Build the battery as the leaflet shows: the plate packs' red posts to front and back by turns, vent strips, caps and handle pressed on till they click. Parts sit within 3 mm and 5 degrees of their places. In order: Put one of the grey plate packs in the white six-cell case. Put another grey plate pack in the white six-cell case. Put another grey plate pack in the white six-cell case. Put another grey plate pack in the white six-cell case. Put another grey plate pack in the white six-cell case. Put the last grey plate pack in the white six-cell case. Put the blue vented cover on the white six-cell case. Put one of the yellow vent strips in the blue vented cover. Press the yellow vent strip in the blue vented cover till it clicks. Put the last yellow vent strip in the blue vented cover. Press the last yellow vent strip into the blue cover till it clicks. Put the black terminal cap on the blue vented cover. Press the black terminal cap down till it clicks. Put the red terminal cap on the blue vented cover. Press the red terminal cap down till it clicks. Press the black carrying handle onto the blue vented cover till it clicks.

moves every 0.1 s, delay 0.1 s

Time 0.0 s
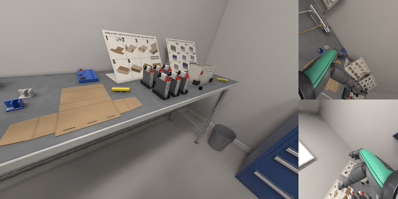C531 R562449296455494589586470541096t515488623i521606624m504606625r487607622l472604602e626516238 L426475287552499586578461452096t515512623i521394624m504394625r487393622l472396602e378535213 E482514

hold
R500498499 L500498499
R501495498e501496499 L500495499e501497501
R501491498e501491498 L501490498e502493500
R501487497501500500500e502486497 L501485497501500500500e502488498
R500484497e502482495 L501483498e503486496
R500480498e502478494 L500480498e503482495
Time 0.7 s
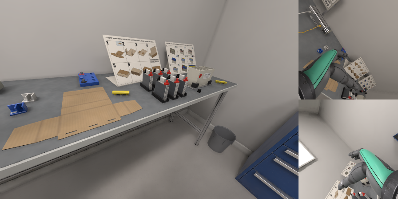C530 R562450297455493589586470541096t515488623i521606624m504606625r487607622l472604602e625517239 L426476288552498586579461452096t515512623i521394624m504394625r487393622l472396602e378536215 E482514

R501477499e502474492 L500477499e504479496
R501474499e502471490 L500474500e504476497
R501472499e502469489 L501472500e505475498
R500475500e502471491 L500475499e504477496
R500477500e502473492 L500477499e504479495
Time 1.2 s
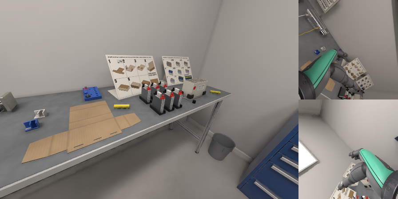C526 R560453304454493589586470542096t515488623i521606624m504606625r487607622l472604602e624517242 L424478295551498586579461452096t515512623i521394624m504394625r487393622l472396602e378539221 E482514

R499477500e502473492 L500478500e504479495
R500477500e502473492 L500477501e504478495
R500478500e502474493 L500477500e503478494
R500480500e502476494 L500479500e503480494
R500480500e502476494 L500481500e503481495
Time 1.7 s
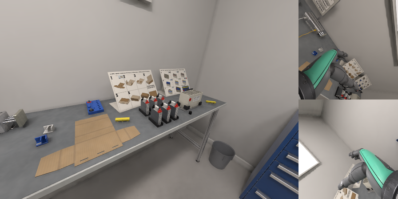C522 R557456311454493588585470542096t515488623i521606624m504606625r487607622l472604602e623519246 L421481301551498586579461452096t515512623i521394624m504394625r487393622l472396602e378543224 E482514

R500478500e502475493 L500479501e503480496
R500479500e502475493 L500478500e503480497
R500478500e501474493 L500477500e504479498
R500478500e501474494 L500478500e503480497
R500478501e501475495 L499479501e503480496
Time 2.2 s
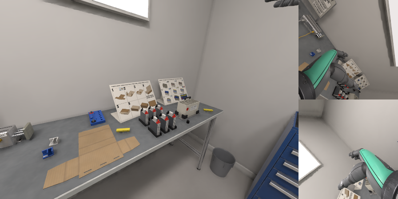C520 R555459317454494588585470542096t515488623i521606624m504606625r487607622l472604602e622519248 L419484307551498586579461453096t515512623i521394624m504394625r487393622l472396602e378545228 E482514

R500480501e501476495 L499481501e503481497
R500480500e501476495 L500481501e503481498
R500478500e501474494 L500478500e503479499
R500478501e501474495 L500478500e503479498
R500478501e501474496 L500477500e503478499
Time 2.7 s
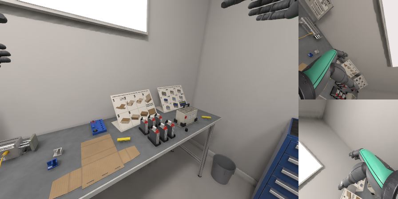C517 R554460322454493588585470543096t515488623i521606624m504606625r487607622l472604602e621519250 L418486311550498586579461453096t515512623i521394624m504394625r487393622l472396602e378548232 E482514

R499478501e501474496 L500477501e503478499
R499477501e500473496 L500477501e503478500
R500479501e500475497 L500480501e503480499
R500477500e500475497 L499479501e503479500
R500479500e500476498 L500479501e502480500
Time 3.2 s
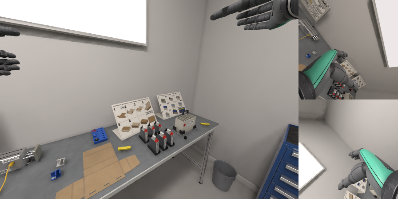C515 R552462327453494588585470543096t515488623i521606624m504606625r487607622l472604602e620519252 L416488316550498586579461453096t515512623i521394624m504394625r487393622l472396602e378550235 E482514

R500478500e500476498 L500479500e503479501
R500480501e500477499 L500479500e503480500
R500478501e500475499 L499478501e503479502
R500478501e500475499 L499477501e503478502
R500476501e500475500 L500477501499500500500e503478502
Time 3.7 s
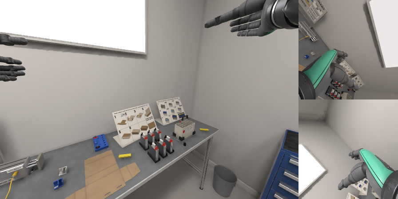C514 R551463330453494588585470543096t515488623i521606624m504606625r487607622l472604602e620519254 L415489319550498586579461453096t515512623i521394624m504394625r487393622l472396602e379552238 E482514

R499477501499500500500e500475501 L500478501e503479502
R499479500e500477502 L500479501e503481502
R500482501e501481503 L500482500e502484501
R500485500e502486504 L500486500e502487501
R500490500e501490503 L500490500e503492503
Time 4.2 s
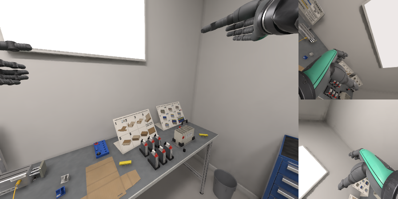C513 R551465331454494588585470543096t515488623i521606624m504606625r487607622l472604602e620520256 L415491320550499586579461453096t515512623i521394624m504394625r487393622l472396602e380555241 E482514

R500494500e500494502 L500493500e503496505
R500497501 Le503500505
hold
hold
hold
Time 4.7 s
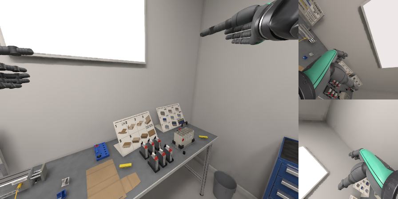C513 R551466332454494588585470543096t515488623i521606624m504606625r487607622l472604602e620522257 L415492320550499586579461453096t515512623i521394624m504394625r487393622l472396602e381558242 E482514

hold
hold
B503497500
B508492500
B514485501
B520479501
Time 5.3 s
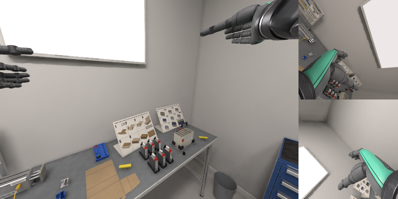C513 R551466331454494588585470543096t515488623i521606624m504606625r487607622l472604602e621522259 L415492320550498586579461453096t515512623i521394624m504394625r487393622l472396602e382558244 E482514

B526473501
B531469501
B535464502
B538460502
B541457502
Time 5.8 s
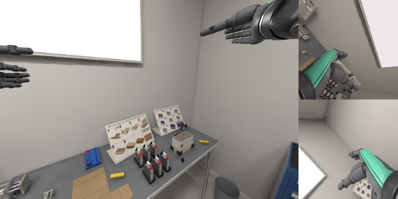C513 R551466332454494588585470543096t515488623i521606624m504606625r487607622l472604602e620522258 L415492320550498586579461453096t515512623i521394624m504394625r487393622l472396602e381558242 E482514

B544455502
B546453502
B546452502
B546452502
B545453502
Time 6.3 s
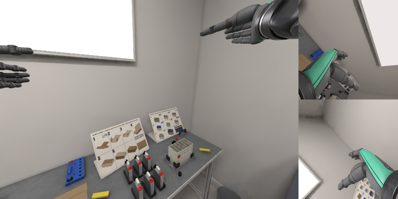C513 R551466332454494588585470543096t515488623i521606624m504606625r487607622l472604602e620522257 L415492320550499586579461453096t515512623i521394624m504394625r487393622l472396602e381558242 E482514

B543455501
B541458501
B538461502
B533466502
B528471501
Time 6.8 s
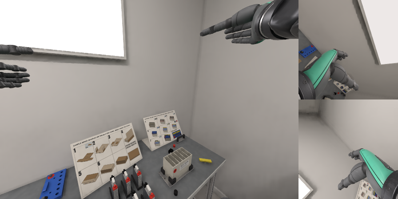C513 R551466332454494588585470543096t515488623i521606624m504606625r487607622l472604602e619522256 L415492320550499586579461453096t515512623i521394624m504394625r487393622l472396602e381558241 E482514

B523476501
B518481501
L498499496 B512488501
B506494500
hold
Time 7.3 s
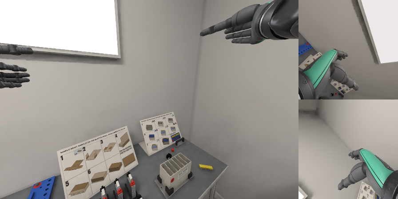C514 R551466332453494588585470543096t515488623i521606624m504606625r487607622l472604602e619522256 L415492320550499586579461453096t515512623i521394624m504394625r487393622l472396602e380558241 E482514

hold
hold
hold
hold
E500501
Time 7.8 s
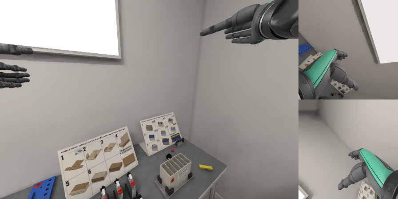C513 R551466332454494588585470543096t515488623i521606624m504606625r487607622l472604602e620522257 L415492320550499586579461453096t515512623i521394624m504394625r487393622l472396602e381558242 E482514

E496514
E487542
E477576
E469602
E466610
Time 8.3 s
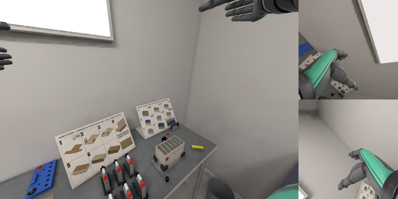C527 R543460336447494585582470549096t515488623i521606624m504606625r487607622l472604602e617516267 L408486315544499590582461459096t515512623i521394624m504394625r487393622l472396602e380552235 E478527

E470596
E480565
hold
hold
hold
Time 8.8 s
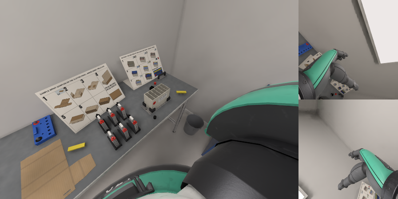C547 R531452343439494579576470557096t515488623i521606624m504606625r487607622l472604602e612508282 L399478308534499594586461468096t515512623i521394624m504394625r487393622l472396602e380544225 E472547

hold
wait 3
Rr500499500
Ri501500500m501500500r500482501l500495503
Ri502500500r501452490l503467506
Ri502500500m502500500r502438461l507440489
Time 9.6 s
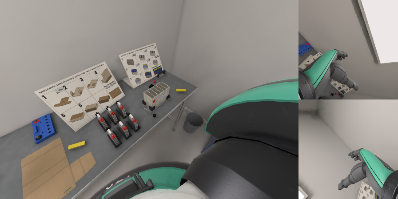C547 R531452343439494579576470557096t515488623i522605624m505606625r488585622l473594607e612508282 L399478308534499594586461468096t515512623i521394624m504394625r487393622l472396602e380544225 E472547

Rr502456449l507442460
Rr501482461l502470455
Rr501498480l500494469
Rl501502489
R499500500t500502501i501495501m500498500r500500495l501501496
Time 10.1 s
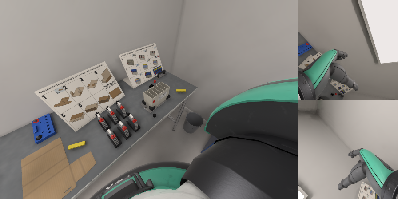C547 R531452343439494579576470557096t515488623i523606624m506606625r490540568l478539562e612508282 L399478308534499594586461468096t515512623i521394624m504394625r487393622l472396602e380544225 E472547

R495503503499498499500t500507501i501489501m500492500r500500498
R489509507497494498500t500511501i500486501m500488500
R481525512493488495500t500513501i500488500m500488500
R475541514490482492500t500512500i500489500m500488500
R472553514488477488500t500512500i500489500m500488500
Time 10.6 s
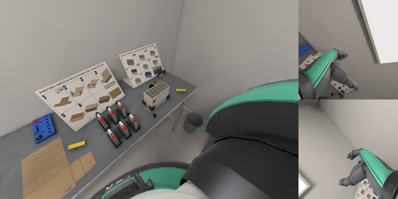C547 R524462347427505569565471571072t515502625i524588626m506591625r490540566l479539560e612515288 L399478308534498594586461468096t515512623i521394624m504394625r487393622l472396602e380544225 E472547

R472557511488474486500t500512500i500488500m500488500
R473557507488471483500t500512500i500488500m500488500
R475556504490470481500t500511500i500493500m500488500e480557523
R477553502492469479500t500510500i500494500m500495500e486539511
R478551499495469478500t500502500m500495500
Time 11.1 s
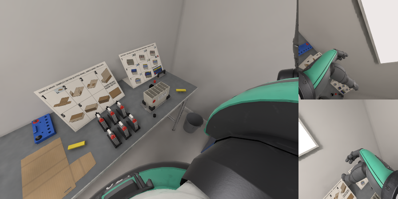C547 R510492349411540523514475596039t515520625i524573626m506574625r490540566l479539560e604544302 L399478308534499594586461468096t515512623i521394624m504394625r487393622l472396602e380544225 E472547

R479549498498469478500t500503500m500497500
R480548497500469478500t500502499i500498499l500500499
R482547496502469478500t500510498i499495499m500495499r500500498l500500498
R482546495505470478500t500501500i500499500m500499500r500500499l500499500
R482546494508470479500t500505499i500498500m500497499r500500499l501500499
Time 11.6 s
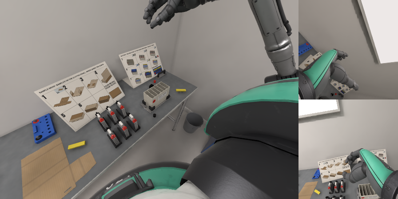C547 R500518345433572479453481586027t515527623i523567625m506569625r490540565l478539559e602544304 L399478308534499594586461468096t515512623i521394624m504394625r487393622l472396602e380544225 E472547

R482546492511470480500t500497501i500503500m500502500r500500501l501500501
R482547490513469481500i500502500
R482547489515469483500l500500501
R483547487517470485500
R484547485519470487500
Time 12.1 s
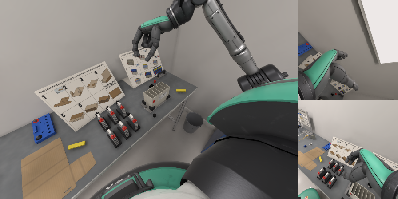C547 R492543340474593474411488545031t515524624i523570625m506570625r490540566l479539560e589551314 L399478308534499594586461468096t515512623i521394624m504394625r487393622l472396602e380544225 E472547

R486548484520470490500
R486550483521469492500
R486552482521469495500
R487554481522469497500
R487557481522470500500
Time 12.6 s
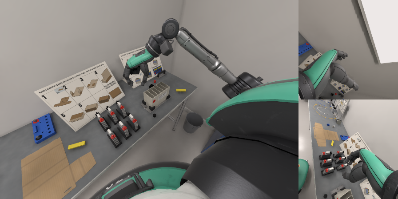C547 R486570333494600503401495489031t515524624i523570625m506570625r490540566l479539560e584559314 L399478308534499594586461468096t515512623i521394624m504394625r487393622l472396602e380544225 E472547

R488560481522470503500
R488563482520471506500
R488564485519473507500
R489561490515477507500
R489554495512481507500
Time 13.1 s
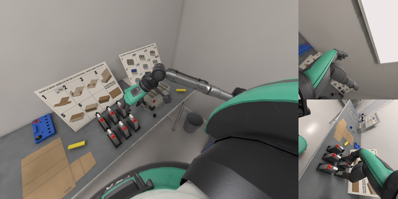C547 R478601326478593530418499443031t515524624i523570625m506570625r490540566l479539560e586569306 L399478308534499594586461468096t515512623i521394624m504394625r487393622l472396602e380544225 E472547

R491541500508486506500
R494528503505491504500
R497514503
hold
R500500500501500500500
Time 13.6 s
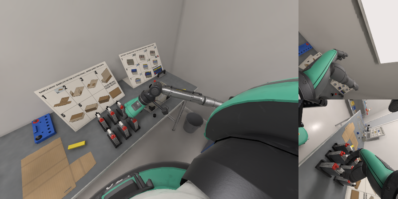C547 R475614326468588534427500431031t515524624i523570625m506570625r490540566l479539560e585574304 L399478308534499594586461468096t515512623i521394624m504394625r487393622l472396602e380544225 E472547

hold
R500499500500500500500
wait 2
R500507504
R499513507501501501500
R498516508
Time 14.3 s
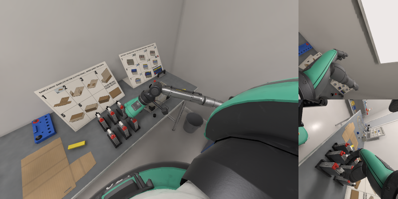C547 R475616328468588534427500431031t515524624i523570625m506570625r490540566l479539560e585574303 L399478308534499594586461468096t515512623i521394624m504394625r487393622l472396602e380544225 E472547

R497514506
R496513505
R497511504
R498506502
hold
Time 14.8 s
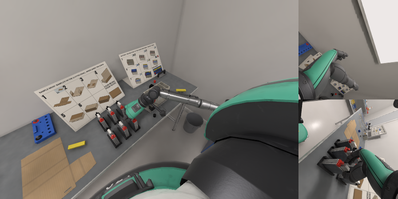C547 R474623330467588535427500432031t515524624i523570625m506570625r490540566l479539560e583577303 L399478308534499594586461468096t515512623i521394624m504394625r487393622l472396602e380544225 E472547

R500500500
hold
Rt500503500i500498500m500498500
Rt500505500i500496500m500496500
Rt500505500
Rt500505500i500496500m500496500
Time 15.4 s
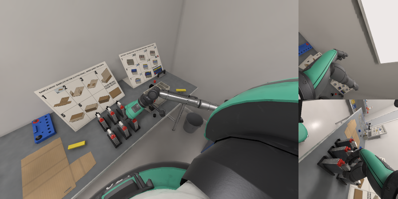C547 R473623331467588535427500432024t515528624i523567625m506567625r490540566l479539560e583577303 L399478308534499594586461468096t515512623i521394624m504394625r487393622l472396602e380544225 E472547

Rt500504500i500496500m500496500
Rt500504500i500496500m500496500
Rt500504500i500496500m500496500
Rt499504500i500496500m500496500
Rt499504500i500496500m500496500
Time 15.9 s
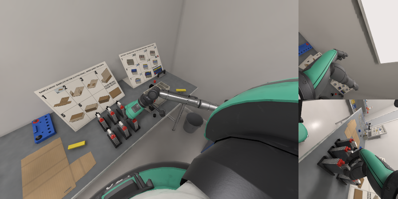C547 R473623331467588535427500432013t515534624i523561625m506561625r490540566l479539560e583577303 L399478308534499594586461468096t515512623i521394624m504394625r487393622l472396602e380544225 E472547

Rt500499500i500496500m500496500
Rt500499500i500499500m500496500
Rt500502499m501500500
Rt501512497i499497499m500498499r500500499l500500499
Rt502520493i499492497m500494496r500500497l500500497
Rt502524491i498488496m499490495l501500497
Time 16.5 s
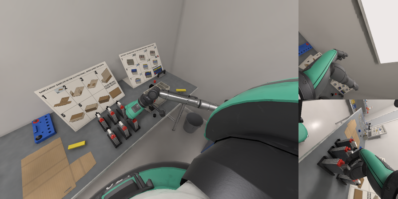C547 R473623331467588535427500432009t515535624i523559626m506559625r490540565l479539559e583577303 L399478308534499594586461468096t515512623i521394624m504394625r487393622l472396602e380544225 E472547

Rt502522491i498487495r500500497
Rr500500497l501501497
Rt502521492
Rr500500497
R500498500r500501497l500500498
R500490500
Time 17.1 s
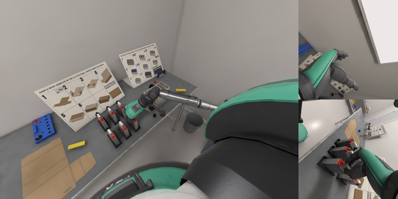C547 R473623330467588535427500432008t515536624i524560626m506558625r490540559l479540554e583577303 L399478308534499594586461468096t515512623i521394624m504394625r487393622l472396602e380544225 E472547

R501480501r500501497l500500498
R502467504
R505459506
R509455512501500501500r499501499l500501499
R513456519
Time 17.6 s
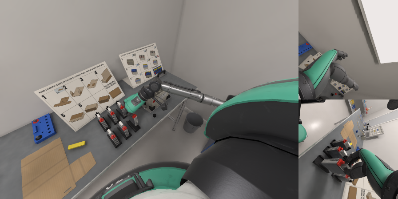C547 R476607333467587536427500432007t516537624i524558625m506558625r490541557l479540552e585572306 L399478308534499594586461468096t515512623i521394624m504394625r487393622l472396602e380544225 E472547

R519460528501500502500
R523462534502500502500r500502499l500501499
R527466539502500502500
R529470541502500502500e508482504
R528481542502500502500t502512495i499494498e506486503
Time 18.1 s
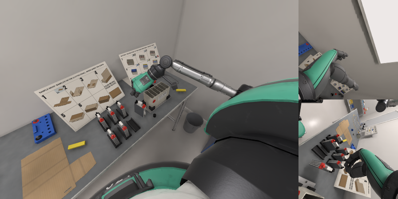C547 R487589351464585538427499432000t516546621i523554624m506552622r490543556l478542551e589563308 L399478308534499594586461468096t515512623i521394624m504394625r487393622l472396602e380544225 E472547

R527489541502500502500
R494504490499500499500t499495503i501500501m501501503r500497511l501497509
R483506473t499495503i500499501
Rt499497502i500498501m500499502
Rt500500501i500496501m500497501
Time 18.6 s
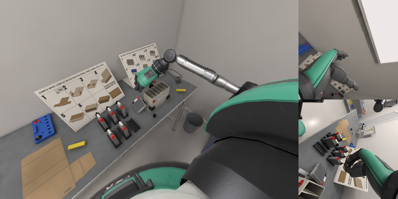C547 R489588353464585538427499432000t515542624i524554625m506553625r490540566l479539559e590562309 L399478308534499594586461468096t515512623i521394624m504394625r487393622l472396602e380544225 E472547

Rt500503499i500498499m500498499r500500499
Rt500506498i499499499m500498498r500500499l500500499
Rt500497500i501509501m499497497
Rt500480504i500524504m498487480
Rt498461503i496541501m499487465l501500500
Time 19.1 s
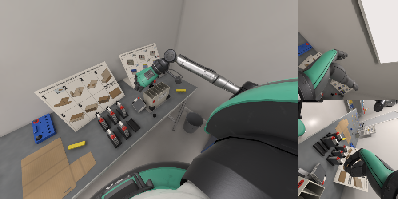C547 R489588352464585538427499432002t515538625i525562627m505547619r490540565l478539559e590562308 L399478308534499594586461468096t515512623i521394624m504394625r487393622l472396602e380544225 E472547

Rt498454499i492541497m500495458r500500501l501500501
Rt501469497i493528495m501504470
Rt502479496i495514496l500500501
Rt501490497m501502495
hold
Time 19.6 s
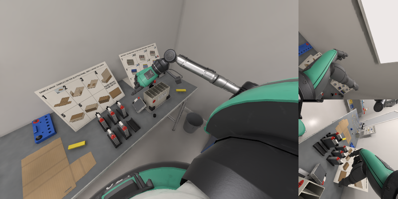C547 R489588352464585538427499432069t515490624i516605624m506544575r490540566l479539560e590562309 L399478308534499594586461468096t515512623i521394624m504394625r487393622l472396602e380544225 E472547

hold
hold
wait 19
Re498505499
Re495511497
R499500499e493515496
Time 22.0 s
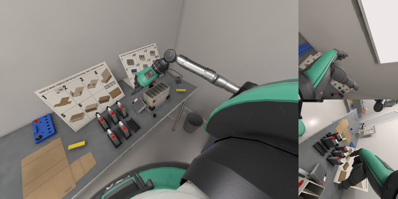C547 R489588353464585538427499432071t515488623i516605624m506544574r490540566l479539560e589564308 L399478308534499594586461468096t515512623i521394624m504394625r487393622l472396602e380544225 E472547

R496499505t500505502i499495502e488514500
R491497516
R483497531
R474501546
R467508555501501498500
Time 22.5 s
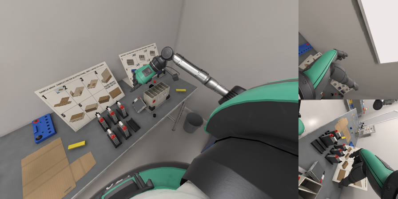C547 R484587361464585538427499432064t515493625i515600625m506544574r490540566l479539560e575569314 L399478308534499594586461468096t515512623i521394624m504394625r487393622l472396602e380544225 E472547

R464512558501503495500
R465515554501505491500
R469517546501506487500
R472518540502507486500
R479515529502506488500
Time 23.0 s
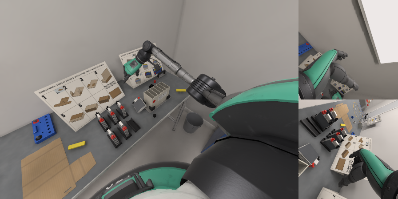C547 R468595388478590539424509436064t515493625i515600625m506544574r490540566l479539560e543559324 L399478308534499594586461468096t515512623i521394624m504394625r487393622l472396602e380544225 E472547

R487513517502505491500
R493512510501504493500
R494511508501503495500
R493511509501503495500
R492511509501503495500
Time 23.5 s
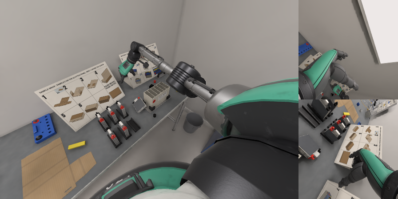C547 R462602396493591541421520442064t515493625i515600625m506544574r490540566l479539560e526550324 L399478308534499594586461468096t515512623i521394624m504394625r487393622l472396602e380544225 E472547

R493518501500504492500e458473489
R496529489500506487500e465489486
R501532484500507485500e494516493
R504527479499506487500e520533501
R509521478499505489500
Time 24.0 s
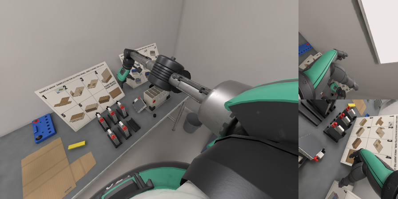C547 R461615392514591539422535448064t515493625i515600625m506544574r490540566l479539560e518550321 L399478308534498594586461468096t515512623i521394624m504394625r487393622l472396602e380544225 E472547

R510520475499505490500
R511521472499505490500
R514523465498506489500
R515523464498505489500
R514519473498504492500
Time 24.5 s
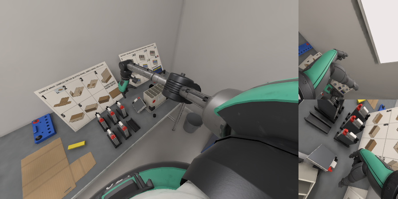C547 R467626377535587535425548455064t515493625i515600625m506544574r490540566l479539560e530564320 L399478308534499594586461468096t515512623i521394624m504394625r487393622l472396602e380544225 E472547

R510513485499502495500
R506506495499501498500
hold
hold
hold
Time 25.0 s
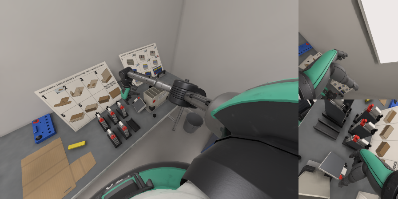C547 R471630372541585533427552456064t515493625i515600625m506544574r490540566l479539560e532566320 L399478308534499594586461468096t515512623i521394624m504394625r487393622l472396602e380544225 E472547

hold
R503507501
R506514503
R508517504
R508515505
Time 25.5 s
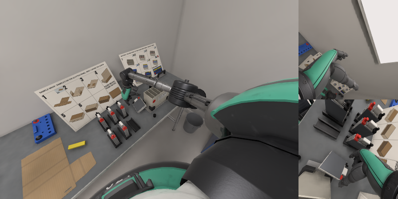C547 R472634373541585533427552456064t515493625i515600625m506544574r490540566l479539560e532567319 L399478308534499594586461468096t515512623i521394624m504394625r487393622l472396602e380544225 E472547

R507514505
R506512504
R505510503
R504509503
R503505502
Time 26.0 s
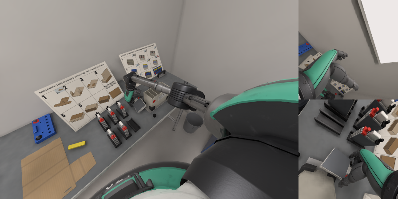C547 R475640375541585533427552456064t515493625i515600625m506544574r490540566l479539560e532568318 L399478308534499594586461468096t515512623i521394624m504394625r487393622l472396602e380544225 E472547

hold
hold
hold
Rt500504500i500496500
Rt500509500i500490500
Rt500510500i500489500
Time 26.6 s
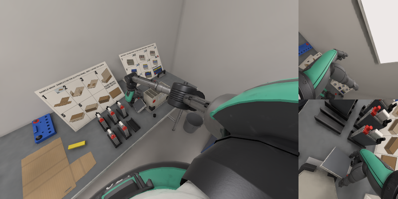C547 R476641375540585533427552456057t515498625i515596626m506544574r490540566l479539560e532568319 L399478308534499594586461468096t515512623i521394624m504394625r487393622l472396602e380544225 E472547

Rt500503501i500496501r500500499l500500499
Rt500517501i501482501m500500497r500500497l500501498
Rt501535498i502465498l501500497
Rt502546493i504454493m500500497r500500497l501501497
Rm500500497r500500497
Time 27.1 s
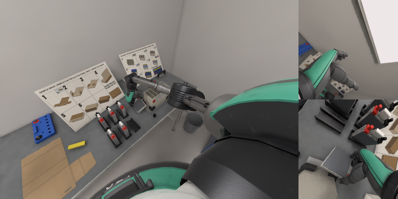C547 R476641375541585533427552456050t515503626i514591626m506544571r490540563l479539557e532568318 L399478308534499594586461468096t515512623i521394624m504394625r487393622l472396602e380544225 E472547

Rt503544493i505454492m500500497r500500497l501500498
Rm500500497r500500497l500500498
Rm500500497r500500497l500500498
hold
Rm500500497r500501497l500501498
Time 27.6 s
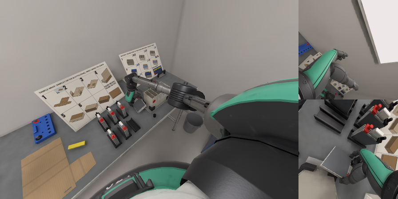C547 R476641375541585533426552456049t516503626i517591626m506544567r490540559l479540554e532568318 L399478308534499594586461468096t515512623i521394624m504394625r487393622l472396602e380544225 E472547

R500498499499499500500t501539495i501459494m500500497l500501498
R500494498498499501500t501535496i501462495
R499489498498499503500t501533497i501465497m500501498r500501499l500501499
R498486499497500505500t501531497i502467497l500501499
R499486498496500507500t501529498i502468498m500501499r500501499
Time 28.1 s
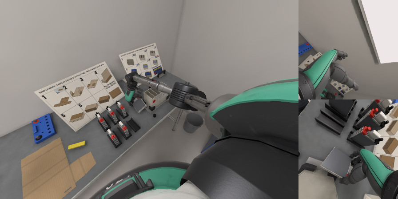C547 R475638374537588531425547454050t516503626i515592626m506545563r490542557l478542551e534568319 L399478308534499594586461468096t515512623i521394624m504394625r487393622l472396602e380544225 E472547

R498484497495500508500t501528498i502469498r499501499
R498483496494500509500i502470498
R497482497494500509500t501527498
R498483496494500509500
R498482494494500509500e512498502
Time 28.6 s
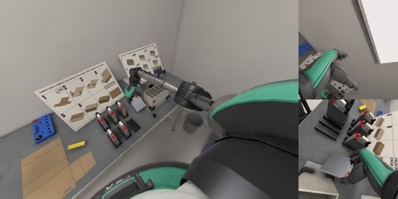C547 R474631373522595522419530450050t516503625i515592626m506545563r489542556l478542551e540569319 L399478308534499594586461468096t515512623i521394624m504394625r487393622l472396602e380544225 E472547

R499481493494500510500e514500502
R499481493494500510500e513500501
R499482492494501509500
R499483491494502509500
R502487490495504508500t500526499i501472499
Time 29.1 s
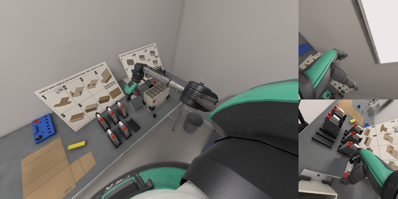C547 R473623369505599512414511449051t516503625i515591626m506545563r489542556l478542551e547570319 L399478308534499594586461468096t515512623i521394624m504394625r487393622l472396602e380544225 E472547

R503492489495506507500
R505496488496509505500
R507498487498512504500
R509498486499515503500
R510498485499517502500
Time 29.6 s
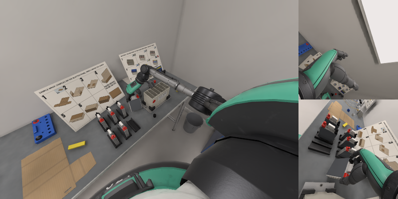C547 R475622363498600507406501465051t515503625i515591626m506545563r489542556l478542551e559575315 L399478308534499594586461468096t515512623i521394624m504394625r487393622l472396602e380544225 E472547

R510498485499519501500
R510499486500519500500
R510499486500519500500
R510500487500518500500
R509503487499516500500
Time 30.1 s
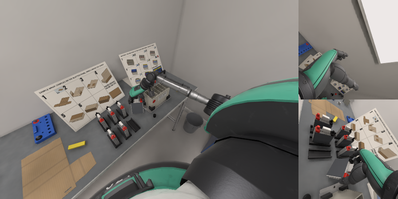C547 R480622356500600508400500498051t515503625i515591626m506545563r489542556l478542551e573577308 L399478308534499594586461468096t515512623i521394624m504394625r487393622l472396602e380544225 E472547

R508505489499513500500
R506506492500510500500
R504506494500507500500
R502505497500505500500
R501504498
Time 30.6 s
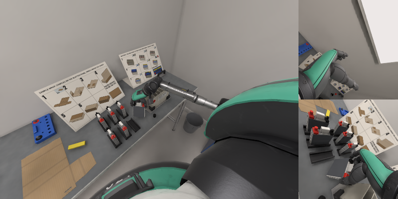C547 R483626352501600507401500515051t515503625i515591626m506545563r489542556l478542551e579578304 L399478308534499594586461468096t515512623i521394624m504394625r487393622l472396602e380544225 E472547

hold
hold
R500498500
hold
hold
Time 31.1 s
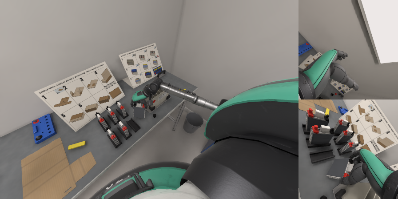C547 R483627352501600507401500515051t515503625i515591626m506545563r489542556l478542551e579578304 L399478308534499594586461468096t515512623i521394624m504394625r487393622l472396602e380544225 E472547

R500498498505500499500
R500499497511500499500
R500500496514500499500
R500500495514500499500
R500499496514500498500
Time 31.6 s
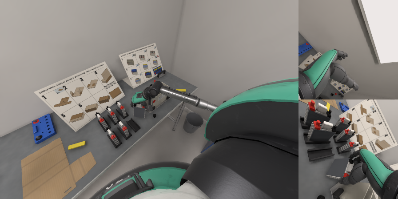C547 R483627352502597524401499515051t515503625i515591626m506545563r489542556l478542551e581579301 L399478308534499594586461468096t515512623i521394624m504394625r487393622l472396602e380544225 E472547

R500499496514500498500
R499499497514500499500
R499500497512500499500
R500499497508500499500
R500498498
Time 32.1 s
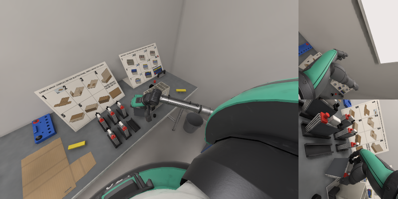C547 R483628351505590544401498515051t516503625i515591626m506545563r489542556l478542551e583581298 L399478308534499594586461468096t515512623i521394624m504394625r487393622l472396602e380544225 E472547

hold
hold
R500499499501500500500
R499500497504500499500
R499502495507499498500
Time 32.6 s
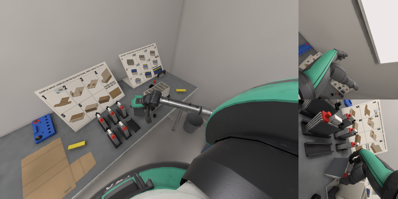C547 R483628351506589546401498515051t516503625i515591626m506545563r489542556l478542551e583582297 L399478308534499594586461468096t515512623i521394624m504394625r487393622l472396602e380544225 E472547

R499502494508499498500
R499503495506500498500
R499503497
R500505499501500500500
R500498500500500500500
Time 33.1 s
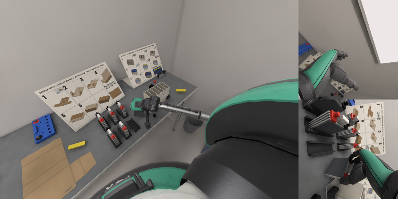C547 R483629350507584554401499515051t515502625i515591626m506545563r489542556l478542551e583584295 L399478308534499594586461468096t515512623i521394624m504394625r487393622l472396602e380544225 E472547

hold
hold
Rt499528499
hold
hold
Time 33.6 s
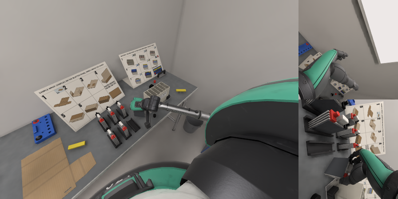C547 R483629350508584553401500515051t516502625i515591626m506545563r489542556l478542551e583583295 L399478308534499594586461468096t515512623i521394624m504394625r487393622l472396602e380544225 E472547

R500501500t499521500i502479500
R500500500t499507501i500493501
R500492499t500499500i500501500
R500482500t500499500i500501500
R500472501t500498500i500501500
R500471500t500497500i500504500m500500501r500500501l500500501
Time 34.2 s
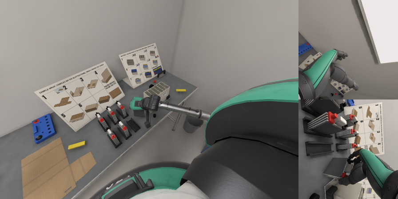C547 R483624350507584554401499515053t516500625i515592626m506545563r489542556l478542551e583582297 L399478308534499594586461468096t515512623i521394624m504394625r487393622l472396602e380544225 E472547

R500476499t500491499i500509499m500499505r500500503l501498503
R501482500t499492498i500509498m500500506r500499503l500499503
R501490500t499494499m500500506r500498507l501498505
Rt499497499i500503499m500500506
Rm500499505r500500504l500500503
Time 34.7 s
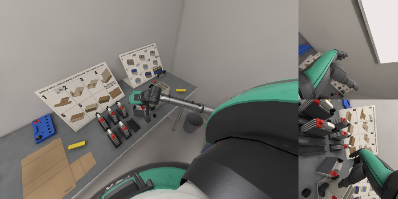C547 R483615350507584553401499515068t515490624i515602625m506544569r490541562l478540556e584580299 L399478308534499594586461468096t515512623i521394624m504394625r487393622l472396602e380544225 E472547

Ri500501500r500500502l500500502
Rr500500502
Rm500500501
Rl501500501
hold
Ri501500500m500500504
Rt500499500i504501500m499505523
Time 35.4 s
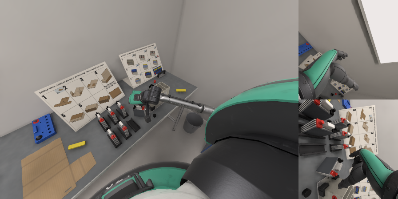C547 R483615350508584553401499515069t515490624i515604624m506544574r490540566l479540559e584580299 L399478308534499594586461468096t515512623i521394624m504394625r487393622l472396602e380544225 E472547

Rt500498500i507502500m498529544
Ri507503499m498554544
Rm499551527
Rm503536507
Rm502516500
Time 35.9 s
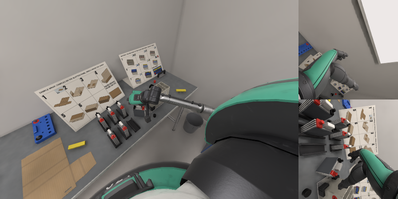C547 R483615350508584553401500515095t515488623i523602626m504595626r490540566l479540559e584580299 L399478308534499594586461468096t515512623i521394624m504394625r487393622l472396602e380544225 E472547

hold
hold
hold
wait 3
R500499500500497500500t500507502i501501500m500498500
R501498500500493500500t500513502i501495500m500493500
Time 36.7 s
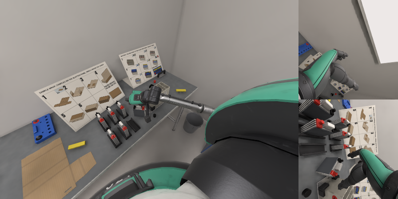C547 R483615350507584554401500513096t515489623i523601626m506606625r490540566l479540559e584580299 L399478308534499594586461468096t515512623i521394624m504394625r487393622l472396602e380544225 E472547

R502497500499491500500t500516501i500491500m500488500
R502498501499491500500i500491499m500488500
R502498501499490501500t500508499i500491499m500488500
R502498500500489501500t500510500i500490500m500488500
R503498500500489500500t500514500i500488500m500488500
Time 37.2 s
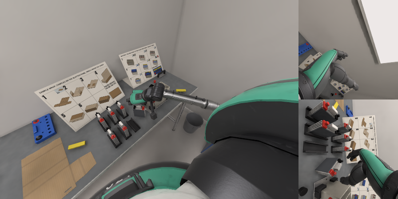C547 R483614350497584553400499496064t515508624i524587625m506587625r490540566l479540559e588574301 L399478308534499594586461468096t515512623i521394624m504394625r487393622l472396602e380544225 E472547

R503498500499488500500t500513500i500488500m500488500
R503499500499487500500t500510500i500488500m500488500
R503499500499486500500t500501500i500498500m500498500
R503499500499485500500t501510498i499494499m500495498r500500498l500500499
R503499501499485499500t500502500i500497500m500496500r501500500l500500501
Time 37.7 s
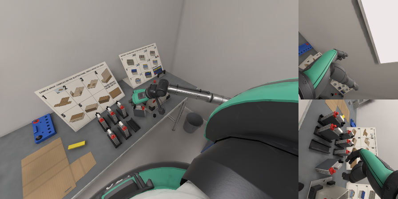C547 R484613349485585551404500473038t515522624i523574625m506575625r490540565l479540559e592567304 L399478308534499594586461468096t515512623i521394624m504394625r487393622l472396602e380544225 E472547

R504499501498484499500t500505499i500495499m500495499l500499500
R504499500498483500500t501514496i500491498m500491498r500500498l500500498
R503499500499482500500t500501500i500499500m501500500r500500501l501500500
R503499500499482500500t500506499i500497500m500497500r499500499l500500499
R503499501499482499500t499490503i500505502m500504502r500500502l500500502
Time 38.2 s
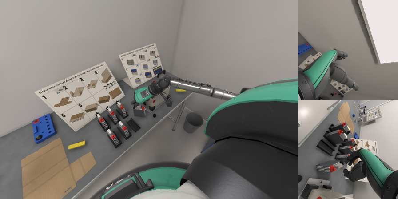C547 R485613349472586543416500445022t516531623i523567625m506568624r490540565l479539559e591564306 L399478308534499594586461468096t515512623i521394624m504394625r487393622l472396602e380544225 E472547

R503499501499482499500i500503501m500502501
R503499501499482499500
R503499501499483500500t500497500
R502499501500483500500
R502500500500484499500
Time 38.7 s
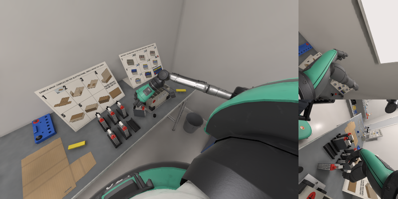C547 R487613349461587531437500422032t515523624i523570626m506570625r490540566l478539560e586566309 L399478308534499594586461468096t515512623i521394624m504394625r487393622l472396602e380544225 E472547

R502500500499485499500
R503500500499486499500
R503500501500487499500
R502500501500488499500
R502500501500490499500
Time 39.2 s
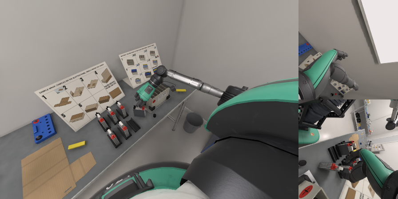C547 R488613349456587520458500409032t515523624i523570626m506570625r490540566l478539560e580568312 L399478308534499594586461468096t515512623i521394624m504394625r487393622l472396602e380544225 E472547

R501500500500491499500
R501500500500491499500
R501501500500491499500
R501501500500491499500
R501501501499491499500
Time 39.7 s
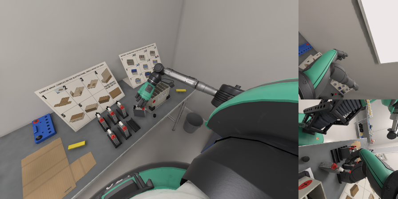C547 R488613349454588513474501404032t515523624i523570626m506570625r490540566l478539560e576568314 L399478308534499594586461468096t515512623i521394624m504394625r487393622l472396602e380544225 E472547

R501502501499492499500
R500502500500492500500
R500501500
hold
hold
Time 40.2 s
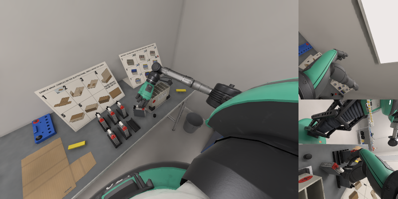C547 R488614349453588508484500401032t515523624i523570626m506570625r490540566l478539560e572568315 L399478308534499594586461468096t515512623i521394624m504394625r487393622l472396602e380544225 E472547

hold
R497508501500499500500
R494515503
R492518503500499500500
R492516503500499500500
R493515501
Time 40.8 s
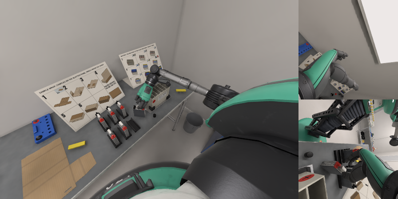C547 R486620350453588507485500401032t515523624i523570626m506570625r490540566l478539560e568570316 L399478308534499594586461468096t515512623i521394624m504394625r487393622l472396602e380544225 E472547

R495512501
R497507500501500500500
hold
hold
hold
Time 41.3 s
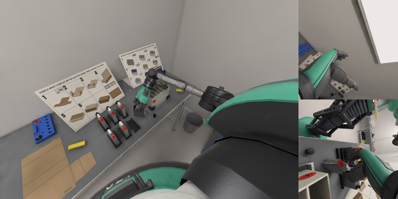C547 R484624350453588507486501401032t515523624i523570626m506570625r490540566l478539560e565572316 L399478308534499594586461468096t515512623i521394624m504394625r487393622l472396602e380544225 E472547

Rt500505500i500494500m500495500
hold
Rt500505500i500494500m500495500
Rt500504500i500494500m500495500
Rt500504500i500494500m500495500
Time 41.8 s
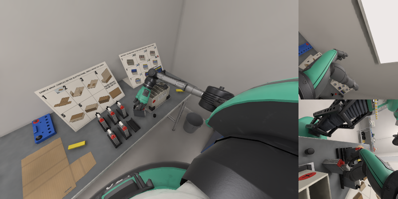C547 R484624350453588507486501401020t515529624i523563626m506564625r490540566l478539560e566572316 L399478308534499594586461468096t515512623i521394624m504394625r487393622l472396602e380544225 E472547

Rt500504500i500494500m500495500
Rt500504500i500494500m500495500
Rt500504500i500498499m500495500
Rt500504500m500495500
Rt499500500m500497500
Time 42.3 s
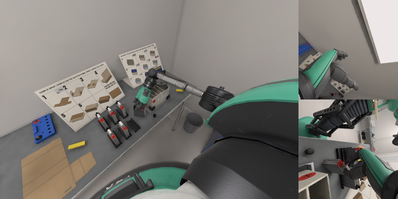C547 R484624350453588507486501401010t515533625i524558626m506557626r490540566l478539560e566572316 L399478308534499594586461468096t515512623i521394624m504394625r487393622l472396602e380544225 E472547

Rt500508498i499493499m500496498r500500499l500500499
Rt501517494i498489497m499493495r500500497l501500497
Rt503524491i498487496m499490494
Rr500500497
Ri497487495m500490495r500500497l501500498
R501494500i497487495l500500498e503495502
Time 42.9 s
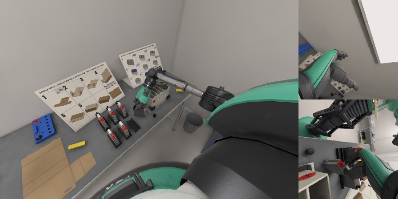C547 R484624350453588507486500401007t515535624i524556626m506556625r490540563l479539557e566572316 L399478308534499594586461468096t515512623i521394624m504394625r487393622l472396602e380544225 E472547

R501484500r500500497l500500498
R500467501500502501500t502523491r500500497l500500498
R500452501500504501500
R504441502500508501500r500501497l500501498
R507439504501512502500
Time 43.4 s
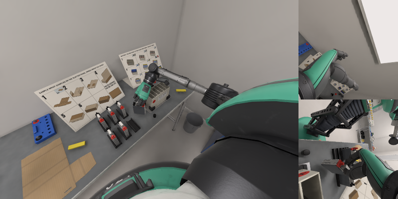C547 R484610351453588509482500402007t516534624i524556626m507556625r491540559l479539554e570566317 L399478308534499594586461468096t515512623i521394624m504394625r487393622l472396602e380544225 E472547

R510443508501517503500
R514451514501522503500r499501499l500501499e529481496
R519463519501524503500
R523476523501524504500
R523489524501522504500r500501499l500501499
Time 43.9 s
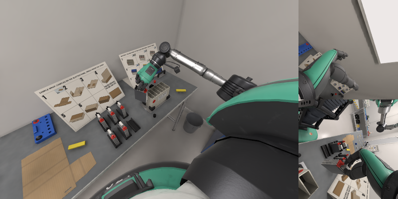C547 R491586358456585527449501414007t516535624i524556626m507556625r490542557l478541552e585558314 L399478308534499594586461468096t515512623i521394624m504394625r487393622l472396602e380544225 E472547

R522499523502519502500
R519503520502514501500
R515502515501509501500
R509502510501506501500
R505506506
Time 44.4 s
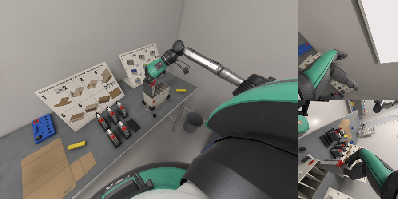C547 R501586369462584539428500430007t516535624i524556626m507556625r490542556l478542551e591556310 L399478308534499594586461468096t515512623i521394624m504394625r487393622l472396602e380544225 E472547

R503507502
R501504500
R500501499
hold
hold
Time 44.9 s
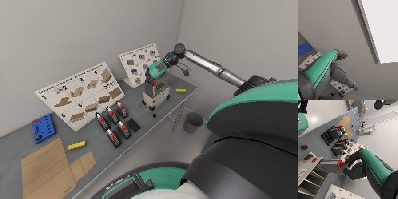C547 R502589371462583541427500431007t516535624i524556626m507556625r490542556l478542551e592557310 L399478308534499594586461468096t515512623i521394624m504394625r487393622l472396602e380544225 E472547

hold
hold
hold
hold
R501497498
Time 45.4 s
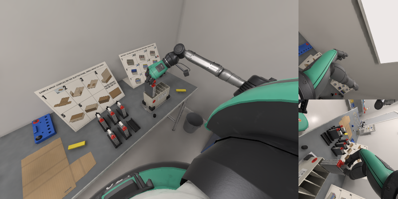C547 R502589370462583541427500431007t516535624i524556626m507556625r490542556l478542551e592557310 L399478308534499594586461468096t515512623i521394624m504394625r487393622l472396602e380544225 E472547

hold
Rt503523491i497486494r500501500
R500498499
hold
R499498499500501500500
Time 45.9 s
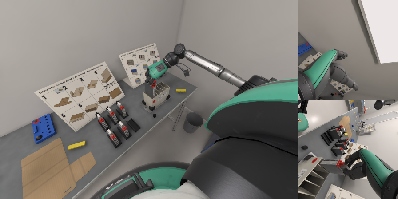C547 R502589370462583541427500431007t516534624i525555626m507556625r490543556l478542551e592556310 L399478308534499594586461468096t515512623i521394624m504394625r487393622l472396602e380544225 E472547

R499498499
R499499499
R498499500
R498499500
R498499499501501500500
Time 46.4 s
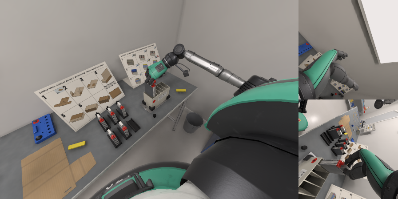C547 R501589371462583541427500432007t516534624i525555626m507556625r490543556l478542551e591557310 L399478308534499594586461468096t515512623i521394624m504394625r487393622l472396602e380544225 E472547

R499500499t503523491m498491496
hold
hold
hold
R500499499
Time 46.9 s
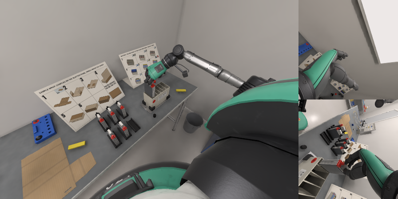C547 R501590371463583542426501433007t516534624i525555626m506556625r490543556l478542551e591557310 L399478308534499594586461468096t515512623i521394624m504394625r487393622l472396602e380544225 E472547

R499500499
R499502499
R499502498
R500503498
R500503498
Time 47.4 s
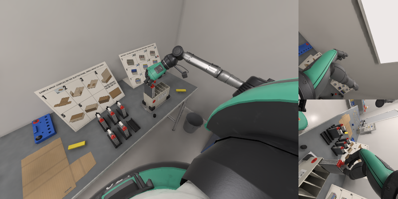C547 R500592370463583542426501433007t516534624i525555626m506556625r490543556l478542551e591558310 L399478308534499594586461468096t515512623i521394624m504394625r487393622l472396602e380544225 E472547

R501504499
R501504499
R501502499
R500500499
hold
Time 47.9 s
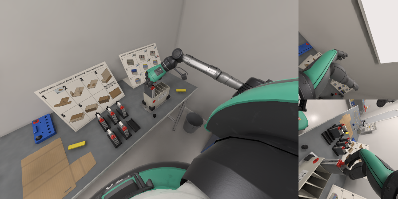C547 R500594370463583542426501433007t516534624i525555626m506556625r490543556l478542551e591558309 L399478308534499594586461468096t515512623i521394624m504394625r487393622l472396602e380544225 E472547

hold
R500499499
R500507500499500500500i495485494m500492497
R500518502497500500500
R500528503496500500500e492509502
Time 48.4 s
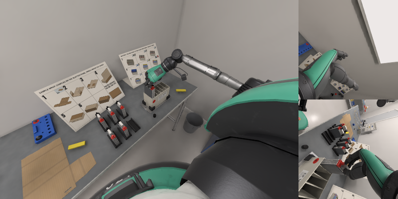C547 R500597371463583541426500433007t516534624i524556626m506556626r490543556l478542551e590560309 L399478308534499594586461468096t515512623i521394624m504394625r487393622l472396602e380544225 E472547

R499533503497500499500e491510501
R499530502e493509500
R500523500
R501515499
R500509498
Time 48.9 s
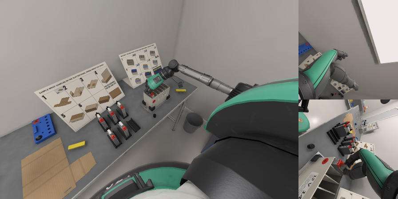C547 R500612372464585537426498433007t517534625i523555626m507556626r490543556l478542551e587564309 L399478308534499594586461468096t515512623i521394624m504394625r487393622l472396602e380544225 E472547

R500503499
hold
Rt501523491i498486494m499492496
R500498499
R500499499t501518494i498489496m499494497
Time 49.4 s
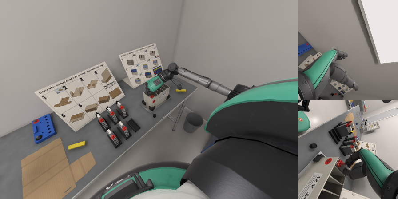C547 R500614372463585538426498433007t516534625i524555626m507556626r490543556l478542551e586565309 L399478308534499594586461468096t515512623i521394624m504394625r487393622l472396602e380544225 E472547

R500500500t500506498i498496499m500498499
R500500500t500499500i499501500m500501500
Rt500499500i499501500m500501500
R500498499t500498500i499502499m500502500
R501493499t499493500i500509500m500508500r500500503l500500502
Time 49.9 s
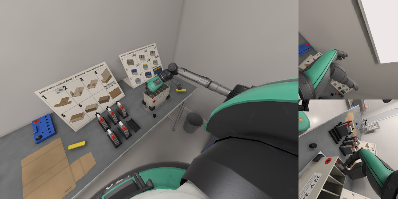C547 R500614372463585538426498433008t516533624i523556626m507557626r490543556l478542551e586565309 L399478308534499594586461468096t515512623i521394624m504394625r487393622l472396602e380544225 E472547

R500485498t499489500i501513500m500512500r500500504l501498505
R496480493499500500500t499491500i501512500m500511500r500496505l501497505
R490479484498500499500t499495500r500498505l501498505
R481482469498500497500r500500503l500500503
R473486456497500496500r500501503l500500502
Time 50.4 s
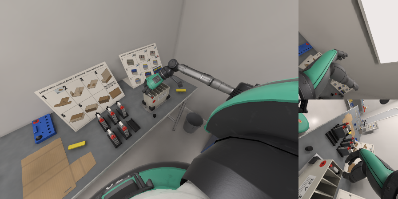C547 R497606368464586537426498433032t515523624i524570626m507570626r490540562l479539557e588562309 L399478308534499594586461468096t515512623i521394624m504394625r487393622l472396602e380544225 E472547

R468492448496500496500r500500502l500500502
R466495446495499496500r500499503
R465499446495499495500t500501500r500499501e488505506
R465502446495499495500r500499501
R465506447495500495500
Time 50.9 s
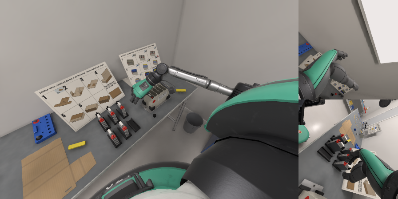C547 R481603341472591530426500433033t515523624i524571626m507570626r490540566l479539559e584564311 L399478308534499594586461468096t515512623i521394624m504394625r487393622l472396602e380544225 E472547

R465508448495500495500
R468512454496499496500
R473514462497499497500
R481516475
R488515487499500499500
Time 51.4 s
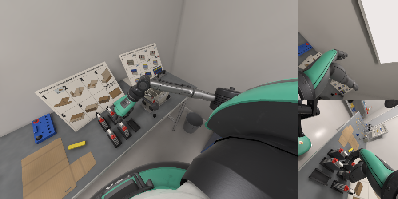C547 R465609318479595524427500432032t515524624i524571626m507570626r490540566l479539559e572572313 L399478308534499594586461468096t515512623i521394624m504394625r487393622l472396602e380544225 E472547

R495510496
hold
hold
hold
R498508502
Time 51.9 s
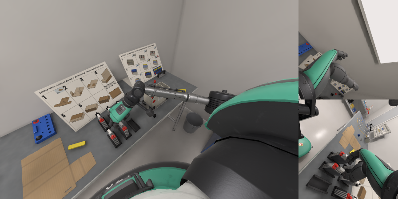C547 R463612316479595523427500432032t515524624i524571626m507570626r490540566l479539559e571574312 L399478308534499594586461468096t515512623i521394624m504394625r487393622l472396602e380544225 E472547

R497516504500500501500
R496519505
R496517505
R497515504
R498513503
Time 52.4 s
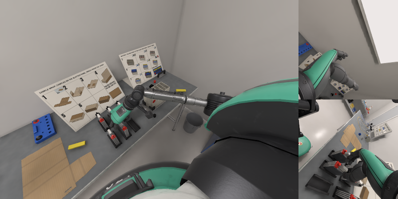C547 R461620318478595523427500432032t515524624i524571626m507570626r490540566l479539559e569576311 L399478308534499594586461468096t515512623i521394624m504394625r487393622l472396602e380544225 E472547

R499507501
hold
hold
Rt500503500i500497500m500496500
R500500500t500505500i500494500m500494500
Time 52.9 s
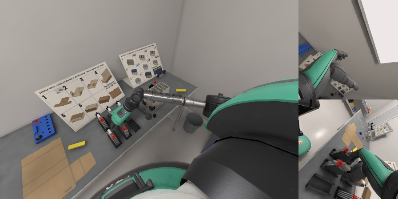C547 R461623318478595523427500432031t515524624i524570626m507569626r490540566l479539559e569577311 L399478308534499594586461468096t515512623i521394624m504394625r487393622l472396602e380544225 E472547

Rt500505500m500494500
Rt500505500i500494500m500494500
Rt500505500i500494500m500494500
Rt500504500i500494500m500494500
Rt500505500i500494500m500494500
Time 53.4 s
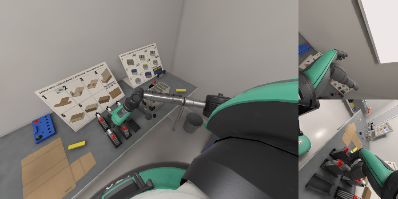C547 R461623318478595523426500432013t515532625i524560626m507559626r490540566l479539559e569577311 L399478308534499594586461468096t515512623i521394624m504394625r487393622l472396602e380544225 E472547

Rt500505500i500494500m500494500
Rt500505500i500494500m499499499
Rt500505499i499497499m499496498
Rt501514495i498494497m499492496r500501498l500500498
Rt502522491i498490495m499488494r500500497
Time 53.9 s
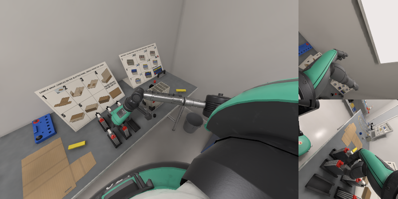C547 R461623318478595523426500432008t515534625i524557626m506557626r490540566l478539559e568577311 L399478308534499594586461468096t515512623i521394624m504394625r487393622l472396602e380544225 E472547

Rt502523490i498489495m499488494l501500497
Rt502523491i498488495m499487494r500500497
Rr500500497l501501498
Rr500500497l501500498
Rr500500497l500500498
hold
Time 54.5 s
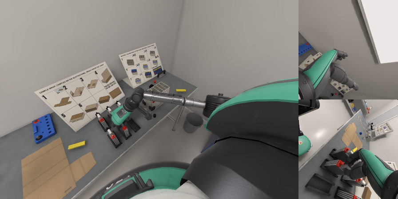C547 R461623318478595523427500432007t515535624i524556625m506556626r491540559l479540554e569577311 L399478308534499594586461468096t515512623i521394624m504394625r487393622l472396602e380544225 E472547

Rr500501497l500500498
hold
R500500501
Rr499501499l500501498
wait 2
R500488501r500501499l500501499
R501475501
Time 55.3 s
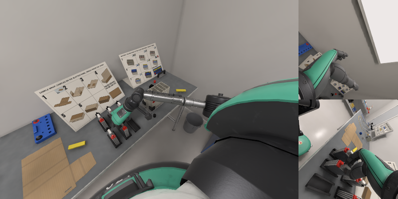C547 R461622319479595523427500432007t515535624i524556625m506556626r490542557l478541551e569577311 L399478308534499594586461468096t515512623i521394624m504394625r487393622l472396602e380544225 E472547

R502460503
R506452506
R511452512
R516457519501500501500
R523464527
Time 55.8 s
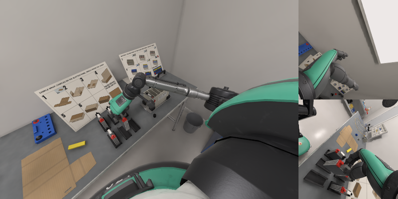C547 R465601324478595524427500432007t515535624i524556625m506556626r490542556l478542551e572569315 L399478308534499594586461468096t515512623i521394624m504394625r487393622l472396602e380544225 E472547

R529469534501500502500
R533473540502500502500
R536476543
R539478545502500501500e520481499
R540481546502500502500e518482498
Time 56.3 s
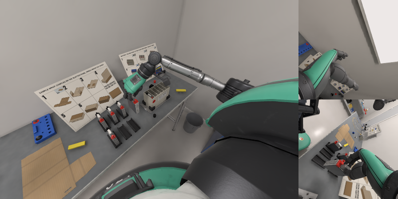C547 R482588344475593526427499432007t515535624i524556625m506556626r490542556l478542551e582560315 L399478308534499594586461468096t515512623i521394624m504394625r487393622l472396602e380544225 E472547

R540484547502500502500e514486498
R540487548502500501500e508489499
R540493547502500501500e505492500
R538498545502500501500
R534502539502500501500t501524490m500488494r500501500
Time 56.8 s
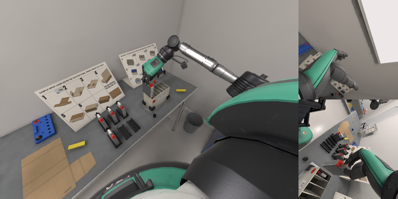C547 R502584368472591529427499432007t515535624i524556625m506556626r490542556l478542551e586555314 L399478308534499594586461468096t515512623i521394624m504394625r487393622l472396602e380544225 E472547

R529502533
R522502525
R515503518501501500500
R509505510
R505507505
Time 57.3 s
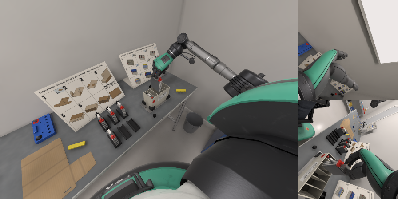C547 R513587381471591530427499432007t515535624i524556625m507556626r490543556l478542551e584555316 L399478308534499594586461468096t515512623i521394624m504394625r487393622l472396602e380544225 E472547

R502506501
R500503500
hold
hold
hold
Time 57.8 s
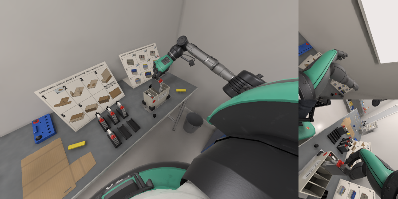C547 R513589381471591530427499432007t515535624i524556625m507556626r490543556l478542551e584556316 L399478308534499594586461468096t515512623i521394624m504394625r487393622l472396602e380544225 E472547

hold
hold
R500498498
hold
hold
hold
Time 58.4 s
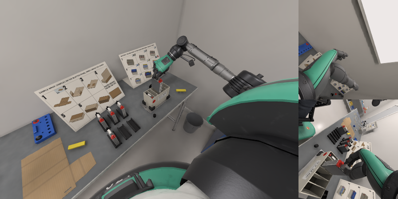C547 R513589381471591531426499432007t515535624i524556625m507556626r490543556l478542551e584556315 L399478308534499594586461468096t515512623i521394624m504394625r487393622l472396602e380544225 E472547

R499498499501499500500
R498499499
R498499499500499500500
R498499499
R498499499500499500500
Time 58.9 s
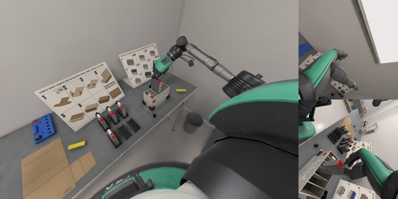C547 R512590381471591530427500431007t515535624i524556625m507556626r490543556l478542551e583556316 L399478308534499594586461468096t515512623i521394624m504394625r487393622l472396602e380544225 E472547

R497500499
hold
hold
hold
R501499499
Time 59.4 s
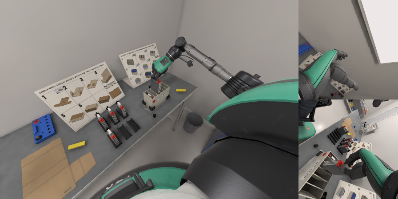C547 R511590381471591530428500431007t515535624i524556625m507556626r490543556l478542551e583557316 L399478308534499594586461468096t515512623i521394624m504394625r487393622l472396602e380544225 E472547

R501501499
R501503499
R500502499
R500502499
R501503499
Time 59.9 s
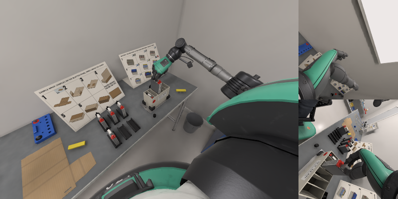C547 R511592381470591530428500431007t515535624i524556625m507556626r490543556l478542551e583557316 L399478308534499594586461468096t515512623i521394624m504394625r487393622l472396602e380544225 E472547

R501504498
R500504498
R500502499
hold
R500498499
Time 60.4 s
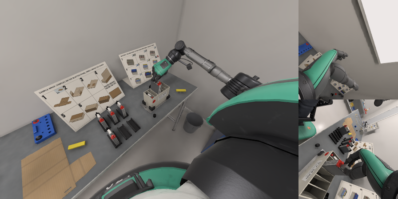C547 R512595381471591530428500431007t515535624i524556625m507556626r490543556l478542551e583558315 L399478308534499594586461468096t515512623i521394624m504394625r487393622l472396602e380544225 E472547

R500498499
hold
R500503500
R500512501498500500500
R499524503497500499500
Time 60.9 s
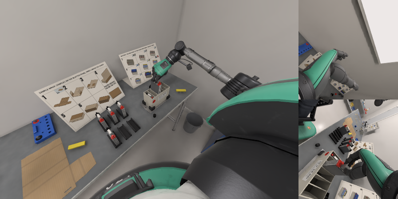C547 R512596381471591530428499431007t515535624i524556625m507556626r490543556l478542551e582559316 L399478308534499594586461468096t515512623i521394624m504394625r487393622l472396602e380544225 E472547

R499531504496500499500
R499532503
R500526501e495505500
R500518499
R501511499
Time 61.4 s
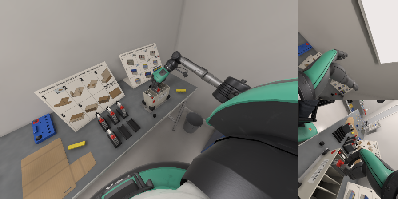C547 R511612383471592526428497431007t515535624i524556625m507556626r490543556l478542551e577563316 L399478308534499594586461468096t515512623i521394624m504394625r487393622l472396602e380544225 E472547

R500507499500500500500
hold
hold
hold
hold
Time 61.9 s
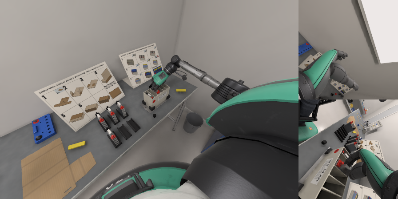C547 R511615383471592525428497431006t515535624i524556625m507556626r490543556l478542551e576563316 L399478308534499594586461468096t515512623i521394624m504394625r487393622l472396602e380544225 E472547

R500500499t500512496i498494498m499493497
Rt501500500i500499500m500499500
R500500499t500499500i500501500m500501500
R500497500t500499500i500502500m500502500
R501492499t499496500i500504500m500507500r500499502l500499501
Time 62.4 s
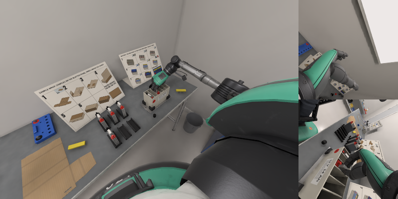C547 R511615383471592526428497431008t516534624i524557625m507556626r490543556l478542551e576563316 L399478308534499594586461468096t515512623i521394624m504394625r487393622l472396602e380544225 E472547

R500486498t499492500i500509500m500511499r500500503
R496482493t499489500i500512500m500512499r500499504l500499504
R490482485t500493500r500497504l501499504
R480484470i500505500m499504500r500497504l501499506
R470487456501501501500r500498504
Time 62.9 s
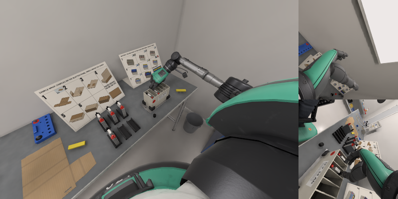C547 R508607379472592526428497431032t515524624i524570625m507570626r490540561l478540555e581562314 L399478308534499594586461468096t515512623i521394624m504394625r487393622l472396602e380544225 E472547

R464491446r500500502l500499504
R462494443502500501500r500500502l500500502e515499490
R461497443502500501500r500500502e510500493
R460499444502500502500e504503495
R460502444501500502500r500501501
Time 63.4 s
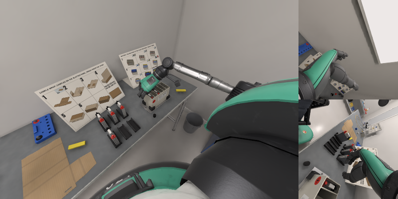C547 R490604352471591530427499432032t515523624i524570625m506571626r490539565l479539559e587563310 L399478308534499594586461468096t515512623i521394624m504394625r487393622l472396602e380544225 E472547

R460501444502500502500
R461504443502500501500
R460505444502500501500
R460507445502500502500
R460508446
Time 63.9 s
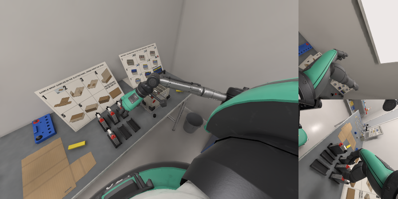C547 R469606323470589533427500432032t515523624i524570625m506571626r490540566l479539559e579571310 L399478308534499594586461468096t515512623i521394624m504394625r487393622l472396602e380544225 E472547

R462511451501500501500
R466512459501500501500
R475514473501500501500
R485513486
R493508495
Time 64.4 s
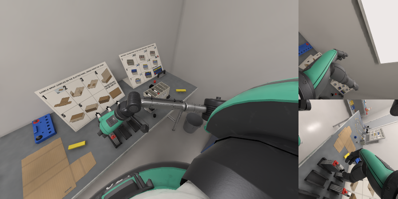C547 R452612303468588535426500432032t515523624i524570625m506571626r490540566l479539559e566581308 L399478308534499594586461468096t515512623i521394624m504394625r487393622l472396602e380544225 E472547

R498503498
hold
hold
hold
hold
R500500501
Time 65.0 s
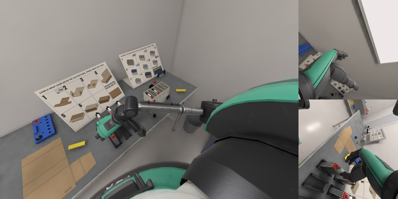C547 R451613303468588535426500432032t515523624i524570625m506571626r490540566l479539559e565582308 L399478308534499594586461468096t515512623i521394624m504394625r487393622l472396602e380544225 E472547

hold
hold
R500500501
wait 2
R498507503
R496514506
R495518507
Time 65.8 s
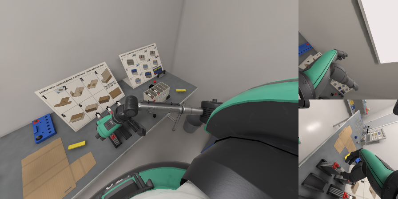C547 R450615304468588535426500432032t515523624i524570625m506571626r490540566l479539559e564582307 L399478308534499594586461468096t515512623i521394624m504394625r487393622l472396602e380544225 E472547

R495516506
R496514505
R496512503
R498507502
hold
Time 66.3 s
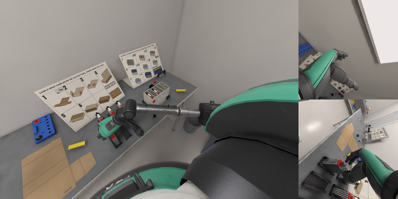C547 R448623306468588534426500432032t515523624i524570625m506571626r490540566l479539559e563584306 L399478308534499594586461468096t515512623i521394624m504394625r487393622l472396602e380544225 E472547

hold
hold
Rt500503500i500497500m500497500
Rt500505500i500495500m500494500
Rt500505500i500495500
Rt500505500i500495500m500494500
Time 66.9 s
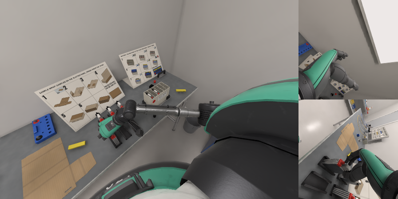C547 R448623307468588535426500432024t515527624i524566625m506566626r490540566l479539559e563584306 L399478308534499594586461468096t515512623i521394624m504394625r487393622l472396602e380544225 E472547

Rt500504500i500495500m500494500
Rt500504500i500495500m500494500
Rt500504500i500495500m500494500
Rt500504500i500495500m500494500
Rt500504500i500494500m500500499
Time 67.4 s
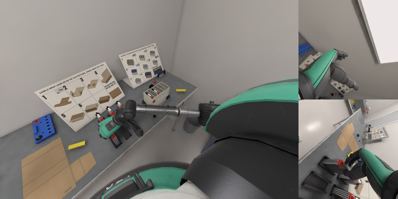C547 R448623307468588535426500432011t515533625i524559626m506558626r490540566l479539559e563584306 L399478308534499594586461468096t515512623i521394624m504394625r487393622l472396602e380544225 E472547

R500500500t499500500i500496500
Rt500509497i499496498m500495497r500500499
Rt501517494i498492496m500490496r500500497l500500497
Rt502523491i497488495m499487495l501500497
Ri497487495r500500497
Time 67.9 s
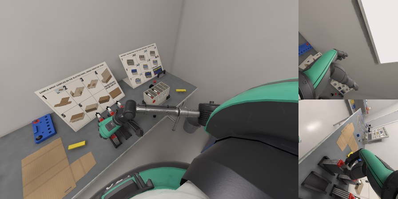C547 R448623307468588534426500432008t515535624i524558626m506556625r490540563l479539557e563584306 L399478308534499594586461468096t515512623i521394624m504394625r487393622l472396602e380544225 E472547

Rr500500497l501501498
Rt503522492m500489495l500500498
Rr500500497l500500498
R500498501501500500500r500500497l500500498
R500491500
R501481501r499501498l500501498
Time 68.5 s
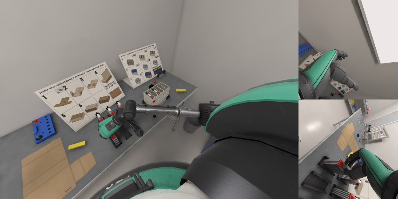C547 R448622307468588535426500432007t516535624i524557625m506556625r491540559l479540553e563584306 L399478308534499594586461468096t515512623i521394624m504394625r487393622l472396602e380544225 E472547

R503470503
R506462506
R512459512r500501499l500501499
R518460519500500501500
R525463528
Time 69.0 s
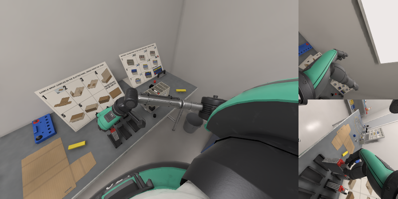C547 R453605312467588535426500432007t517535624i524557625m506556625r490542557l478541552e567577311 L399478308534499594586461468096t515512623i521394624m504394625r487393622l472396602e380544225 E472547

R531465535501500501500t500522491r500501499
R537468541
R540471544501500501500
R542474546501500501500
R543477548502500501500
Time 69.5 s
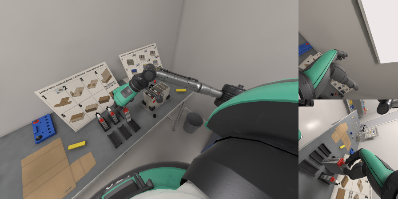C547 R471590332466586537427500432007t516535624i524557625m506556625r490542556l478542551e582565312 L399478308534499594586461468096t515512623i521394624m504394625r487393622l472396602e380544225 E472547

R544480549502500501500
R545483550502501501500
R545486550501501501500
R545489550501500501500
R546492550502500501500
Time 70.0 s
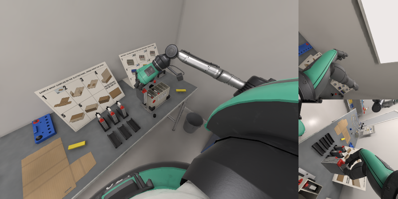C547 R494583357464585539427500432007t516535624i524557625m506556625r490542556l478542551e592556309 L399478308534499594586461468096t515512623i521394624m504394625r487393622l472396602e380544225 E472547

R546496550502501501500
R545500549502501501500
R542502547
R538504542501500500500t500521492i498490496m499488494r500501499l500500499
R532506535501500500500e489500509
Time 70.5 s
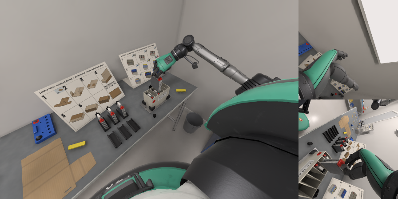C547 R516583382462583541426499432007t516535624i524557625m507556625r490542556l478542551e591555311 L399478308534499594586461468096t515512623i521394624m504394625r487393622l472396602e380544225 E472547

R524507527e490499508
R517507519e492499506
R510508511
R506509505
R503506502501500500500
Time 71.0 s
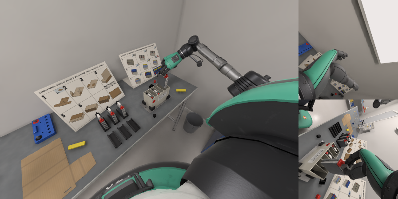C547 R524588391462583541427500432007t516535624i524557625m507556626r490543555l478542551e587556314 L399478308534499594586461468096t515512623i521394624m504394625r487393622l472396602e380544225 E472547

R501502500
R500500499
hold
hold
hold
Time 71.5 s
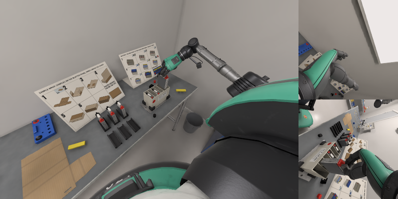C547 R525590391462582542427500432007t516535624i524557625m507556626r490543555l478542551e587556314 L399478308534499594586461468096t515512623i521394624m504394625r487393622l472396602e380544225 E472547

Rt499521492m499487493
hold
R500497498
hold
hold
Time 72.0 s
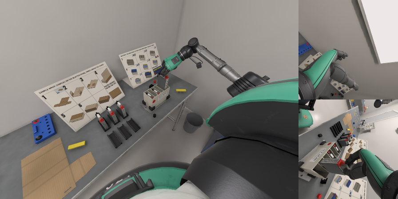C547 R524589391462582542427500432007t516535624i524557625m508556625r490543555l478542551e587556313 L399478308534499594586461468096t515512623i521394624m504394625r487393622l472396602e380544225 E472547

hold
R500498499
R499499500500499500500
R498500501500498500500
R498500501500498500500
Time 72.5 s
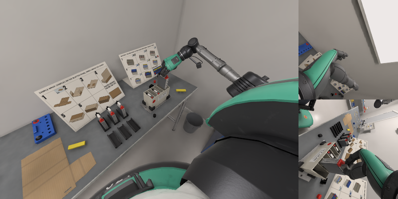C547 R524590392461583541427500431007t516535624i524557625m508556625r490543555l478542551e586556314 L399478308534499594586461468096t515512623i521394624m504394625r487393622l472396602e380544225 E472547

R498499500500498500500i498491497
R499499500
R499499500501499500500
hold
Rm497486492
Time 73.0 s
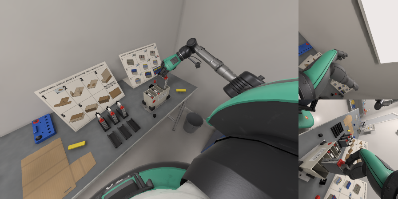C547 R523591392460582541429500430007t516535624i523557626m508556625r490543555l478542551e584557315 L399478308534499594586461468096t515512623i521394624m504394625r487393622l472396602e380544225 E472547

hold
hold
hold
R501499498500499500500
hold
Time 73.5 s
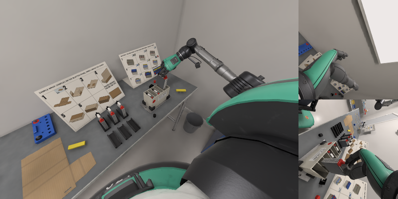C547 R523591392460582540429500429007t516535624i523557626m505556625r490543555l478542551e584557315 L399478308534499594586461468096t515512623i521394624m504394625r487393622l472396602e380544225 E472547

R500499498500498500500
hold
R500499499500498500500
R501500499t498521492m500488493
R501502498
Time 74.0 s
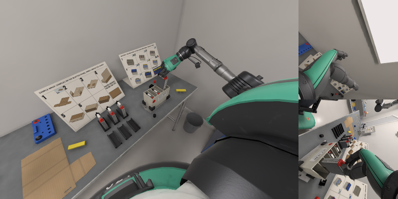C547 R523591392459582539431500427007t516535624i523557626m506556625r490543555l478542551e583557315 L399478308534499594586461468096t515512623i521394624m504394625r487393622l472396602e380544225 E472547

R501503498
R501501498
R501500498
R501502498
R501504499
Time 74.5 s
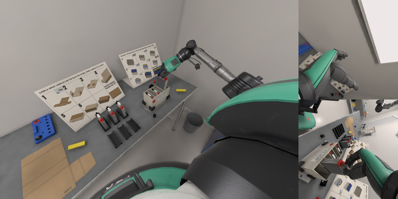C547 R524594391459582539431500427007t516535624i523557626m507556625r490543555l478542551e584557315 L399478308534499594586461468096t515512623i521394624m504394625r487393622l472396602e380544225 E472547

R500503499i499492497m498487493
R500501499
hold
hold
hold
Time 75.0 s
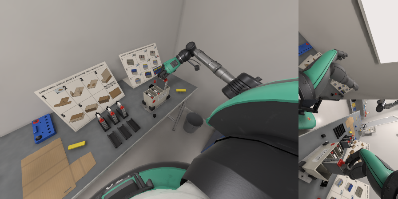C547 R524595391459583539431500427007t515535624i524557626m504556625r490543555l478542551e584558315 L399478308534499594586461468096t515512623i521394624m504394625r487393622l472396602e380544225 E472547

R499507500499500499500
R498518502498500498500
R497528503497500498500
R497531503497500498500
R497529501t498520492
R499522500
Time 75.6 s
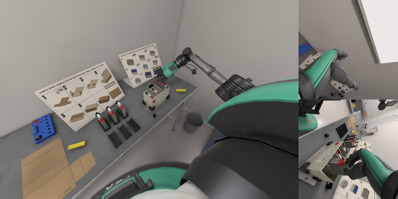C547 R523608393461585535431499427007t515535624i524557626m504556625r490543555l478542551e577562317 L399478308534499594586461468096t515512623i521394624m504394625r487393622l472396602e380544225 E472547

R500515499
R500509499
R500504500
hold
hold
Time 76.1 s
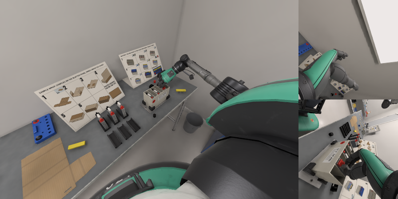C547 R523615393462585535431499427007t515535624i524557626m504556625r490543555l478542551e575563317 L399478308534499594586461468096t515512623i521394624m504394625r487393622l472396602e380544225 E472547

hold
R499500500t498516495i499494498m501490495
R499501500t499505498i500498499m500496498
Rt500499500i500501500m499500500
R500497499t500499500i500501500m499501500
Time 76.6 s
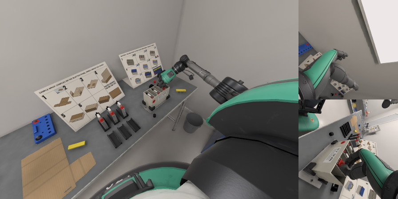C547 R522615393461585535431499427008t515534624i524558626m504555625r490543555l478542551e575563317 L399478308534499594586461468096t515512623i521394624m504394625r487393622l472396602e380544225 E472547

R500491499t500498500i500502500m500503500
R500486498t500493500i500508500m501509500r500498504l501499504
R494481496499500499500t500489500i500512500m501514500r500499503l500499503
R485481492498500497500t500492500r500498507l501498506e505493501
R468482484496501495500m501507500r500499504l500499503
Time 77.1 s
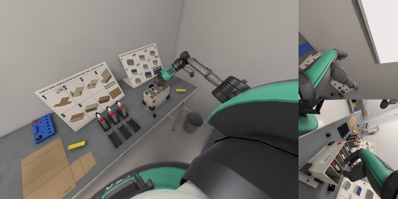C547 R520608391463586534431500427029t515525624i524569626m505568625r490541559l478540554e577561317 L399478308534499594586461468096t515512623i521394624m504394625r487393622l472396602e380544225 E472547

R453484477494501494500
R444489472492501493500r500500502l500500502
R441492471491501491500
R441495471491501490500r500500502
R441497471491501490500r500500502l501500502
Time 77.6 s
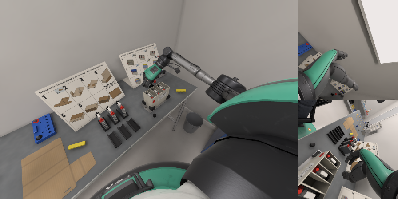C547 R493603378477595523430500429032t515523624i524570626m506571625r490541564l478539558e567562321 L399478308534499594586461468096t515512623i521394624m504394625r487393622l472396602e380544225 E472547

R441500471490502490500e458498510
R441502471490502490500r500500502e453496509
R442505471491501491500e450497505
R443507472492501492500e448497501
R449510475493501493500
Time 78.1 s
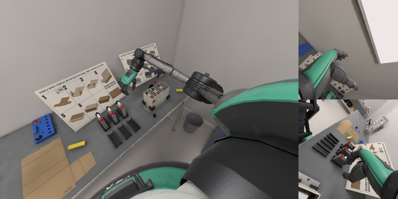C547 R464605362494600506428500431032t515523624i524570626m506571625r490541566l479539560e543561324 L399478308534499594586461468096t515512623i521394624m504394625r487393622l472396602e380544225 E472547

R457513478495501495500
R471515485497501497500
R483513492498501499500
R494509497
R499504499500500500500
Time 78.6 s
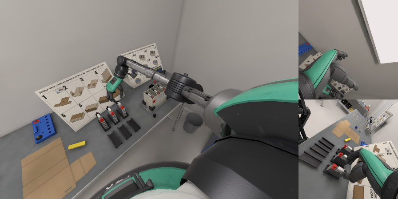C547 R450611355500600500427500432032t515523624i524570626m506571625r490541566l479539560e528561321 L399478308534499594586461468096t515512623i521394624m504394625r487393622l472396602e380544225 E472547

hold
hold
hold
hold
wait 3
R500509500
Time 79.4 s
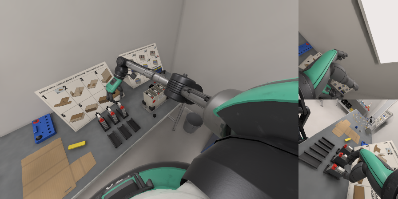C547 R450612355500600500427500432032t515523624i524570626m506571625r490541566l479539560e528561321 L399478308534499594586461468096t515512623i521394624m504394625r487393622l472396602e380544225 E472547

R500518500
R500522500
R500519500
R500517500
R500515500
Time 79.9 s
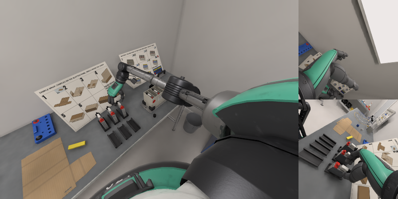C547 R450621355500600500427500432032t515523624i524570626m506571625r490541566l479539560e526563319 L399478308534499594586461468096t515512623i521394624m504394625r487393622l472396602e380544225 E472547

R500508500
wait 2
R500500500
hold
Rt500503500i500497500m500498500
Rt500505500i500494500m500496500
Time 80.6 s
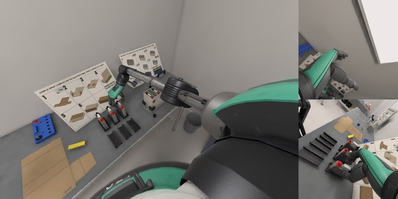C547 R450623355500600500427500432032t515524624i524570626m506571625r490541566l479539560e525563319 L399478308534499594586461468096t515512623i521394624m504394625r487393622l472396602e380544225 E472547

hold
Rt500504500i500494500m500496500
Rt500504500i500494500m500496500
Rt500504500i500494500m500496500
Rt500504500i500494500m500496500
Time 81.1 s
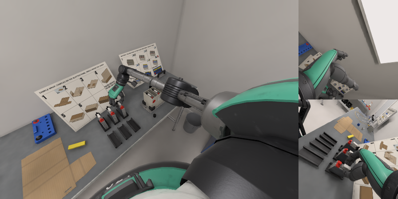C547 R450623355500600500427500432018t515530624i524561626m506564625r490541566l479539560e525563319 L399478308534499594586461468096t515512623i521394624m504394625r487393622l472396602e380544225 E472547

Rt500504500i500494500m500496500
Rt499504500i499498499m500496500
Rt499500500m500496500
Ri499500499m500496500
Rm500496501
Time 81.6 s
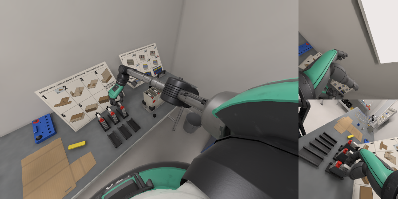C547 R450623355500600500427500432011t515533625i524558625m506559625r490541566l479539560e525563319 L399478308534499594586461468096t515512623i521394624m504394625r487393622l472396602e380544225 E472547

Rt500506499i500498500m500499500
Rt501515495i499494498m500496497r500500498l500500498
Rt502522492i498490496m500492495r500500497
Rt503523491i498488495m500490494l500500497
Rm499489495r500500497
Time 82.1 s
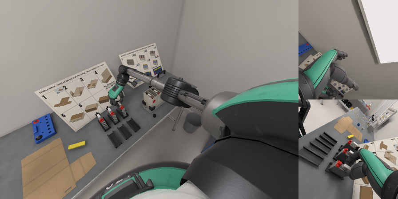C547 R450624355500600500427500432007t515536624i523558625m506558625r490541564l479539558e525563319 L399478308534499594586461468096t515512623i521394624m504394625r487393622l472396602e380544225 E472547

Rr500500497l501501498
Rm499490495l501501498
Rr500500497l501501498
hold
Rr499500497l500500498
hold
R500497500r500501498l500500498
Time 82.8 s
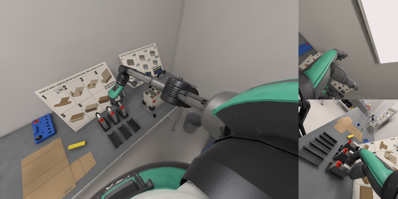C547 R450624355500600500427500432007t515536624i524557625m506557625r490540558l479541553e525563319 L399478308534499594586461468096t515512623i521394624m504394625r487393622l472396602e380544225 E472547

R501489500500501499500
R501478500500502499500
R502468501500506500500r499501499l500501499
R505462501500510500500
R509464502499516500500e532498508
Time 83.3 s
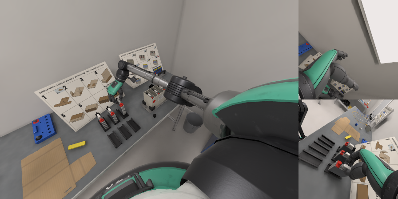C547 R451613356501600500422501438007t515536624i524557625m506557625r490542557l478541551e531563321 L399478308534499594586461468096t515512623i521394624m504394625r487393622l472396602e380544225 E472547

R512467503499522500500r500501499e537499507
R516473505499528500500
R518475506499532500500
R519478506498535500500
R519478506499537500500
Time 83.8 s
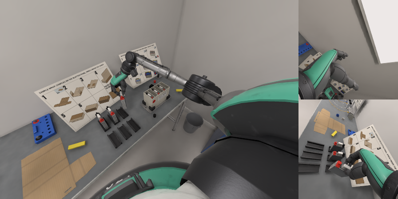C547 R459600359501600498402500483007t515536624i524557625m506557625r490543556l478542551e552564322 L399478308534499594586461468096t515512623i521394624m504394625r487393622l472396602e380544225 E472547

R519479506499537501500
R519481506499537501500
R520482507498537501500
R520483507498537500500
R520484507499537500500
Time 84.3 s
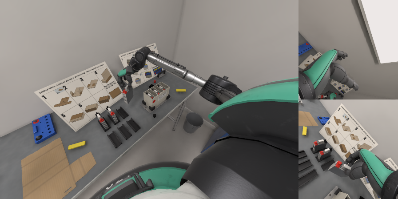C547 R469591362498600496411500547007t515536624i524557625m506557625r490543556l478542551e567562320 L399478308534499594586461468096t515512623i521394624m504394625r487393622l472396602e380544225 E472547

R520485506499537501500
R520485506499537501500
R521486507499537501500
R521487508499537500500e501495502
R523488508499537500500
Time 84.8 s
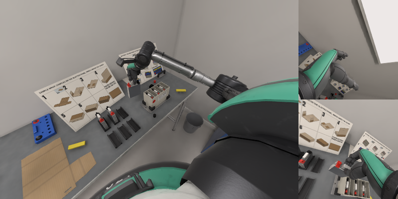C547 R480585366493600497458499591007t515536624i524557625m506557625r490543556l478542551e572561319 L399478308534499594586461468096t515512623i521394624m504394625r487393622l472396602e380544225 E472547

R524489508500537500500
R524491508500536501500
R526494508500537501500
R528496509500537500500
R528500509499536500500
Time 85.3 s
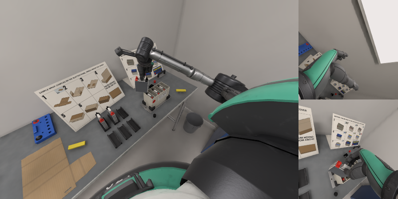C547 R492582371490599503522499598007t515536624i524557625m506557625r490543556l478542551e569561320 L399478308534499594586461468096t515512623i521394624m504394625r487393622l472396602e380544225 E472547

R528501509500534500500
R527504509500530500500e496501501
R524506507500526500500e498498502
R519507506500521500500e501492503
R514507504500515500500e503489504
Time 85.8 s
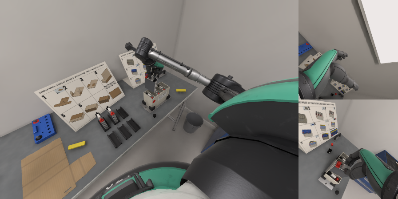C547 R505585375491599508566500575007t515536624i524557625m506557625r490543556l478542551e568561321 L399478308534499594586461468096t515512623i521394624m504394625r487393622l472396602e380544225 E472547

R508507502500509500500e503492502
R505510500499505500500e501500500
R501506500500503500500e499501500
R500503500
R500499499
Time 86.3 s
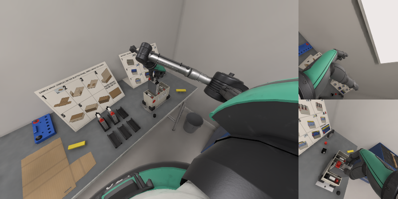C547 R507589376492599508573500568007t515536624i524557625m506557625r490543556l478542551e569560321 L399478308534499594586461468096t515512623i521394624m504394625r487393622l472396602e380544225 E472547

Rt504521492i497488495
R501498499
hold
hold
hold
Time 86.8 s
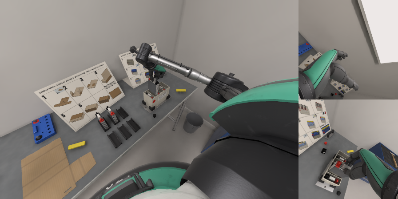C547 R507589376492599508573500568007t516535624i523557625m506557625r490543556l478542551e569560321 L399478308534499594586461468096t515512623i521394624m504394625r487393622l472396602e380544225 E472547

R499498499500499500500
R499499500
R499501500500499500500
R499501500500499500500
R499501500500498500500
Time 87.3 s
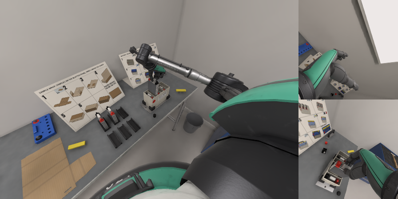C547 R507590377492599508572500569007t516535624i523557625m506557625r490543556l478542551e569560321 L399478308534499594586461468096t515512623i521394624m504394625r487393622l472396602e380544225 E472547

R499501500
R500502499
R500502499
R500502499
R501501498
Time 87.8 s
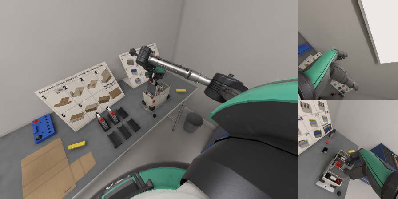C547 R507592377492599508571500570007t516535624i523557625m506557625r490543556l478542551e569561320 L399478308534499594586461468096t515512623i521394624m504394625r487393622l472396602e380544225 E472547

R501501497t502521492
R501502498
R501503499
R500503500
R500501500
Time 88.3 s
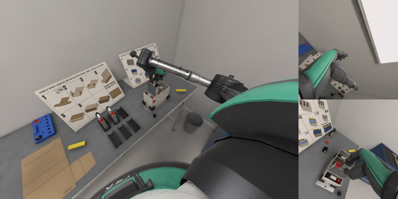C547 R507595376492599508571500570007t515535624i523557625m506557625r490543556l478542551e570561320 L399478308534499594586461468096t515512623i521394624m504394625r487393622l472396602e380544225 E472547

hold
hold
hold
hold
hold
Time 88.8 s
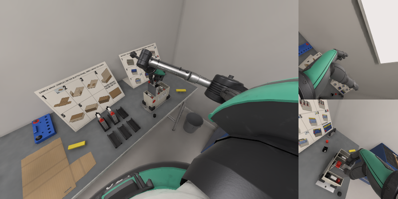C547 R507595376492599508571500570007t515535624i523557625m506557625r490543556l478542551e570562320 L399478308534499594586461468096t515512623i521394624m504394625r487393622l472396602e380544225 E472547

R500497498
hold
hold
hold
R500493499
R500489499
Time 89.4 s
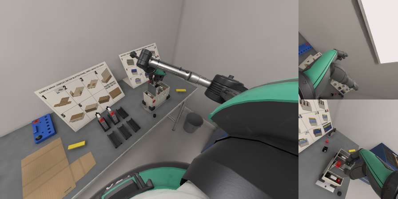C547 R507595376492599508571500570007t515535624i523557625m506557625r490543556l478542551e570561320 L399478308534499594586461468096t515512623i521394624m504394625r487393622l472396602e380544225 E472547

R500486500
R500488499
R500491499
R500494499
hold
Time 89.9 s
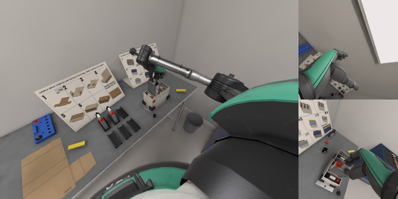C547 R507591376492599508571500570007t515535624i523557625m506557625r490543556l478542551e569560321 L399478308534499594586461468096t515512623i521394624m504394625r487393622l472396602e380544225 E472547

R500496500
hold
hold
hold
R500498499
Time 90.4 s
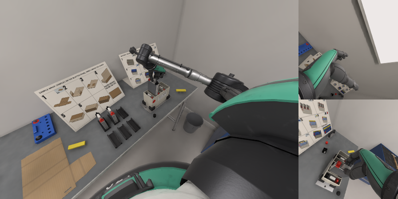C547 R507590376492599508571500570007t515535624i523557625m506557625r490543556l478542551e569560321 L399478308534499594586461468096t515512623i521394624m504394625r487393622l472396602e380544225 E472547

R500499500
R500500500
R499500500
R499499500
R499499500
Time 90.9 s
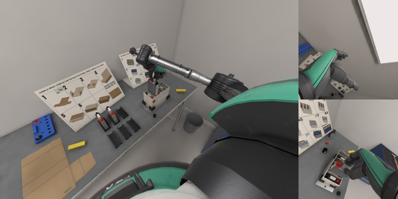C547 R507591376492599508571500570007t515535624i523557625m506557625r490543556l478542551e569560321 L399478308534499594586461468096t515512623i521394624m504394625r487393622l472396602e380544225 E472547

R500500500
R501501499
R501502498
R501502498
R500503499
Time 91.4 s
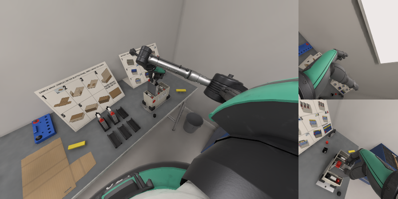C547 R507592376492599508571500570007t515535624i523557625m506557625r490543556l478542551e569561320 L399478308534499594586461468096t515512623i521394624m504394625r487393622l472396602e380544225 E472547

R500504500
R500503499
hold
R500498499
hold
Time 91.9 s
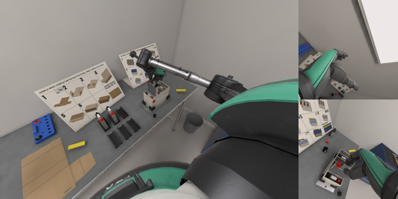C547 R507595376492599508571500570007t515535624i523557625m506557625r490543556l478542551e569562320 L399478308534499594586461468096t515512623i521394624m504394625r487393622l472396602e380544225 E472547

hold
R499508500499500499500
R498520501498500498500
R498531502498500498500
R498534503498500498500e495507498
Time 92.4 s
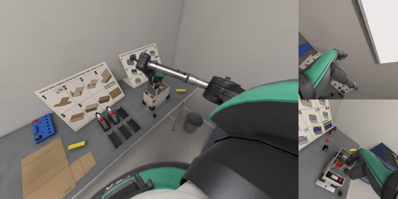C547 R506602377494600506571500570007t515535624i523557625m506557625r490543556l478542551e567564319 L399478308534499594586461468096t515512623i521394624m504394625r487393622l472396602e380544225 E472547

R499531501
R499523500
R500515499
R500509499
R500504499
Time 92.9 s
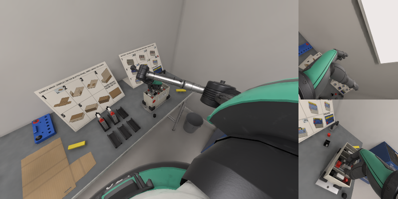C547 R506615378495600504571500570007t515535624i523557625m506557625r490543556l478542551e566567318 L399478308534499594586461468096t515512623i521394624m504394625r487393622l472396602e380544225 E472547

R500500499
hold
Rt501520493m499490495
R500499499t501516495i499491497m499492496
R500500499t500505499i500497499m500497499
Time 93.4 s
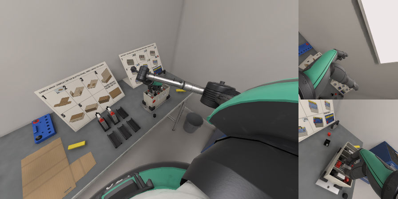C547 R506616378495600504571500570007t515535624i523557625m505557625r490543556l478542551e566567318 L399478308534499594586461468096t515512623i521394624m504394625r487393622l472396602e380544225 E472547

R500500499t501500500i500501500m501500500
Rt500499500i499502500m501502500
R500497499t500499499i499502500m500503500r500500501
R501492500t500492500i500508500m500509500r500498503l500498504
R499485500500499500500t500489500i501511500m500511500r500498506l500499503
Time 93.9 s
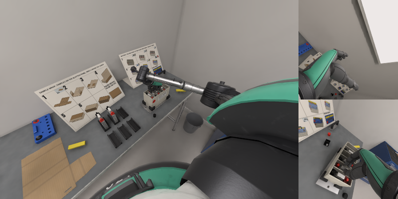C547 R506614378495600505571500570013t515533624i523560625m506561625r490542557l478541552e566567318 L399478308534499594586461468096t515512623i521394624m504394625r487393622l472396602e380544225 E472547

R494480497500493500500r500499504l500498506
R486481492500484500500
R477484487499474499500i500502500r500500502l501499504
R470487484499467499500m500501500e506492502
R467491484499464499500r500500502l501500502e508491502
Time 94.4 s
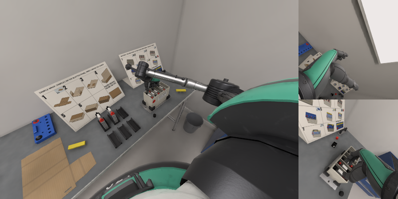C547 R497606373495600503545500590032t515523624i524570625m506570625r490541563l479539559e569564319 L399478308534499594586461468096t515512623i521394624m504394625r487393622l472396602e380544225 E472547

R469494484500463500500r500500502
R471496486500462500500r500500502
R472497486499462500500r500500502
R474498487500462500500
R475498487500462500500
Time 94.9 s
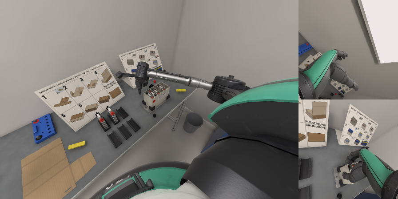C547 R482603366496600499480500598032t515523624i524570625m506570625r490541565l479539560e572561319 L399478308534499594586461468096t515512623i521394624m504394625r487393622l472396602e380544225 E472547

R475499487500462500500
R475499488500462500500e500493503
R475500488500462500500
R475500488500462500500
R475501487500462500500
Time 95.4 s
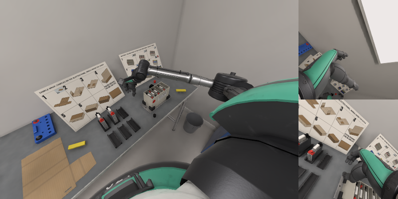C547 R469603359499600498423500564032t515523624i524570625m506570625r490541566l479539560e571559321 L399478308534499594586461468096t515512623i521394624m504394625r487393622l472396602e380544225 E472547

R475501487500462501500
R475501488500462501500
R474502487500462500500
R473502486500462500500
R472503486500462500500
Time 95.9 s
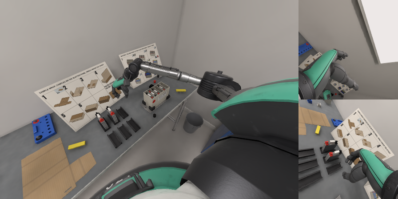C547 R456604352500600499400500501032t515523624i524570625m506570625r490541566l479539560e558560324 L399478308534499594586461468096t515512623i521394624m504394625r487393622l472396602e380544225 E472547

R470504486501463501500
R469506484501463501500
R469508484501465501500
R471510485501469500500
R479513489501477500500
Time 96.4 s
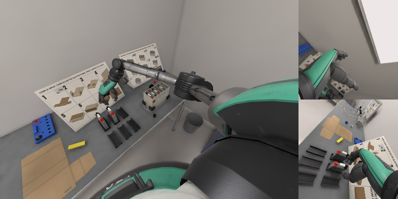C547 R441608345500600500418500443032t515523624i524570625m506570625r490541566l479539560e532560323 L399478308534499594586461468096t515512623i521394624m504394625r487393622l472396602e380544225 E472547

R487513493500485500500
R495509497500492500500
hold
hold
hold
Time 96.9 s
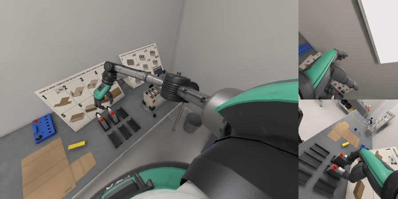C547 R437612343500600500427500431032t515523624i524570625m506570625r490541566l479539560e524559321 L399478308534499594586461468096t515512623i521394624m504394625r487393622l472396602e380544225 E472547

hold
hold
hold
R500501501
hold
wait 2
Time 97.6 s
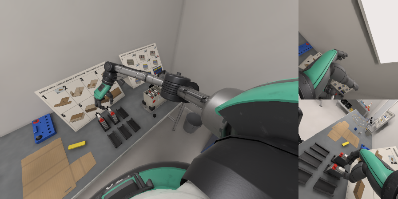C547 R437612343500600500427500431032t515523624i524570625m506570625r490541566l479539560e524559321 L399478308534499594586461468096t515512623i521394624m504394625r487393622l472396602e380544225 E472547

R499508500500501500500
R499517500
R499521500
R500519500
R500517500
R500514500
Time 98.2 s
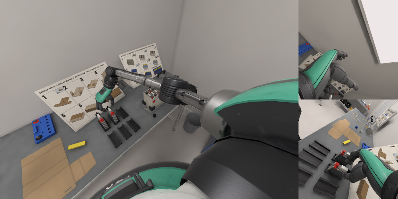C547 R437620343500600500427500432032t515523624i524570625m506570625r490541566l479539560e522562318 L399478308534499594586461468096t515512623i521394624m504394625r487393622l472396602e380544225 E472547

R500508500
hold
hold
hold
Rt500505500i500496500m500496500
hold
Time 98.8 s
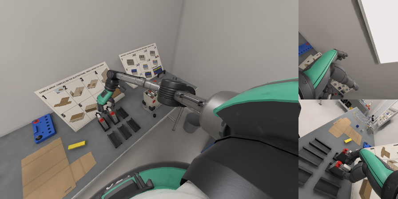C547 R437623343500600500427500432031t515524624i524569625m506570625r490541566l479539560e521563318 L399478308534499594586461468096t515512623i521394624m504394625r487393622l472396602e380544225 E472547

Rt500505500i500496500m500496500
Rt500504500i500496500m500496500
Rt500504500i500496500m500496500
Rt500504500i500496500m500496500
Rt500504500i500495500m500496500
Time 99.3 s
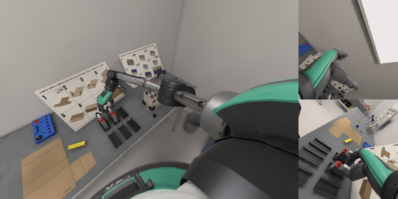C547 R437623343500600500427500432017t515531624i524563625m506563625r490541566l479539560e521563318 L399478308534499594586461468096t515512623i521394624m504394625r487393622l472396602e380544225 E472547

Rt500504500i500496500m500496500
Rt500504500i500495500m500496500
Rt500499500i500495500m500496500
Rt500499500i500497500m500496500
Rt500506498i499498499m500499499
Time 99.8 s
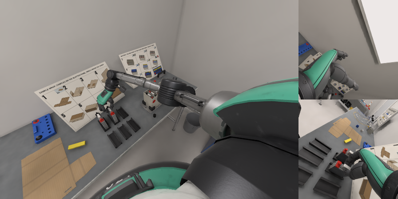C547 R437623343500600500427500432010t515532625i524557626m506557625r490541566l479539560e521563318 L399478308534499594586461468096t515512623i521394624m504394625r487393622l472396602e380544225 E472547

Rt501517495i499496498m500497498r500500498l500500498
Rt502524491i498492496m499493496r500500497
Rt503523491i498489496m499491495l501500497
Rm499490495r500500497
Rr500500497l501501497
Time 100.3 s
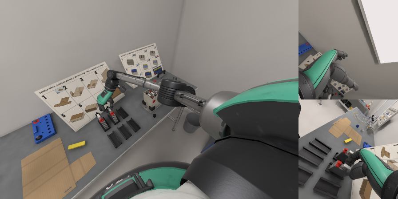C547 R437623343500600500427500432007t515536624i524558625m506558625r490541562l479539557e521563318 L399478308534499594586461468096t515512623i521394624m504394625r487393622l472396602e380544225 E472547

hold
Rr500500497l500500498
R500495499l500500498e503496503
R500486499500501500500
R502474501500503500500t502521492r500501498l500501498
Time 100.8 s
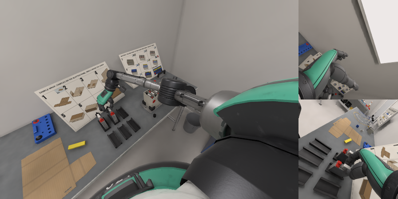C547 R437622343500600500426500432007t515536624i524558626m506558625r490540559l479540553e522562319 L399478308534499594586461468096t515512623i521394624m504394625r487393622l472396602e380544225 E472547

R505465503500506500500
R510460505500511500500
R516461507499516500500i498488495r499501499l500501499
R522465510499523500500
R527471513499529500500e548495509
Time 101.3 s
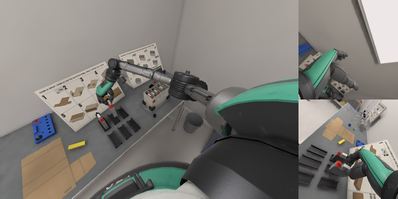C547 R443604346500600500413500451007t515536624i524557625m506558625r490542557l478541552e537559324 L399478308534499594586461468096t515512623i521394624m504394625r487393622l472396602e380544225 E472547

R529475516499533500500i497489496r500501499l500501499e550493506
R531477516498536500500e548492503
R531479516498537500500e545491500
R530480515498537500500e541490498
R529482515499537500500e536490496
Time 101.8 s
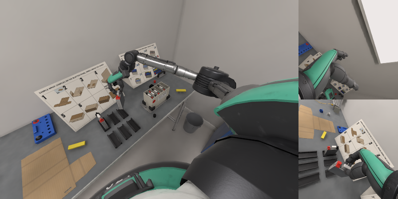C547 R458594355499600497401500512007t515536624i523558625m506558625r490543556l478542551e561555325 L399478308534499594586461468096t515512623i521394624m504394625r487393622l472396602e380544225 E472547

R529483515499537500500e532491495
R529484515499538501500e527491495
R529486515499538501500e522492495
R529486515499537500500e517493496
R529486515499537500500e512493497
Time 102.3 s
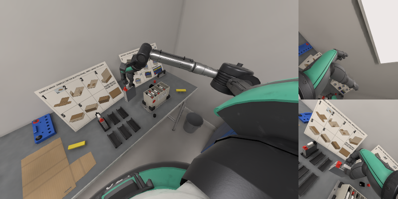C547 R473587362496600497429499570007t515536624i523558625m506558625r490543556l478542551e574551322 L399478308534499594586461468096t515512623i521394624m504394625r487393622l472396602e380544225 E472547

R530488515499538501500e508495498
R530489515499538501500e507497498
R531491515499538501500e502497500
R532491516499537500500e500497501
R534493517500537500500e499497501
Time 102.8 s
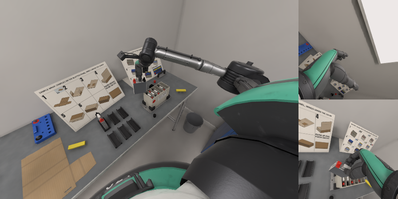C547 R489582371492600500487499599007t515536624i523558625m506558625r490543556l478542551e578549321 L399478308534499594586461468096t515512623i521394624m504394625r487393622l472396602e380544225 E472547

R536495518500538500500e498499501
R537498519500537500500e498500501
R538501519500536500500e498500501
R537503519500533500500
R534504517500530500500
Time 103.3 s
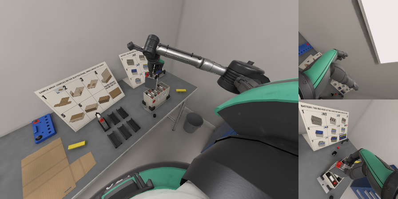C547 R508582381491599506548499588007t515536624i523558625m506558625r490543556l478542551e577549321 L399478308534499594586461468096t515512623i521394624m504394625r487393622l472396602e380544225 E472547

R529506514500525500500
R522507511500519500500
R516508507500512500500
R509509503500507500500
R505508501
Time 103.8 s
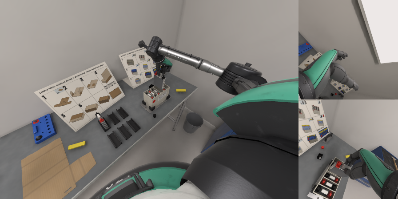C547 R518587386492599508572500569007t515536624i523558625m506558625r490543556l478542551e577551321 L399478308534499594586461468096t515512623i521394624m504394625r487393622l472396602e380544225 E472547

R501504500500501499500
R500501499
hold
R500499499
hold
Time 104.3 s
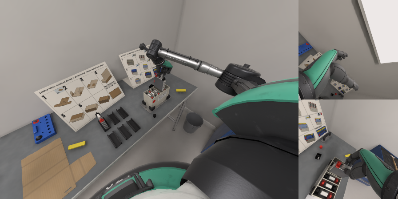C547 R519589386493599508573500568007t515536624i523558625m506558625r490543556l478542551e576551321 L399478308534499594586461468096t515512623i521394624m504394625r487393622l472396602e380544225 E472547

hold
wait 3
R500497498
hold
hold
R500497499
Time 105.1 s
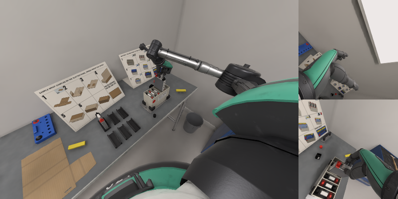C547 R519589386493599508573500569007t515536624i523558625m506558625r490543556l478542551e576551321 L399478308534499594586461468096t515512623i521394624m504394625r487393622l472396602e380544225 E472547

hold
hold
R499498500500501501500t503521492i498488495
R499498501
R498499501500501500500
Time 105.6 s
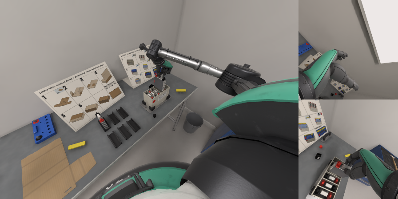C547 R518589386493599508573500568007t515536624i523557625m506558625r490543556l478542551e576552321 L399478308534499594586461468096t515512623i521394624m504394625r487393622l472396602e380544225 E472547

R498499501
R498499501500501500500
R499498501
hold
R500498499
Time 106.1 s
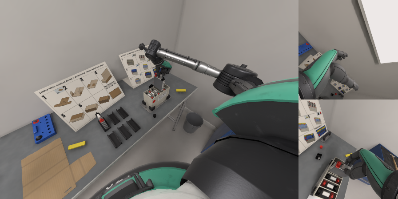C547 R518590387493599508574500567007t515536624i524557625m506558625r490543556l478542551e575552322 L399478308534499594586461468096t515512623i521394624m504394625r487393622l472396602e380544225 E472547

R500498499
hold
hold
R500499499
R501500499500501500500
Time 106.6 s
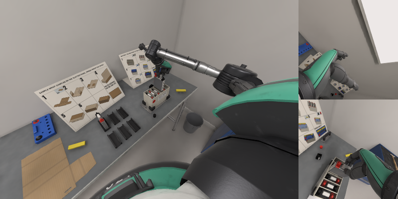C547 R517590387493599508574500567007t515536624i524557625m506558625r490543556l478542551e575552322 L399478308534499594586461468096t515512623i521394624m504394625r487393622l472396602e380544225 E472547

R501502499
R500503499
R500503499
R501501498
R502501498
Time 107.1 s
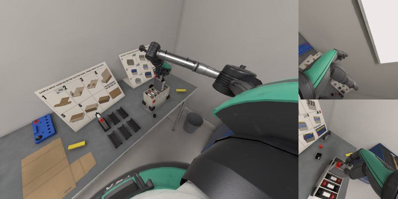C547 R518592387493599507575500566007t515536624i524557625m506558625r490543556l478542551e575553321 L399478308534499594586461468096t515512623i521394624m504394625r487393622l472396602e380544225 E472547

R501502498
R500503499
R500502500
R500500500
hold
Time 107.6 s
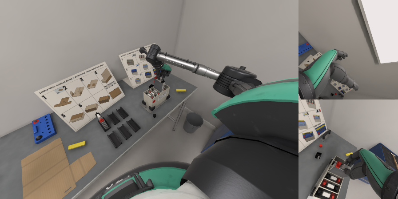C547 R518595387493599507575500566007t515536624i524557625m506558625r490543556l478542551e575553321 L399478308534499594586461468096t515512623i521394624m504394625r487393622l472396602e380544225 E472547

hold
R499508500500500499500
R497520501499500498500e493504502
R496531502497500497500e489507502
R496533503497500497500e488510501
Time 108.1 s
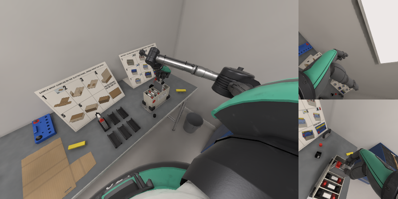C547 R517600387495600506575500566007t515536624i524557625m506558625r490543556l478542551e572555322 L399478308534499594586461468096t515512623i521394624m504394625r487393622l472396602e380544225 E472547

R498531501e491511499
R500524500e496508498
R501515499e498505499
R500509499e499503499
R500504499e499502500
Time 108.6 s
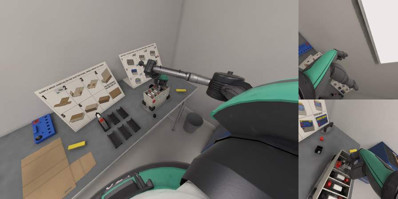C547 R517614388497600504575500566007t515536624i524557625m506558625r490543556l478542551e570559321 L399478308534499594586461468096t515512623i521394624m504394625r487393622l472396602e380544225 E472547

R500500499
hold
hold
R500499499t503516495i498491497m500493497
R500500499t501505499i499497499m500497499
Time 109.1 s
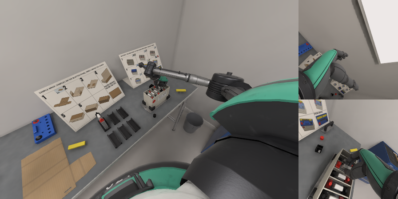C547 R517616388497600504575500566007t515536624i524557625m506558625r490543556l478542551e570559321 L399478308534499594586461468096t515512623i521394624m504394625r487393622l472396602e380544225 E472547

R500500499t500499500i500501500m500501500
R500497500i500501500m500501500
R500491499t500497500i500504500m500503500r500500501l500500501
R499486499500499499500t500491500i500509500m500509500r500500503l501498503
R493482495500495499500t500489500i500511500m500511500r500499504l501497504
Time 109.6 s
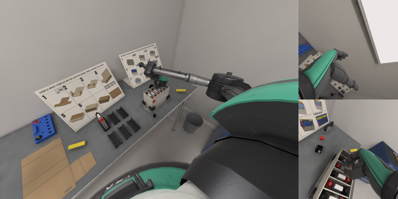C547 R517614388497600504575500566012t515534624i523560625m506560625r490543556l478542551e570559321 L399478308534499594586461468096t515512623i521394624m504394625r487393622l472396602e380544225 E472547

R484481490500488500500r500498507l500499503
R470483481499477500500r500499504l500499502
R459486474499468500500r500501503l500500502
R455490471499463499500r500500502e506494500
R458493473499462500500r500500502l500500502
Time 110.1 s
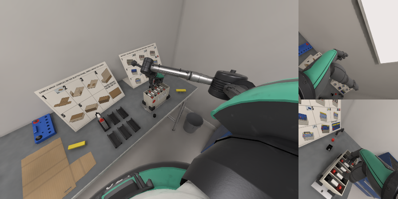C547 R503605380497600503546499589031t515524624i523570625m506570625r490542563l478540556e572557321 L399478308534499594586461468096t515512623i521394624m504394625r487393622l472396602e380544225 E472547

R461496476499461500500
R463498477500461500500r500499501l500500502
R464498478500461500500r500499501l501500502
R465498479499461500500r500499501
R466498480499460500500e500495502
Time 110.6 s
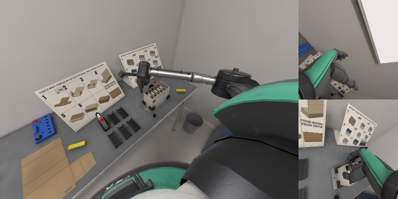C547 R483603367497600500479499598032t515523624i523570625m506570625r490540565l478540559e573556321 L399478308534499594586461468096t515512623i521394624m504394625r487393622l472396602e380544225 E472547

R467500480500461500500e497495503
R467500480500461501500
R467500480500461501500
R467500480500461500500
R467501480500461500500
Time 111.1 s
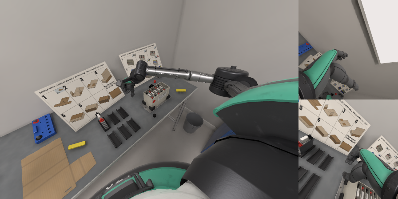C547 R466603357499600499421499562032t515523624i523570625m506570625r490540566l479540559e568554323 L399478308534499594586461468096t515512623i521394624m504394625r487393622l472396602e380544225 E472547

R466501480500461500500
R465501479500461501500
R463502478500461501500
R462503477500461500500
R460504476500461500500
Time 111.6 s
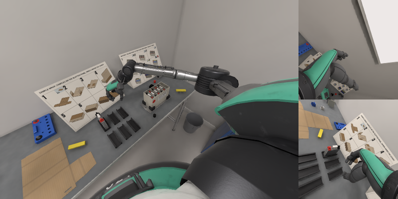C547 R448604346500600499400500497032t515523624i523570625m506570625r490540566l479540559e550556326 L399478308534499594586461468096t515512623i521394624m504394625r487393622l472396602e380544225 E472547

R458505474500461500500
R457509473501464501500e437499491
R459511475501468501500
R470513481501477500500
R482513488500485500500
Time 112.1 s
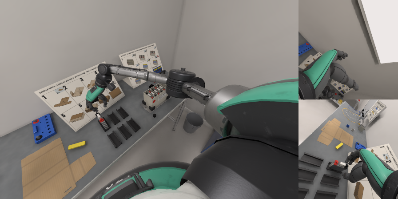C547 R428609333500600500421500439032t515523624i523570625m506570625r490540566l479540559e520556320 L399478308534499594586461468096t515512623i521394624m504394625r487393622l472396602e380544225 E472547

R493509495
R499503499501498501500
R501500501501500501500
hold
R500501500
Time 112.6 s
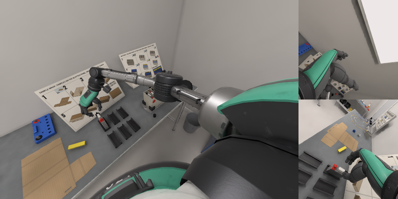C547 R424612331500600500427500432032t515523624i523570625m506570625r490540566l479540559e516557318 L399478308534499594586461468096t515512623i521394624m504394625r487393622l472396602e380544225 E472547

R499509501
R499517502
R500521501499500499500
R500519501
R500517500
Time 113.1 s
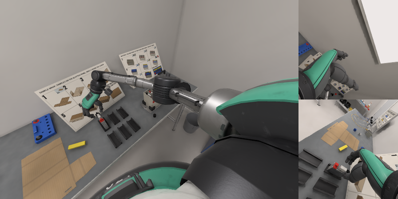C547 R424618331500600499427500432032t515523624i523570625m506570625r490540566l479540559e514559316 L399478308534499594586461468096t515512623i521394624m504394625r487393622l472396602e380544225 E472547

R500514500
R500508500
hold
hold
hold
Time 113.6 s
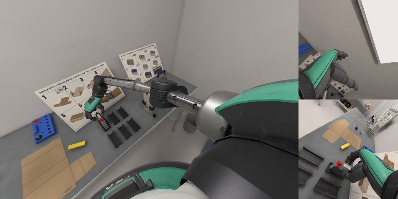C547 R424623331500600499427500432032t515523624i523570625m506570625r490540566l479540559e512560314 L399478308534499594586461468096t515512623i521394624m504394625r487393622l472396602e380544225 E472547

hold
R500500500
R500500501
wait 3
Rt500505500i500495500m500496500
hold
Rt500505500i500495500m500496500
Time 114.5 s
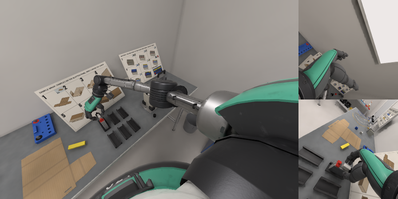C547 R424623332500600499427500432027t515526624i523567625m506568625r490540566l479540559e512560314 L399478308534499594586461468096t515512623i521394624m504394625r487393622l472396602e380544225 E472547

Rt500504500i500495500m500496500
Rt500504500i500495500m500496500
Rt500504500i500495500m500496500
Rt500504500i500495500m500496500
Rt500504500i500495500m500496500
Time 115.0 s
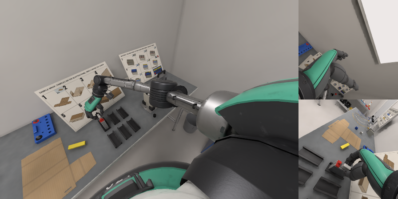C547 R424623332500600499427500432014t515532624i523560626m506562625r490540566l479540559e512560314 L399478308534499594586461468096t515512623i521394624m504394625r487393622l472396602e380544225 E472547

Rt500504500i500499499m500496500
Rt500500499i500500499m500496500
Rt500499499m500495500
Rt501508498i499494499m500497499
Rt502518495i499490498m499495497r500500497l500500498
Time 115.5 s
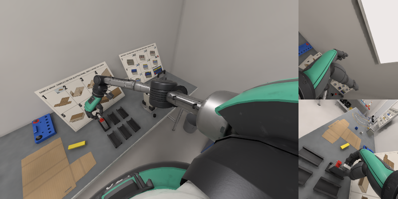C547 R424623332500600499427500432011t515533624i524559625m506557626r490540566l479540559e512560314 L399478308534499594586461468096t515512623i521394624m504394625r487393622l472396602e380544225 E472547

Rt503525491i498488496m499492495
Rr500500497l501500497
Ri497487495m500490495r500500497
Rt502522492r500500497l501501498
Rr500500497l500500498
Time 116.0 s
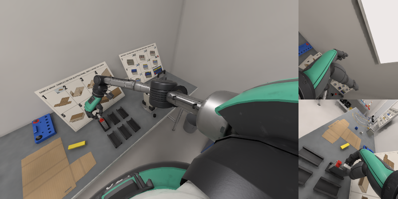C547 R424623332500600499427500432007t515536624i523558626m507558625r490540561l479540556e512560314 L399478308534499594586461468096t515512623i521394624m504394625r487393622l472396602e380544225 E472547

hold
Rr500501497l500500498
hold
hold
Rr499501498l500501498
R501495500
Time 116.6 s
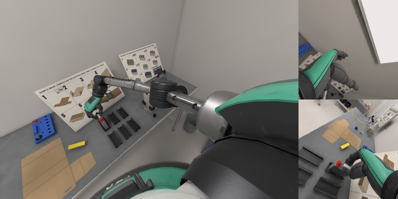C547 R424623332500600499427500432007t515536624i523558626m507558625r490541557l479540553e512560314 L399478308534499594586461468096t515512623i521394624m504394625r487393622l472396602e380544225 E472547

R501487500
R502477501500502501500r500502499l500501499
R505468503500504501500
R512462506500509500500e527489518
R519459510500514499500e535487520
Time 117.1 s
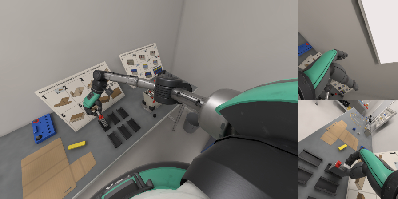C547 R427612333500600500422500437007t515536624i523557626m507558625r490543556l478542551e520558319 L399478308534499594586461468096t515512623i521394624m504394625r487393622l472396602e380544225 E472547

R527463516499520500500e545489520
R534468521499526500500e553491517
R540473524498532500500e558492513
R542475525498536500500e559490508
R543478525498538500500e556487504
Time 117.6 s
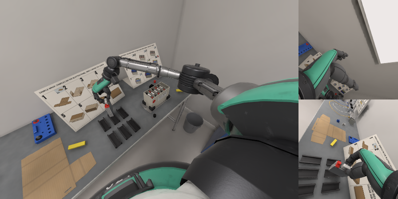C547 R444597344500600498402499481007t515536624i523557626m507558625r490543556l478542551e547553327 L399478308534499594586461468096t515512623i521394624m504394625r487393622l472396602e380544225 E472547

R542479525498538500500
R540481524498538500500
R539483523499539500500
R538484523499539500500
R538485523499539500500
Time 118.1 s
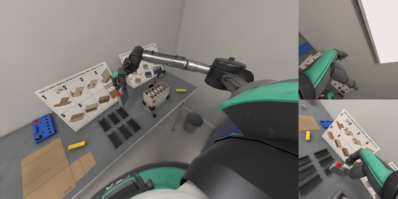C547 R465589356497600497412499547007t515536624i523557626m507558625r490543556l478542551e570547325 L399478308534499594586461468096t515512623i521394624m504394625r487393622l472396602e380544225 E472547

R539486523498539500500
R539487523499539500500
R539488524499539501500
R539490524499539501500e512492496
R540491524499539501500
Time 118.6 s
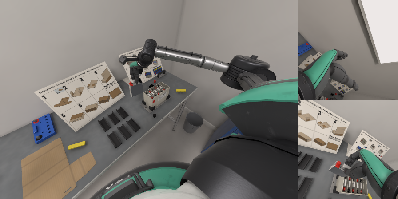C547 R484583369492600498462499592007t515536624i523557626m507558625r490543556l478542551e580544321 L399478308534499594586461468096t515512623i521394624m504394625r487393622l472396602e380544225 E472547

R541492525500538500500
R544494526500539500500
R546497527499539500500
R548498528500538500500
R548500529500537500500
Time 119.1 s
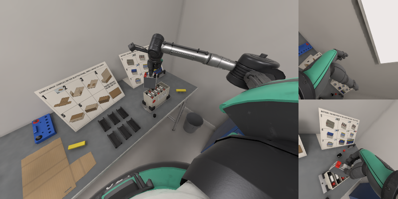C547 R507582382490599503528500596007t515536624i523557626m507558625r490543556l478542551e582543320 L399478308534499594586461468096t515512623i521394624m504394625r487393622l472396602e380544225 E472547

R546503527500534500500e499497501
R542505525500529500500
R535506521500523500500
R527507515500517500500t504521491i498486494
R518507510500511500500
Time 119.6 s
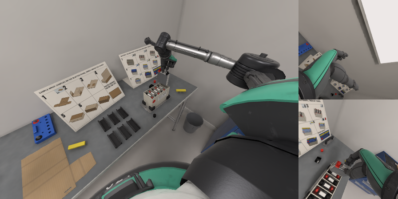C547 R527585394492599507568501573007t515536624i523557626m507558625r490543556l478542551e582543320 L399478308534499594586461468096t515512623i521394624m504394625r487393622l472396602e380544225 E472547

R511508505501506500500
R505507502501503500500
R502505500
R500501499
hold
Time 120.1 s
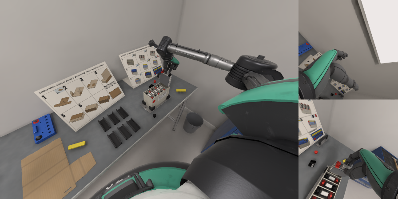C547 R530589396492599508573500569007t515536624i524556625m507558625r490543556l478542551e582544320 L399478308534499594586461468096t515512623i521394624m504394625r487393622l472396602e380544225 E472547

R499498499
hold
hold
hold
hold
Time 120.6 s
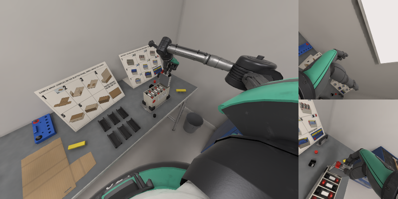C547 R529589396492599508573500569007t515536624i524556625m507558625r490543556l478542551e581544320 L399478308534499594586461468096t515512623i521394624m504394625r487393622l472396602e380544225 E472547

hold
R500497498
hold
hold
hold
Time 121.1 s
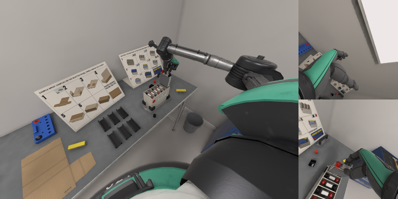C547 R529589396492599508573500569007t515535624i524556625m507558625r490543556l478542551e582544320 L399478308534499594586461468096t515512623i521394624m504394625r487393622l472396602e380544225 E472547

R500498500500501500500
R500498501500503500500
R499498501500503500500
R498498501500503500500
R499499500500503500500
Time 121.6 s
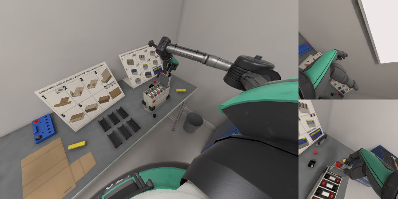C547 R529590397492599508575500566007t515536624i524556625m507558625r490543556l478542551e580545321 L399478308534499594586461468096t515512623i521394624m504394625r487393622l472396602e380544225 E472547

R500499500500503500500
R500499500
hold
hold
hold
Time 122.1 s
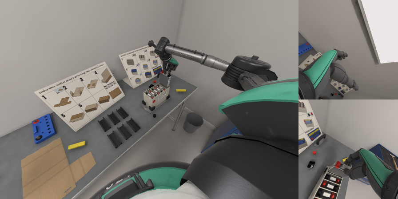C547 R529590397493599508577501564007t515535624i524556625m507558625r490543556l478542551e579545321 L399478308534499594586461468096t515512623i521394624m504394625r487393622l472396602e380544225 E472547

R500499499t505522492
R499501499
R500502499
R500502499
R501502498
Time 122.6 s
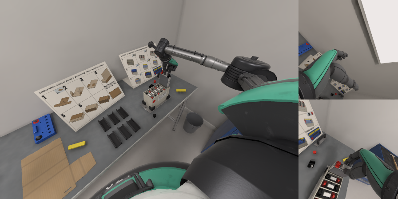C547 R529592397493599508577501564007t516535624i524556625m507558625r490543556l478542551e579545321 L399478308534499594586461468096t515512623i521394624m504394625r487393622l472396602e380544225 E472547

R500503498
R500504499
R500504499
R500502499
R500500499
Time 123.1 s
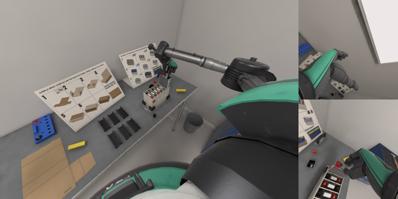C547 R529595397493599508577501564007t516535624i524556625m507557625r490543556l478542551e579546321 L399478308534499594586461468096t515512623i521394624m504394625r487393622l472396602e380544225 E472547

hold
hold
hold
R499507500500500499500
R498519501499500498500
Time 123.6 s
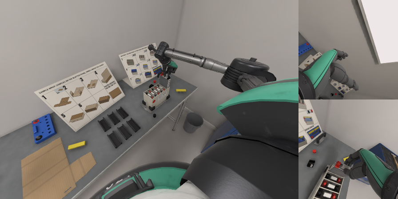C547 R529596397493599508577500564007t516535624i524556625m507558625r490543556l478542551e578547321 L399478308534499594586461468096t515512623i521394624m504394625r487393622l472396602e380544225 E472547

R497531502498500497500
R498534502498500497500e488509503
R498531501e491508502
R500523500e495507500
R501515499e498506499
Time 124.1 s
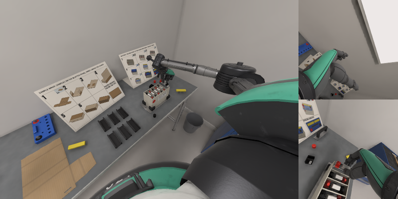C547 R528612398497600505577499564007t516535624i524556625m507557625r490543556l478542551e574552322 L399478308534499594586461468096t515512623i521394624m504394625r487393622l472396602e380544225 E472547

R500509499e498503500
hold
R500500499
hold
R500497499
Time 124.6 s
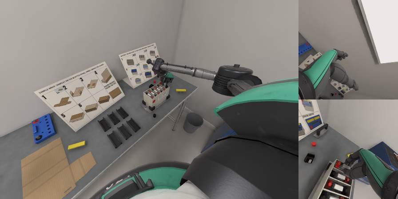C547 R528616398496600505577499564007t516535624i524556625m507557625r490543556l478542551e573553322 L399478308534499594586461468096t515512623i521394624m504394625r487393622l472396602e380544225 E472547

R500499499t503517494i497490496m499493497
Rt501506498i499496499m500498499
R500500499t500499500i500501500m500501500
Rt500499500i501501500m500501500
R500498499t500499500i500502500m500502500
R500492499t500493500i500508500m500507500r500498504l500498504
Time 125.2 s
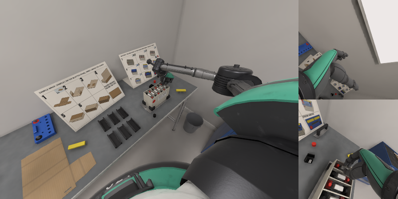C547 R528616398496600506577499564009t516535624i524557625m507558625r490543556l478542551e573553322 L399478308534499594586461468096t515512623i521394624m504394625r487393622l472396602e380544225 E472547

R501483498t499489500i500512500m500512500r500499504l500499503
R504474493r500498507l501498506
R508470486i500506500r500500504l501500503
R511468479m499501500r500500504l500500503
R512470476r500500502l500500502
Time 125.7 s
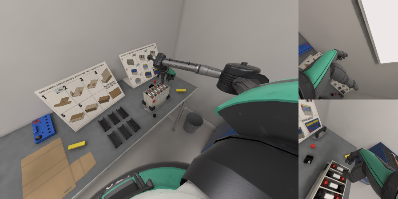C547 R530605394496600506577499564032t515524624i524570625m507571625r490541563l479540557e580548320 L399478308534499594586461468096t515512623i521394624m504394625r487393622l472396602e380544225 E472547

R511476480r500500502
R508483486
R503492493r500499501l501500501
R500497498r500499501
Rl500499501
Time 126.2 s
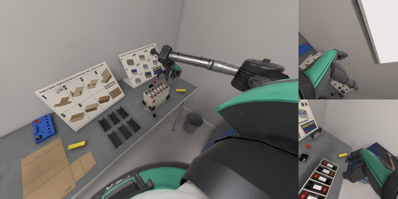C547 R534595387496600506577499564032t515523624i524570625m506570625r490541565l479540559e586546318 L399478308534499594586461468096t515512623i521394624m504394625r487393622l472396602e380544225 E472547

Rr500500501l500499501
hold
hold
R501500500
hold
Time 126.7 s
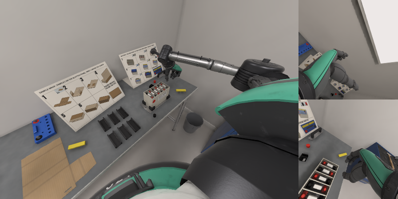C547 R534595387496600506577499564032t515523624i524570625m506570625r490540566l479539560e586546318 L399478308534499594586461468096t515512623i521394624m504394625r487393622l472396602e380544225 E472547

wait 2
R500500500 B500502503
B500508513
B500517528
B499526543
B498533556
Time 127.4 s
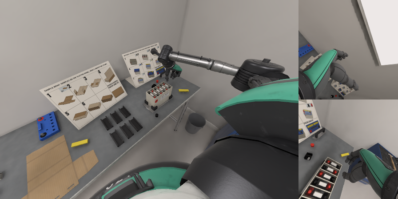C547 R534596387496600505577500564032t515523624i524570625m506570625r490540566l479539560e581545317 L400477308534499594586461468096t515512623i521394624m504394625r487393622l472396602e376544221 E472547

B498540566
B498544573
B497546576
B497546577
B497544574
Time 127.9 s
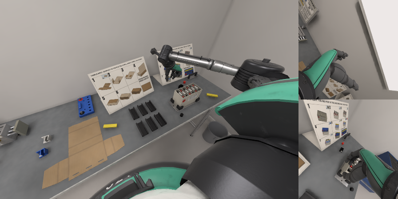C547 R534596387497600505577499564032t515523624i524570625m506570625r490540566l479539560e582546319 L399478308534499594586461468096t515512623i521394624m504394625r487393622l472396602e378544220 E472547

B498540568
B498535558
B499528547
B499520532
B500510517
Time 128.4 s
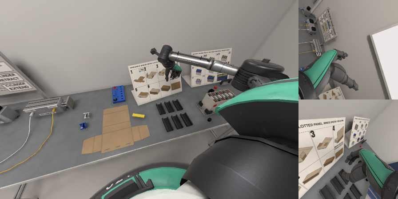C547 R534595387497600506577499564032t515523624i524570625m506570625r490540566l479539560e586546319 L399478308534498594586461468096t515512623i521394624m504394625r487393622l472396602e381544224 E472547

B502505510
B505508516
B509516530
B512523544
B515530557
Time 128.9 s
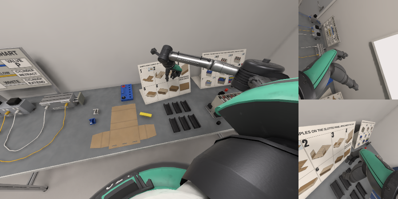C547 R533596387495600506577500564032t515523624i524570625m506570625r490540566l479539560e580545319 L400477308534499594587462468096t515512623i521394624m504394625r487393622l472396602e375544222 E472547

B517536566
B519539573
B520540577
B520540577
B519538574
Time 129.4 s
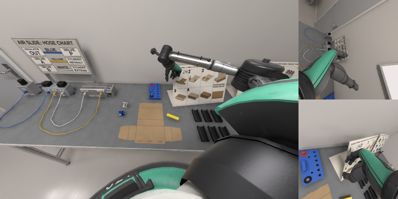C547 R534596387496600506577499564032t515523624i524570625m506570625r490540566l479539560e581546320 L399478308534499594586461468096t515512623i521394624m504394625r487393622l472396602e378544222 E472547

B517535567
B515531558
B512525546
B509516532
B505508517
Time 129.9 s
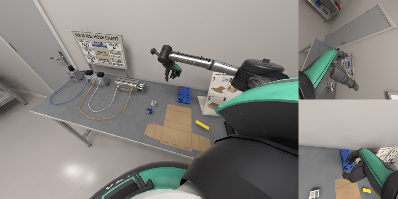C547 R535595387497600506577499564032t515523624i524570625m506570625r490540566l479539560e586546319 L399478308534498594586460468096t515512623i521394624m504394625r487393622l472396602e381544224 E472547

hold
hold
hold
hold
hold
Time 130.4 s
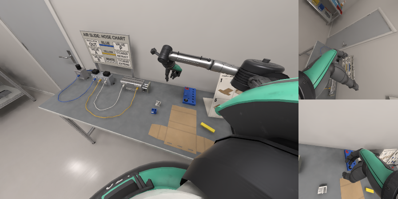C547 R534596387496600506577499564032t515523624i524570625m506570625r490540566l479539560e585546317 L399478308534499594586461468096t515512623i521394624m504394625r487393622l472396602e379544225 E472547

hold
hold
hold
hold
Rt500497500i500506500m500502500
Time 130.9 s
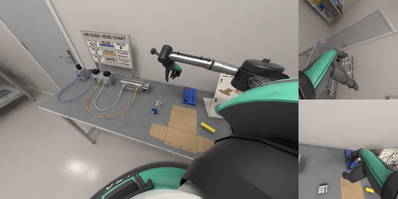C547 R534595387496600506577499564032t515523624i524570625m506570625r490540566l479539560e586546318 L399478308534499594586461468096t515512623i521394624m504394625r487393622l472396602e380544225 E472547

Rt500481502i500524499m500514501r500499506l500500502
Rt499461496i499544491m500535496r498514534l500502521
Rt500450485i497549483m498550487r496552548l496528543
Rt498460482m498544484r497579533l491570533
Rt500477485i498518489r499576505l489581504
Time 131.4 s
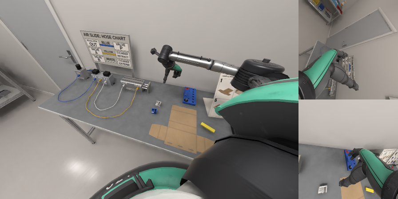C547 R534595387496600506577499564096t515479618i522618615m505612619r487568611l477550595e586546318 L399478308534499594586461468096t515512623i521394624m504394625r487393622l472396602e380544225 E472547

Rt501491492m499511493l492558481
Rr501517492l500520485
Rt501501501i500499501m500499501r501501500l503503497
R504497501500501500500t500508507i500493506m500492507r500492506l504492508
R510493502501504500500t500512510i500488510m500488510r500488509
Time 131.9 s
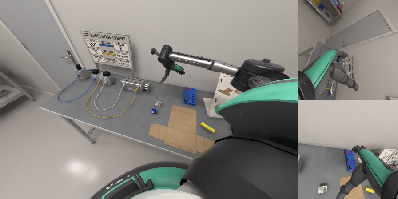C547 R534595387496600506577499564096t515465608i521628608m504629610r488628607l470621588e586545318 L399478308534499594586461468096t515512623i521394624m504394625r487393622l472396602e380544225 E472547

R524498505501509501500t500512508i500488509m500487509r500489509l501495505
R537509508502515502500t500508505i500494504m500494504r500496503l500496503
R548521510503521502500t500505502i500495503m500496502r500497502l500497502
R552528511505527502500t500497499i500498501m500499500
R552533511505531502500t500491494i500501500m500500501r500501500
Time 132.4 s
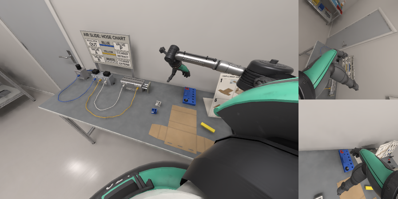C547 R551600391496599510590499543096t515479618i521615618m504616620r488616616l472612596e590546315 L399478308534499594586461468096t515512623i521394624m504394625r487393622l472396602e380544225 E472547

R551535511506533502500t500497498i500499501m500499501r500499501
R548538511506532501500t500504501
R546540510506531500500t500503502e485513507
R541539509505526499500t500501501
R534536508504521498500t500502501
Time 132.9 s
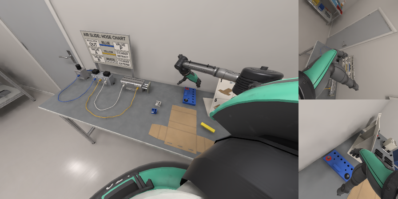C547 R576619397502598520599501488096t515477617i521614620m504615621r488615617l472612597e585552316 L399478308534499594586461468096t515512623i521394624m504394625r487393622l472396602e380544225 E472547

R523531505503514499500t500505502i500497501m500498500
R512523503502508499500t500499499i500499500m500499500
R505512501501504499500t500501501m500501500
R501505500t500505502i500498501m500499501
Rt500512504i500495502m500497501
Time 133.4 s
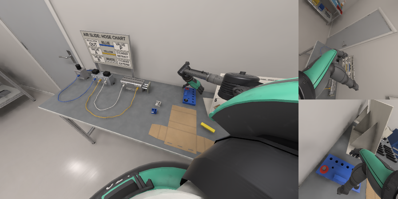C547 R585631399507597523595500469096t515479618i521613620m504614621r488615617l472612597e578557318 L399478308534499594586461468096t515512623i521394624m504394625r487393622l472396602e380544225 E472547

Rt500514504i500493503m500496501
Rt500496499i500503499m500502500
Rt500491497i500506498m500503499
hold
R499499501
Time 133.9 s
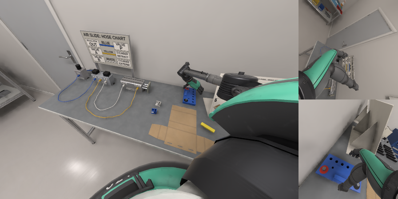C547 R585632399508597523595500469096t515482619i521613620m504614621r488615617l472612597e578557318 L399478308534499594586461468096t515512623i521394624m504394625r487393622l472396602e380544225 E472547

hold
hold
hold
R501509499
R501518498501500501500
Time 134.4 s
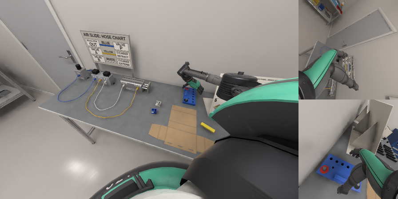C547 R585632399508597523595500469096t515480618i521614620m504614621r488615617l472612597e578558318 L399478308534499594586461468096t515512623i521394624m504394625r487393622l472396602e380544225 E472547

R501522497
R501520498
R501519499
R500518500
R500515500
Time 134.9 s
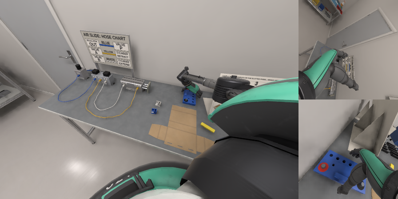C547 R585642398507597523595501469096t515480618i521614620m504614621r488615617l472612597e573563318 L399478308534499594586461468096t515512623i521394624m504394625r487393622l472396602e380544225 E472547

R500513500
hold
R500502499
hold
R500500500
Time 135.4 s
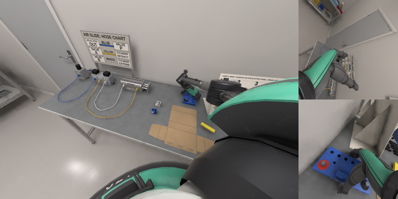C547 R585647398507597524595501469096t515480618i521614620m504614621r488615617l472612597e570564318 L399478308534499594586461468096t515512623i521394624m504394625r487393622l472396602e380544225 E472547

hold
hold
Rt500502501i500496502m500498502r500497502l500496503
Rt500507505i500490505m500492505r500492504l500491506
Rt500511505i500487505m500488504r500488504l501489507
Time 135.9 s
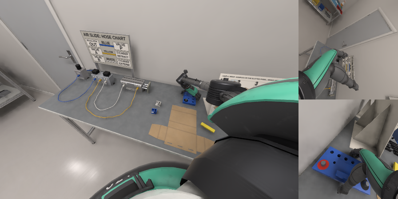C547 R585647398507597524595501469096t515481619i521612621m504613622r488613618l472610598e570564319 L399478308534499594586461468096t515512623i521394624m504394625r487393622l472396602e380544225 E472547

Rt500512505i500488504m500487503r500488503l501491506
Rt500504502i500501500m500501500r500495501l500498502
Rt500509503i500498501m500501501r500498500l500499501
Rt500518504i500493503m500498501
Rt500524504i499488503m500494501
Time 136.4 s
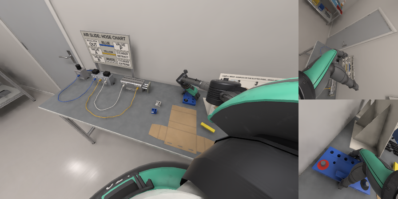C547 R585647398507597524595501469096t515491624i521604625m504605626r488602621l472601604e570564319 L399478308534499594586461468096t515512623i521394624m504394625r487393622l472396602e380544225 E472547

Rr500496501
Rt500524503i499486503m500494500r500495501l500498501
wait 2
R500499500t501525504i500488503m500497500l499500500
R500487500
R500471500
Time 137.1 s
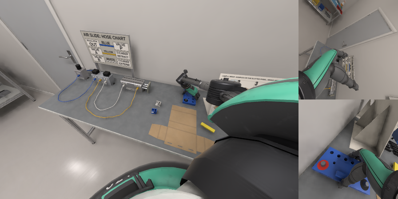C547 R585646398507597523595500469095t515491624i521602625m504601626r488600622l472600605e572564318 L399478308534499594586461468096t515512623i521394624m504394625r487393622l472396602e380544225 E472547

R501452500t500526504l500504498e531476497
R500440499e531472497
R500434499e527472496
R500433499m500496500l500499500e522474496
R500432500
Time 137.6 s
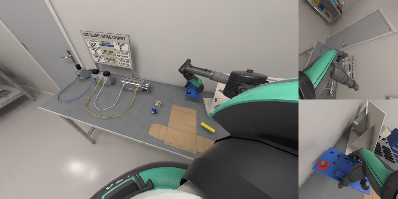C547 R585619398507597524595501470095t515491624i521602625m504601626r488601622l472604603e586551316 L399478308534499594586461468096t515512623i521394624m504394625r487393622l472396602e380544225 E472547

R500433500l500501499
R500432501i499489503l500504498
R500433500
R500433500
R500434500l500498501e498478505
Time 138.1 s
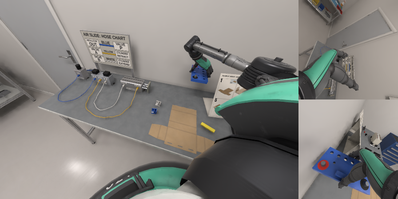C547 R585585398507597524595501470095t515492624i521603625m504602626r487601622l472606601e590541316 L399478308534499594586461468096t515512623i521394624m504394625r487393622l472396602e380544225 E472547

R499441500e499469504
R500450500e500462502 Le500500500
R501466500t500524503l500501499e499469500
R502480500e499483500
R500492500e500495499
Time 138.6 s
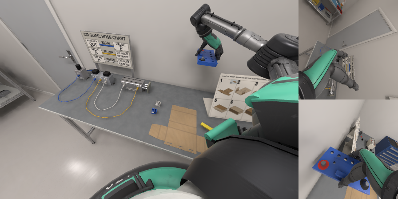C547 R586560398507597524595501470095t515493624i521603625m504602625r487601622l472604602e589527317 L399478308534499594586461468096t515512623i521394624m504394625r487393622l472396602e380544225 E472547

Re499498501
R500499500
hold
hold
Rt499523503i500487503m501494501l500501500 B499499499
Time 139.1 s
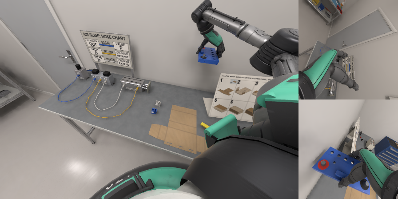C547 R586559398507597524595501470095t515493624i521603625m504602625r487601622l472605601e589526317 L399478308534499594586461468096t515512623i521394624m504394625r487393622l472396602e380544225 E472547

B497496497
B494492494
Rl500498501 B491488491
B489485488
B486481485
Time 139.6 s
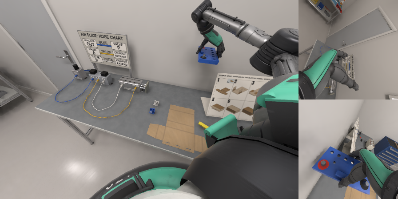C547 R586559398507597524595500470095t515493624i521603625m504602626r487602622l472605602e591526316 L399478308534499594586461468096t515512623i521394624m504394625r487393622l472396602e382544225 E472547

Rt499523503i500488503l500501499 B483478482
B481475480
B479472478
B477469476
B475467474
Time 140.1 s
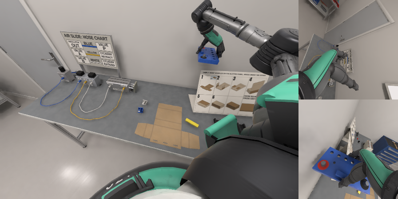C547 R586559398507597524595500470095t515493624i521603625m504602626r488602622l472605601e593526316 L399478308534499594586461468096t515512623i521394624m504394625r487393622l472396602e382544226 E472547

B473465472
B472463470
B471462469
B470461469
B468460468
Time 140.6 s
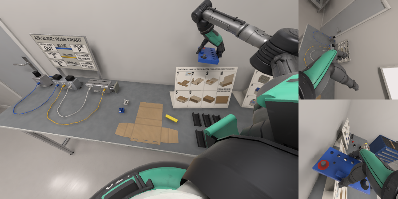C547 R586559398507597524595501470095t515493624i521603625m504602626r488602622l472605601e593526315 L399478308534499594586461468096t515512623i521394624m504394625r487393622l472396602e382544226 E472547

B468459467
B468459467
B468459467
B468459467
B469459468
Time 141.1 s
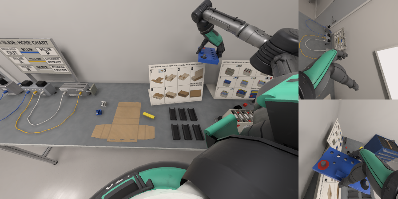C547 R586559398507597524595501470095t515493624i521603625m504602626r488602622l472605601e593526315 L399478308534499594586461468096t515512623i521394624m504394625r487393622l472396602e382544226 E472547

B470461469
B471463469
B472464471
B474465473
Rt500522504m499494501r501495501l500501500 B476468475
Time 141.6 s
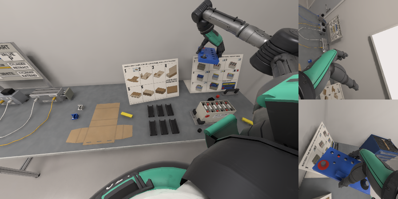C547 R586559398507597524595501470095t515493624i521603625m504602626r488602622l472605601e592526316 L399478308534499594586461468096t515512623i521394624m504394625r487393622l472396602e382544226 E472547

B478471476
B479473478
Rm500495500l500498501 B482475481
B484479483
B487483486
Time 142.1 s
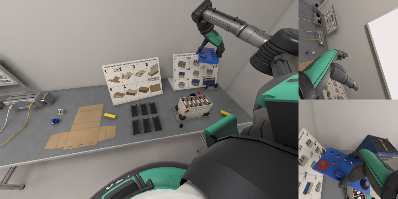C547 R586559398507597524595501470095t515492624i521602625m504601626r488601622l472605602e590526316 L399477308534499594586461468096t515512623i521394624m504394625r487393622l472396602e380544226 E472547

B489486489
Ri499489503r500496501l500501499 B492489492
B495493494
B498497497
hold
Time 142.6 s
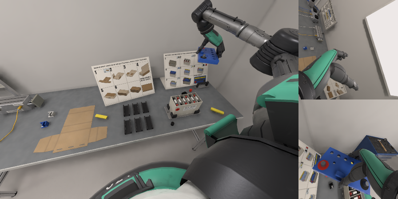C547 R586559398507597524595501470095t515492624i521603625m504602626r488601622l472605601e589526317 L399477308534499594586461468096t515512623i521394624m504394625r487393622l472396602e379544225 E472547

hold
hold
hold
hold
hold
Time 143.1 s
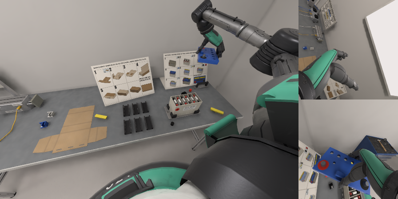C547 R586559398507597524595501470095t515492624i521603625m504601626r488601622l472606601e589526317 L399478308534499594586461468096t515512623i521394624m504394625r487393622l472396602e380544225 E472547

hold
hold
R496497495500496500500
R493496490500491500500
R489504483500482500500
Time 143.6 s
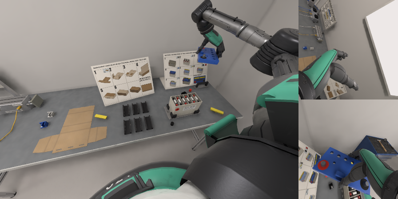C547 R585559397506597524596500473095t515492624i521603625m504601626r488601622l472606601e592527315 L399478308534499594586461468096t515512623i521394624m504394625r487393622l472396602e380544225 E472547

R485516478500475500500
R484524475499469500500
R484525476499466501500
R485525478499464501500
R486525480499463500500
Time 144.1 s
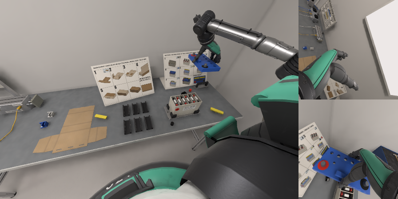C547 R576568387494597524597500522095t515492624i521602625m504601626r487601622l472606601e607531299 L399478308534499594586461468096t515512623i521394624m504394625r487393622l472396602e380544225 E472547

R488524482499463500500
R488523483499464501500e519505464
R489523484499464501500e516506465 Le501500502
R489525485500464501500
R489524486500464501500
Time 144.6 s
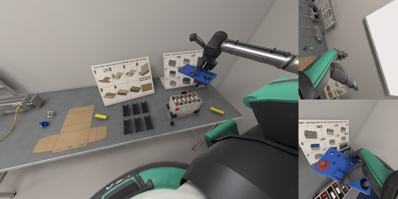C547 R570581377482597514564500577095t515492624i521602625m503601626r487601622l472606601e616533282 L399478308534499594586461468096t515512623i521394624m504394625r487393622l472396602e380544226 E472547

R489527484500464500500
R488528484500463500500
R488530485500464500500
R489532486500467501500e502500492
R490531488501472501500e500502499
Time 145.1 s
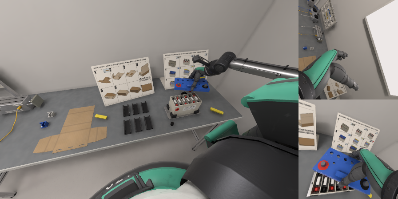C547 R563596369478597500506501600095t515492624i521602625m503601626r487601622l472606601e619533273 L399478308534499594586461468096t515512623i521394624m504394625r487393622l472396602e380544226 E472547

R494526492501479501500
R497521495500487500500
R499513498500494500500
R499506499
hold
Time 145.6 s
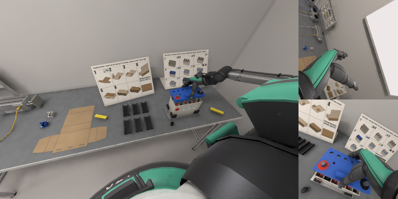C547 R560606365477597495478500598095t515492624i521602625m503601626r487601622l472606601e618533275 L399478308534499594586461468096t515512623i521394624m504394625r487393622l472396602e380544226 E472547

R501500500500500500500
hold
hold
hold
hold
R501506495500500502500
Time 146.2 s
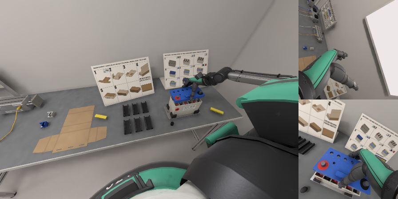C547 R560607365477597495478500598095t515492624i521602625m503601626r487601622l472606601e618533275 L399478308534499594586461468096t515512623i521394624m504394625r487393622l472396602e380544226 E472547

R503513492500500504500i500490503m501494501
R504515491499500505500
R503512495
R501509497
R500508499
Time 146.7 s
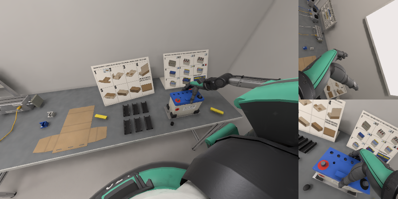C547 R561613362472596494478500598095t515492624i521603625m504602626r488602622l472606601e619533274 L399478308534499594586461468096t515512623i521394624m504394625r487393622l472396602e380544226 E472547

R500507500
R500507500
hold
hold
hold
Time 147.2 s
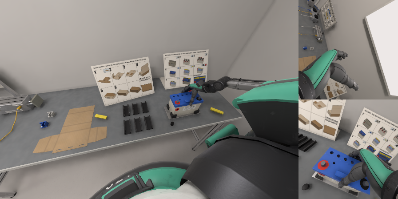C547 R561616362472596494478500598095t515492624i521603625m504602626r488602622l472606601e618533275 L399478308534499594586461468096t515512623i521394624m504394625r487393622l472396602e380544226 E472547

hold
R500499500t500511502i500495501m500497500r500498500
R500498500t500501500i500499500m500500501r500500501
Rt500499500i500501500m500501500r500501500l500501499
Rt500498500i500502500m500502500r500502500l500502499
Rt500498499i500502499m500502499r500502500l500503498
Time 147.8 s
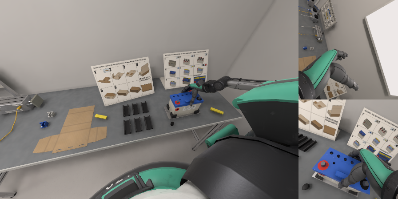C547 R561615362472596494478500598096t515490624i521604625m504603626r488603622l472607600e618533275 L399478308534499594586461468096t515512623i521394624m504394625r487393622l472396602e380544226 E472547

R500497500t500498500i500503499m500503499r500503500l500503498
R500486500t500492496i500509495m500509495r500510496l500508494
R500475500t500490495i500516492m500510495r500510495l500508494
R500472500t500490495i500512494r500509495l500505496e502500488
R499476500t500495497i500508495m500504498l500499500e502502490
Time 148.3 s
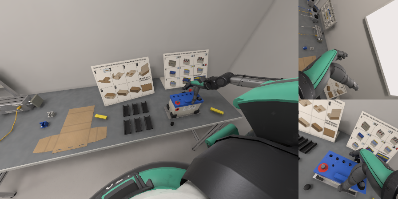C547 R561607362473596494478500598096t515481619i521613621m504614621r487614617l472616593e619532272 L399478308534499594586461468096t515512623i521394624m504394625r487393622l472396602e380544226 E472547

R500486500500500501500i500504497l500498502
Ri500504497l500498502
hold
hold
hold
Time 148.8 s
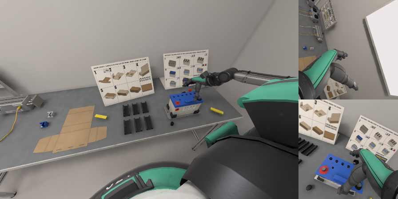C547 R561604362472596494478500598096t515479618i521614621m504615620r487616616l472613596e620533270 L399478308534499594586461468096t515512623i521394624m504394625r487393622l472396602e380544225 E472547

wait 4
Ri500503498m500499500
Rt500502501i499500499m500484502r500492502l500498501
Rt500505503i497496501m500449490r500459501l501479510
Rt500508505i495494502m501437469r501433479l504444504
Rt500507504i496496501m502450456r502438453l507431477
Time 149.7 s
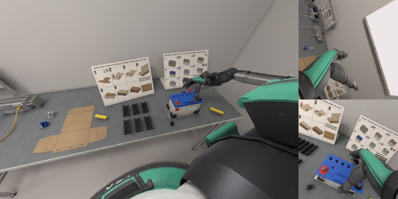C547 R561604362472596494478500598089t515483621i518607623m504566610r487574616l473588606e620533270 L399478308534499594586461468096t515512623i521394624m504394625r487393622l472396602e380544226 E472547

Rm502477465r503466452l506451455
Rm501493483r502491474l503481462
Rm501498494l501498484
Rr500500498
Rr500500498l501500498
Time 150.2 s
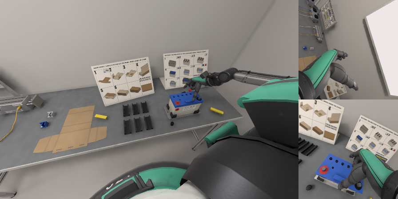C547 R561604362472596494478500598070t515488623i515602625m506543575r490540569l479538563e620533270 L399478308534499594586461468096t515512623i521394624m504394625r487393622l472396602e380544226 E472547

Rr500500498
Rr500500498
Rr500500498l500500499
R499499499t500508502i500497501r500500498l500501498
R491495498t500513502i500492501
R480492496500501501500t500516501i500489500
R462495493499503502500t500512500i500491500
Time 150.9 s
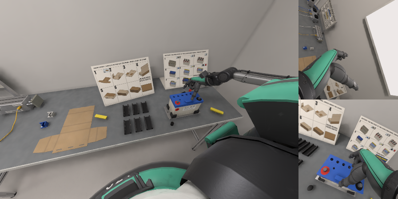C547 R558602361471596494479499598054t515500625i515594626m507543575r490540566l479539559e619533271 L399478308534499594586461468096t515512623i521394624m504394625r487393622l472396602e380544226 E472547

R446501491499504503500t500509499i500491499
R437506489499504503500t500511500i500489500
R435510489499505504500t500513500i500489500
R435512489500506505500t500501500i500497500
R436512489500507505500t500505499i500495499m500500499r500500499
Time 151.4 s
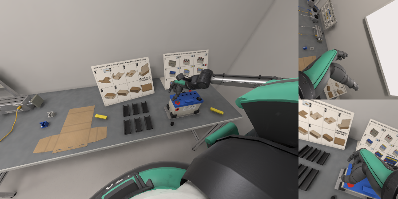C547 R527606356465593495486500599031t515515625i515580626m507543575r490540566l479539559e614534287 L399478308534499594586461468096t515512623i521394624m504394625r487393622l472396602e380544226 E472547

R437513489500507506500t500499500i500498500r499500500
R437514489500507506500t500503500i500495500r499500500
R437515489500508506500t500504500r500500501e455506552
R436516489500508506500t500509499i500492499m500500499r500500499e448510549
R437516490501508506500t500501500i500499500m500500501r501500500e445516542
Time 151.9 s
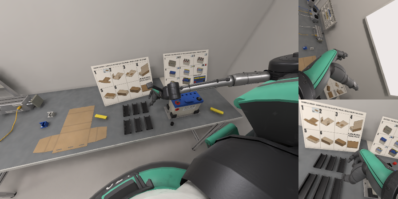C547 R494613351455589500499500600024t515519624i515574625m507543574r490540566l479539559e594537313 L399478308534499594586461468096t515512623i521394624m504394625r487393622l472396602e380544226 E472547

R437517489500507507500t500503500i500496500m500501500e440519535
R437517489500507507500t500498501i500503501m500500501
R437518489501507506500
R437519488501507505500e436529512
R437519489501507505500e435527505
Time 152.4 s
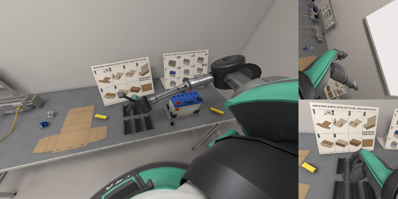C547 R461622345446584506511500599024t515519625i515574626m507543574r491540566l479539559e562550326 L399478308534499594586461468096t515512623i521394624m504394625r487393622l472396602e380544226 E472547

R438520490501506505500e436526498
R439522490501505505500e438526491
R445522491501505504500e444524486
R452520493501504503500e451522482
R466517496e465515484
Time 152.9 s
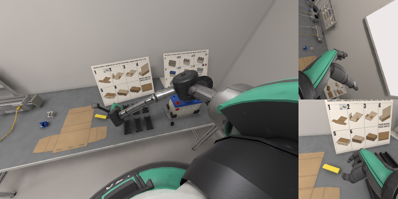C547 R431633340441580512520500598025t515519625i515575626m507543575r491540566l479539559e532562322 L399478308534499594586461468096t515512623i521394624m504394625r487393622l472396602e380544226 E472547

R479514499500501501500e477510488
R492508501500501501500
hold
R501500501
hold
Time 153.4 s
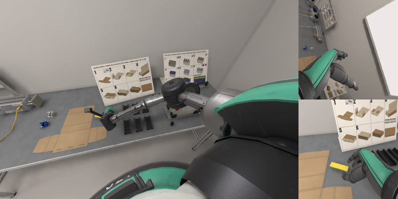C547 R425637340440579513521500598025t515519625i515575626m507543575r491540566l479539559e526565318 L399478308534499594586461468096t515512623i521394624m504394625r487393622l472396602e380544226 E472547

R499500501
R492505505e494507494
R484511510e487513487
R481515511e482513484
R482515510
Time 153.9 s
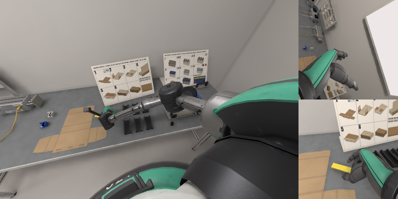C547 R420641343440579513521500598025t515519625i515575626m507543575r491540566l479539559e521569314 L399478308534499594586461468096t515512623i521394624m504394625r487393622l472396602e380544226 E472547

R486515506
R490513504
R495509501
hold
hold
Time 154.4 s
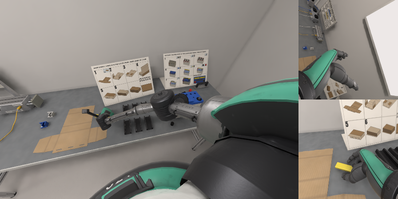C547 R416646345440579513521500598025t515519625i515575626m507543575r491540566l479539559e515572309 L399478308534499594586461468096t515512623i521394624m504394625r487393622l472396602e380544226 E472547

R500499500
Rt500504500i500496500
Rt500510500i500490500
Rt500505499i500494499
Rt500508498i500492498m500500499r499500499
Rt500502500i500496500m499500500r499500500
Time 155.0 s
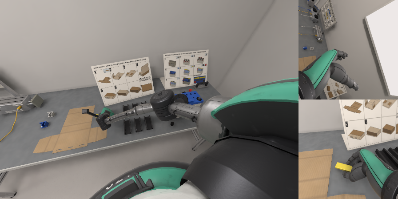C547 R416646345440579513521500598013t515527624i516566625m507543574r490540566l479539559e515571309 L399478308534499594586461468096t515512623i521394624m504394625r487393622l472396602e380544226 E472547

Rt500502500
Rt500497501i500497501
Rt500503499i500496498
Rt501510497i501491496m501500497r500501498l500500498
Rt501517495i502486494r500500497
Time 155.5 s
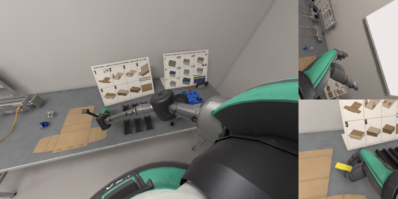C547 R416646345440579513521500598009t515528624i516562625m506543574r490540566l479539559e515571309 L399478308534499594586461468096t515512623i521394624m504394625r487393622l472396602e380544226 E472547

R500498500i502487496m500500497l501500497
R500489500i502487496m500500497r500500497
R500478500m500500497r500500497l501501498
R500470501t502514496i502486495m500500497l500500498e508486514
R500468500m500500497r500500497l500500498e507484514
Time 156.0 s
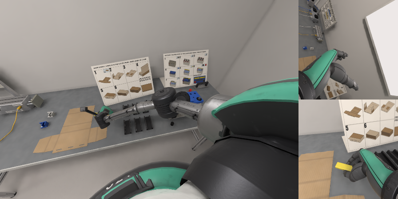C547 R415639345440579513521500598008t515530624i515562624m507543569r490540561l479540555e517568313 L399478308534499594586461468096t515512623i521394624m504394625r487393622l472396602e380544226 E472547

R500474500
R500484500m500500497r500501497l500501498
R500494500
Rm500500497r500501498l500501498
hold
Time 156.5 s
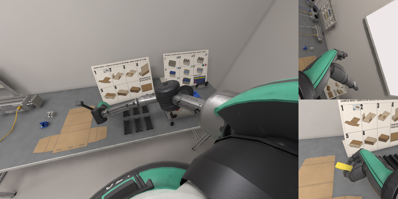C547 R415631345440579513521500598008t515530624i516561624m507544564r490541557l478541552e519565316 L399478308534499594586461468096t515512623i521394624m504394625r487393622l472396602e380544226 E472547

hold
Ri502487496m500501499r500501499l500501499 B500499499
B496495494
B490488484
Rr499502499 B483479472
B477472462
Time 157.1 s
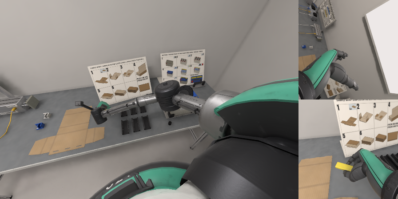C547 R416632345440579513521500598008t515530624i515562625m507544563r490542556l478542551e521565315 L399479308534498594586460468096t515512623i521394624m504394625r487393622l472396602e382544225 E472547

B472466455
B470464451
B471464451
B473467455
B477471462
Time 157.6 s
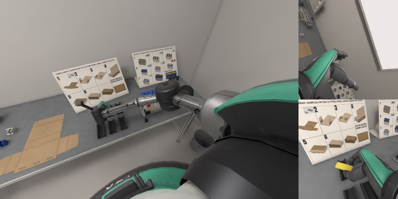C547 R415631345440579513521500598008t515530624i515562625m507544563r489543556l478542551e518565315 L399478308534499594586461468096t515512623i521394624m504394625r487393622l472396602e379544225 E472547

B482479471
R498500499500500499500 B490487483
hold
hold
hold
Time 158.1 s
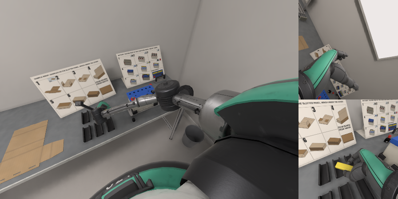C547 R415631345440579513521500598008t515530624i515562625m507544563r489543556l478542551e518565316 L399478308534499594586461468096t515512623i521394624m504394625r487393622l472396602e379544226 E472547

hold
R502499500
hold
hold
hold
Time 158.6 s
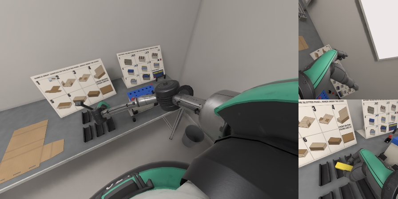C547 R415631345440579513521500598008t515530624i515562625m507544563r489543556l478542551e518565316 L399478308534499594586461468096t515512623i521394624m504394625r487393622l472396602e379544226 E472547

hold
hold
R504485502500498500500
R511470505500495500500
R525459514500490500500e540475526
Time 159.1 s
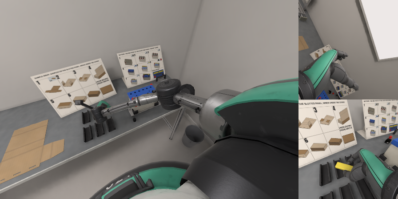C547 R417626346440579511518500598008t515530624i515562625m507544563r489543556l478542551e523563319 L399478308534499594586461468096t515512623i521394624m504394625r487393622l472396602e380544226 E472547

R538458521499486500500e556470528
R549462528499482500500e568468524
R555469530499480500500e572468515
R558475532499479500500e569467507
R559480531499479500500e562467500
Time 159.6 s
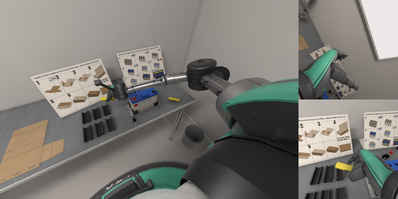C547 R441608358440579493488500599008t515530624i515562625m507544563r489543556l478542551e554547328 L399478308534499594586461468096t515512623i521394624m504394625r487393622l472396602e380544225 E472547

R555487529499481500500e549470496
R549490526499483501500
R543494524499486501500
R536498521499489500500
R531501518500492500500e509486498
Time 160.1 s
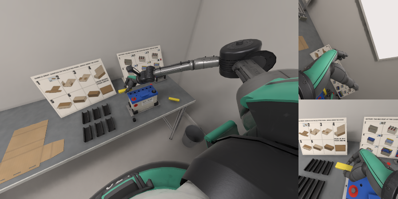C547 R465604370444579475461501592008t515530624i515562625m507544563r489543556l478542551e571532326 L399478308534499594586461468096t515512623i521394624m504394625r487393622l472396602e380544225 E472547

R527502515500494500500e514506495
R523508511500495500500e515522494
R517511508500495500500
R510510504
R503507501
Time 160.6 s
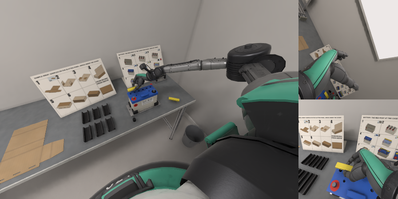C547 R475608376446579471454501589008t515530624i515562625m507544563r489543556l478542551e577538323 L399477308534499594586461468096t515512623i521394624m504394625r487393622l472396602e380544226 E472547

hold
hold
hold
hold
R501503498499499501500
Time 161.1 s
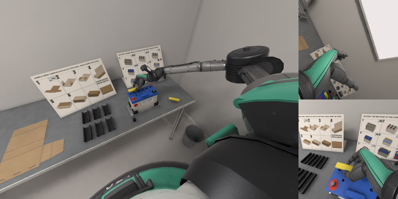C547 R475609376446579471454501589008t515530624i515562625m507544563r489543556l478542551e577539324 L399478308534499594586461468096t515512623i521394624m504394625r487393622l472396602e380544226 E472547

R501507497498498502500
R501509498
R500507499499499501500
R500503500
hold
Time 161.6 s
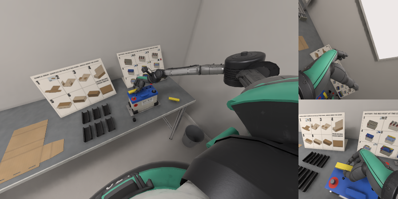C547 R475612375445577468452502588008t515530624i515562625m507544563r489543556l478542551e577543323 L399478308534499594586461468096t515512623i521394624m504394625r487393622l472396602e380544226 E472547

hold
R500501500t501511497i502490497
Rt500504499i500496499
R500501500t500499500i500501500
R500499500i500501500
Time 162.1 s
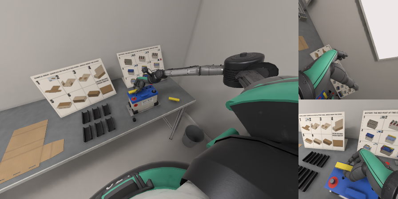C547 R475612375445577468452502588010t515529624i515563625m507544563r489543556l478542551e577543323 L399478308534499594586461468096t515512623i521394624m504394625r487393622l472396602e380544226 E472547

R500495500t500498500i500502500
R500490500t500498500i500502500
R499489500t500495500i500505500m500500502r500499501l500499501
R499492502i500505500m500499506r500499502
R496496507i500505500m500498507r500498506l501498505
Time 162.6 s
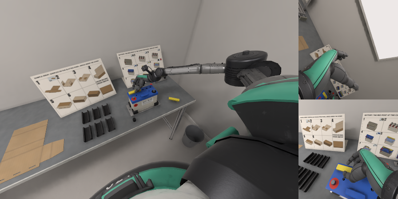C547 R475609375445577468452502588017t515524624i515568625m507544565r490542557l478541551e577541323 L399478308534499594586461468096t515512623i521394624m504394625r487393622l472396602e380544226 E472547

R494498512m500499507r500499504l501499503
R493501511m500500505r500499507l501499506
R495503508t501499501m500501504
R498505505r500499504l501499504
R500506502
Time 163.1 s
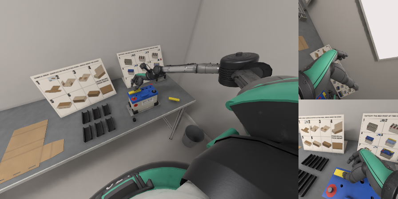C547 R473609380445577468452502588020t515523624i515571625m507543574r490541565l479539559e573544324 L399478308534499594586461468096t515512623i521394624m504394625r487393622l472396602e380544225 E472547

hold
R500504499t499500500
Rt498499500
R499505500t497499500
hold
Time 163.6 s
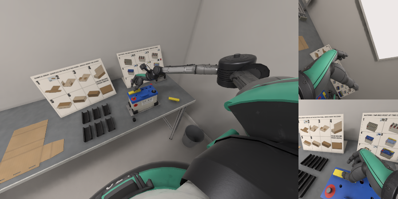C547 R472610381445577468452502588020t517522625i515571625m507544574r490540566l479539559e573545325 L399478308534499594586461468096t515512623i521394624m504394625r487393622l472396602e380544226 E472547

hold
Rt496500499
hold
R500503498t495500500
R500495499t495501500
R500487499t495500500
R500482500e503486501
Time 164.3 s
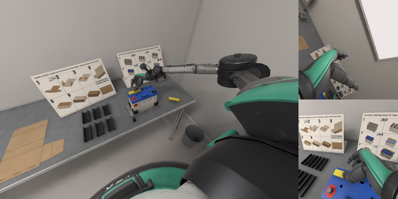C547 R473608380445577468452502588020t513523624i515571625m507544574r490540566l479539559e574543324 L399478308534499594586461468096t515512623i521394624m504394625r487393622l472396602e380544226 E472547

R500484499t502500500e502488501
R500490500
hold
hold
hold
Re501504499
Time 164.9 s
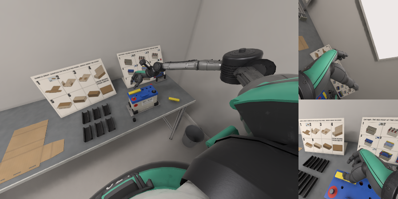C547 R473604380445577468452502588020t514522624i515571625m507544574r490540566l479539559e574541325 L399478308534499594586461468096t515512623i521394624m504394625r487393622l472396602e380544225 E472547

Re503511497
R500500499e503519496
Re503521495
Re502523494
Re501522494
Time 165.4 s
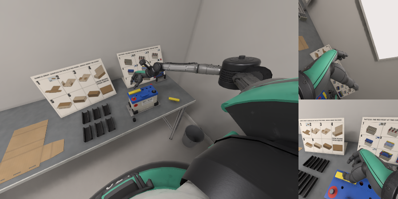C547 R473604380445577468452502588020t514522624i515571625m507544574r490540566l479539559e576549322 L399478308534499594586461468096t515512623i521394624m504394625r487393622l472396602e380544226 E472547

R499500499e500522493
Re498523493
Re497524492
Re495525492
Re493526491
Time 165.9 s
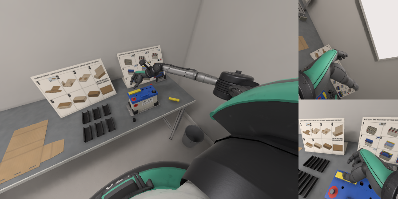C547 R473604380445577468452502588020t514522624i515571625m507544574r490540566l479539559e575561318 L399478308534499594586461468096t515512623i521394624m504394625r487393622l472396602e380544225 E472547

R499499499e491526490
Re490526489
Re486527489
Re483527488
R499500500e480526487
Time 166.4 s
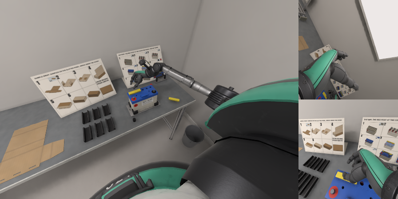C547 R473604380445577469452502588020t514522624i515571625m507544574r490540566l479539559e569574312 L399478308534499594586461468096t515512623i521394624m504394625r487393622l472396602e380544225 E472547

R499500500500499500500e478525487
R499500499e475524486
Re473522486
Re480513490
hold
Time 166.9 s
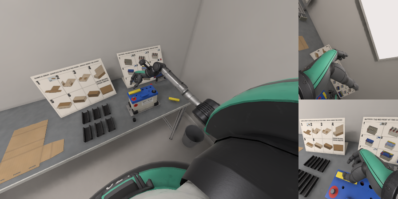C547 R473604380445577468452502588020t514522624i515571625m507544574r490540566l479539559e557585306 L399478308534499594586461468096t515512623i521394624m504394625r487393622l472396602e380544225 E472547

hold
hold
R509492500500502500500t501497500i500503500
R521485500500504500500
R540485500500507500500
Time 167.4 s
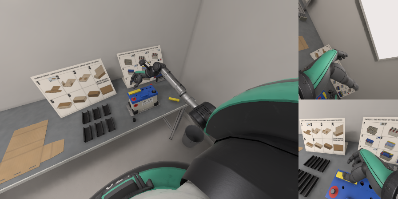C547 R475602380444577469453502588022t515521624i515572625m507544574r490540566l479539559e560586305 L399478308534499594586461468096t515512623i521394624m504394625r487393622l472396602e380544225 E472547

R556492499500510500500
R565500499500513500500
R567506499500514500500
R566512499500515500500
R564517499500517499500e529506463
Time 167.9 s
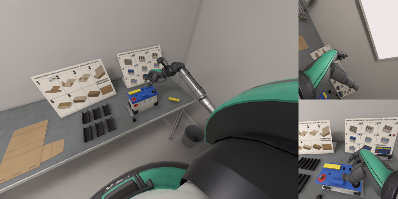C547 R504601380440578482473501596025t515519624i515574625m507544574r490540566l479539559e580587292 L399478308534499594586461468096t515512623i521394624m504394625r487393622l472396602e380544225 E472547

R562521499500518499500
R561525499500518499500
R561529500500517500500
R559533500500517499500
R557537500500516499500
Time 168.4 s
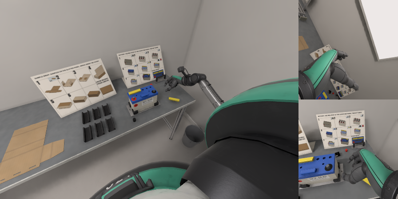C547 R536613381438578502503501600025t515519624i515574625m507544574r490540566l479539559e589590274 L399478308534499594586461468096t515512623i521394624m504394625r487393622l472396602e380544225 E472547

R553539500500515499500
R546540501501512499500
R536538501501509499500
R522532501500507500500
R510524501
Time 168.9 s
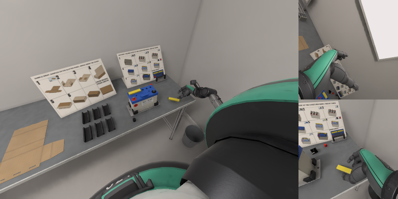C547 R559632381440579515524500597025t515519624i515574625m507544574r490540566l479539559e588592266 L399478308534499594586461468096t515512623i521394624m504394625r487393622l472396602e380544225 E472547

R503513501500502499500
hold
hold
hold
R492506506
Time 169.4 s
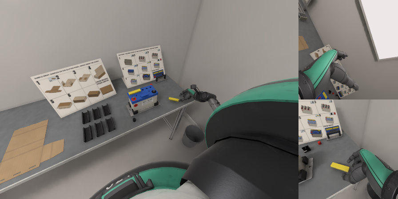C547 R561637382441579517527500596025t515519624i515574625m507544574r490540566l479539559e587593266 L399478308534499594586461468096t515512623i521394624m504394625r487393622l472396602e380544225 E472547

R485512511500501500500
R482516513
R484517510500501500500
R487516507500501500500
R490514504
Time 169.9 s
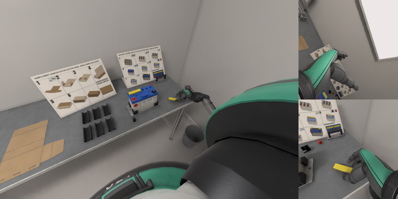C547 R554644386441579517528500596025t515519624i515574625m507544574r490540566l479539559e581595271 L399478308534499594586461468096t515512623i521394624m504394625r487393622l472396602e380544225 E472547

R495508501
hold
hold
hold
Rt500503500i500498500
Rt500508500i500493500
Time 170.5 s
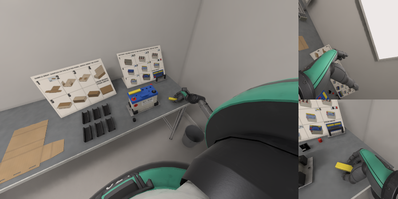C547 R552646387441579518529500596025t515519624i515574625m507544574r490540566l479539559e580596272 L399478308534499594586461468096t515512623i521394624m504394625r487393622l472396602e380544225 E472547

Rt500512500i500489500
Ri500490500
Rt500503499i500497499
Rt500508498i501492498m500500497r500501498l500501498
Rt501515495i502486495r500500497l501500497
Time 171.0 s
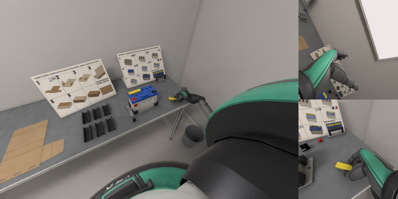C547 R552646387441579518529500596010t515529624i515564625m507544574r490540566l479539559e580596272 L399478308534499594586461468096t515512623i521394624m504394625r487393622l472396602e380544225 E472547

Ri502486496m500500497l501500497
R500497500t502515496i502486496m500500497r500500497l501500497
R498487500500498500500m500500497r500500497
R496473501500496500500m500500497l500500498
R489458501500492500500m500500497r500501497l500500498
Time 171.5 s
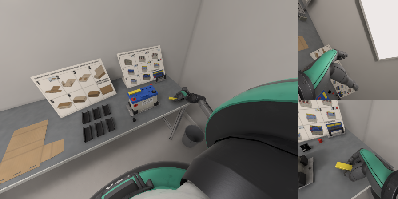C547 R552643387441579517527500596007t515531624i515563625m507544569r490540561l479539555e581595272 L399478308534499594586461468096t515512623i521394624m504394625r487393622l472396602e380544225 E472547

R480449501500488500500
R471446500500484500500m500500497r500501497l500501498
R465448500500481500500
R460452500500479501500m500500497r500501498
R455457501500479501500m500501498l500501499
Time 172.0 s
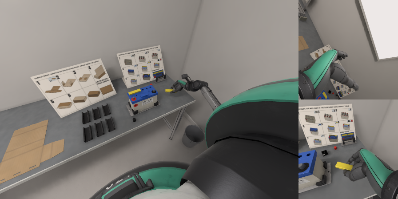C547 R539618387439579502502499600007t515531624i515563625m507544565r490541557l479540552e586589281 L399478308534499594586461468096t515512623i521394624m504394625r487393622l472396602e380544225 E472547

R450462500500479501500
R447468500500479500500
R444477500500480500500r500501499l500501499
R442487500500482501500
R446500499500486501500
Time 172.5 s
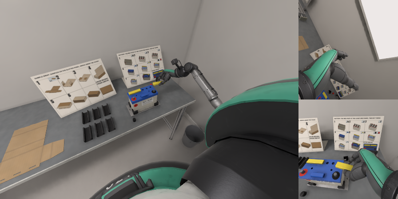C547 R512602386442579480467500594008t515531624i515563625m507545563r490542556l478542551e577584298 L399478308534499594586461468096t515512623i521394624m504394625r487393622l472396602e380544225 E472547

R455510499501489501500
R470515499501493500500
R485515499501496500500
R495511500
R499507500
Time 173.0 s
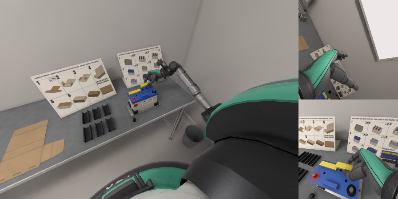C547 R495608386446579472453499588008t515531624i515563625m507545563r490543556l478542551e568585303 L399478308534499594586461468096t515512623i521394624m504394625r487393622l472396602e380544225 E472547

hold
hold
hold
R502504500500501500500
R504507500500502499500
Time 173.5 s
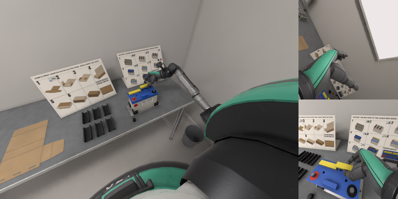C547 R495609386445579473453498588008t515531624i515563625m507545563r490543556l478542551e568585302 L399478308534499594586461468096t515512623i521394624m504394625r487393622l472396602e380544225 E472547

R504509499
R502507500
hold
hold
hold
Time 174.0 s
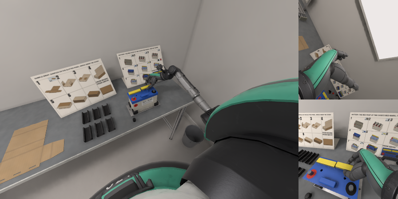C547 R496612386445579473455499589008t515531624i515563625m507545563r490543556l478542551e568586301 L399478308534499594586461468096t515512623i521394624m504394625r487393622l472396602e380544225 E472547

R500501500t500507498i501492498
R500502500t499500500i500499500
Rt500499500i500501500
R500499499t500499500i500502500
R500494499t500498500i500502500
R500489500t500497500i500502500
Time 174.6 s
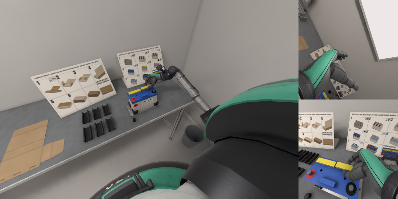C547 R496613386445579473455499589011t515530624i515566625m507545563r490543556l478542551e568586301 L399478308534499594586461468096t515512623i521394624m504394625r487393622l472396602e380544225 E472547

R500488501t500494500i500505500m500499504r500500503l500499503
R499491503m500498507r500499504
R496495508t500496500m499498508r500498507l501498506
R494498513m499500506l501499503
R494501513m499501504r500500504l501498503
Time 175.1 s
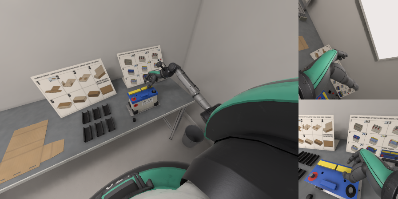C547 R495608388446579473455499589018t515523624i515571625m506543571r490541561l478540555e566584305 L399478308534499594586461468096t515512623i521394624m504394625r487393622l472396602e380544226 E472547

R496503510m500500502r500500502l501499503
R498505505m500500502r500500502
R500506502l500500502
Rr500499502
R500504499
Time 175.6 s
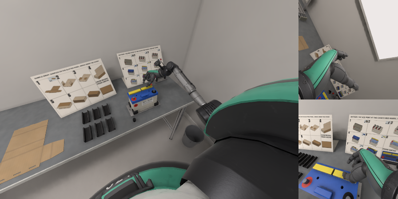C547 R494610392445579473454499589019t516523624i515571625m506543574r490541565l479539559e564583307 L399478308534499594586461468096t515512623i521394624m504394625r487393622l472396602e380544225 E472547

Rt499499501
R500504500
Rt498498501
R499504499
Rt496498500
hold
R499503499t496495500i500502500
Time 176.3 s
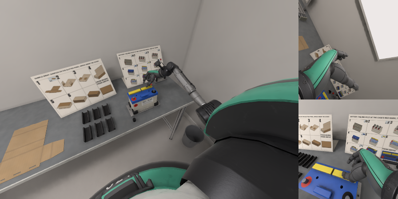C547 R494610392445579473455499589019t517523624i515571625m506543574r490540566l479539559e564583307 L399478308534499594586461468096t515512623i521394624m504394625r487393622l472396602e380544226 E472547

R499497499t496492500i500504500
R499491499
R500485499t498494500
R501482495t501500500
R503481480t502502500
R505484463
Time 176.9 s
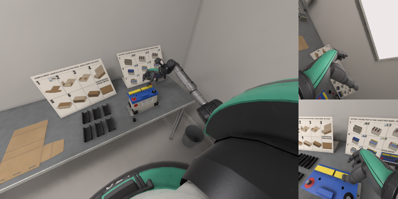C547 R494604390445579473455499589028t513516624i515575625m506543574r490540566l479539559e567583305 L399478308534499594586461468096t515512623i521394624m504394625r487393622l472396602e380544225 E472547

R507490447499502500500
R506497436499504501500
R503507431499511502500e531521440
R500516431498518503500e520524428
R494527434498525504500e504525417
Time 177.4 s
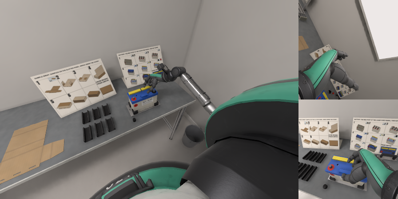C547 R496603361442579480465498594027t515518624i515575625m506543574r490540566l479539559e582593279 L399478308534499594586461468096t515512623i521394624m504394625r487393622l472396602e380544225 E472547

R489536441498528504500e485524409
R483546453499529505500e464520409
R478552465499529505500e457511423
R475553479500525503500e462505450
R475548490500520502500e468503475
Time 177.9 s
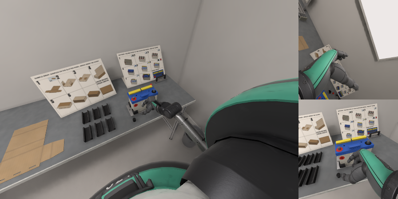C547 R489624338433573509514500599027t515518624i515575625m506543574r490540566l479539559e568600241 L399478308534499594586461468096t515512623i521394624m504394625r487393622l472396602e380544226 E472547

R479537498500513502500e477504492
R485524501500508501500e485503500
R492512502e493502503
hold
R500501499500500500500
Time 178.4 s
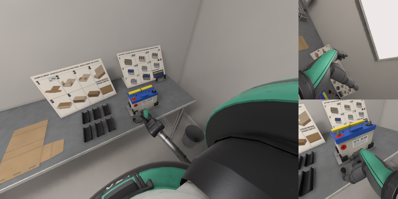C547 R481638338434572521531500595027t515518624i515575625m506543574r490540566l479539559e561602239 L399478308534499594586461468096t515512623i521394624m504394625r487393622l472396602e380544225 E472547

hold
hold
R497507502e502502507
R494514504e504503513
R492517505e504503516
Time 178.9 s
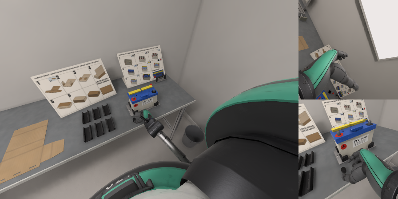C547 R480640338434572521531500595027t515518624i515575625m506543574r490540566l479539559e561602242 L399478308534499594586461468096t515512623i521394624m504394625r487393622l472396602e380544226 E472547

R492514504e503502515
R493512503e502501513
R493510501e500501510
R496505501
R499502500
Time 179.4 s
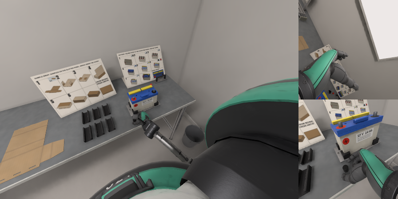C547 R476646340434572521531500595027t515518624i515575625m506543574r490540566l479539559e562603247 L399478308534499594586461468096t515512623i521394624m504394625r487393622l472396602e380544225 E472547

hold
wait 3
R500500501
hold
hold
hold
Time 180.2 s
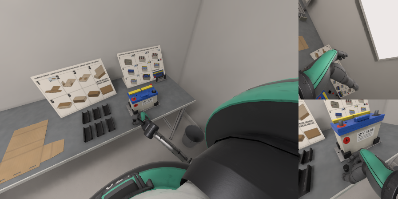C547 R476647340434572521531500595027t515518624i515575625m506543574r490540566l479539559e562603248 L399478308534499594586461468096t515512623i521394624m504394625r487393622l472396602e380544225 E472547

Rt500506500i500495500
Rt500511500i500489500
Rt500512500i500488500
Rt500502500i500497500
Rt501505499i501494499m500500499r500501498l500500499
Rt500501500i500497500m500501500r500501500l500500501
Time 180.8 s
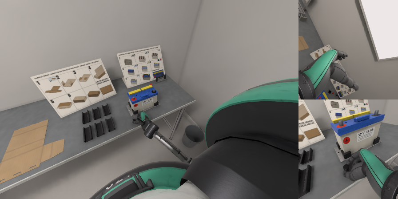C547 R476647340434572521531500595012t515528624i516565625m506543574r490540566l479539559e562603248 L399478308534499594586461468096t515512623i521394624m504394625r487393622l472396602e380544225 E472547

Rt500504500i500496500
Rt500501500i500499500m500500501r500500501l500500501
Rt500504499i500496499m500500498r500500498l501501498
Rt500503499i500497499m500500497r500500497
R502494499t500505499i500495499l501500497e506499502
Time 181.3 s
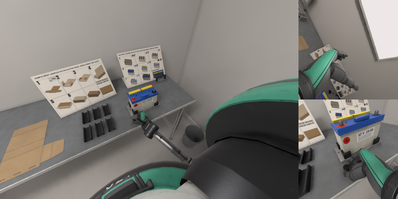C547 R476647340434572521531500595009t515530624i515562625m506544572r490541564l479540558e562603248 L399478308534499594586461468096t515512623i521394624m504394625r487393622l472396602e380544225 E472547

R505483497m500500497r500500497l500500498e514498503
R514471496m500500497l500500498e522495501
R524461495t501505499m500500497r499501498e530491498
R533454498t501506498i501494498r499501498l500501498e535488500
R537452504t501507498i501493498m500500498r500501498e537486506
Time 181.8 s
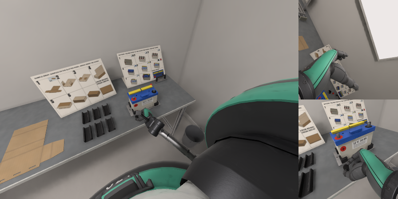C547 R486631339434572521531500595008t515530624i515562626m506544568r490541561l479540555e574600248 L399478308534499594586461468096t515512623i521394624m504394625r487393622l472396602e380544225 E472547

R537454513t500508498m500500497r500501497l500501498e535486514
R534455522501500500500t500509498i501492498l500501498e531485522
R531457532t501510498i502491497m500500497r500501497l500501498
R528460539t501509498m500500497l500501498
R524465545m500501498r500501498
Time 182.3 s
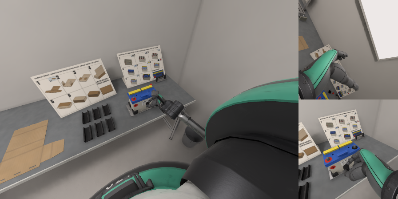C547 R502609351434572522531499595008t515531624i516561625m506544564r490543557l478542552e588593260 L399478308534499594586461468096t515512623i521394624m504394625r487393622l472396602e380544225 E472547

R520470550
R515476551
R511484547e500490538
R507493537
R504502524
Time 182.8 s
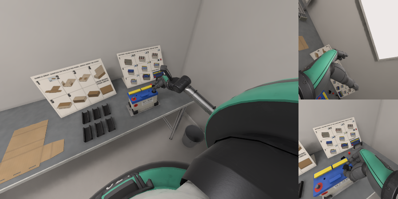C547 R509598374434572521530499595008t515530624i516561625m506545563r490543556l478542551e589588279 L399478308534499594586461468096t515512623i521394624m504394625r487393622l472396602e380544225 E472547

R501505512
R501505504
R500503500
hold
hold
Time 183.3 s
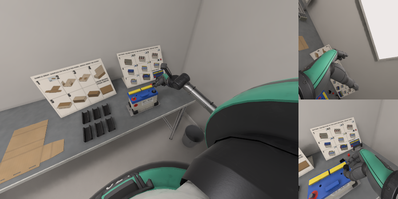C547 R510600377434572522530499595008t515530624i516561625m506545563r490543556l478542551e588588280 L399478308534499594586461468096t515512623i521394624m504394625r487393622l472396602e380544226 E472547

hold
R501509499501500498500
R501517498501500497500t502509498i500492498m500500499
R501519498
R500515499500500499500
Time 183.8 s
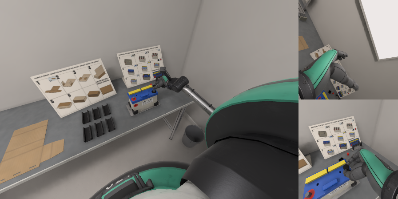C547 R510605377436573522530498595008t515531624i515562625m507545563r490543556l478542551e588589279 L399478308534499594586461468096t515512623i521394624m504394625r487393622l472396602e380544225 E472547

R500513500
R500512500
hold
hold
hold
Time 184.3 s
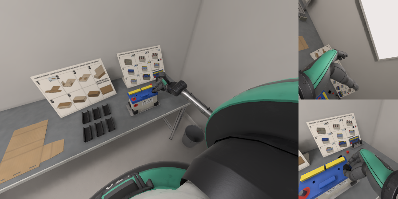C547 R510610377436574522530497595008t516531624i515562625m507545562r490543556l478542551e587590277 L399478308534499594586461468096t515512623i521394624m504394625r487393622l472396602e380544225 E472547

R500501500t501506498i501493498
R500502500t500502499i500498499
Rt500499500i500501500
R500499500t500499500i500502500
R500493500t500498500i500502500
R500487500t500498500i500502500
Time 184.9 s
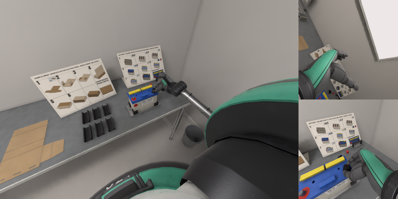C547 R510610377436574522530498595010t515529624i515564626m507545562r490543556l478542551e587590277 L399478308534499594586461468096t515512623i521394624m504394625r487393622l472396602e380544225 E472547

R501487501t500495500i500506500m500500502r500499501l500499501
R501491503t500495500i500506500r500500503
R502496508m500498507r500498506l500499503
R503499513t500498500m500498508r500499503l501498506e501495510
R503501513m500499508r500497504
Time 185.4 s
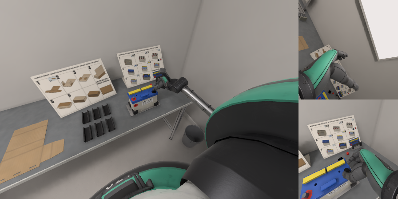C547 R511606379436574522530497595019t515524624i515571625m507544567r490542561l478541554e587589281 L399478308534499594586461468096t515512623i521394624m504394625r487393622l472396602e380544226 E472547

R503503509r500498503l500500503
R501505505l500500502
R501506501m500500502r500500502
R500506499
R500507499r500501501l501500501
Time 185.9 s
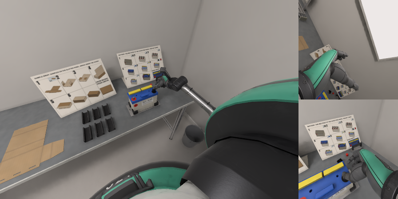C547 R512608382436573522530497595019t517524624i515571625m507543574r490539564l478539559e587588282 L399478308534499594586461468096t515512623i521394624m504394625r487393622l472396602e380544225 E472547

R500507500t497499500r500501501
R499507501
R499507501t495498501
Rt494498501
Rt493498501
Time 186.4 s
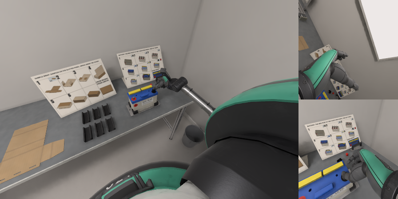C547 R512608383435573522530497595019t519524624i515571625m507543574r490540566l479539560e587588282 L399478308534498594586461468096t515512623i521394624m504394625r487393622l472396602e380544226 E472547

hold
R499505500t492497500
R499497500t492497500
R499488501t491497500
R499476501
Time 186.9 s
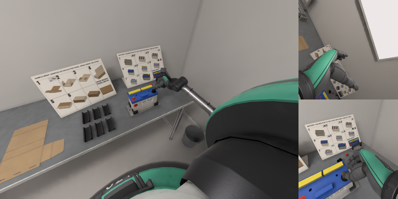C547 R512607382436574522530498595019t514523625i515571625m507543574r490540566l479539560e587588282 L399478308534499594586461468096t515512623i521394624m504394625r487393622l472396602e380544226 E472547

R500469500t501500500
R500472499t505501500
R500480499
R500490500
R500496501
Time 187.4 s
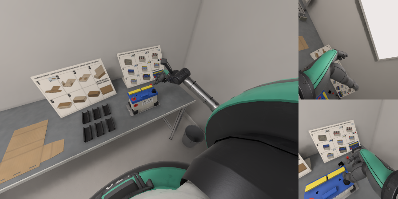C547 R512595382436574522530497595020t514522625i515571625m507543574r490540566l479539560e588586286 L399478308534499594586461468096t515512623i521394624m504394625r487393622l472396602e380544226 E472547

hold
hold
B500499500
B503494500
B507484500
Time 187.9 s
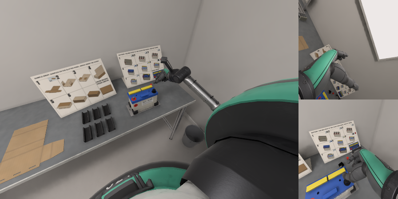C547 R512595382436574522530497595020t515522625i515571625m507543574r490540566l479539560e589586286 L399478308534499594586461468096t515512623i521394624m504394625r487393622l472396602e381544226 E472547

B513473500
B518462499
B523453499
B526445499
B529441500
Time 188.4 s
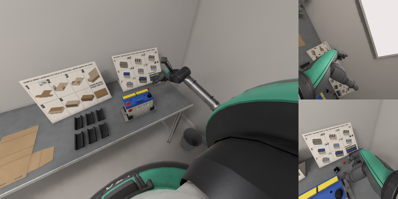C547 R512595382436574523530497595020t515522625i515571625m507543574r490540566l479539560e590586289 L399478308534498594586461468096t515512623i521394624m504394625r487393622l472396602e382544228 E472547

B530439500
B529439500
B528441499
B526446499
B522454499
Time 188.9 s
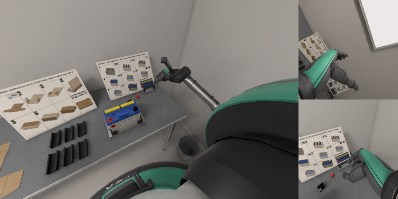C547 R511595382436574522530498595020t515522625i515571625m507543574r490540566l479539560e589586287 L399478308534499594586461468096t515512623i521394624m504394625r487393622l472396602e381544227 E472547

B518463500
B513473500
B507485500
hold
hold
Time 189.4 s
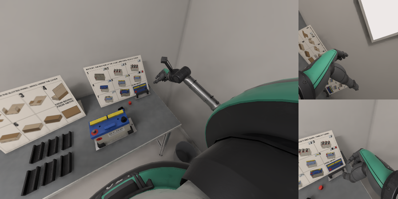C547 R511595382436573522530498595020t515522625i515571625m507543574r490540566l479539560e587586284 L399478308534499594586461468096t515512623i521394624m504394625r487393622l472396602e379544224 E472547

hold
hold
hold
hold
hold
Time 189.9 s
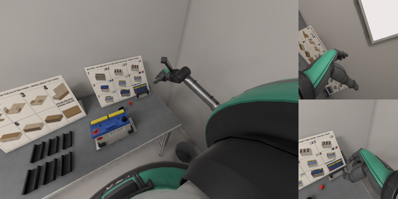C547 R512595382436574522530497595020t515522625i515571625m507543574r490540566l479539560e588586285 L399478308534499594586461468096t515512623i521394624m504394625r487393622l472396602e380544225 E472547

hold
hold
R495495499500499500500t501496500i500504500
R489494500500498499500
R478503500499496498500t500496500
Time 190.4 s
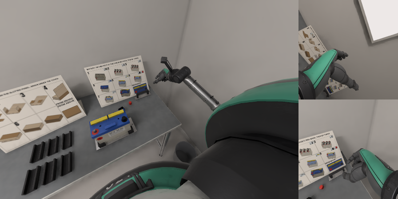C547 R510594382436574522530497595022t515521625i515573626m507543575r490540566l479539560e587586287 L399478308534498594586461468096t515512623i521394624m504394625r487393622l472396602e380544226 E472547

R466516499499494497500
R457528498499492496500
R454535497498489495500
R454541497498487495500
R456543497499487494500
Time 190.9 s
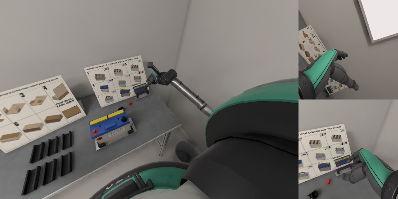C547 R491606381439578511516499599026t515518625i515575626m507543575r490540566l479539560e575589294 L399478308534499594586461468096t515512623i521394624m504394625r487393622l472396602e380544225 E472547

R458546498499487494500
R461546498499488494500
R466543498500490496500
R472538498500493497500
R481529498500495498500
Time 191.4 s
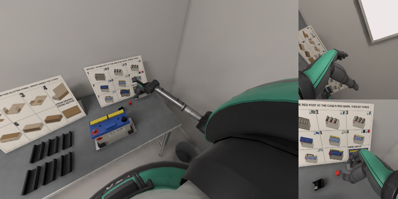C547 R472629380446584497495500600026t515518625i515575626m507543575r490540566l479539560e560591298 L399478308534499594586461468096t515512623i521394624m504394625r487393622l472396602e380544225 E472547

R489520499
R496510499
R499503500
hold
R500500500
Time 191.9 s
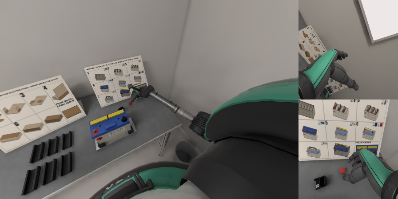C547 R467636379447585496492500600026t515518625i515575626m507543575r490540566l479539560e557592298 L399478308534499594586461468096t515512623i521394624m504394625r487393622l472396602e380544225 E472547

R499501500
R497508499e498499502
R495515499
R494518499501499499500
R494517499
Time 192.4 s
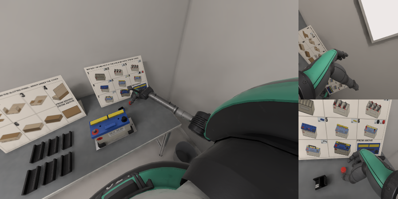C547 R465641379447585496491500600026t515518625i515575626m507543575r490540566l479539560e555592298 L399478308534499594586461468096t515512623i521394624m504394625r487393622l472396602e380544225 E472547

R494515499500500500500
R494512499
R496507499
hold
hold
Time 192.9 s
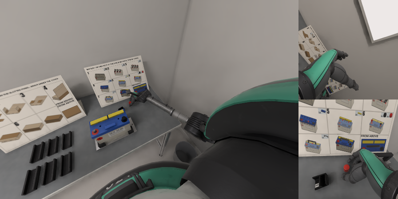C547 R463646379447585496491500600026t515518625i515575626m507543575r490540566l479539560e551592298 L399478308534499594586461468096t515512623i521394624m504394625r487393622l472396602e380544225 E472547

hold
Rt500508500i500494500
Rt500513500i500489500
Rt500513500i500488500
Rt500505499i500496499m500500499
Rt501508498i501492498m500500497r500500498l500500498
Rt500503499i500496499m499500500r499500500l500499500
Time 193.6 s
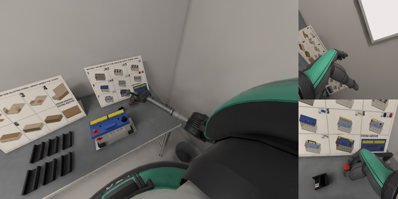C547 R463646379447585496491500600009t515530624i515564625m507543574r490540566l479539560e551593298 L399478308534499594586461468096t515512623i521394624m504394625r487393622l472396602e380544225 E472547

Rt501506499i501493499m500500499r500500499l500500499
Rt501509498i501491498m500500497r500500497l500500497
R500492499500499500500l501500497
R499478497500498500500i501491498m500500497r500500497l501501497
R495462490500495500500m500500497r500500497l501501498
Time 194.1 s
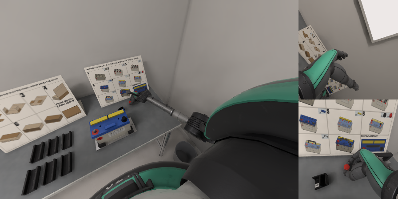C547 R463644379447585495490500600007t515531624i515562625m507543570r490540562l479539556e553592298 L399478308534499594586461468096t515512623i521394624m504394625r487393622l472396602e380544225 E472547

R491451479500491500500m500500497l500500498
R487446469500488500500m500500497r500500497l500500498
R484448461500485499500
R482451456500483499500i501493498m500500497r500501498l500501498e510492509
R481455453499482500500t501508498e506492510
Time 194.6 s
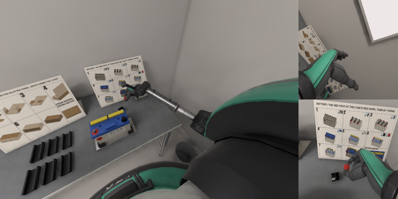C547 R457619365450585487472499596007t515531624i515562626m507544566r490540558l479540553e559590300 L399478308534499594586461468096t515512623i521394624m504394625r487393622l472396602e380544225 E472547

R480459451499482500500t500507498m500501498e501493509
R478463448499481500500r499501499l500501499
R477467445500481500500r499502499
R476472442500482500500t501508498
R475478441499483499500
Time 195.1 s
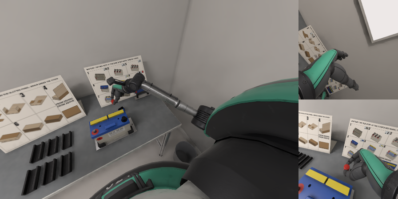C547 R447600338457586472444498583007t515531624i515562626m507544564r490542557l478542552e557588303 L399478308534499594586461468096t515512623i521394624m504394625r487393622l472396602e380544225 E472547

R474484440499484499500t501509498i501492498m500500499
R475492441500486500500
R478501446500488500500r500501499
R484509458500491500500t501507498
R490514474499495500500t501506498i501493498
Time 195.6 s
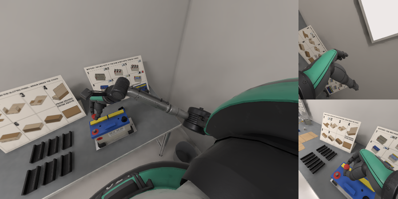C547 R435596309465586463426499567007t515532624i515563626m507544563r490543556l478542551e548590302 L399478308534499594586461468096t515512623i521394624m504394625r487393622l472396602e380544225 E472547

R496513487499498500500t501505499i501494498m500500501r500499501
R499508496500499500500m500500502l500500501
R500503499t501508498i501493498
R500501501t501510498i501492498m499500500
Rt501510497i501491497m500501499r500501499l501500499
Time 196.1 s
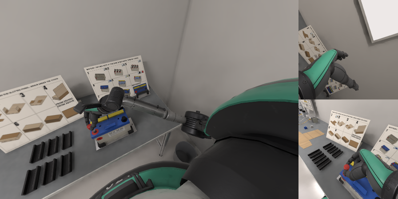C547 R433600304467586462423499564007t515531624i515562625m507544565r490542557l478542552e547591300 L399478308534499594586461468096t515512623i521394624m504394625r487393622l472396602e380544225 E472547

R500500500
Rm500500499
R500505500500500501500
R500513501
R500519502500500501500
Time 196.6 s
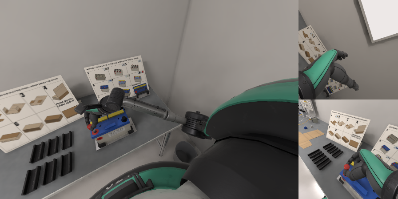C547 R433603304466586462423499564007t515532624i515562625m506545563r490543556l479542551e548592299 L399478308534499594586461468096t515512623i521394624m504394625r487393622l472396602e380544225 E472547

R500518501500500501500
R500516500
R500513500
R500509500
hold
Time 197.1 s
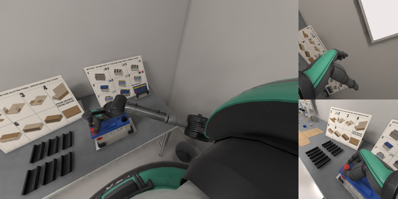C547 R433610304465586462423498564007t515531624i515562625m506545563r490543556l479542551e550593297 L399478308534499594586461468096t515512623i521394624m504394625r487393622l472396602e380544225 E472547

hold
R500500500
hold
Rt501505499i501495499
R500501500t500501500i500499500
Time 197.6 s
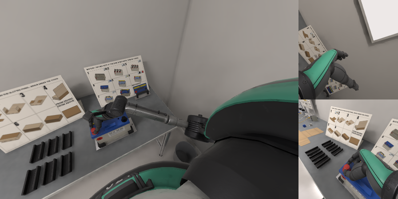C547 R433611304465586462423498564007t515531624i515562625m506545563r490543556l479542551e550593297 L399478308534499594586461468096t515512623i521394624m504394625r487393622l472396602e380544225 E472547

R500502500t500499500i500501500
Rt500498500i500502500
R500496500t500498500i500502500
R500488500t500497500i500503500
R499485501t500494500i500505500m500500502r500499502l500500502
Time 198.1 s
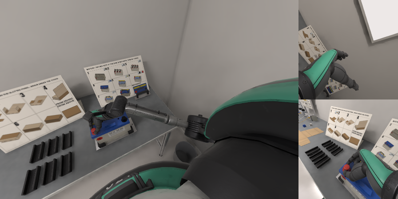C547 R433609305465586462424498564012t515528624i515565625m506545563r490543556l479542551e550593297 L399478308534499594586461468096t515512623i521394624m504394625r487393622l472396602e380544225 E472547

R499489501i500505500m500499507r500497504l500499503
R496494503m500499509r500498506l501498506
R492497507r500499503l501498505
R490499509m500500502r500500502l500500503
R491502508m500500502r500500502l500500502
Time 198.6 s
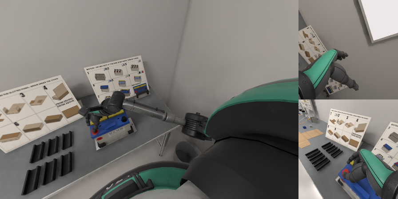C547 R430606307466586461423498564019t514523624i515571625m506543572r490541562l479540557e546592299 L399478308534499594586461468096t515512623i521394624m504394625r487393622l472396602e380544225 E472547

R494504505m500500502l500500502
R498505502r500500502
R500506500r500500502
R500508500m500500501r500500502
R500509499
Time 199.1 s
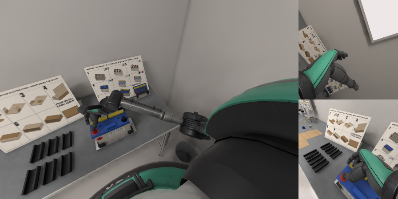C547 R428607309465585461423498564020t517522624i515571625m506543574r490540565l479539559e545592299 L399478308534499594586461468096t515512623i521394624m504394625r487393622l472396602e380544226 E472547

R499509499
R499509499t497501500
Rt496501500
Rt495501500
Rt494501500
hold
R499505498t493498500i499503500
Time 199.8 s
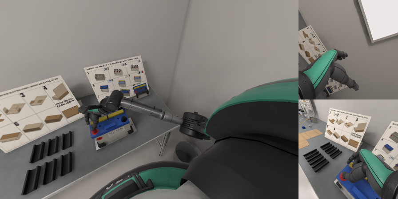C547 R428608309465585461423498564019t518523624i515571625m506543574r490540566l479540559e545592299 L399478308534499594586461468096t515512623i521394624m504394625r487393622l472396602e379544226 E472547

R499499498t493497500i500503500
R499493499t493496500
R500487500t494496500
R506484507500501501500t500498500
R514486518500502501500t504500500
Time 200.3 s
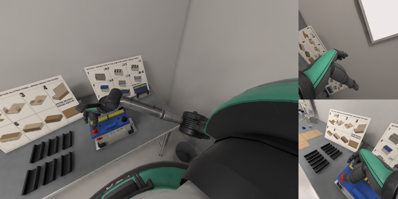C547 R429603309465585461424498565024t510519624i515573625m506543574r490540566l479540559e545591300 L399478308534499594586461468096t515512623i521394624m504394625r487393622l472396602e380544225 E472547

R525491532500503501500e521491511
R534497545499504500500t503501500
R539502552498505501500
R540506554498506501500
R540509554499506501500
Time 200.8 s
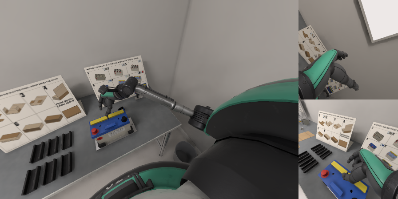C547 R446602331461584463429498570024t515520624i515573625m506543574r490540566l479540559e559587304 L399478308534499594586461468096t515512623i521394624m504394625r487393622l472396602e380544225 E472547

R540510553499507500500
R540510553499508501500
R540511553499508501500
R540513552499507501500
R539514552499507501500
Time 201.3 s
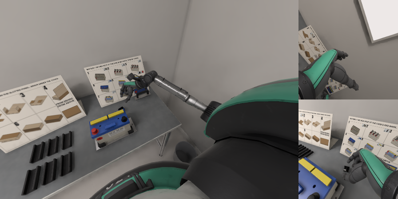C547 R466608358455583466438499579023t515520624i515573625m506543574r490540566l479540559e570582305 L399478308534499594586461468096t515512623i521394624m504394625r487393622l472396602e380544225 E472547

R539515553499508501500
R539516553499508500500
R539517552499507500500
R538518552500507501500
R535520549500506501500
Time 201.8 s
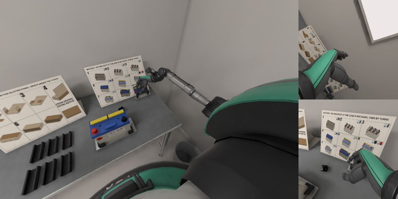C547 R486617386450581470449500586023t515520624i515573625m506543574r490540566l479540559e569579309 L399478308534499594586461468096t515512623i521394624m504394625r487393622l472396602e380544225 E472547

R531521544500505500500
R522520534500503500500
R512519521500502500500
R504514510
R501506503501501499500
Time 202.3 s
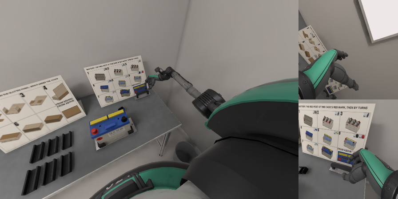C547 R496626400448580472453500588023t515520624i515573625m506543574r490540566l479540559e559575314 L399478308534499594586461468096t515512623i521394624m504394625r487393622l472396602e380544225 E472547

hold
hold
R500500500
hold
hold
hold
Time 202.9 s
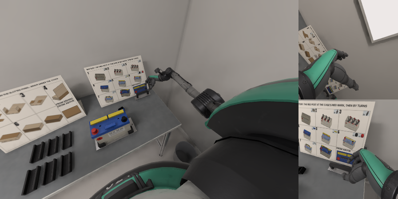C547 R496627401448581473453500588023t515520624i515573625m506543574r490540566l479540559e559576314 L399478308534499594586461468096t515512623i521394624m504394625r487393622l472396602e380544225 E472547

R492505499
R484512498
R481516497
R484516497500501500500
R489516497
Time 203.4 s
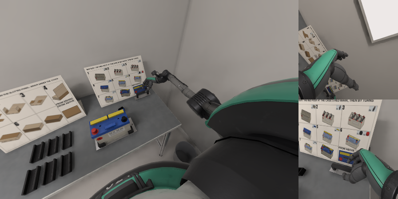C547 R490632400448581473454500589023t515520624i515573625m506543574r490540566l479540559e553576315 L399478308534499594586461468096t515512623i521394624m504394625r487393622l472396602e380544225 E472547

R493515497
R496508498
hold
R500500500500500500500
R501500500
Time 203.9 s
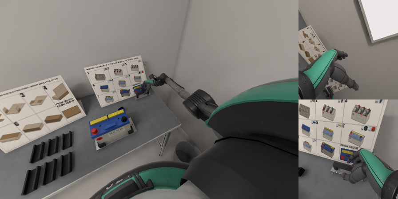C547 R487637399448581473454500589023t515520624i515573625m506543574r490540566l479540559e550577315 L399478308534499594586461468096t515512623i521394624m504394625r487393622l472396602e380544225 E472547

hold
Rt500502500i499497500
Rt500508500i499492500
Rt500511500i500488500
Rt500511500i501488500
Rt500509500i501494500
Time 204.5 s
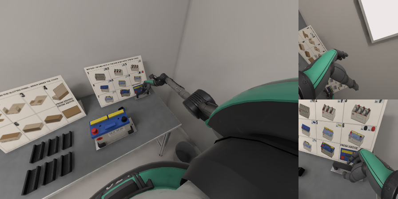C547 R487637399448581473454500589011t515528624i515565626m506543574r490540566l479540559e550577315 L399478308534499594586461468096t515512623i521394624m504394625r487393622l472396602e380544225 E472547

Rt500503500i500496500
Rt501502499i501494498
Rt501512495i502484494m500500498r500500498l500500498
R500498500t502521492i504477490m500500497r500500497
R499488499t502524491i504478490m500500497l501500497
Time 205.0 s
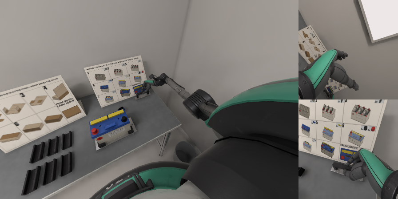C547 R488637399448581473454500589004t515532624i516558625m507543573r490540565l479540558e551577315 L399478308534499594586461468096t515512623i521394624m504394625r487393622l472396602e380544225 E472547

R498476495t503525490i505476489m500500497r500500497
R493462485t503526489i504475488m500500497r500500497l501501498
R488453474m500500497l500500498e537504490
R483449465t505524490i505476489m500500497r500500497l500500498
R481450460t505523491i504476490m500500497l500500498
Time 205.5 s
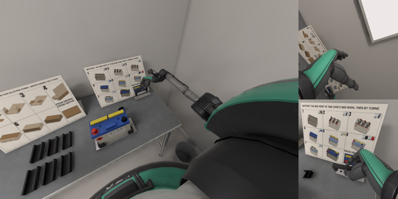C547 R484620392448581474454500589002t514534623i517558625m507543569r490540560l479540555e565579310 L399478308534499594586461468096t515512623i521394624m504394625r487393622l472396602e380544225 E472547

R478452457t505522492i504478491m500500497r500501497l500501498
R477455454t504521492i504479491m500500497l500501498
R475459451t503518493i504481492m500500497l500501498
R475463448t502516494i503483493m500501498r499501499
R473469445500500500500t502515495i502484494m500501498l500501499
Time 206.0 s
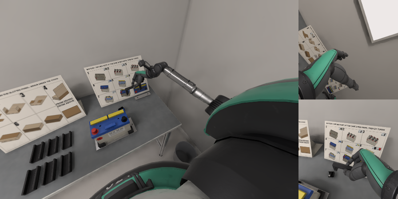C547 R473597369448581474454499589003t515533624i518558625m507544564r490541557l478541552e574578307 L399478308534499594586461468096t515512623i521394624m504394625r487393622l472396602e380544225 E472547

R472475444m500501499r500501499
R471482442t503517495r500501499
R470490440
R470500440
R471509441
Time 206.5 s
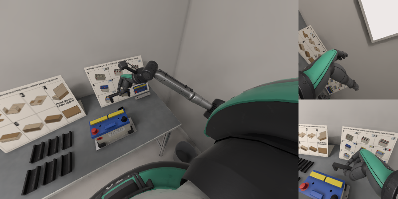C547 R458587339448581474455499589004t516533624i516558625m507545563r490542556l478542551e568583305 L399478308534499594586461468096t515512623i521394624m504394625r487393622l472396602e380544225 E472547

R475518448t502515495r500501500
R480524457
R487524472t501514495i502486494
R493520484i502486495
R497513494
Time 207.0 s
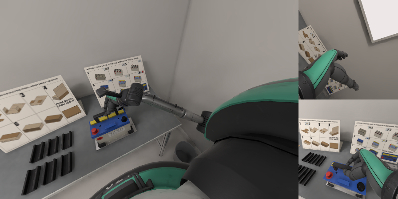C547 R448597318448581474455499589004t516533624i516558625m507545563r490543556l478542551e563591297 L399478308534499594586461468096t515512623i521394624m504394625r487393622l472396602e380544226 E472547

R499507498t502518494i503482493
Rt502519493i503480492
hold
R500500501501500500500i504480492
hold
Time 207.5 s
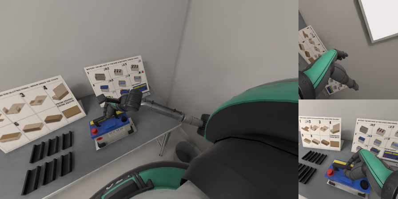C547 R447600317448581474455499589003t515533624i516558625m507545563r490543556l478542551e563592296 L399478308534499594586461468096t515512623i521394624m504394625r487393622l472396602e380544225 E472547

hold
R502503501501501502500
R504507502502502503500t503517494i500481492
R504509502501502503500
R502508501t505516495
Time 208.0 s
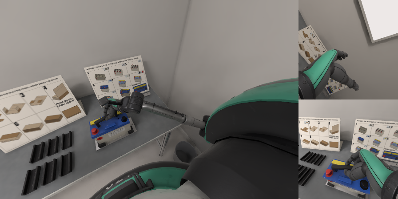C547 R448602318445580477456496590003t514534624i517558625m507545563r490543556l478542551e566592294 L399478308534499594586461468096t515512623i521394624m504394625r487393622l472396602e380544225 E472547

Ri502482493
R500505500
R500505500
Rt504516495i502483494
R501504500
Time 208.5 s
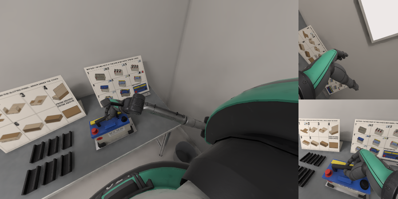C547 R448603318444579477457495590003t515533624i516558625m507545563r490543556l478542551e566592294 L399478308534499594586461468096t515512623i521394624m504394625r487393622l472396602e380544226 E472547

R500501500
R500497500
R500495500i503484494
R500492500t503515495i503485494
R500494500t502514496
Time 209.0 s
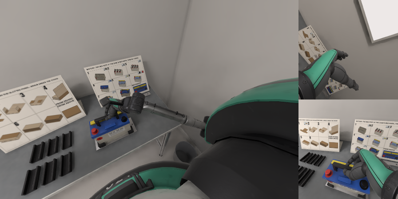C547 R448601318444580477457496590004t517533624i516558626m507545563r490543556l478542551e566592294 L399478308534499594586461468096t515512623i521394624m504394625r487393622l472396602e380544225 E472547

R500496499t501513496i502486495
Rt501514496
Rt501515495i502485494
R500499500
hold
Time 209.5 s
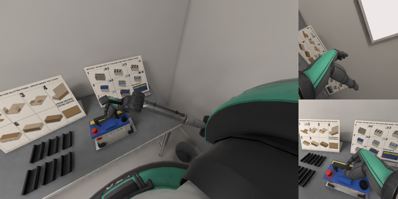C547 R448600318444580477457496590004t517533624i516558625m507545563r490543556l478542551e565592295 L399478308534499594586461468096t515512623i521394624m504394625r487393622l472396602e380544225 E472547

hold
Rt501516495i502484494
R500500500
R501504501502497501500
R501507501503495501500
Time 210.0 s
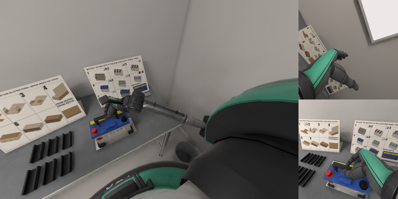C547 R448600318444580477455495589004t517533624i516558625m507545563r490543556l478542551e566592295 L399478308534499594586461468096t515512623i521394624m504394625r487393622l472396602e380544225 E472547

R502510501503496501500
R501509500
R500506500
hold
hold
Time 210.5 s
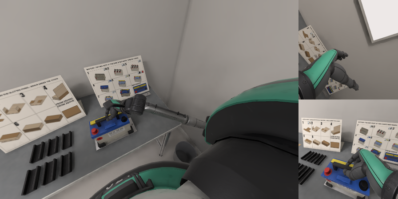C547 R448604318444580477452492588004t517533624i516558625m507545563r490543556l478542551e568592294 L399478308534499594586461468096t515512623i521394624m504394625r487393622l472396602e380544225 E472547

R500500500t500515495
hold
R500502500
R500503500
R500505500
R500507500
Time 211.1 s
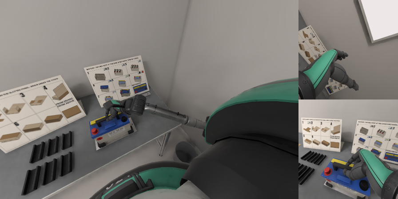C547 R448605318444580477452492588004t516533624i516558625m507545563r490543556l478542551e568592294 L399478308534499594586461468096t515512623i521394624m504394625r487393622l472396602e380544226 E472547

R500507500
hold
Rt499516494i503483493
hold
Rt499512496i502486495
R500502500t500504499i501496499
R500500500t500500501i500501500
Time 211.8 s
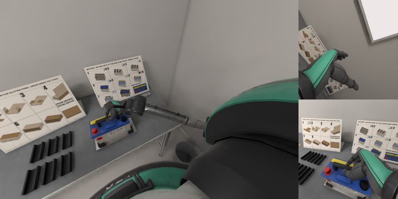C547 R448605318444580477452491588004t517533624i516558625m507545563r490543556l478542551e568592294 L399478308534499594586461468096t515512623i521394624m504394625r487393622l472396602e380544226 E472547

R500499500t500499500i500501500
R500497500t500498500i500502500e500497504
R500486500t500498500i499502500
R501472499t500495500i499507500m500500502r500499501l500499501
R505463491t499493500i499508500r500500503l500500503
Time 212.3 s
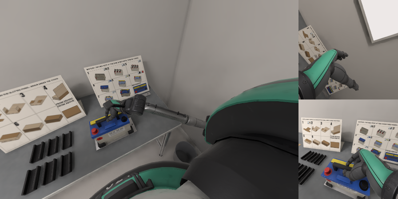C547 R448601318444580477452492588009t517530624i515561625m507545563r490543556l478542551e567591296 L399478308534499594586461468096t515512623i521394624m504394625r487393622l472396602e380544225 E472547

R510461481t499495500m500499507r500498506l500499504
R514466472t499498500m500499504r500499503l501497504
R517473468t499500500m499499507r500497504l501498505
R515482472m499500505r500499505
R511487480m500500505
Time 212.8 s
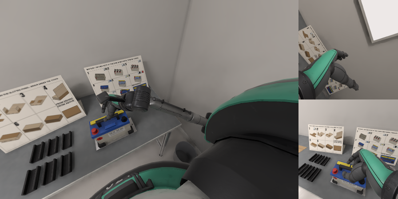C547 R454585307444580477453492588017t516524624i515569626m506543570r490540562l479539557e569590296 L399478308534499594586461468096t515512623i521394624m504394625r487393622l472396602e380544225 E472547

R505494489r500500502l500500502
Rr500500501
hold
hold
hold
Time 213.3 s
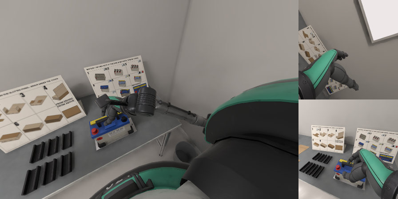C547 R456583303444580477452492588017t515524624i515569626m507543574r490540566l478539560e569590296 L399478308534499594586461468096t515512623i521394624m504394625r487393622l472396602e380544225 E472547

hold
hold
hold
hold
hold
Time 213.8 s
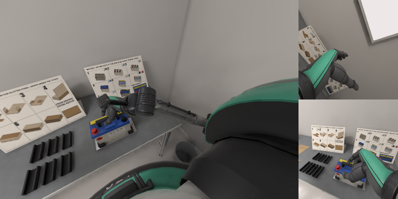C547 R456583303444580477452492588017t515524624i515569626m507543574r490540566l478539560e569590296 L399478308534499594586461468096t515512623i521394624m504394625r487393622l472396602e380544225 E472547

hold
hold
hold
hold
hold
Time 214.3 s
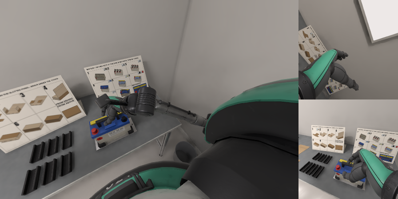C547 R456583303444580477452492588017t515524624i515569626m507543574r490540566l478539560e569590296 L399478308534499594586461468096t515512623i521394624m504394625r487393622l472396602e380544225 E472547

done
